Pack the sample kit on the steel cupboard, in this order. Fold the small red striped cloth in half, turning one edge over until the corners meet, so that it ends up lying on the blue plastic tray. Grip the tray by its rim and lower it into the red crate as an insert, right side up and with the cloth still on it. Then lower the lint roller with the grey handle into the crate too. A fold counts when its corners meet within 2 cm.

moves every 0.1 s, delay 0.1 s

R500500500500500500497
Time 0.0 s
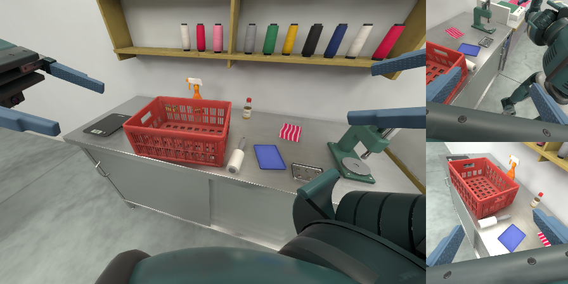C541 R561525305449546572562461569110e624567260 L452530301588547508504509400110e382553244

R502503504499500499500
R505508511498500499494
R509515522496500497500
R514522532494500496493
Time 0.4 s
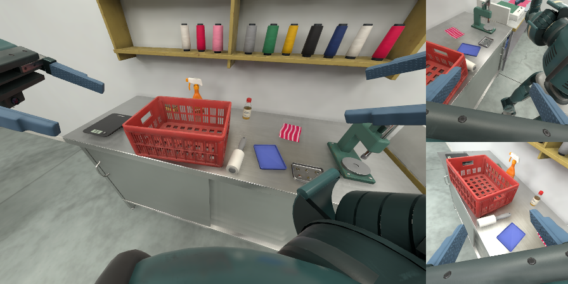C541 R563529309450550571561462570101e624568258 L452530301588547508504509400110e382553244

R517527538493499495500
R519530541492499494493
R520530543492500494500
R520530544492500494493e503492505
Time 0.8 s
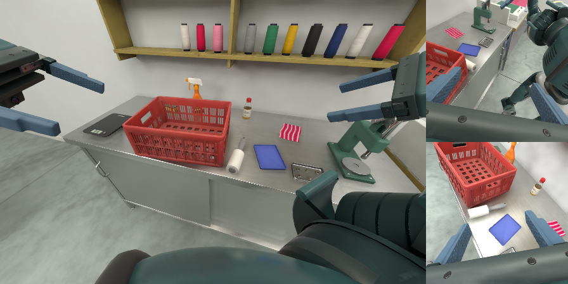C541 R571541326453561564557466575087e624568255 L452530301588547508504509400110e382553244

R520530544492500494500e503490511
R520530543492501494493
R519530543492501494500
R519530543492500494493
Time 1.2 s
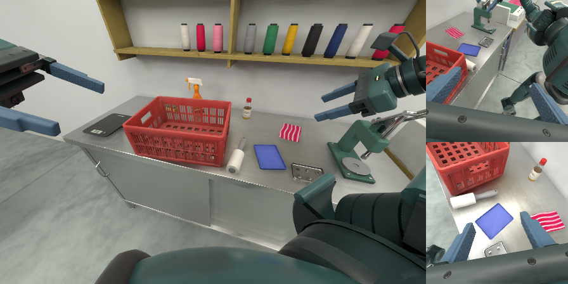C541 R580554344459572555554471579072e625563260 L452530301588547508504509400110e382553244

R520530544492500494500
R520530544493500494494e499484529
R520529544493500493500e497486533
R520529544492500493493
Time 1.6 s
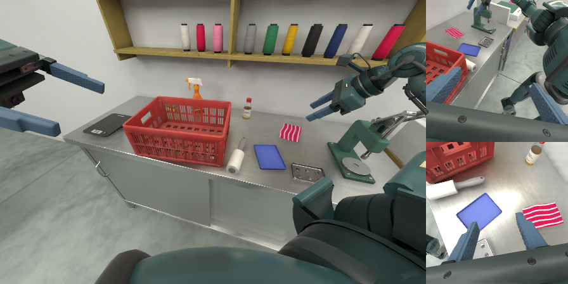C541 R587566360464581547552475582059e625558268 L452530301588547508504509400110e382553244

R520530544492500494500
R519529544492500494493
R519529544493500494500
R519529544493500494494
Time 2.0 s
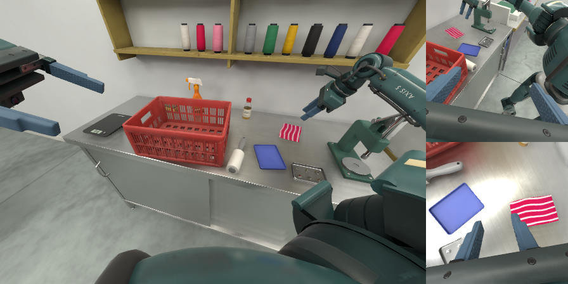C541 R597580380472589535549482585045e621548288 L452530301588547508504509400110e382553244

R519528543493500494500
R518526541493500494497
R514521534495500495500
R510515525496501496500
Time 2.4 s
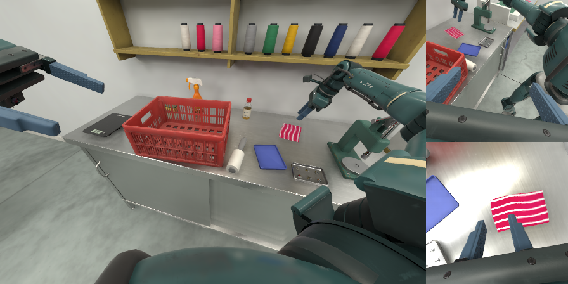C541 R604591394479594526547487587036e613543302 L452530301588547508504509400110e382553244

R505508514
R502503506
hold
hold
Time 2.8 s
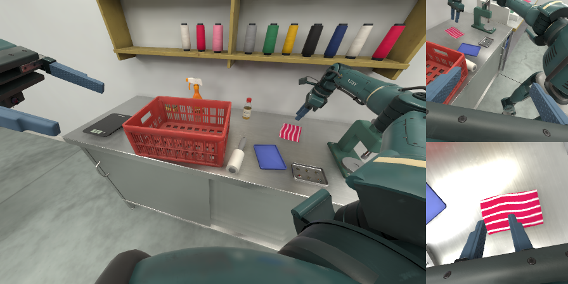C541 R606594399481595523548488587036e605542312 L452530301588547508504509400110e382553244

R499501500
R499507500
R500515500500499500500
R501526500499499500500
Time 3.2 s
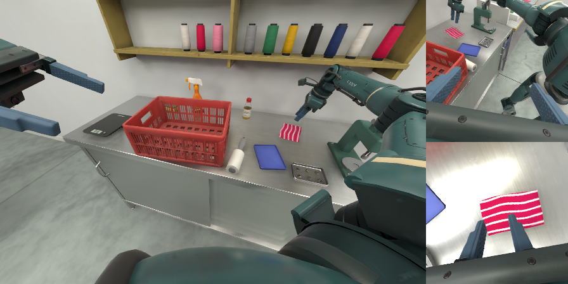C541 R606596399482595524547488587036e605542312 L452530301588546508504509400110e382553244

R500535500
R500540500499500501500
R500539500
R500532500
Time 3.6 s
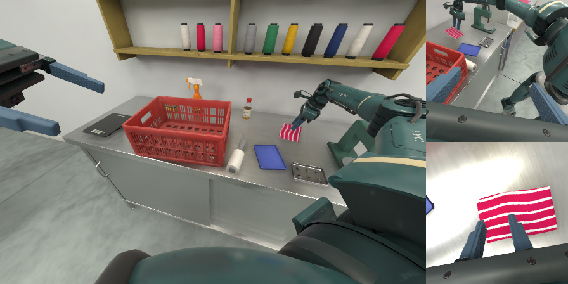C541 R607611399481596522547489588036e604546313 L452530301588547508504509400110e382553244

R500523501500499500500
R500517501
R499513501
R499511501
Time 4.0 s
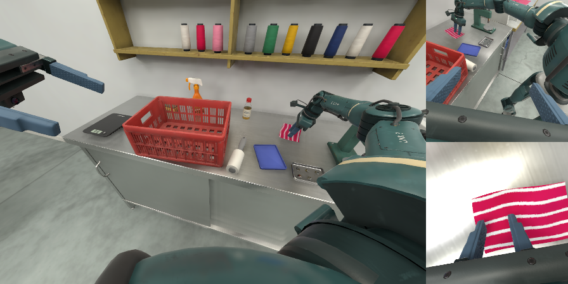C541 R607620399480596521546490588036e601550315 L452530301588547508504509400110e382553244

R500509500
R500505500
hold
hold
R498505496498500500500
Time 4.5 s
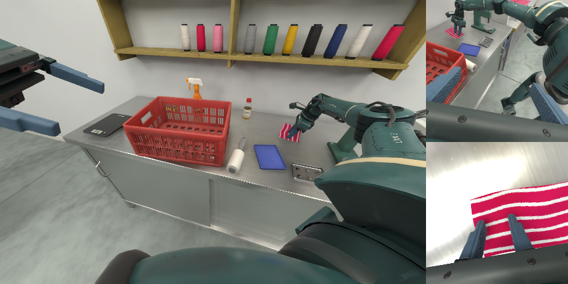C541 R606622399480596522546490588036e600551316 L452530301588546508504509400110e382553244

R496505492497500501500
R495505489495500502500
R496505489495500502500
R495504490495500502500
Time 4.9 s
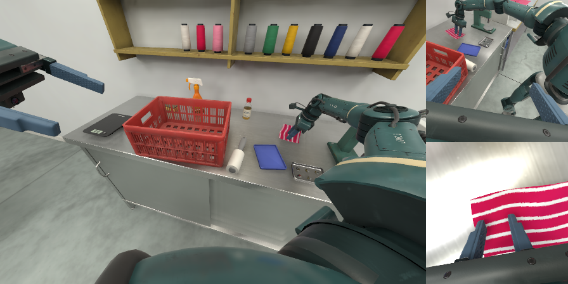C541 R605622396478596518547494588035e601551316 L452530301588546508504509400110e382553244

R496504491496499502500
R497504494
hold
hold
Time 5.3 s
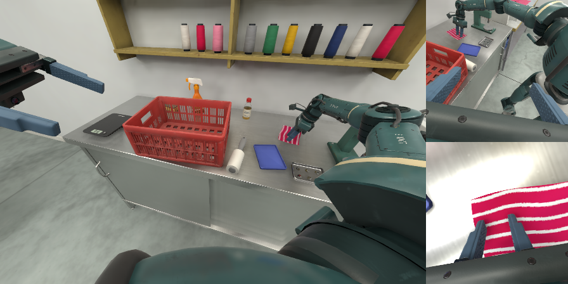C541 R603623393475596513546500589036e602551315 L452530301588546508504509400110e382553244

hold
hold
R500503499499500500490
R500503499499500500490
R500503499499500499490
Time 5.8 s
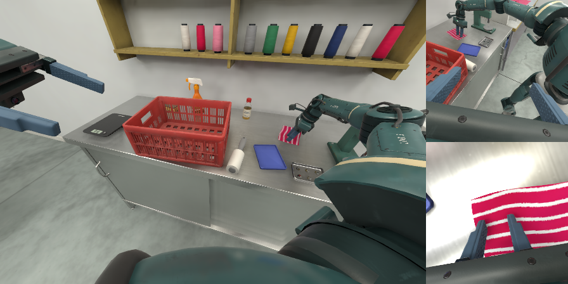C541 R603623393475596513546500589029e602551315 L452530301588546508504509400110e382553244

R501503500500500499490
R501503500500500500490
R501503500500500500492
R500503499499500500493
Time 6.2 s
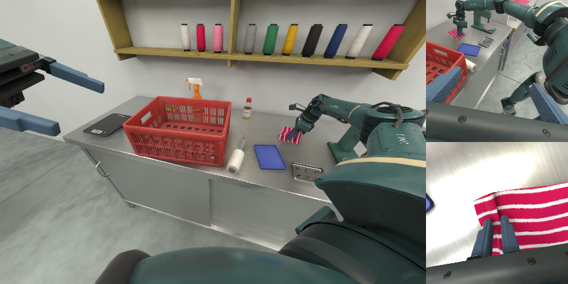C541 R603623393475596513546500589010e602550315 L452530301588546508504509400110e382553244

hold
R500503500500500500495
R500503500500500499500
hold
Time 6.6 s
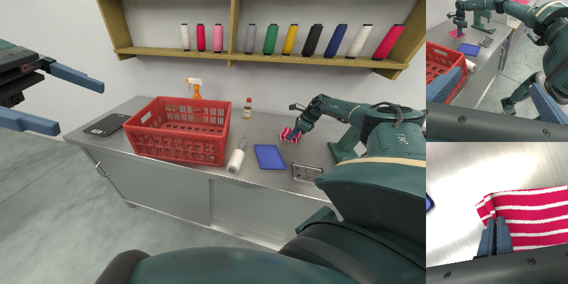C541 R603623393475596513546500589003e602550315 L452530301588546508504509400110e382553244

hold
R501502500
R501495500e501494500
R500486499
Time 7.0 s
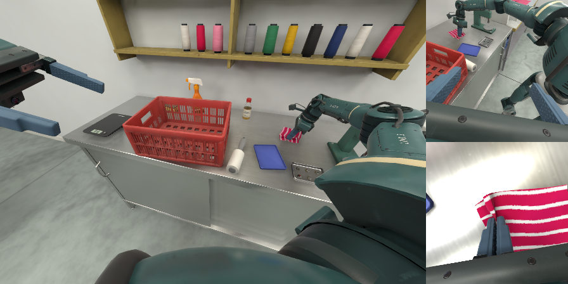C541 R603622393476596513546500589003e602550314 L452530301588546508504509400110e382553244

R498472499
R495461499
R490456498499501500500
R486457496499503500500
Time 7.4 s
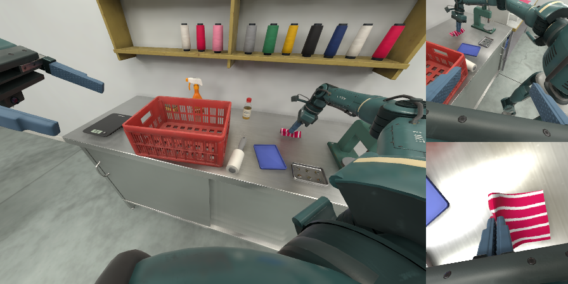C541 R602610393476596513547499588003e605546312 L452529301588546508504509400110e382553244

R480463491500508500500
R476472485500513500500
R474483482500516500500
R475491482499518500500
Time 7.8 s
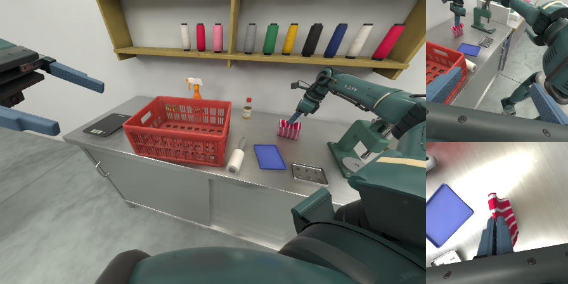C541 R591595388479596518561499579003e612544303 L452530301588546507504509400110e382553244

R475495482499518501500
R476496481499518501500
R476497481500518500500
R476496481500519500500
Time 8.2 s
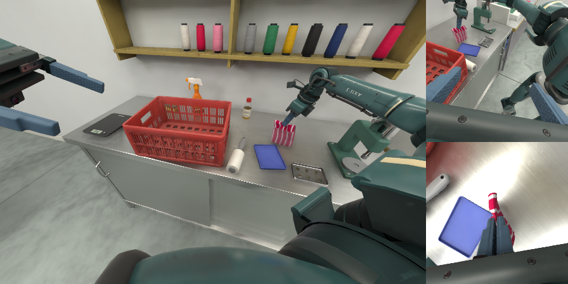C541 R582593381483596522577499563003e616545299 L452530301588546507504509400110e382553244

R476496481499518500500
R476496481499518500500
R476496481500518500500
R476496481500518500500
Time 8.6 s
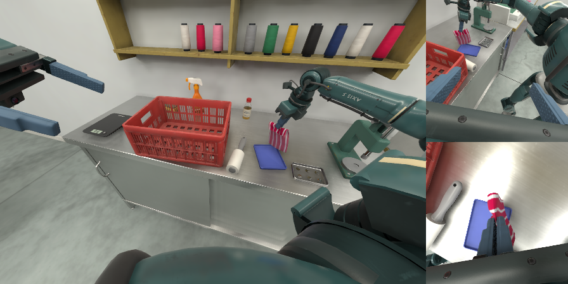C541 R571591373489596527591499541003e617545296 L452530301588547507504509400110e382553244

R477496481500518500500
R476496482500519500500
R477496482500518500500
R477496482500517501500
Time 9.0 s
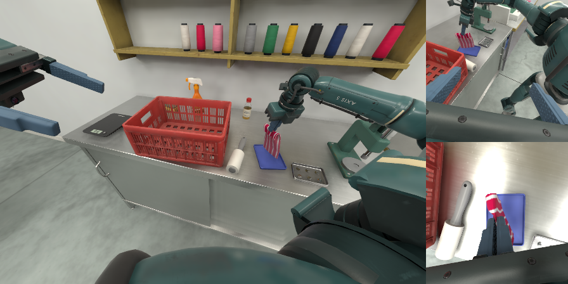C541 R560589364497595530599499513003e616545297 L452530301588547508504509400110e382553244

R482497485500514501500
R487498489500510500500
R493499495499505500500
R498500498499502500500
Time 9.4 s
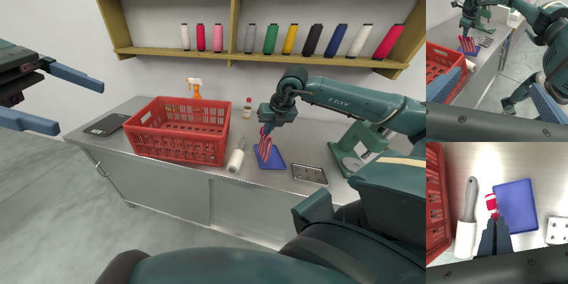C541 R554588360501595530600500498003e615544300 L452530301588547508504509400110e382553244

R500500500
hold
hold
hold
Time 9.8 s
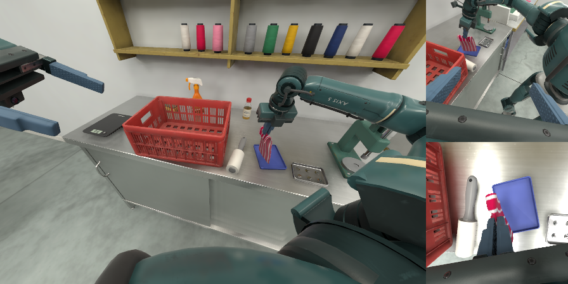C541 R554588360501596529600500498003e614544300 L452530301588547508504509400110e382553244

hold
hold
hold
hold
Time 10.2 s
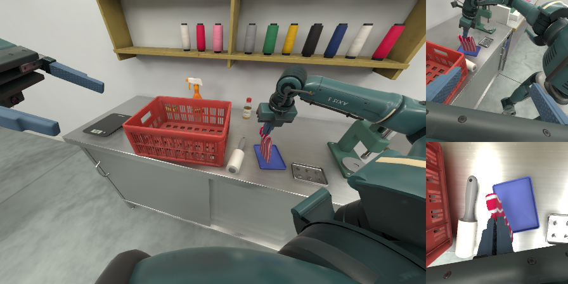C541 R554588360501596529600500498003e614544301 L452530301588547508504509400110e382553244

hold
hold
hold
hold
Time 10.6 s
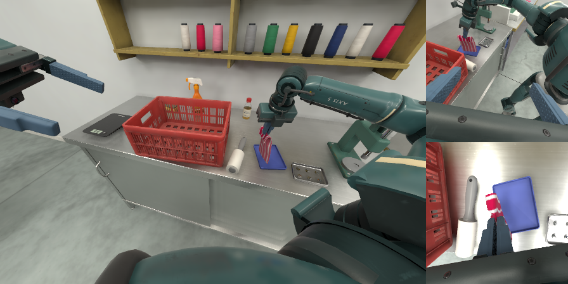C541 R554588360501596529600500498003e614544301 L452530301588547508504509400110e382553244

hold
R499507503
R500514505
R505519506
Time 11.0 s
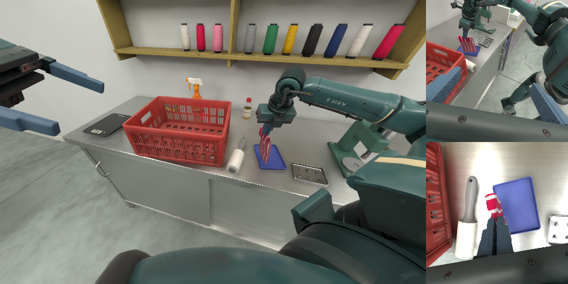C541 R554591361501596529600500498003e614544301 L452530301588546508504509400110e382553244

R512519505
R519519502
R523517500
R523517499
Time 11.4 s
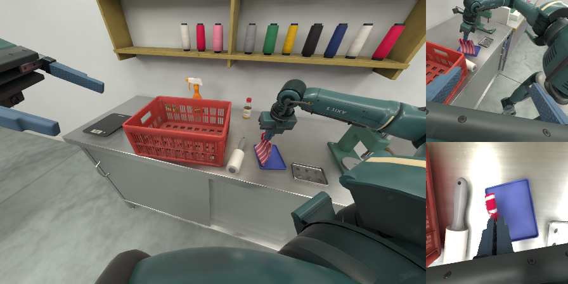C541 R559598362501596529600500498003e616545298 L452530301588546508504509400110e382553244

R523518500
R522520500500501500500e508506485 Le501500500
R521519500
R517516500
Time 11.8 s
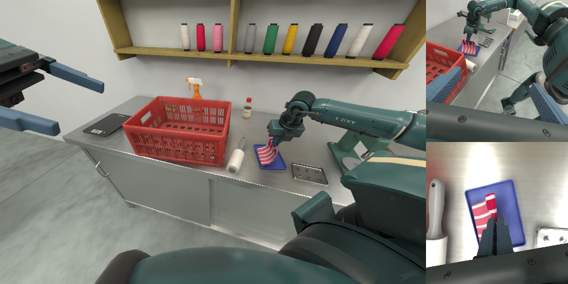C541 R569605361501596529600500497003e619546291 L452530301588547508504509400110e382553244

R514514499500500500500
R508508500
hold
hold
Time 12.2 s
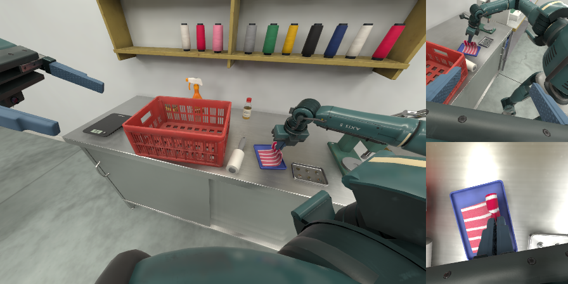C541 R574610361501596530600500497003e621548288 L452530301588546508504509400110e382553244

hold
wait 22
R493499498
R486499497499500500500
R480500497
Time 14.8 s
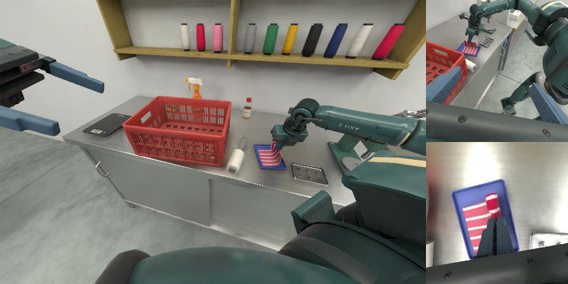C541 R572610361501596529600500497003e621547288 L452529301588547508504509400110e382553244

R477502497499500500500
R477506498499500500500
R480510499
R485512500
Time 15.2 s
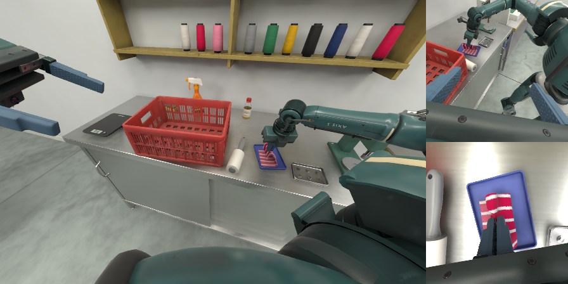C541 R562612360501596528600500498003e617546296 L452530301588547508504509400110e382553244

R490513500
R498513500
R503512500
R507510500
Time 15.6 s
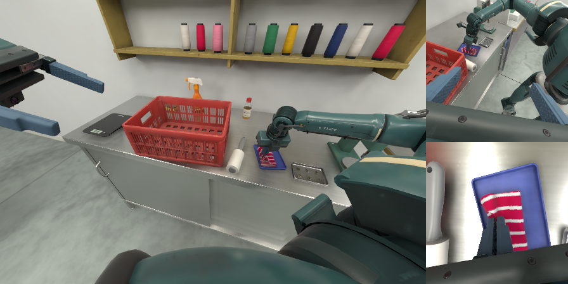C541 R560617360501596528600500498003e616546298 L452530301588547508504509400110e382553244

R508510500
R505509500
R502508500
hold
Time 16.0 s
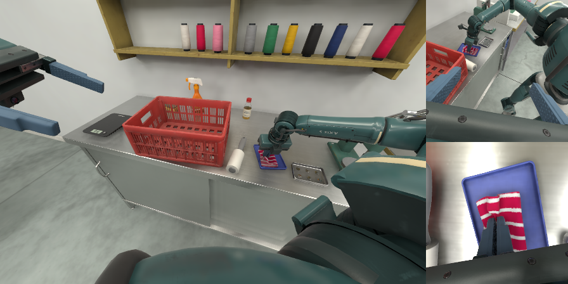C541 R562621360500596528600500498003e616547297 L452529301588547508504509400110e382553244

R501504500
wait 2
R504503500500501499512
R507503500500501500524
R508503500499500500500
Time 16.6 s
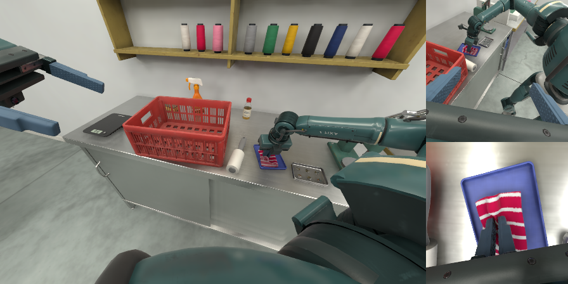C541 R563621360501596529600500497011e616547297 L452530301588546508504509400110e382553244

R508503499499500500523
R507503499
R506503499
R505503500
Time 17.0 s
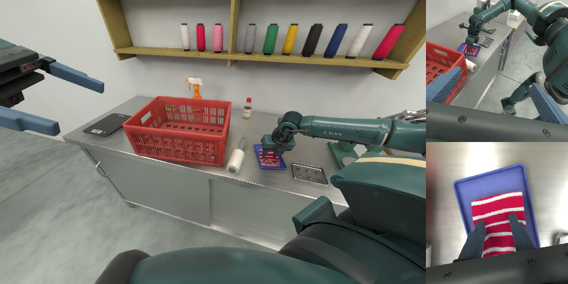C541 R566621360500596528600501497038e618547295 L452530301588546508504509400110e382553244

R503501500
R502495500
R502486500500500499496
R507475502504500500500
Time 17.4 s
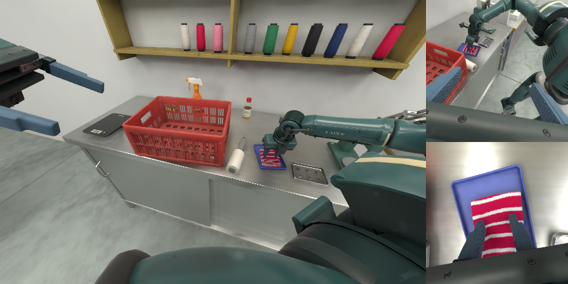C541 R567619360501596528600500497038e618547294 L452530301588547508504509400110e382553244

R513469504507499500491
R522471507511500500500e512505471
R527476509514500500496e513508466
R525482508513500500500
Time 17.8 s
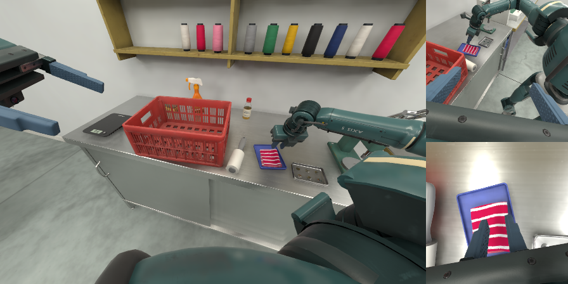C541 R574607362501592539600500497022e622547286 L452529301588546508504509400110e382553244

R518487506510500499500
hold
R502498501
R500500500
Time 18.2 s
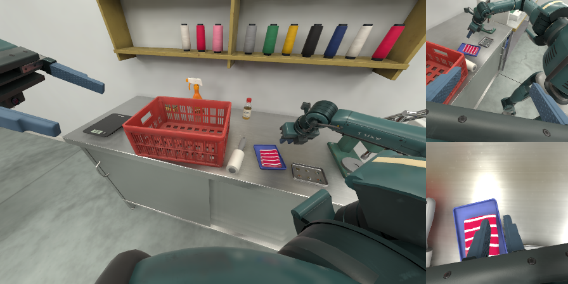C541 R580603364502587550600499498022e624550277 L452530301588546508504509400110e382553244

hold
R500501501
R500506505
R500512510
R500521517
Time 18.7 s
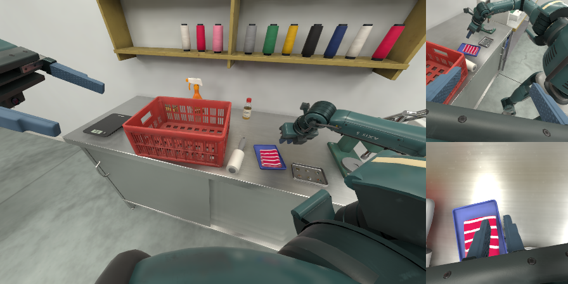C541 R580605366502587550600500497022e624549279 L452530301588547508504509400110e382553244

R500526522
R500527519
R500524513
R500519507
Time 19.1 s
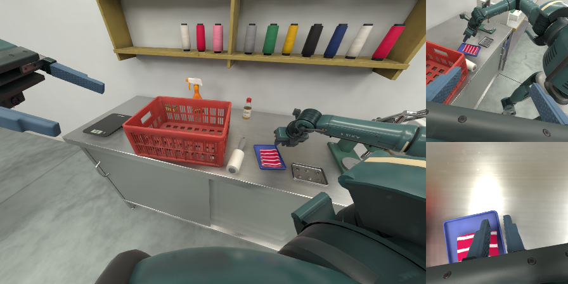C541 R580616373502587549600500498022e621548288 L452530301588547508504509400110e382553244

R500515503
R500513501
R500511501
R500506501
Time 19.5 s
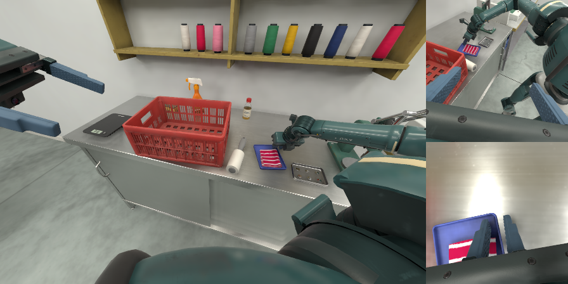C541 R580621374501587550600500498022e620547290 L452530301588547508504509400110e382553244

R501506500500500500500
hold
hold
R501504500499500500494
R501502500499500500478
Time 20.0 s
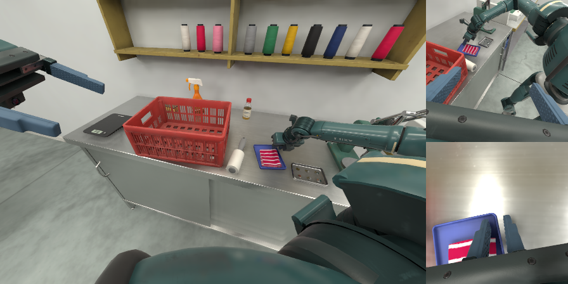C541 R580621375501586551600500498022e620547290 L452530301588546508504509400110e382553244

hold
hold
hold
hold
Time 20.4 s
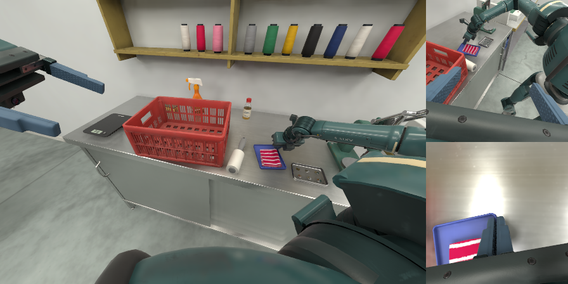C541 R580621375501586551600501498002e620547290 L452530301588546508504509400110e382553244

hold
R500501500
R500494499
R499485499
R495472501
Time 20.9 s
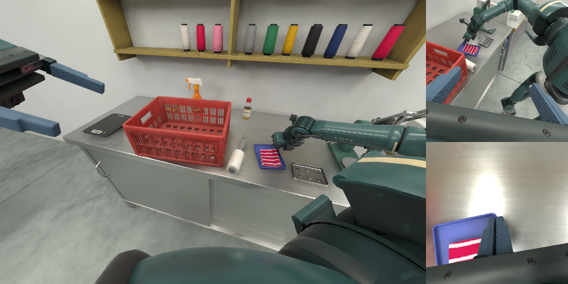C541 R580620374501587550600500498002e620547289 L452530301588547508504509400110e382553244

R490463501
R484456503
R479453504
R476453505499501500500
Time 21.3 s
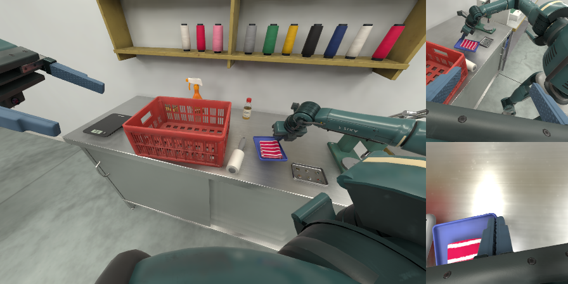C541 R576606375501586550600500498002e621547289 L452530301588547508504509400110e382553244

R475453504
R475454505500501500500
R474455505500501500500
R470459506500502499500
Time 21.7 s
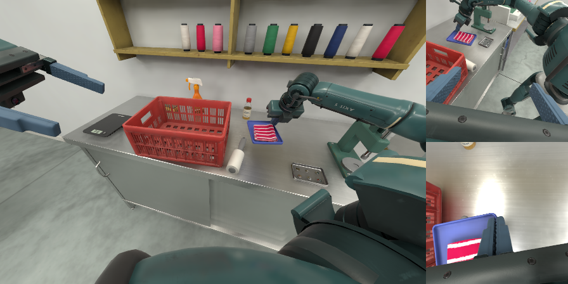C541 R566586378502587550600500496002e617545296 L452530301588547508504509400110e382553244

R464464508e476484531
R458473510500502500500e471481533
R454481511500502500500e468480532
R450490511500502500500
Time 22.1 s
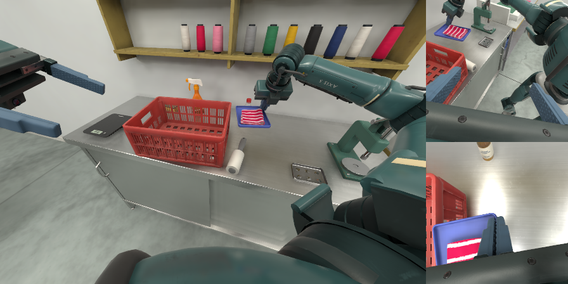C541 R551572381503587550600500494002e607539309 L452530301588547508504509400110e382554244

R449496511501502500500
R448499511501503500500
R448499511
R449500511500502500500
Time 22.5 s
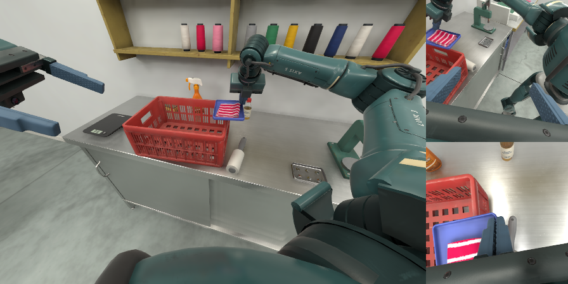C541 R529569386505587550599500490002e591533322 L452530301588547508504509400110e382553244

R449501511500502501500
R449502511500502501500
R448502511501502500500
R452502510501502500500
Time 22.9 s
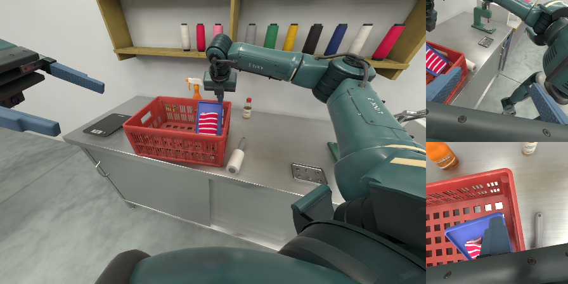C541 R508569391506587549599500487000e571530331 L452530301588547508504509400110e382553244

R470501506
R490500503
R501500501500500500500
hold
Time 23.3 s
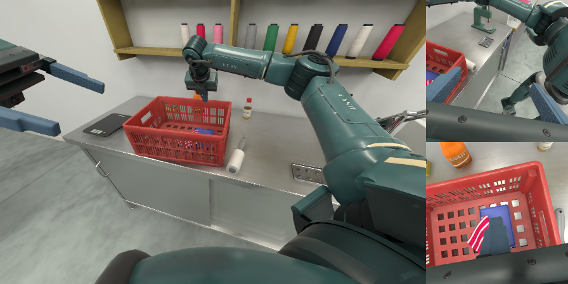C541 R494570394508587549599500485000e558529333 L452530301588547508504509400110e382553244

hold
R495503499499497500500
R490506497498493500500
R483511494496488499500
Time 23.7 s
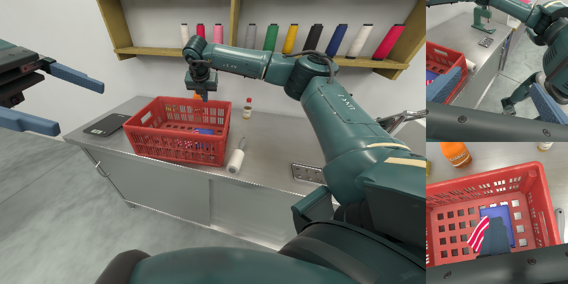C541 R493571394507587549599499488000e557530334 L452530301588547508504509400110e382553244

R478513493495485499500
R476514493494484499500
R476515492494483499500
R476515492494483499500
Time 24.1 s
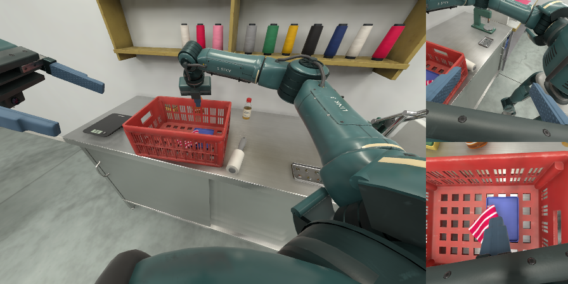C541 R486576391499590543600498506000e553532334 L452530301588547508504509400110e382553244

R477515492494483499500
R477515492494483499500
R477517492495483499500
R477521492495484499500
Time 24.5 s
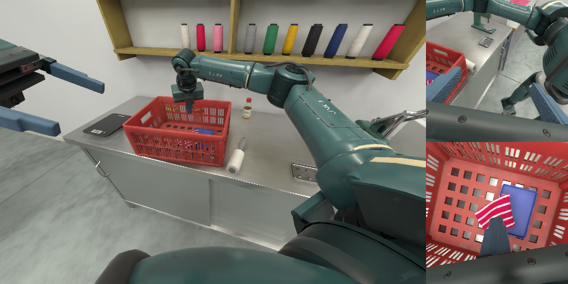C541 R474583387490594533594498534000e545536335 L452530301588547508504509400110e382553244

R477526492495484499500
R481534493495486499500
R485542495496489499500
R491546498
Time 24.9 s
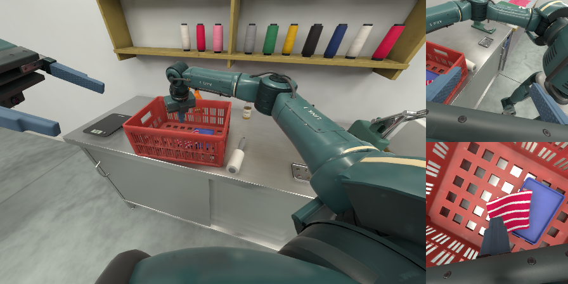C541 R466593384486596524586499552000e540541335 L452530301588547508504509400110e382553244

R496544500500498500500
R500537500
R501529501
R500520501
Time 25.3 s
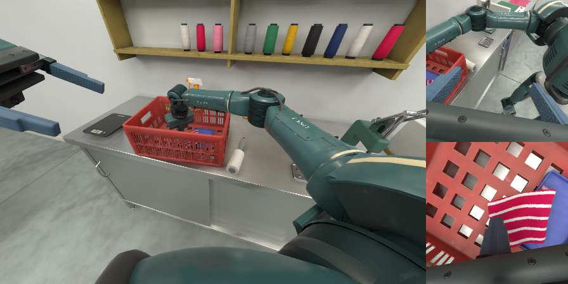C541 R464613383486597522583500556000e537551334 L452530301588547508504509400110e382553244

R499515500
R499512500
R500511500
hold
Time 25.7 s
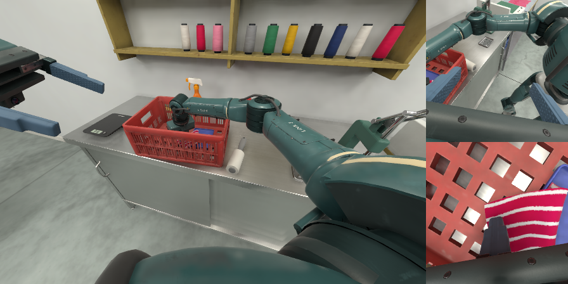C541 R464619384486597522583500556000e536554334 L452530301588547508504509400110e382553244

hold
R500500500
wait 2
R500502500
R500503500
R500503500
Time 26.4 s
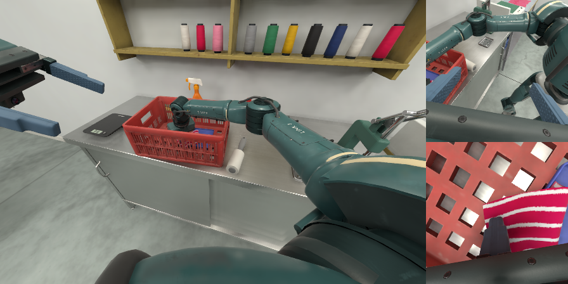C541 R464620384485596522583500556000e536554334 L452530301588547508504509400110e382553244

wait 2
R495503502499501500500
R490502505
R487502506500503500500
R486502506500504500500
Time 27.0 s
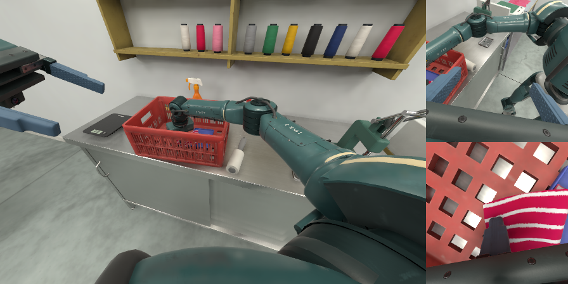C541 R462620385486597521583500556000e533554333 L452530301588547508504509400110e382553244

R486502506500505500500
R486502507500505500500
R486502507500504500500
R488501505500503500500
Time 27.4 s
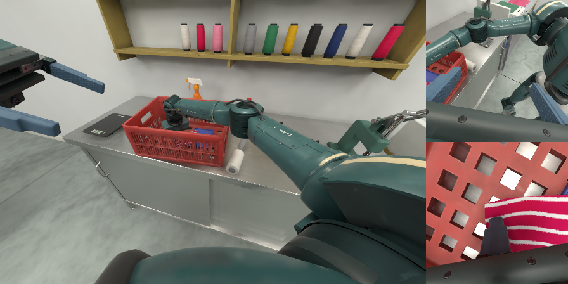C541 R457620388487597522587500550000e523555330 L452530301588547508504509400110e382553244

R493494503500502500500
R499487501501502500523
R507478500501503500500
R512475499501503500533
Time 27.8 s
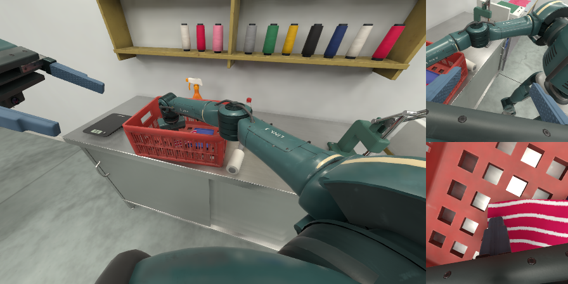C541 R454617389488597523589500546007e519552329 L452530301588546508504509400110e382553244

R512478499501503501500
R509485499501503501500
R505492499
hold
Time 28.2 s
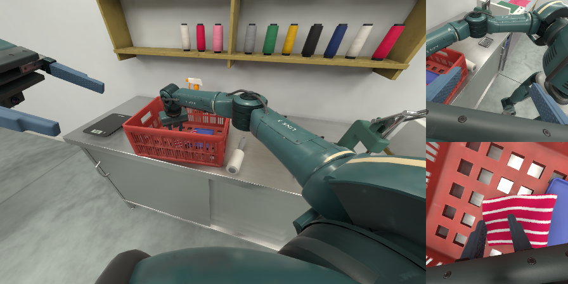C541 R458609388488596525590500543036e526549332 L452530301588546508504509400110e382553244

hold
hold
R500506500500502500500
R500514500500504500500
R500520499500505500500
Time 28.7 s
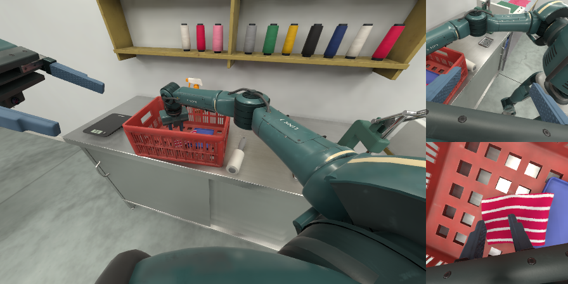C541 R459609388488596525591500541036e527549332 L452530301588547508504509400110e382553244

R500521499500505500500
R501519499500504500500
R501515500
R500512500
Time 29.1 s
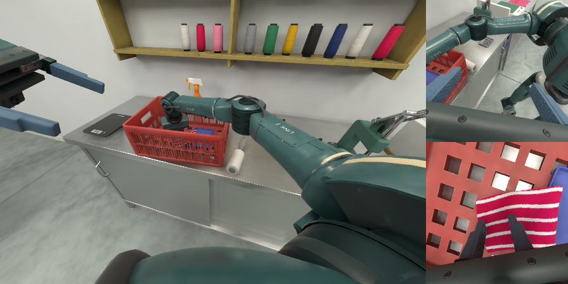C541 R459618388490596526594500535036e525553331 L452530301588547508504509400110e382553244

R500509501
R500505500
R500504500
hold
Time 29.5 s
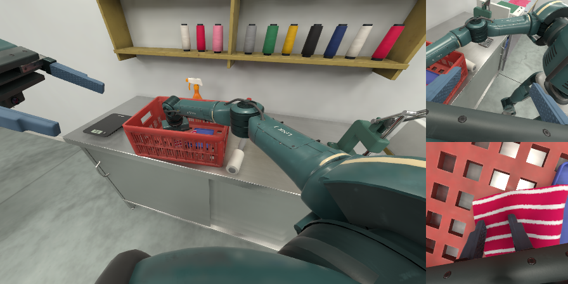C541 R459620388490596526594500535036e525554331 L452530301588547508504509400110e382553244

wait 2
R500503500500500499490
R500503500500500499490
R500503500500500500490
R501503500499500500490
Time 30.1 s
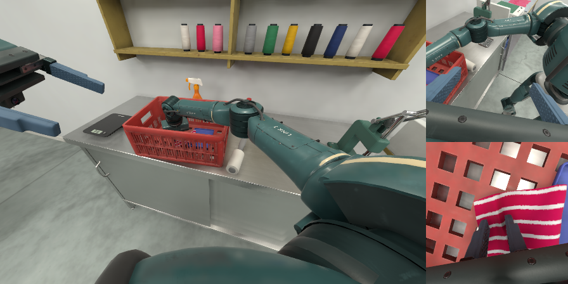C541 R459620388490596526594500535022e524554331 L452530301588546508504509400110e382553244

R501503500499500500490
R501503500500500499492
R501503500500500499494
hold
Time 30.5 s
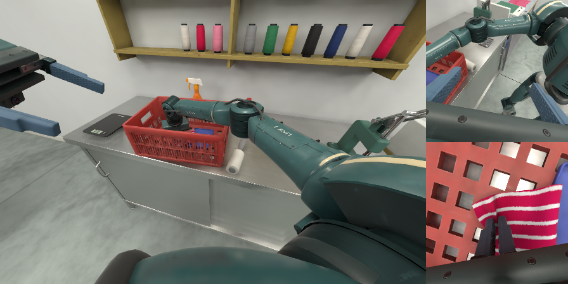C541 R459620388490596526594500535003e524554331 L452530301588547508504509400110e382553244

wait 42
R500502500
R500494500
R501484500500501500500
R505471503500505500500
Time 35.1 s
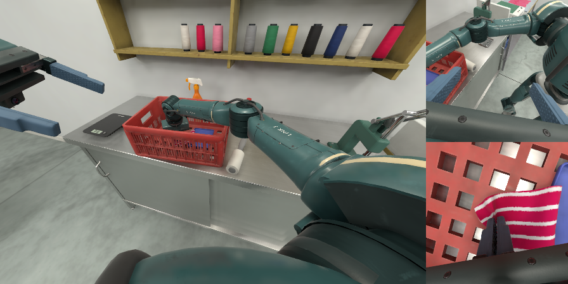C541 R459619388491596526594500535003e525553331 L452530301588546508504509400110e382553244

R510462507500509500500
R515459511500512500500
R517460513501515500500
R518463514501517500500
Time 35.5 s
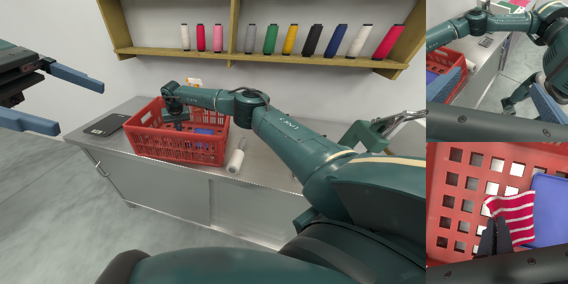C541 R462605391493596527597500524003e527547332 L452530301588546508504509400110e382553244

R520466515501518500500
R520471516500518500500
R520476516500518500500
R515482512500515500500
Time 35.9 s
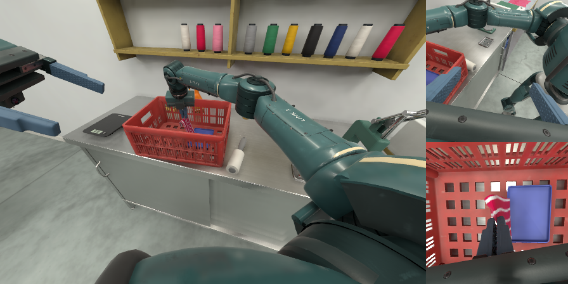C541 R472590398501596529600500495003e526538331 L452530301588547508504509400110e382553244

R511487509501511500500
R506494505
R502498502
R500500500
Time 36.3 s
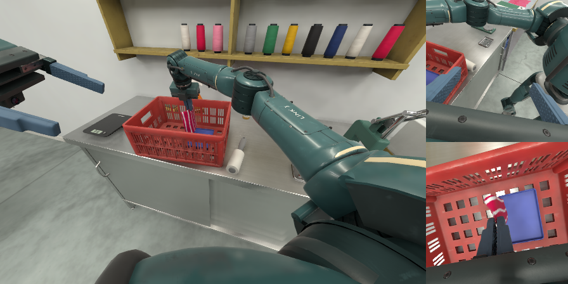C541 R476585401505596529598500482003e525537331 L452530301588547508504509400110e382553244

hold
hold
hold
hold
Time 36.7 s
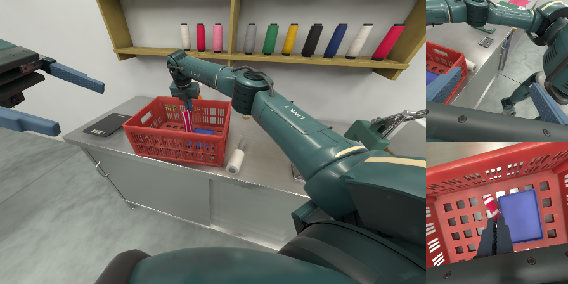C541 R476585401505595529598500482003e525537331 L452530301588547508504509400110e382553244

hold
hold
hold
hold
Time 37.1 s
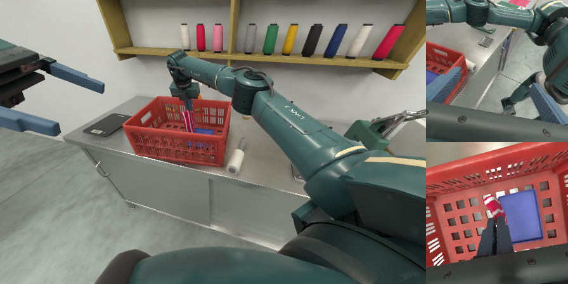C541 R476585401505595529598500482003e525537331 L452530301588547508504509400110e382553244

hold
hold
hold
hold
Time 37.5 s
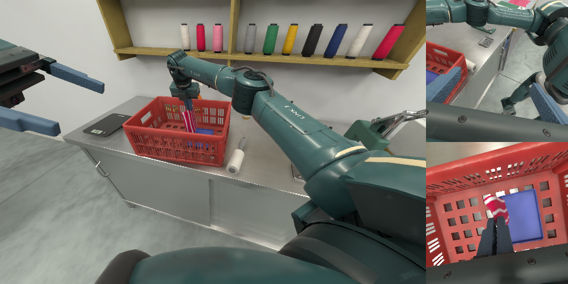C541 R476585401505595529598500482003e525537331 L452530301588547508504509400110e382553244

hold
hold
hold
hold
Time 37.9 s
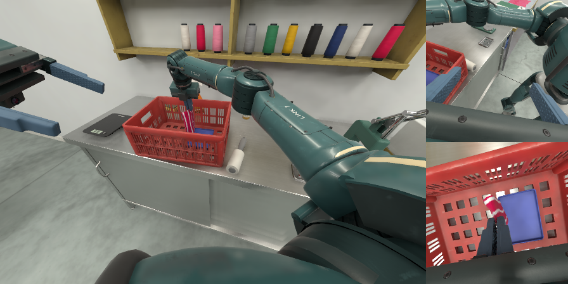C541 R476585401505595529598500482003e525537331 L452530301588547508504509400110e382553244

hold
hold
hold
hold
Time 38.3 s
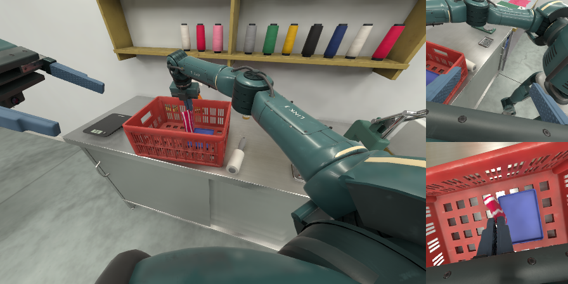C541 R476585401505595529598500482003e525537331 L452530301588547508504509400110e382553244

hold
hold
hold
hold
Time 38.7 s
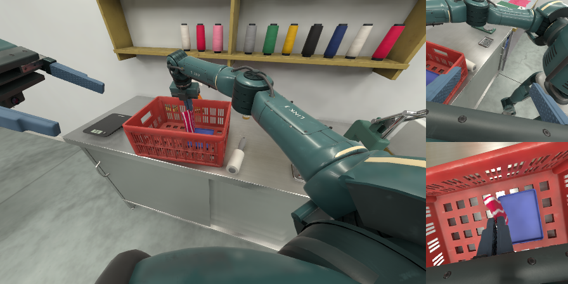C541 R476585401505595529598500482003e525537331 L452530301588547508504509400110e382553244

hold
hold
hold
hold
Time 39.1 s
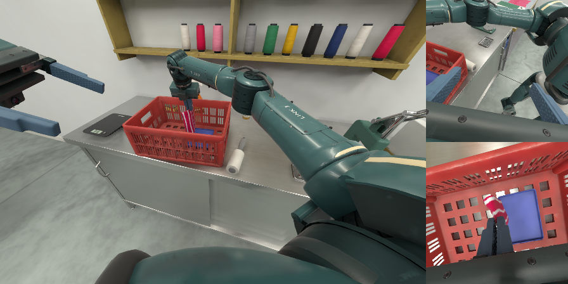C541 R476585401505595529598500482003e525537331 L452530301588547508504509400110e382553244

hold
hold
hold
hold
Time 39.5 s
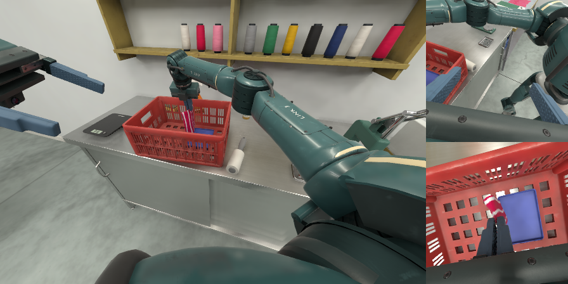C541 R476585401505595529598500482003e525537331 L452530301588547508504509400110e382553244

hold
R506503499
R511507499
R513514500
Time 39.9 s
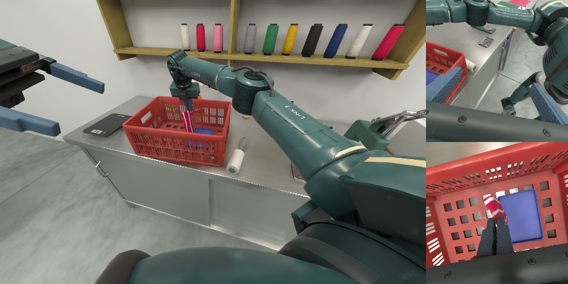C541 R476586401505595529598500483003e526537331 L452530301588546508504509400110e382553244

R510519499
R513520498
R518517497
R522515497
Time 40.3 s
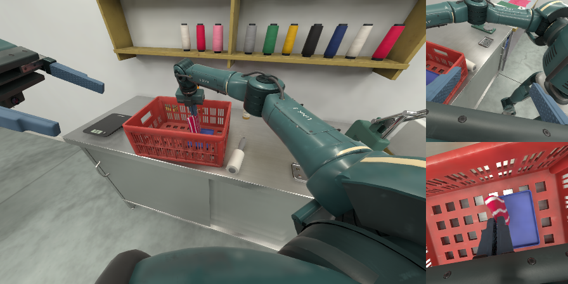C541 R482592401505595529598500483003e535540334 L452530301588546508504509400110e382553244

R522515496
R521516496
R520517497
R519518497
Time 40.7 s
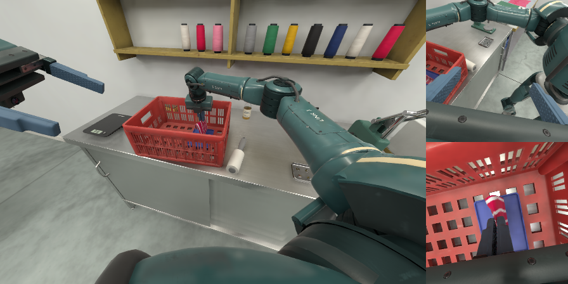C541 R491599399505595530598500483003e546543335 L452530301588546508504509400110e382553244

R519519497e518503499
R516515498e515501500
R512511498e512503500
R506506499
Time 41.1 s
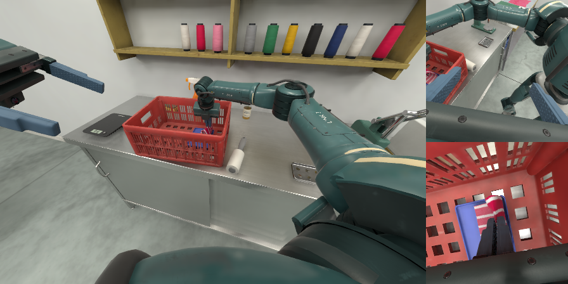C541 R498606398505595529598500483003e554544335 L452530301588546508504509400110e382553244

hold
R500500500
hold
hold
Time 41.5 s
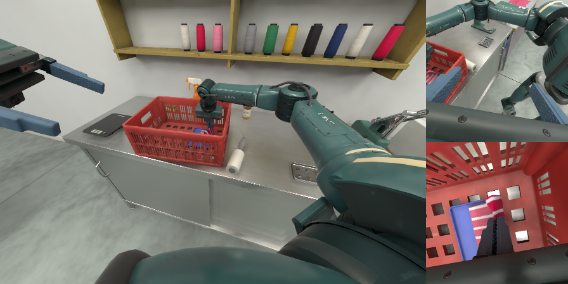C541 R500608397505596529599500483003e556545335 L452530301588547508504509400110e382553244

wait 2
R495495501
R490489501
R483481502501500500500
R479477503
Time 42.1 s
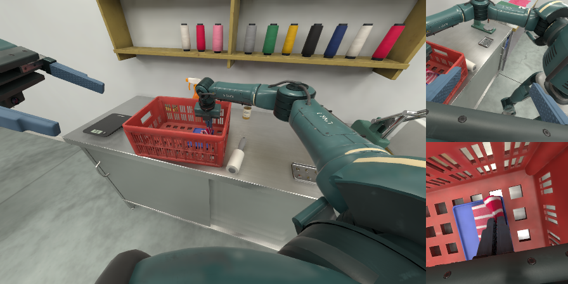C541 R498606398505596529598500483003e554544335 L452530301588547508504509400110e382553244

R476475503501500501500
R476478503501500501500
R475480504502500501500
R475483504
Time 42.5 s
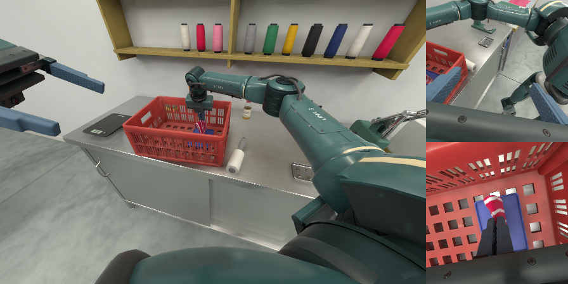C541 R488596399504595531598502483003e545541335 L452530301588547508504509400110e382553244

R475484504502500501500
R475486504
R479489503
R484492502501500501500
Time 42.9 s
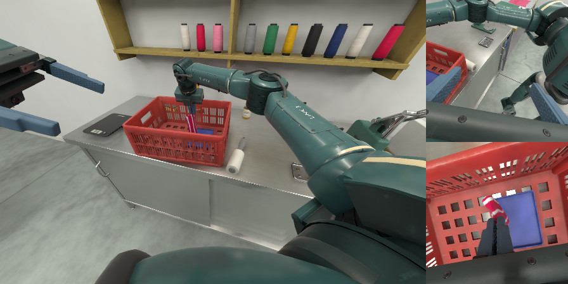C541 R478589401503594533598503483003e533538333 L452530301588547508504509400110e382553244

R492496502
hold
hold
hold
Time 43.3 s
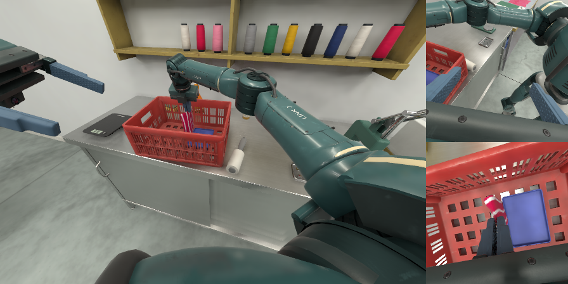C541 R474587402502594533598504483003e527537332 L452530301588547508504509400110e382553244

hold
hold
hold
hold
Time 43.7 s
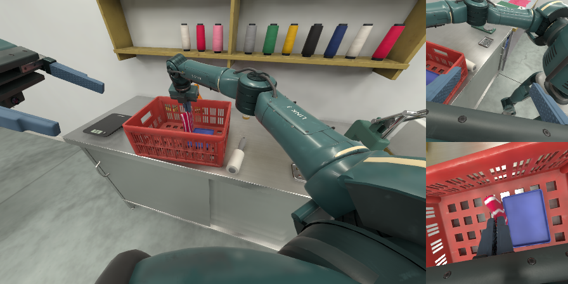C541 R474587402502594533598504483003e527537332 L452530301588547508504509400110e382553244

hold
hold
hold
hold
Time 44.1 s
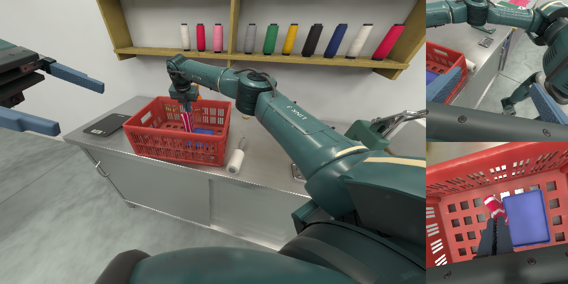C541 R474587402502594533598504483003e527537332 L452530301588546508504509400110e382553244

hold
hold
hold
hold
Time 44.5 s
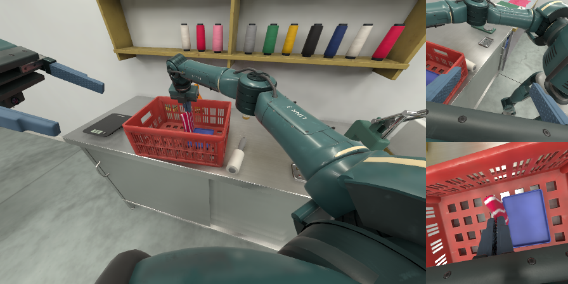C541 R474587402502594533598504483003e527537332 L452530301588547508504509400110e382553244

hold
hold
hold
R502507500499500498500
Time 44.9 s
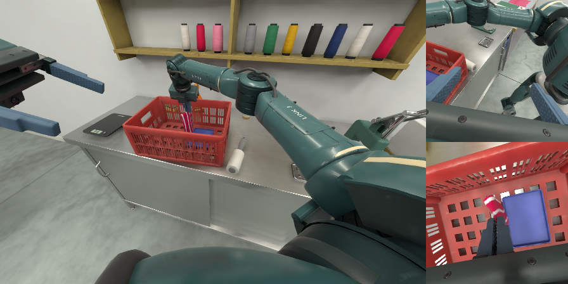C541 R474587402502594533598504483003e527537332 L452530301588547508504509400110e382553244

R505514499498500497500
R511517498497500498500
R518516497498500499500
R522516497
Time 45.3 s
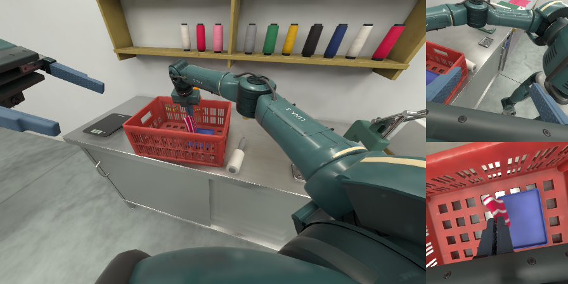C541 R478593401505595531598500483003e531540333 L452530301588546508504509400110e382553244

R523516496499500500500
R521517496
R521517497499500500500
R520518497
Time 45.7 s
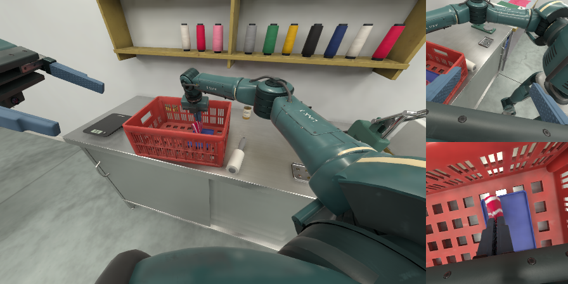C541 R487600399505595530598500483003e542543335 L452530301588546508504509400110e382553244

R519518497
R516516498
R513512499
R507507499
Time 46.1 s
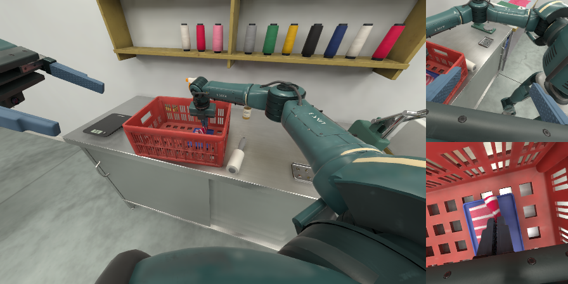C541 R494606398505595530599500483003e549545335 L452530301588546508504509400110e382553244

hold
hold
hold
hold
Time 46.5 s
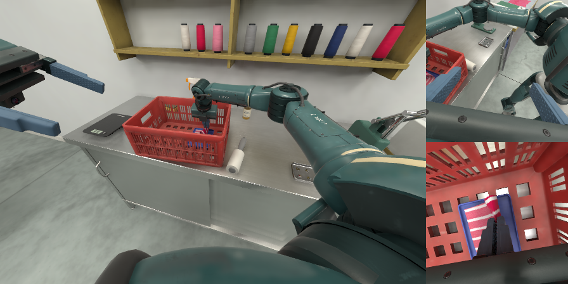C541 R495608398505595529598500483003e551546335 L452530301588547508504509400110e382553244

R500500500
R499500500
R492500499499500500500
R484500499
R477503500499499500500
R475507501499499500500
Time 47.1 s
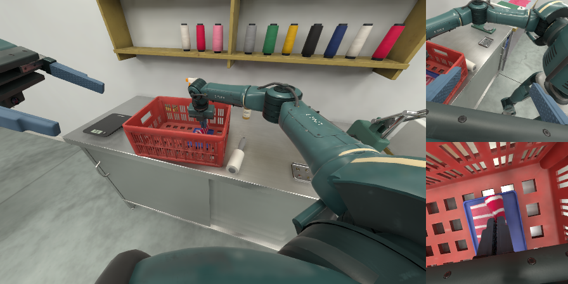C541 R489608398505596528599500483003e544546335 L452530301588547508504509400110e382553244

R476510502
R480512502
R489514502
R499515501
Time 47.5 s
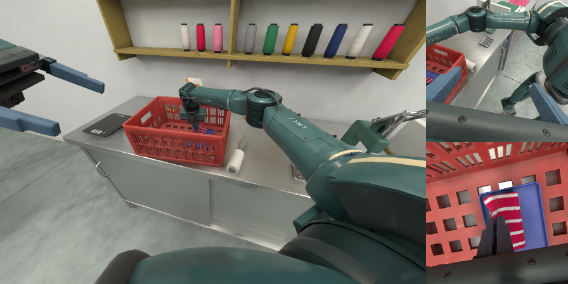C541 R481612399505596527599500484003e535549334 L452530301588547508504509400110e382553244

R506514500
R508512499
R507510500
R503509500
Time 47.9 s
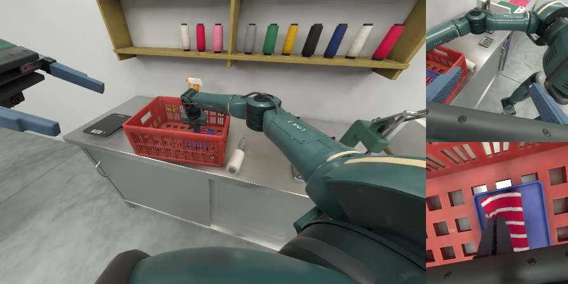C541 R484618399505596528599500484003e536551334 L452530301588547508504509400110e382553244

R501506500
hold
hold
R500498499500500502500
R499492499500500505500
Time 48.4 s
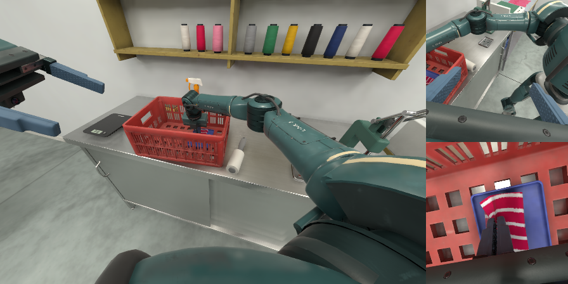C541 R484619399504596528599500484003e536552334 L452530301588547508504509400110e382553244

R497487500501500509500
R495485501502500512500
R493489501502500514500
R493494502502500515500
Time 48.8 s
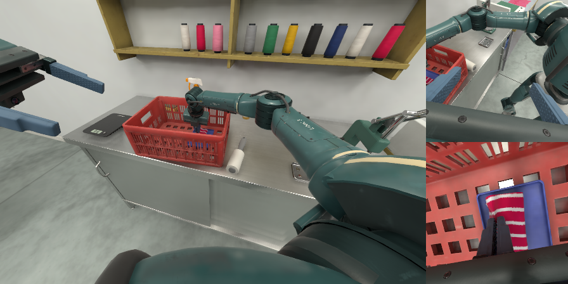C541 R483614398493595530598512484003e544551335 L452530301588546508504509400110e382553244

R494497501501500513500
R496498501501500509500
R497499500
R499499500500500502500
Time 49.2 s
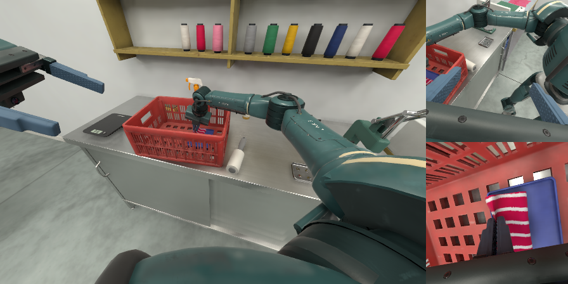C541 R480612399477592532594530484003e551552335 L452530301588546508504509400110e382553244

hold
R500500500500500500500
hold
hold
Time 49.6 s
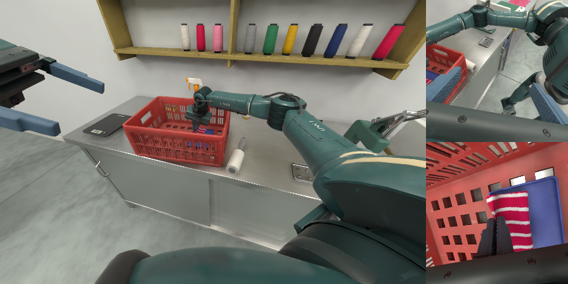C541 R480612399475591532594531484003e552552335 L452530301588547508504509400110e382553244

R500502501500501500500
R500504501499503500500
R503507500499503499500
R507508498499503497500
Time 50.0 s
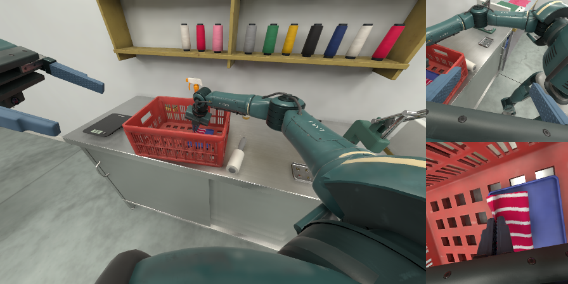C541 R480613399476592532593531482003e551553335 L452530301588547508504509400110e382553244

R509510498498503492500
R509510499497503488500
R505509499497502485500
R504507500498501484500
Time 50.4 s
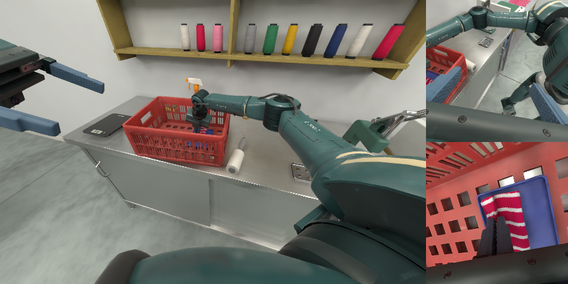C541 R483617399486594530595521478003e548553335 L452530301588547508504509400110e382553244

R501505500498500487500
R501505500499500490500
hold
R500503499500500498500
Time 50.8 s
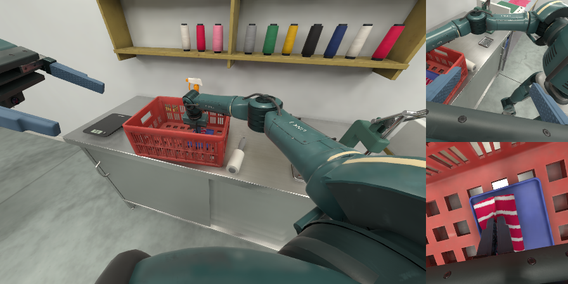C541 R484619399506596528597501477004e535552334 L452530301588547508504509400110e382553244

hold
R500503500
hold
hold
R501500499499502500500
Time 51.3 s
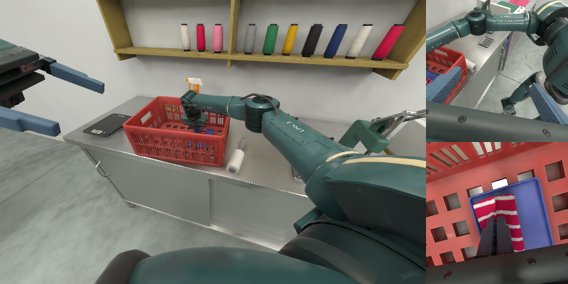C541 R484619399507596528597500477003e535552334 L452530301588547508504509400110e382553244

R502496499499505500500
R503496499500510500500
R504498498500514500500
R505500497500515500500
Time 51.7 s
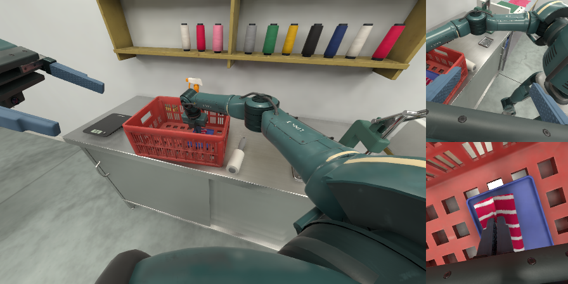C541 R485618398509596526594500467003e535552334 L452530301588547508504509400110e382553244

R504501498500514500500
R502503499500510500500
R501506499
R501505500500501500500
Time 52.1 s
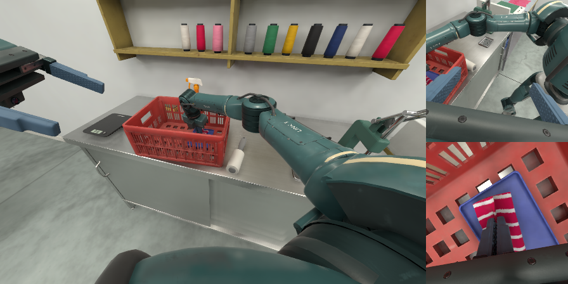C541 R486618397514596524587500451003e533552333 L452530301588547508504509400110e382553244

hold
R500503500
hold
R500502500
R501499500500498500500
R501496501500495500500
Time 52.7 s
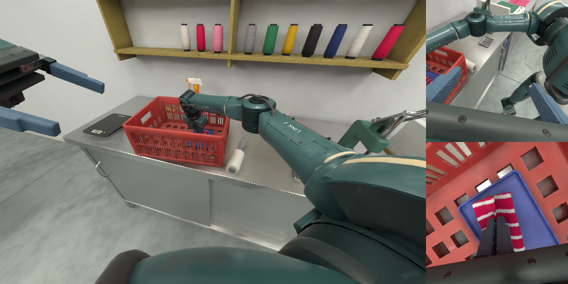C541 R486619397514596524587500451003e532552333 L452530301588547508504509400110e382553244

R501496502500491500500
R500499502500490500500
R501503502500492500500
R501506501
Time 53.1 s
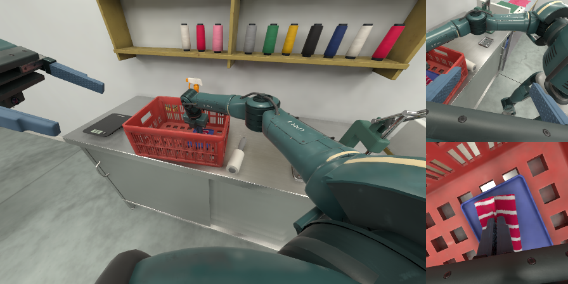C541 R486618398510596526593500463003e536552334 L452530301588546508504509400110e382553244

R500505500
hold
R500503500
hold
R500503500500500500512
R502503499
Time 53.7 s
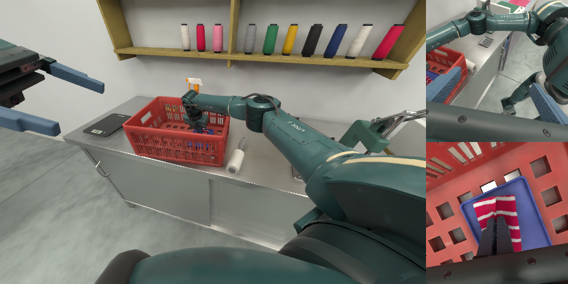C541 R486619398510596526593500463004e536552334 L452530301588547508504509400110e382553244

R505502498500500500520
R507502497
R507502497499500500514
R507502497
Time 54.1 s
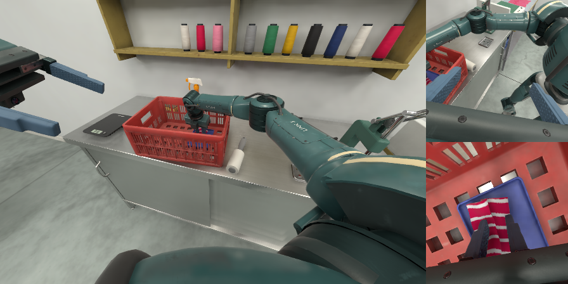C541 R488619397510596527593501464031e540552335 L452530301588546508504509400110e382553244

R506502498
R505502499
hold
R502495500
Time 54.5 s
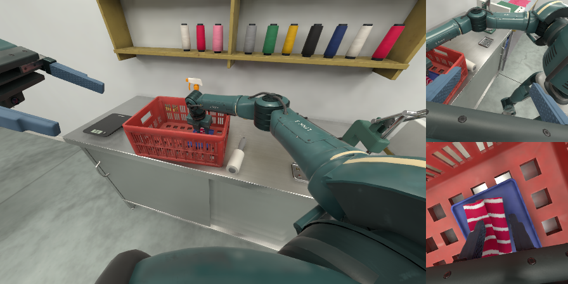C541 R490619397509596526593501464038e542552335 L452530301588546508504509400110e382553244

R501486499500500499500
R500478498501495499500
R498476495501489500497
R498483493500482500500
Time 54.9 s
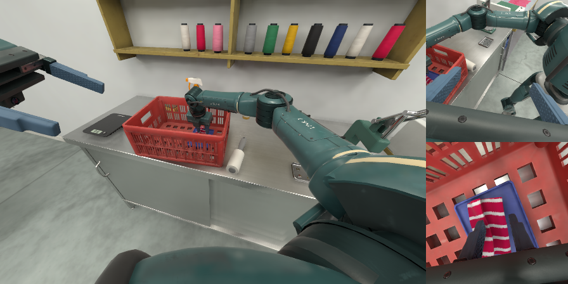C541 R490614396510596527594500466038e543549335 L452530301588546508504509400110e382553244

R497492491500476500500
R496497490500473500500
R495497489501472501495e520495500
R496497489501472501500
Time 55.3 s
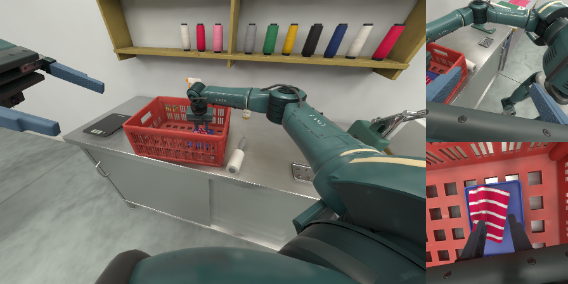C541 R489609392499596529600500503031e553546335 L452530301588546508504509400110e382553244

R496498488501472501500
R496498488500472500500
R496498488500471500496
R496497488500472501500
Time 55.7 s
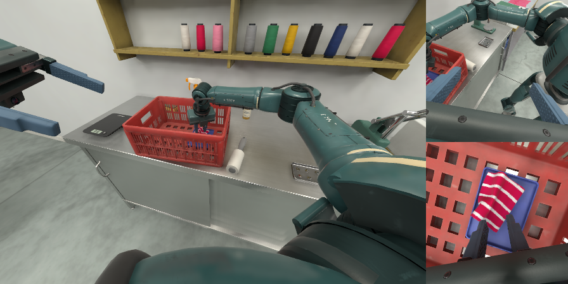C541 R487607387487595527590501543026e560546335 L452530301588546508504509400110e382553244

R497497488501472501500
R496497488501472501500
R496498487501472500495
R496497487500471500500
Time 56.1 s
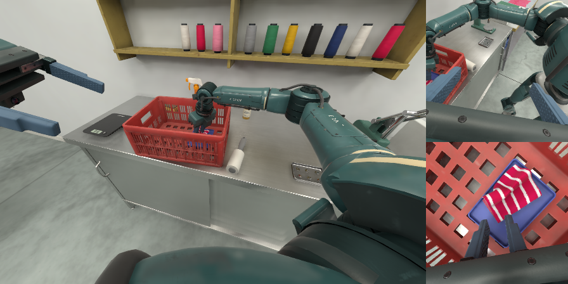C541 R486606383477595521570501572026e563547334 L452530301588546508504509400110e382553244

R497497487500472500500
R497498488500474501500
R498498489501477501500
R499499492501483500500
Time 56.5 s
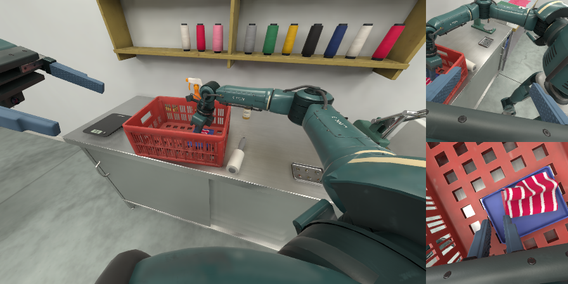C541 R484605377470595511536500593021e566548334 L452530301588546508504509400110e382553244

R499499495500489500497
R499499498500494500497
hold
hold
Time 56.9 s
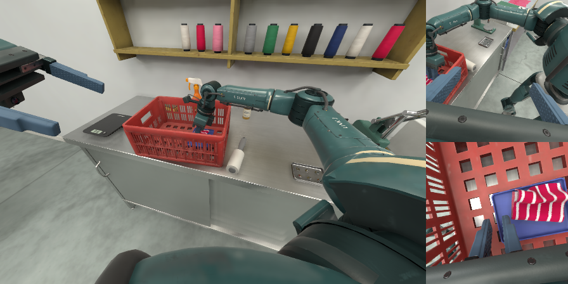C541 R484605375468595506518500598018e566548334 L452530301588546508504509400110e382553244

hold
hold
R500501502500504500503
R500501504499509500500
R499501508499516500500
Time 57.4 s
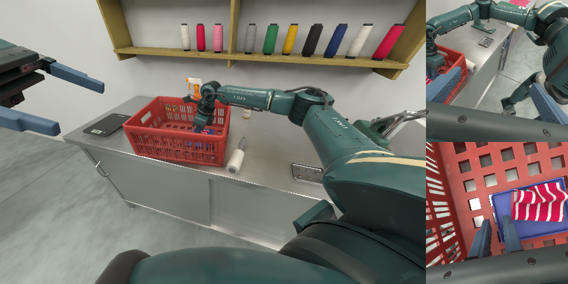C541 R484605375468595507522500598021e566548334 L452530301588547508504509400110e382553244

R499500511500521500500e494494502
R500501513500526499500
R500501514499528499505
R500502514499529500500
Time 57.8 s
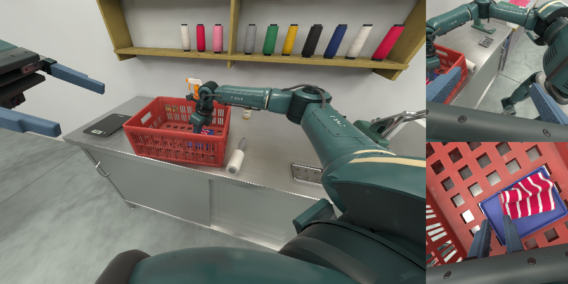C541 R483605380473595516552500586025e564547334 L452530301588547508504509400110e382553244

R500501515500529500500
R500500515500529499500
R500500514499529499504
R500501513499529500500
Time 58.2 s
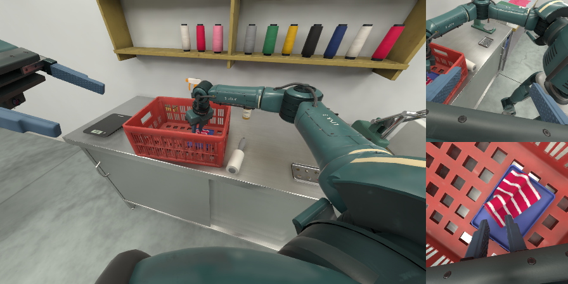C541 R483606387483595525585501552030e557546335 L452530301588547508504509400110e382554244

R501501513499529500500
R501501513499529499500
R500501513500529499504
R500501513500529499500
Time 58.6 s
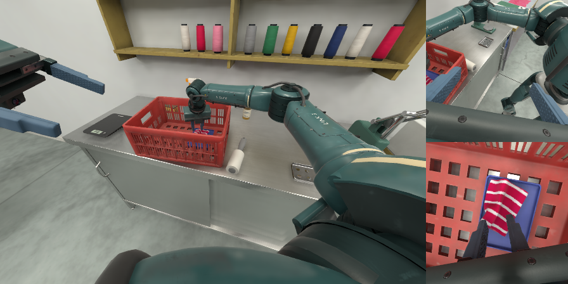C541 R484606392494596528598501518033e551546335 L452530301588547508504509400110e382553244

R501501512499529500500
R501502511499527500500
R500505510499524500500
R500513507500517499500
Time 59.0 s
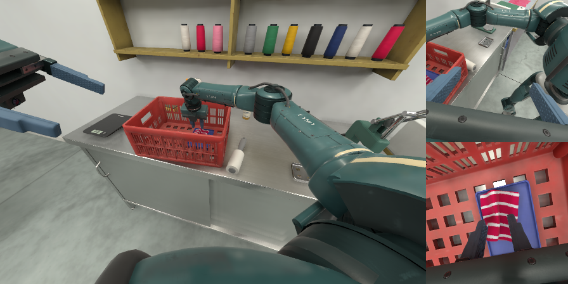C541 R484607397506596527597500477034e541546335 L452530301588547508504509400110e382553244

R500521505500510500500
R500522503500504500500
R500518501500501500466
R499510500
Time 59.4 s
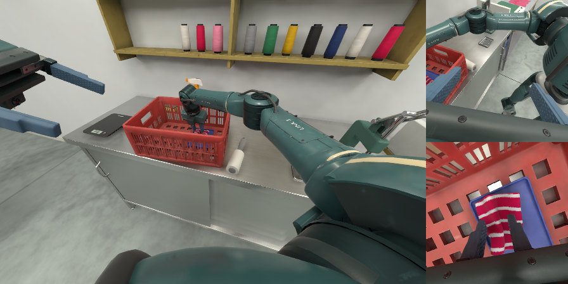C541 R484615398510596526594500465034e533550334 L452530301588547508504509400110e382553244

R500504500
hold
hold
hold
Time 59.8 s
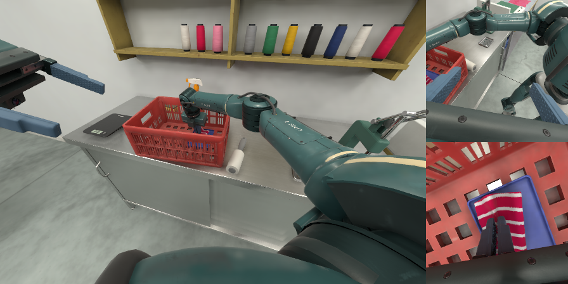C541 R484617398510596526594500465003e533551333 L452530301588547508504509400110e382553244

hold
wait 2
R503501499500503500500
R505502499500505500500
R507504499500505500500
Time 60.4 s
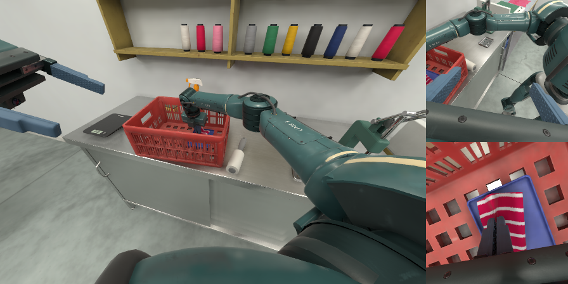C541 R485617398510596526593500462002e534551334 L452530301588546508504509400110e382554244

R507506498500505500500
R505507499500504500500
R503506500
R501504500
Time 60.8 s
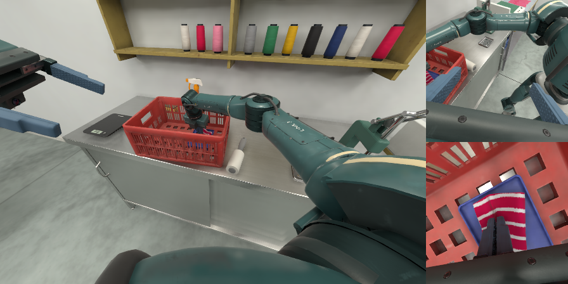C541 R487619398512596525590500457002e535552334 L452530301588547508504509400110e382554244

hold
hold
hold
R500498500502499498500
R500494500505498497500
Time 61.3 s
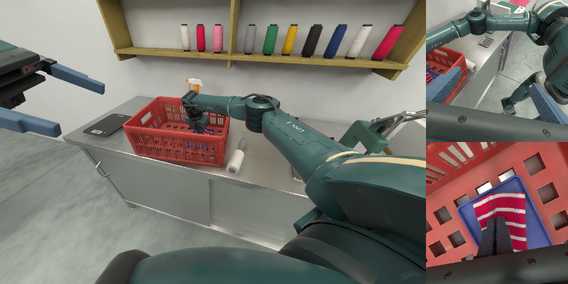C541 R487619398512596525590500457002e535552334 L452530301588547508504509400110e382554244

R500494501509495496500
R500496501511493496500
R499499501511493496500
R499502501508494497500
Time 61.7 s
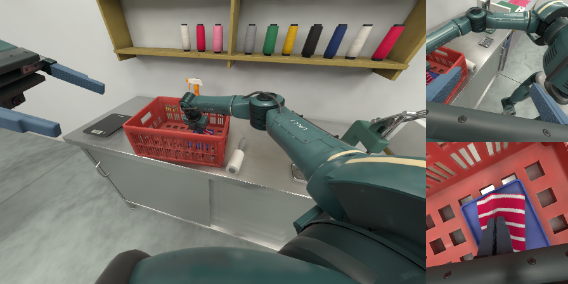C541 R487617398515591539593500464002e540550335 L452530301588546508504509400110e382554244

R500505501505497498500
R500507500
hold
hold
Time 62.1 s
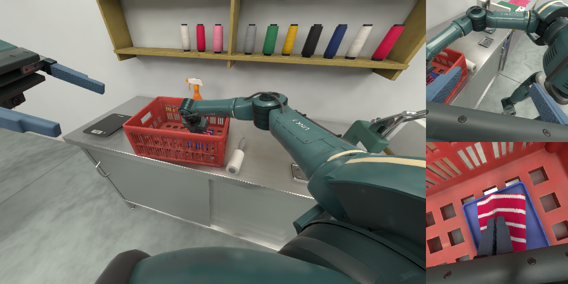C541 R487619398515588545595500468002e540551335 L452530301588547508504509400110e382554244

hold
R500496499497498500500
R500487499496497501500
R499476500495496502500
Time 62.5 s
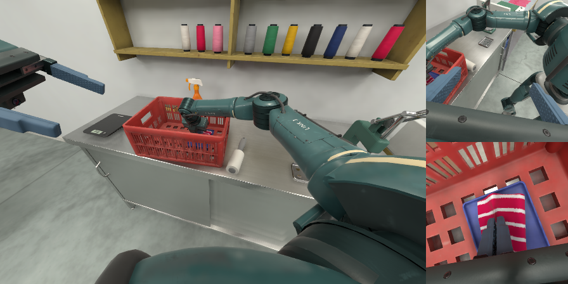C541 R487617398514589543595500469002e540550335 L452530301588546508504509400110e382554244

R497469500494495502500
R494466502494494501500
R490466503495494501500
R487467503496494501500
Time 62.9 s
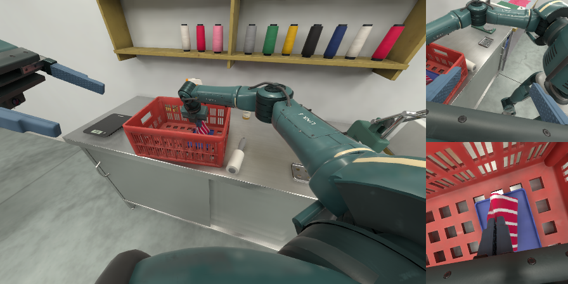C541 R485603399509593537597500477002e540544335 L452530301588546508504509400110e382554244

R486468503496495501500
R485471503
R484474503499499501500
R486479502
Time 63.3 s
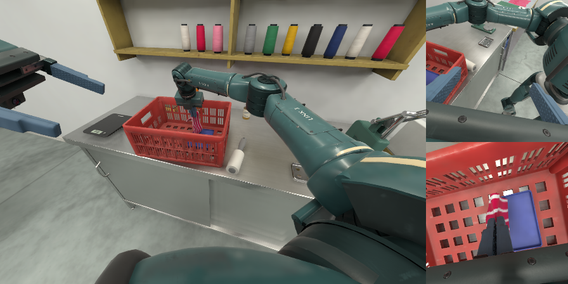C541 R478591400506594533598500481002e532539333 L452530301588547508504509400110e382553244

R489485502500499500500
R494493501
hold
hold
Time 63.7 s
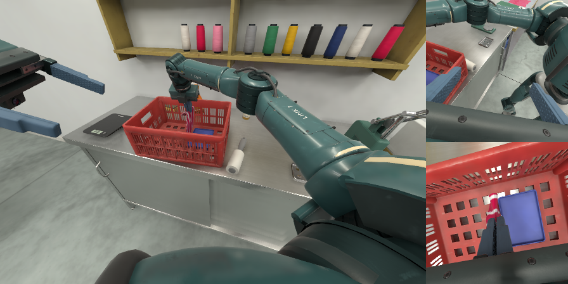C541 R475587401506594533598500482002e528537332 L452530301588546508504509400110e382553244

hold
hold
R500500500
hold
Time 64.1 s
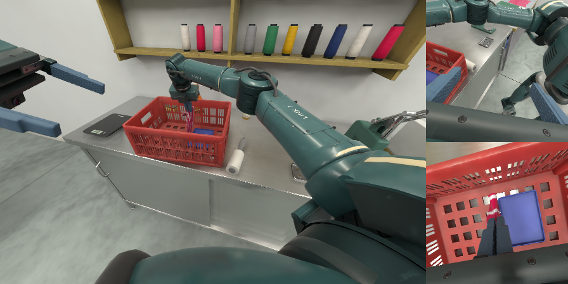C541 R475587401506594533598500482002e528537332 L452530301588546508504509400110e382554244

hold
hold
hold
hold
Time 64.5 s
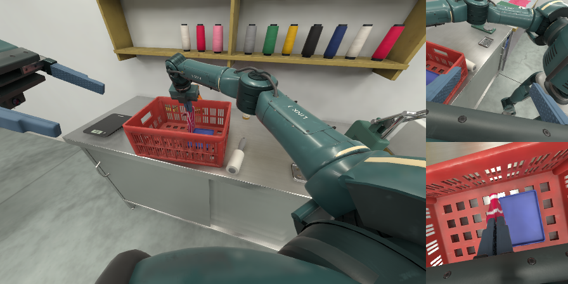C541 R475587401506594533598500482002e528537332 L452530301588546508504509400110e382554244

hold
hold
hold
hold
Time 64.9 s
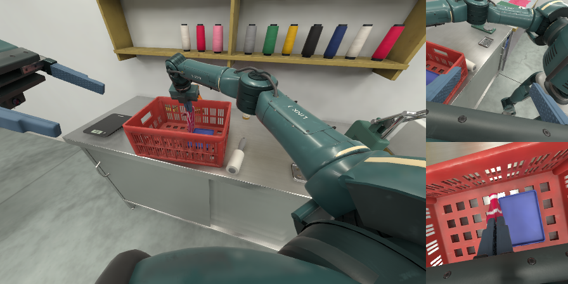C541 R475587401506594533598500482002e528537332 L452530301588546508504509400110e382554244

hold
hold
hold
hold
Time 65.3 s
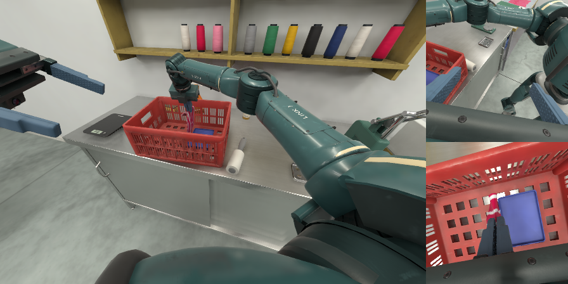C541 R475587401506594533598500482002e528537332 L452530301588546508504509400110e382554244

hold
hold
hold
hold
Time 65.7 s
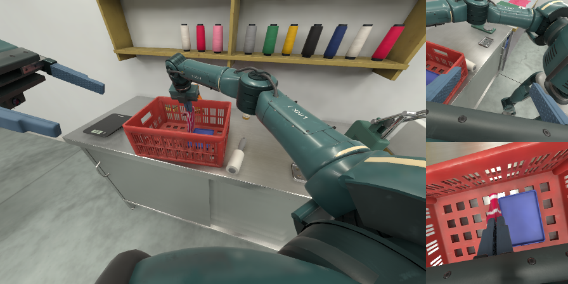C541 R475587401506594533598500482002e528537332 L452530301588547508504509400110e382554244

hold
hold
hold
hold
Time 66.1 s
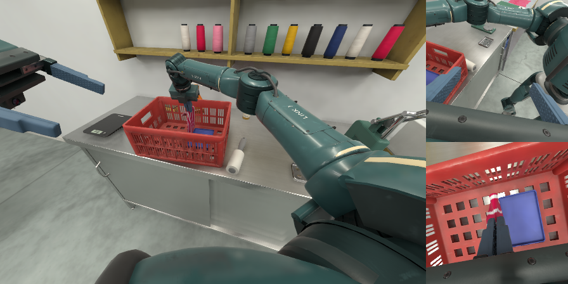C541 R475587401506594533598500482002e528537332 L452530301588546508504509400110e382554244

hold
hold
hold
hold
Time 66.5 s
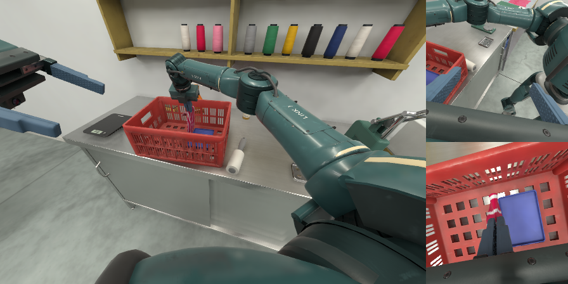C541 R475587401506594533598500482002e528537332 L452530301588546508504509400110e382554244

R501500500499500500500
R506504498
R512509496498500500500
R517515496498500500500
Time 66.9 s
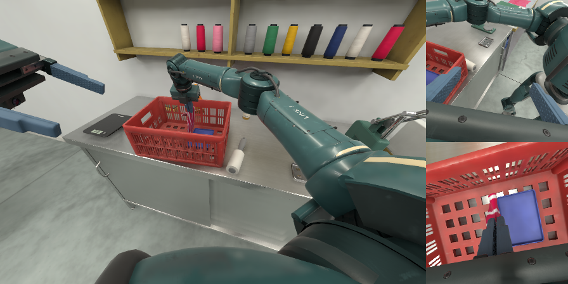C541 R478588400506594532598500482002e531538333 L452530301588546508504509400110e382554244

R517519496498500500500
R520520496498500499500
R523519496498500498500
R525518496499500497500e522502503
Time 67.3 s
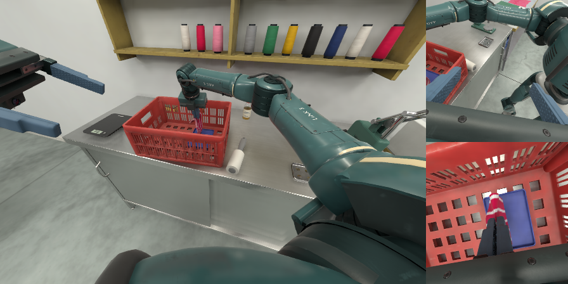C541 R485595398507595530598499482002e538540334 L452530301588546508504509400110e382554244

R525519496499500497500
R524520496499500497500
R522521496498500497500
R518519497499500497500
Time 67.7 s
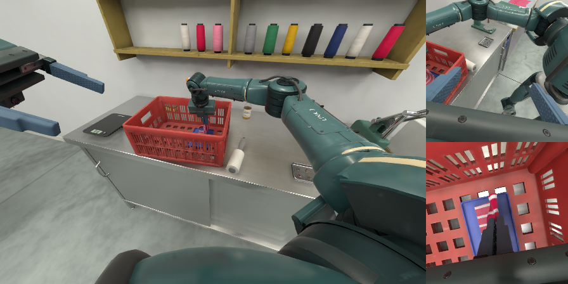C541 R495603397511595529598494482002e548541335 L452530301588546508504509400110e382553244

R514514498499500498500
R509508499
R504503500500500499500
R500500500
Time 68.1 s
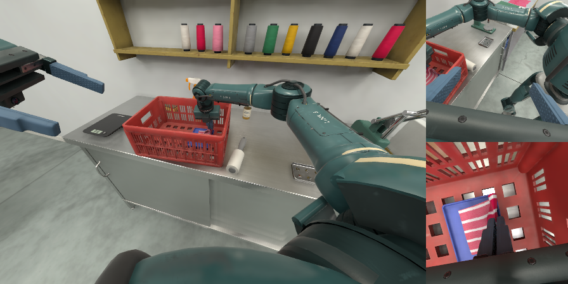C541 R500608396513595527598492482002e552544335 L452530301588547508504509400110e382553244

hold
hold
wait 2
R498501500501499503500
R495502500503499507500
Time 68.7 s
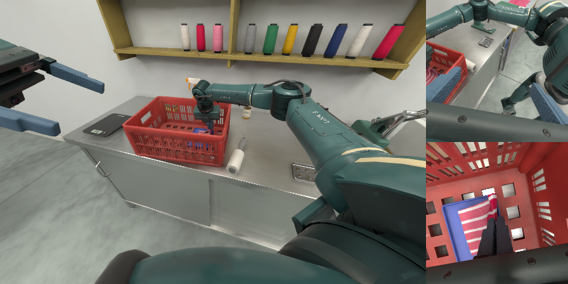C541 R500608396513595528598491482002e553544335 L452530301588546508504509400110e382553244

R493503501505499511500
R490504501506498513500
R488506501506498515500
R487509501505498515500
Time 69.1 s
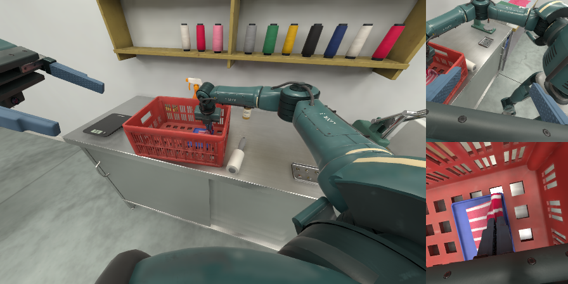C541 R497609396500594534598506484002e558545335 L452530301588546508504509400110e382553244

R490511502503499511500
R493512502501500506500
R497512501500500500500
R500512499500500494500
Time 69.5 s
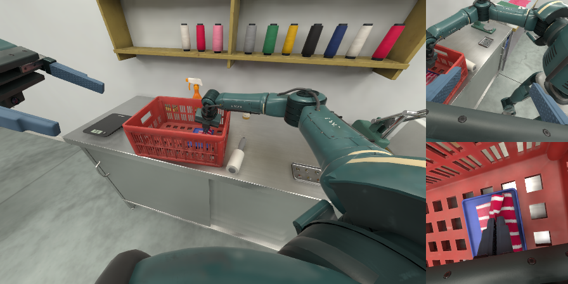C541 R493613396485591538596522485002e563549334 L452530301588547508504509400110e382553244

R502510499499500488500
R502508500498500486500
R501506500498500488500
R501507499499500491500
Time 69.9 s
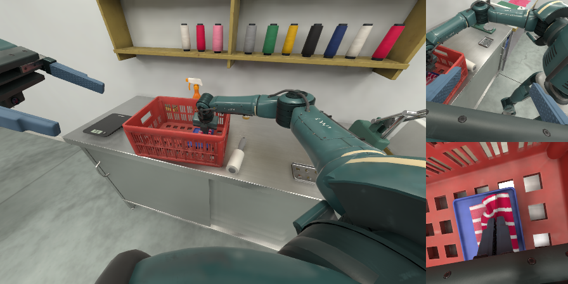C541 R493618396499593536599506485002e554550335 L452530301588547508504509400110e382553244

hold
hold
hold
hold
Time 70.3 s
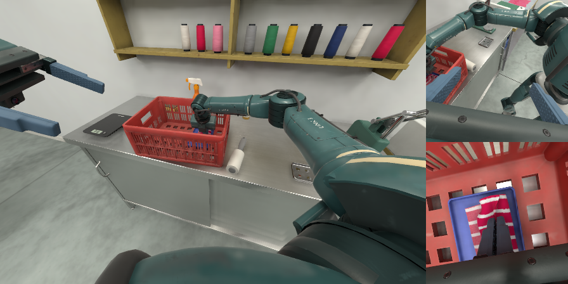C541 R494618396505593536599501485002e551550335 L452530301588547508504509400110e382553244

hold
R500504500
R500505500499500499511
R500505500499499499500
R500505500499498500518
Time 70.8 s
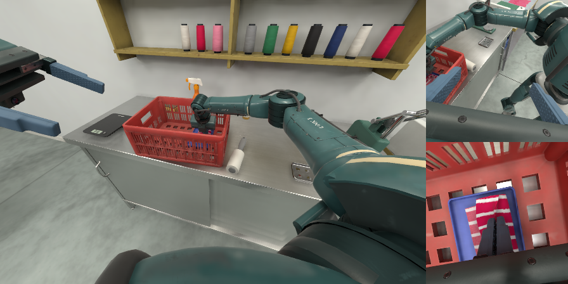C541 R493619396505593536599500485006e551550336 L452530301588547508504509400110e382553244

R499505500500498501500
R499505499500498500514
R499505499499497500500
R499505499499497500500
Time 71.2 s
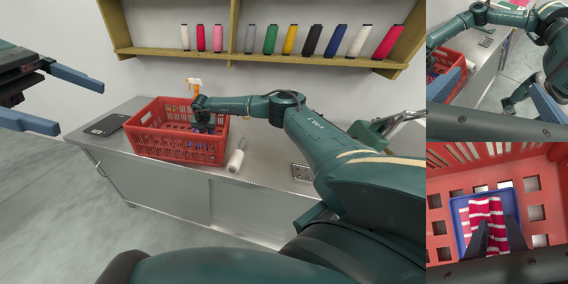C541 R493619396504593536599500488032e551550336 L452530301588547508504509400110e382553244

hold
hold
hold
R500500499
R499495499499501500500
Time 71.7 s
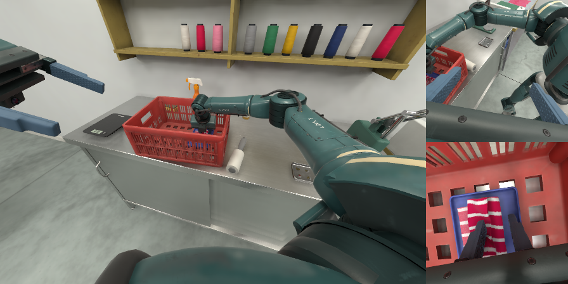C541 R493618396503593536600500490036e552550336 L452530301588547508504509400110e382553244

R497490500499503500500
R494486501498503500496
R493487501498503500500
R493491501498502500500
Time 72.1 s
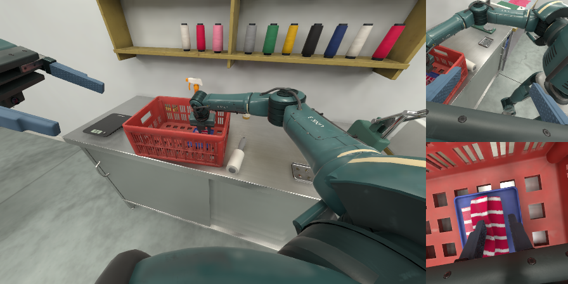C541 R491614396504594534599500487032e549548335 L452530301588546508504509400110e382553244

R496495500498502500500
R498498500
hold
hold
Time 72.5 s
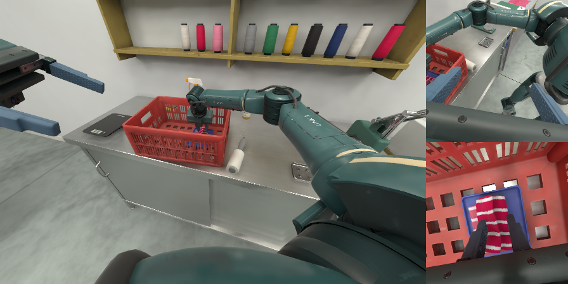C541 R490612396505595532599500485032e547547335 L452530301588547508504509400110e382553244

hold
R500500500
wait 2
R497505500500500501492
R495511500499500501491
R495514500
R497513500
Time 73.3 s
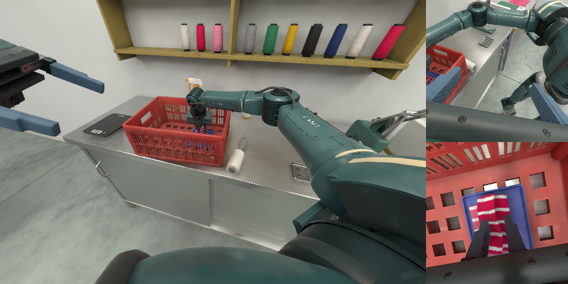C541 R489615396504595531599500485023e546548335 L452530301588547508504509400110e382553244

R499511500
R500509500
R500506500
R500504500499500500514
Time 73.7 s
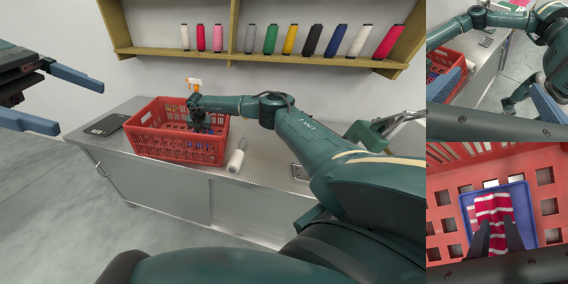C541 R488619396504595531599501485023e545551335 L452530301588547508504509400110e382553244

hold
hold
hold
R501504500500500500515
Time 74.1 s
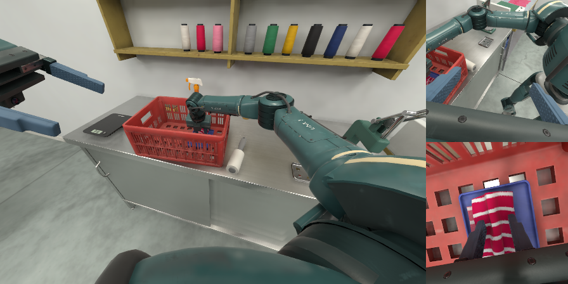C541 R488619397504595531599501485036e544551335 L452530301588546508504509400110e382553244

hold
hold
hold
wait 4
R501498500
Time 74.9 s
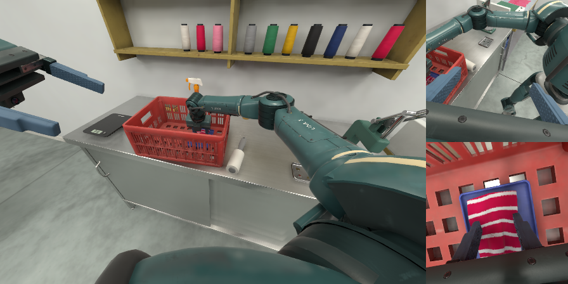C541 R488619397504595531599501485050e544551335 L452530301588546508504509400110e382553244

R501492499499500499495
R501485496
R501481493498500500493
R501482492
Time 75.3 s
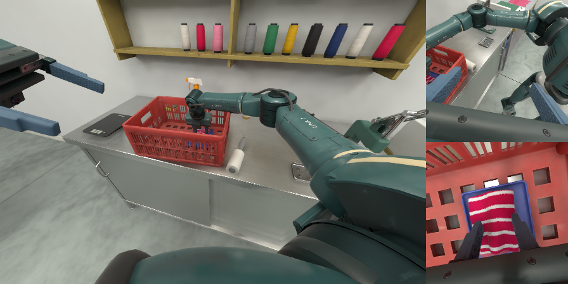C541 R488615395505595530599500485041e545549335 L452530301588546508504509400110e382553244

R501487492498500500500
R501494495498500500500
hold
R500499500
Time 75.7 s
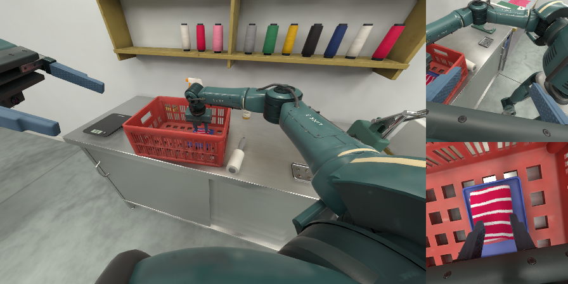C541 R489610393504596527599500484040e547546335 L452530301588546508504509400110e382553244

hold
hold
hold
R499500499500496500500
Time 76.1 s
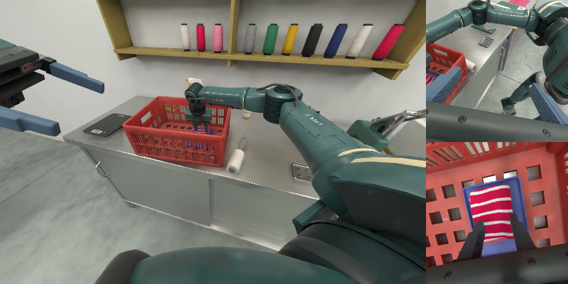C541 R488610393504596527599500484040e547546335 L452530301588547508504509400110e382553244

R499500497500491500497
R499500495501485500500
R498499493501480501500
R497499491501475501497
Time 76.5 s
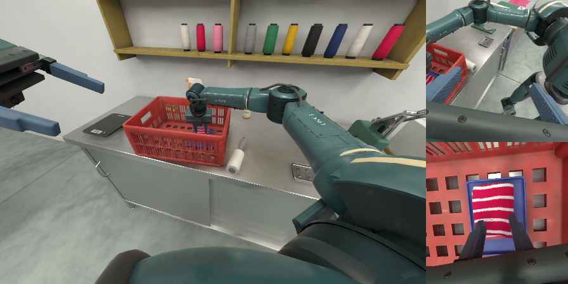C541 R488610391500596529600500500037e550546335 L452530301588546508504509400110e382553244

R497499489500472500494
R497499489500470500500e516497499
R497499489501470501497
R497498488501471501500
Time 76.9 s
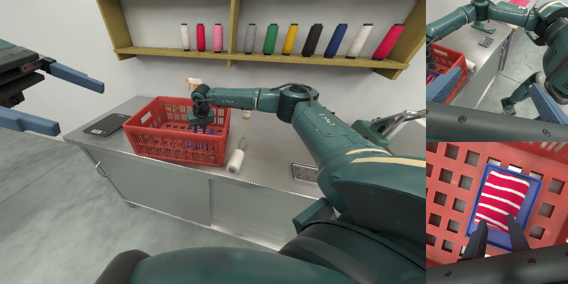C541 R487609387488596527591500541028e557546335 L452530301588546508504509400110e382553244

R496499487500471501497
R496499488501470501500
R498499488501470501497
R497498487501470501500
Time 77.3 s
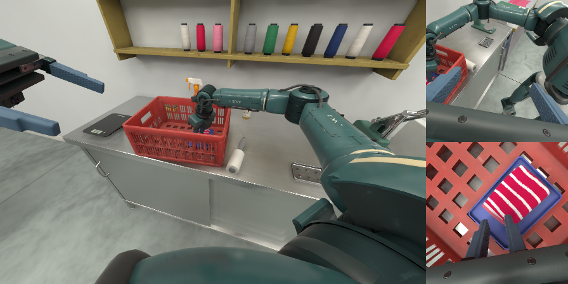C541 R485609382476595520566501575022e563547334 L452530301588546508504509400110e382553244

R498498488501471500500
R498499488500474500500
R498499490500477501497
R499499493500483501500
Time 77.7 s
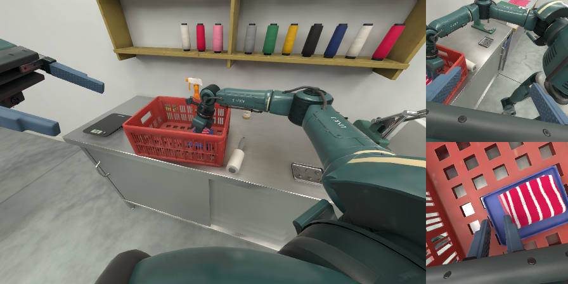C541 R484608377470595510532500595019e565548334 L452530301588546508504509400110e382553244

R499499495500489500500
R500500497500495500500
hold
hold
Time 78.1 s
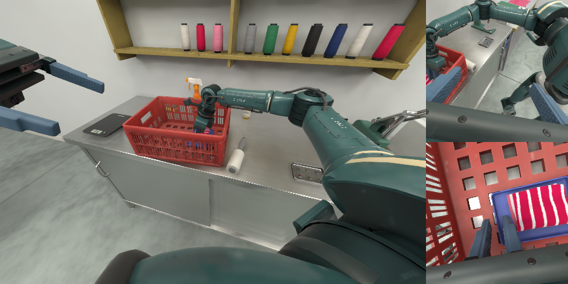C541 R484608375468595506518500598019e566549334 L452530301588546508504509400110e382553244

hold
R499507500
R499514499
R500520498
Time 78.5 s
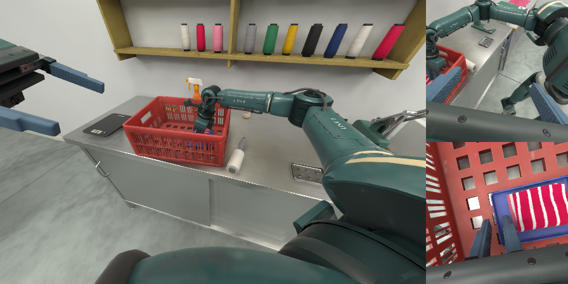C541 R484609375468595506519500598019e566549334 L452530301588547508504509400110e382553244

R500520498
R500519498
R499515500
R500512500
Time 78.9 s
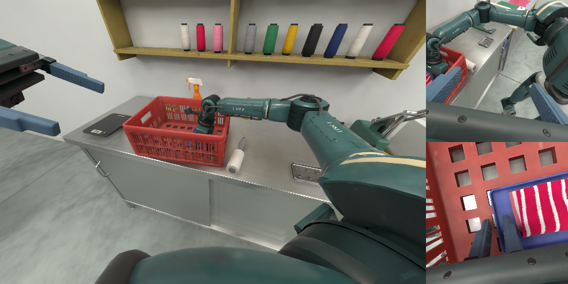C541 R484618374468595506519500598019e565553333 L452530301588547508504509400110e382553244

R500509500
R500505500
hold
hold
R500503500500500499494
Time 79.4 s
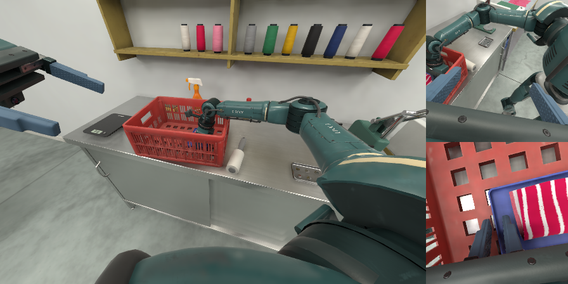C541 R484620374468594506519500598019e565554334 L452530301588547508504509400110e382553244

R500502500500500500481
hold
hold
hold
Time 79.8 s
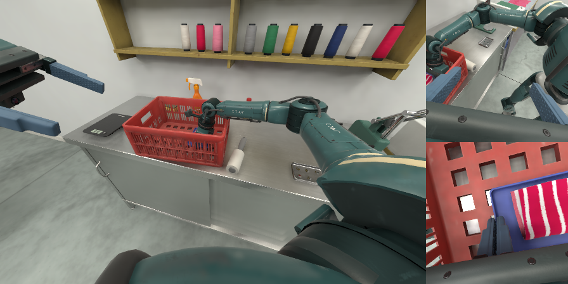C541 R484619374468594507519499598002e565554333 L452530301588546508504509400110e382553244

R500501500
R501497500e499495501
R501492500
R500485501
R500483501
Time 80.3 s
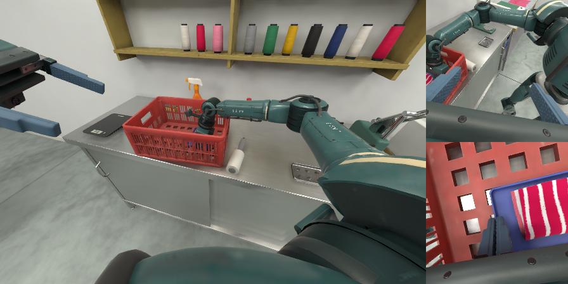C541 R484619374468594506519500598002e566553333 L452530301588546508504509400110e382553244

R500485501
R500488500
R500494500
hold
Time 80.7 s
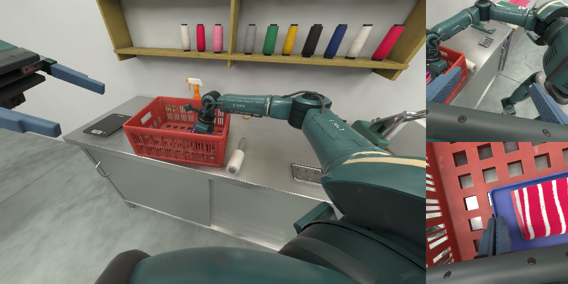C541 R484612374468594506519500598002e566550333 L452530301588546508504509400110e382554244

hold
R500500500
R500498500
R500493500
R501485501
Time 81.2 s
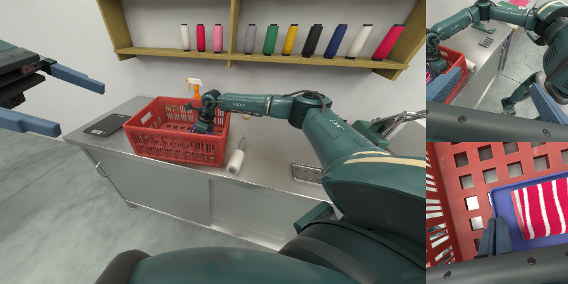C541 R484612374468594506519500598002e566550333 L452530301588546508504509400110e382554244

R502475502
R501467502
R501464502
R502463502500499499500
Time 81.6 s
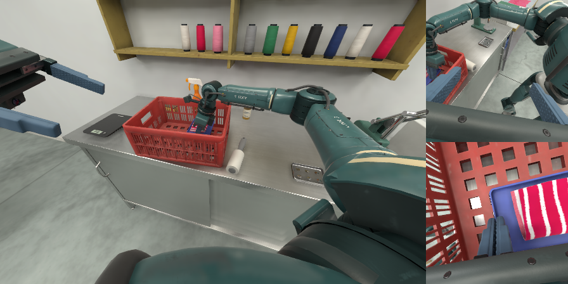C541 R484602375467594506519500598002e567546333 L452530301588547508504509400110e382554244

R502462502
R501462502
R501464502
R501466502
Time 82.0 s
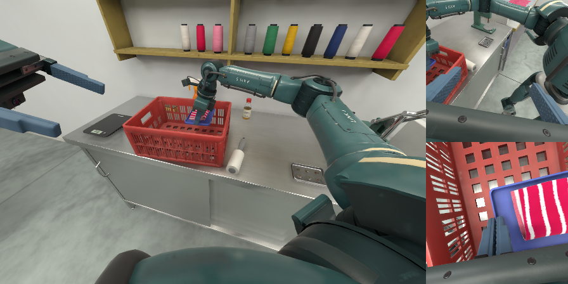C541 R485585376468595506518500598002e566539333 L452530301588546508504509400110e382554244

R501473502
R501482501
R500491500
hold
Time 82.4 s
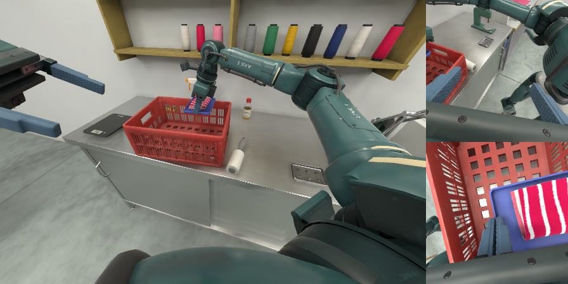C541 R485575377468595506518500598002e565535333 L452530301588546508504509400110e382554244

hold
hold
R501508501
R500517501
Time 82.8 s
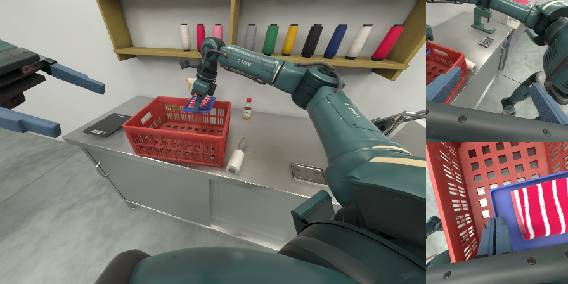C541 R485574377468595506518500598002e564535333 L452530301588546508504509400110e382554244

R500527501e503507500
R500534500
R500538500
R500539501
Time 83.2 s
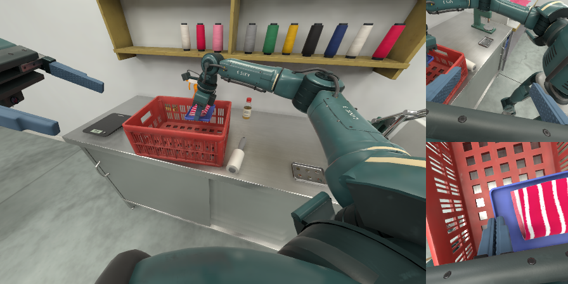C541 R485586377468595506518500598002e566538333 L452529301588547508504509400110e382553244

R500540501
R500540501
R500539500
R500538500
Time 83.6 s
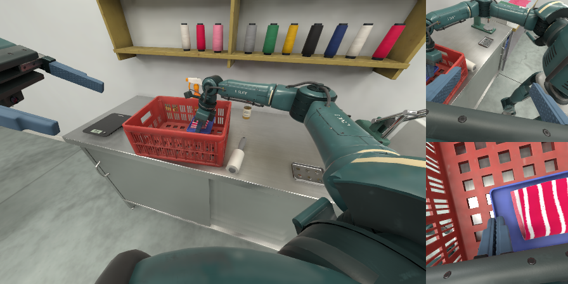C541 R485603377468595506518500598002e566545334 L452529301588547508504509400110e382553244

R499531501
R499524501500501500500
R500517500
R500514499
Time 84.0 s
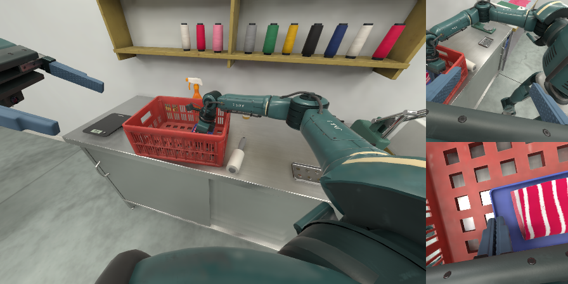C541 R485616377468595506519500598002e565552334 L452529301588547508504509400110e382553244

R500511500
R500510500
hold
R501503500500500500500
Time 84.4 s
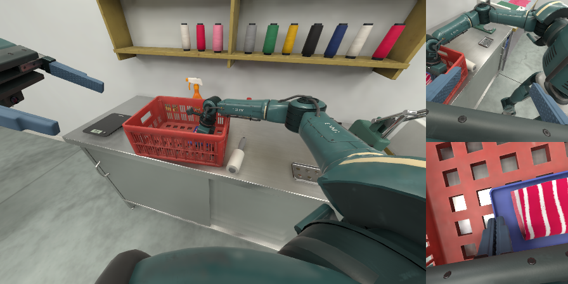C541 R485619377468594506519500598002e565553334 L452529301588547508504509400110e382553244

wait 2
R501501500
R501500500499500500513
R500499500
R500497500500500500500
R500490500
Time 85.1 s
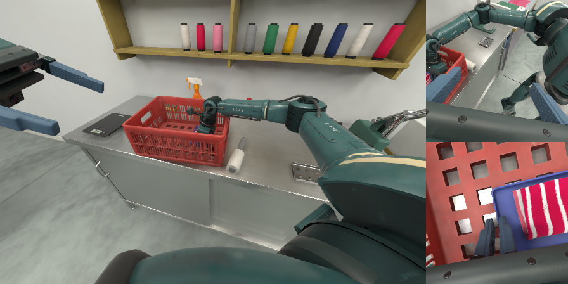C541 R485619377468595506518500598015e565553334 L452529301588547508504509400110e382553244

R500482500
R500471499
R500462499
R501454500e502478501
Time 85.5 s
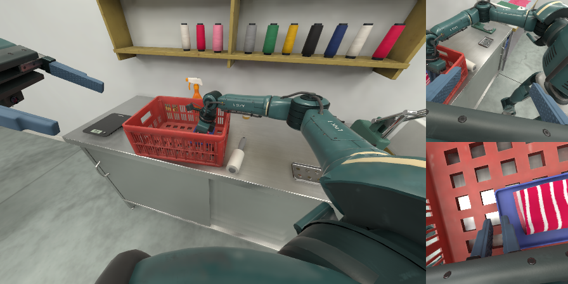C541 R485612377468594506519500598015e566550334 L452529301588546508504509400110e382553244

R501450499
R501446499
R501448498500500500503
R504452498500504501500
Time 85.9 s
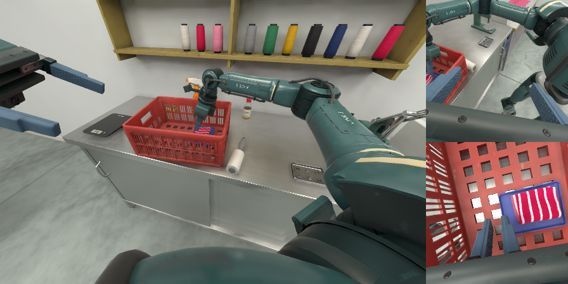C541 R485592377468594506519500598015e566542334 L452530301588546508504509400110e382553244

R509461496500510502503
R514475494500514503500
R516488494500516504504
R517496494499518505500
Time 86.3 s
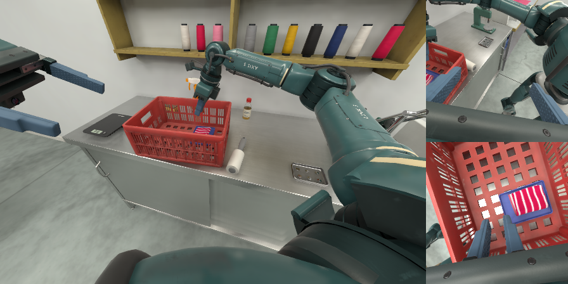C541 R489575375466593512533500594024e573536331 L452530301588546508504509400110e382553244

R517498494499518505504
R517499494500517504500
R517500494500517504504
R518500494500518504500
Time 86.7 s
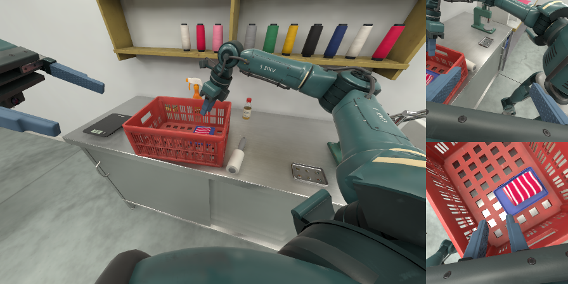C541 R496573373463591521556504583032e583537327 L452530301588546508504509400110e382553244

R518500494500518504503
R518499494500518504500
R518499494500518505504
R518499494500518505500
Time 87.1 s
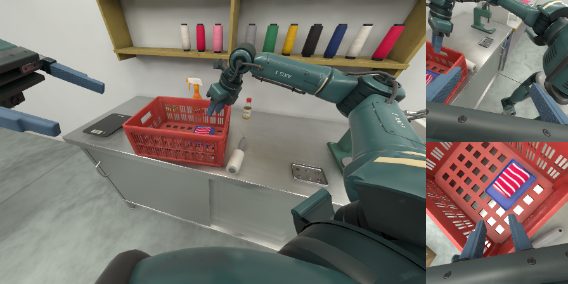C541 R503573370464589529573507568036e590538324 L452530301588546508504509400110e382553244

R518500494499517504504
R518501494499517504500e514498489
R518501494500518504503
R518501494500518505500
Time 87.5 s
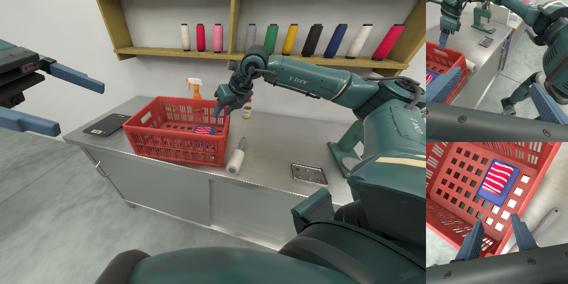C541 R511573368467587538587513547044e597538319 L452530301588546508504509400110e382553244

R518501493500517505504
R518502493500517504500
R519503494500518504504
R519503494500518504500
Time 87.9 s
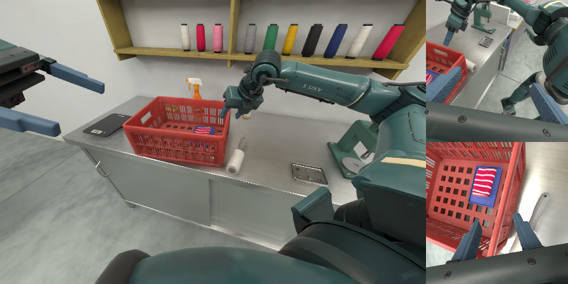C541 R518573365472584546595519523051e603539314 L452530301588546508504509400110e382553244

R519504493500518504503
R518504493500517504500
R518505493500517505504
R519505493499518505500
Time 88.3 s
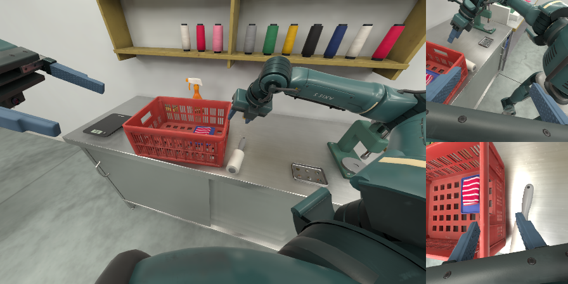C541 R526574362479582553597526498058e608541309 L452530301588546508504509400110e382553244

R519507493499518504504
R518513492500518504500
R515521491500516504500
R509530492500511502500
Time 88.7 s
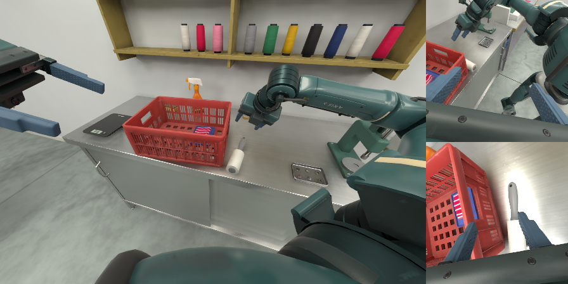C541 R535579358489581557590533471066e612543303 L452530301588546508504509400110e382553244

R503536493500506501500
R498540494
R496538494
R496530496
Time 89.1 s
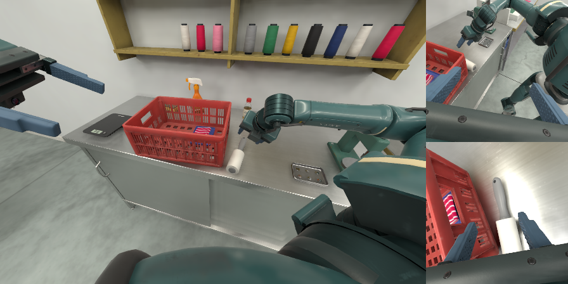C541 R536592355492581558587534464066e613545303 L452530301588547508504509400110e382553244

R498521497
R499511498
hold
R500500500
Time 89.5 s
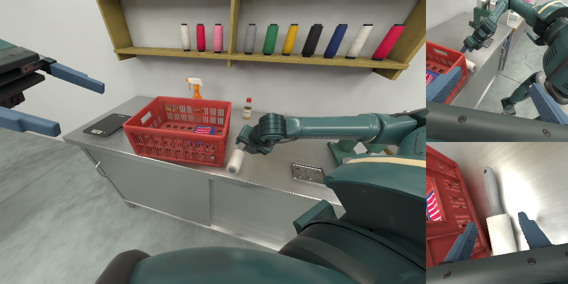C541 R535602354492581558587534464066e612546304 L452530301588547508504509400110e382553244

hold
R500501500
R496507499
R492515499500499500500
R489522500
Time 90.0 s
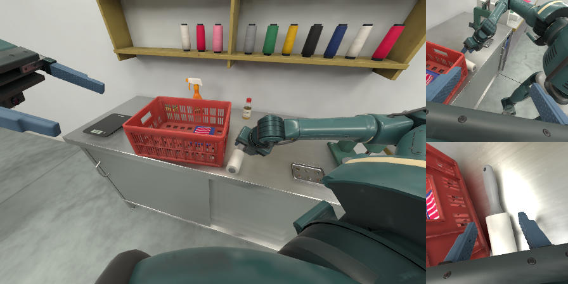C541 R533605353491581558587534464066e610547306 L452530301588547508504509400110e382553244

R489526501e486503516
R490524501
R492519503
R495516502
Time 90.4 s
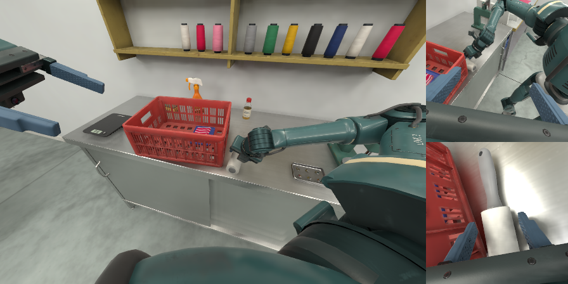C541 R530614354491581557587534465066e606548311 L452530301588547508504509400110e382553244

R496512501
hold
R499502500
hold
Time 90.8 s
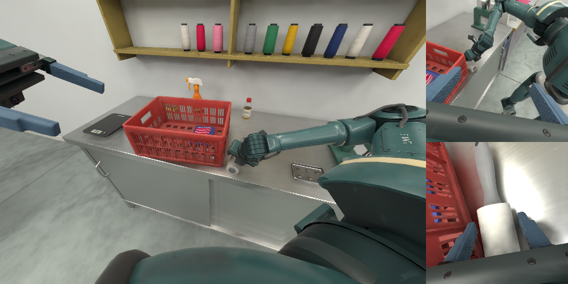C541 R528618354491581557587534465066e604549313 L452530301588547508504509400110e382553244

hold
R500500500500500500460
R500500500500500500460
R500500500500500500460
R501500500500500500460
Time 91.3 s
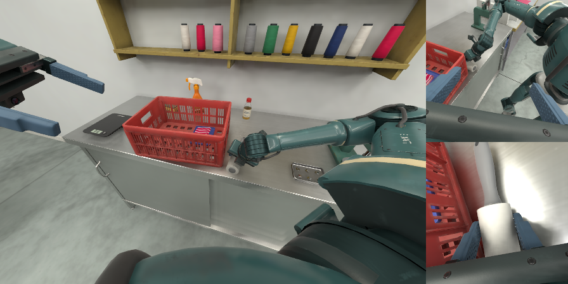C541 R528618354491581557587534465051e604549313 L452530301588547508504509400110e382553244

R501500500500500500490
R500500500500500500490
R500498500500500500490
R502492499
R505484498
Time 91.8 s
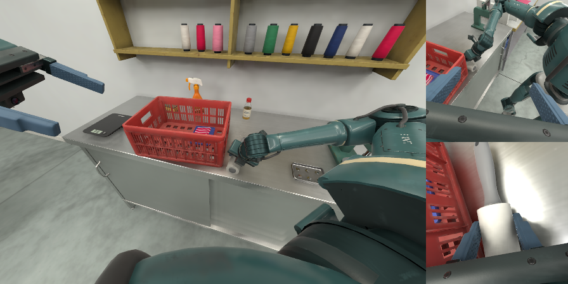C541 R528617354491582557587534465051e604549312 L452530301588546508504509400110e382553244

R507473498
R508464499
R508458501
R507454502500499500500
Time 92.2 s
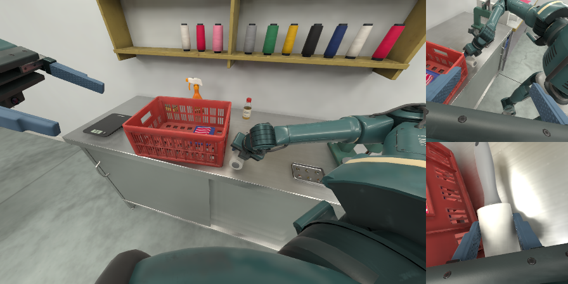C541 R531607354491581557587534465051e608547309 L452530301588546508504509400110e382553244

R504452501500498499500
R499451499500497498500
R490453495500495497500
R481455491500492496500
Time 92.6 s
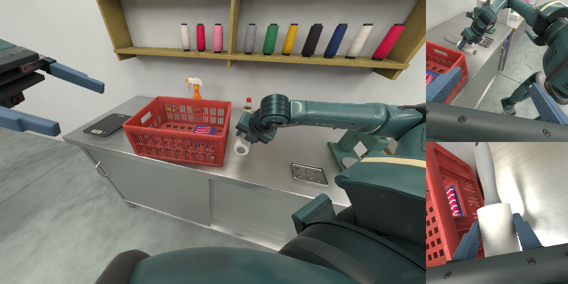C541 R532585354491582557589533468051e610543307 L452530301588546508504509400110e382553244

R472458492501488495500e478482522
R465463497501486495500
R459475506500485494500
R454486515500485493500
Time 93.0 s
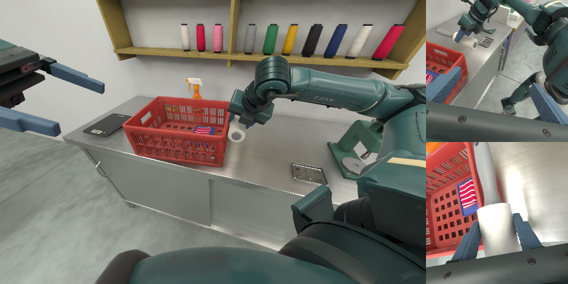C541 R519568352486582556595527484051e598536317 L452530301588547508504509400110e382553244

R452494522501485494500
R453498525501485494500
R455500526501485495500e461493518
R455500527501486495500e461491515
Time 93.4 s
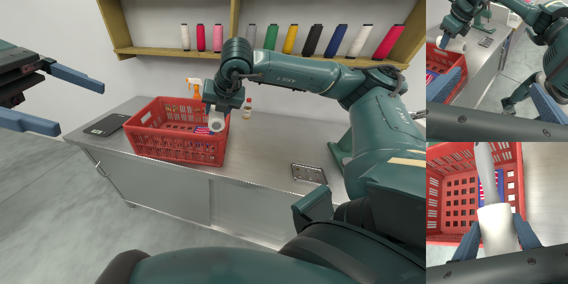C541 R500566361483584552598517505051e581532328 L452530301588547508504509400110e382553244

R455500529501487495500
R455500530501488496500
R455501530501488496500
R456501530501489496500
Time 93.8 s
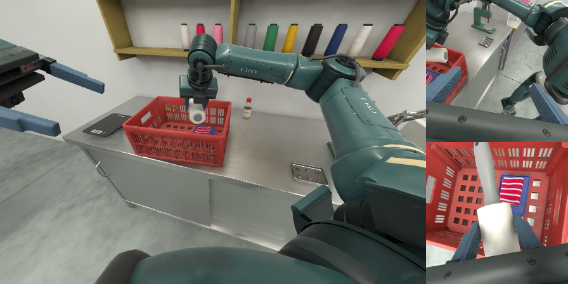C541 R481567373480585549597510524051e563530333 L452530301588547508504509400110e382553244

R457501531501489496500
R457501531501489497500
R459501529501490497500
R464501526501491497500
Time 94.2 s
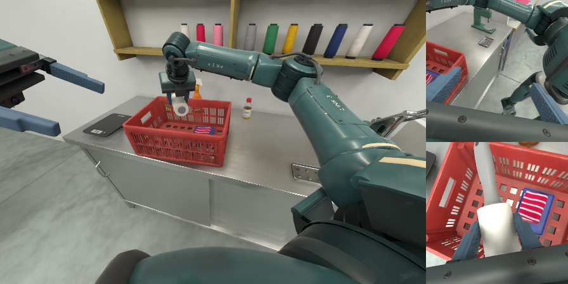C541 R463568386477586545592504539051e542530334 L452530301588547508504509400110e382553244

R473500520501493498500
R483500514501496499500
R492500508501498500500
hold
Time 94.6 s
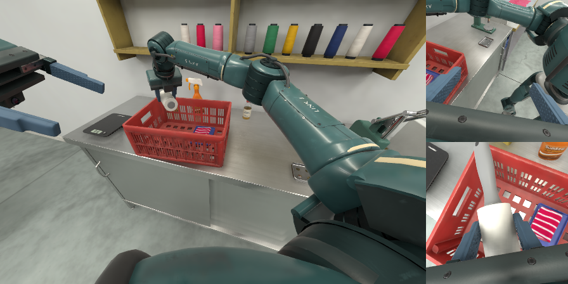C541 R452568393476587544588500547051e529531331 L452530301588547508504509400110e382553244

hold
hold
R500500500
R500501500
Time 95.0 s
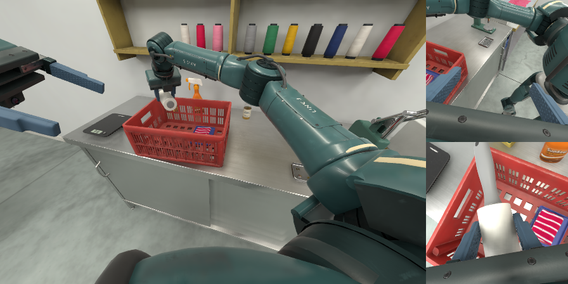C541 R452568394476586544588500547051e530531331 L452530301588546508504509400110e382553244

R500508500
R500518501
R500532501
R500542501
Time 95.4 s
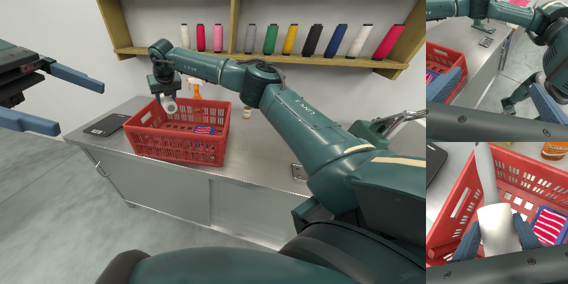C541 R452573394476586544588500547051e530533332 L452530301588546508504509400110e382553244

R500548501
R500550501
R499550501
R499548501
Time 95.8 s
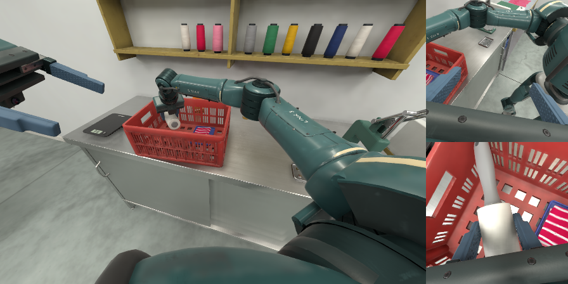C541 R452594394476586544588500547051e531542333 L452530301588547508504509400110e382553244

R500543500
R500536500
R500525500
R500518500
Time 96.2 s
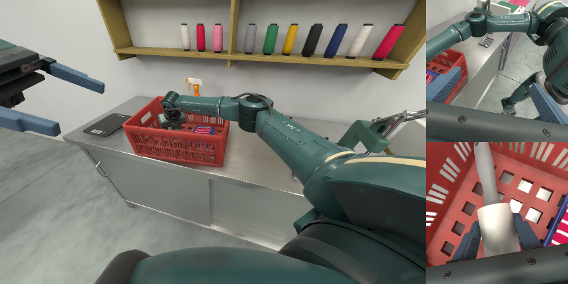C541 R452611394476586544588500548051e530551333 L452530301588547508504509400110e382553244

R500513500
R500510500
R500505500
R500503500
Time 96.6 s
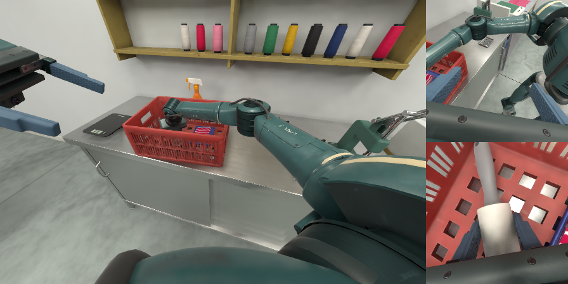C541 R452616394476586544588500548051e529554332 L452530301588547508504509400110e382553244

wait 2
R500501500
R500500500500501499512
hold
R500499500500500500500
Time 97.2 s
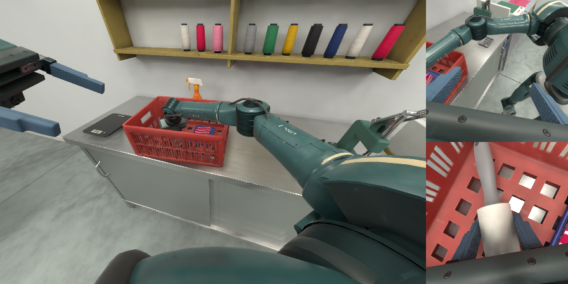C541 R452616394477587544588500547056e529554332 L452530301588547508504509400110e382553244

hold
hold
hold
R500498500
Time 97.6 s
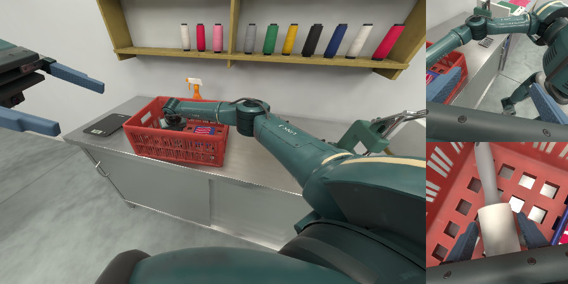C541 R452616394476586544588500547063e529554332 L452530301588547508504509400110e382553244

R501491500
R501482500
R500471499
R500463499
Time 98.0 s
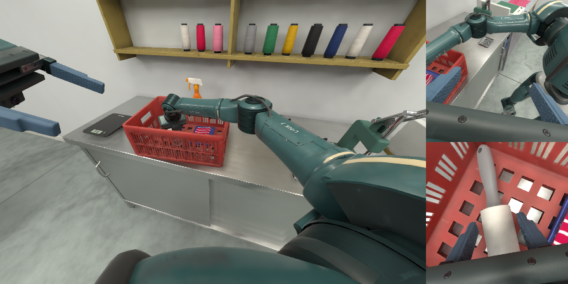C541 R452611394476586544588500547063e530552333 L452530301588546508504509400110e382553244

R500454500e503475502
R500449499e502471500
R500447498
R502448498
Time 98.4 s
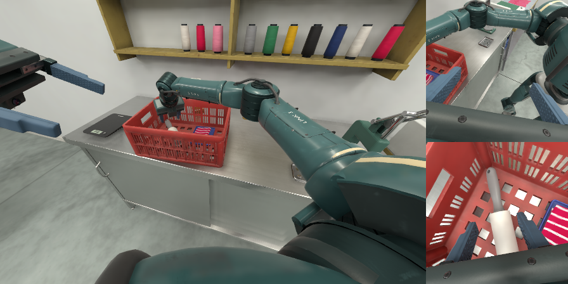C541 R452591394476586545588500547063e531542333 L452530301588547508504509400110e382553244

R509449494
R517453489
R526460485
R529468483
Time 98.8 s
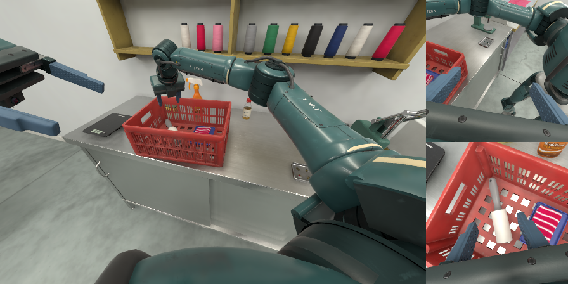C541 R457570391476586545588500547063e535532333 L452530301588546508504509400110e382553244

R524479486
R516487491
R507494496
hold
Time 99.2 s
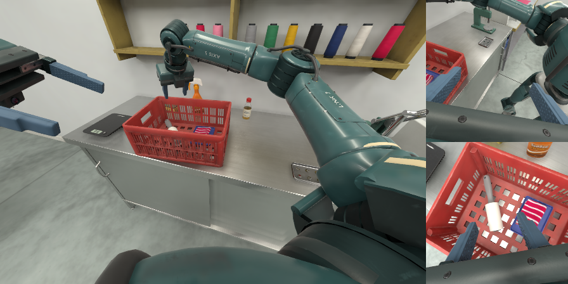C541 R466561386476586545588500547063e547527333 L452530301588546508504509400110e382553244

hold
hold
hold
hold
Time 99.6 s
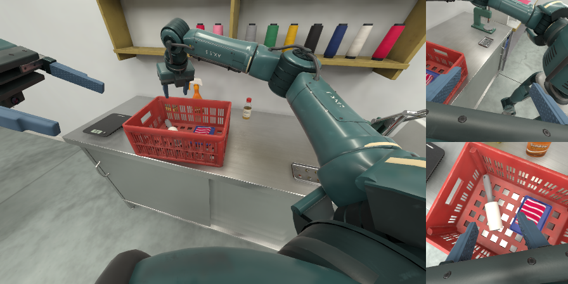C541 R466561386476586544588500547063e547527333 L452530301588546508504509400110e382553244

R500500500
hold
hold
hold
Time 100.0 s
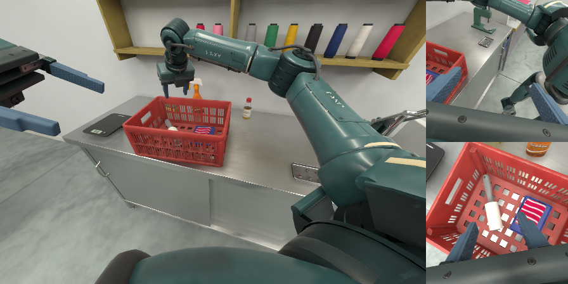C541 R466561386476586544588500547063e547527333 L452530301588547508504509400110e382553244

done
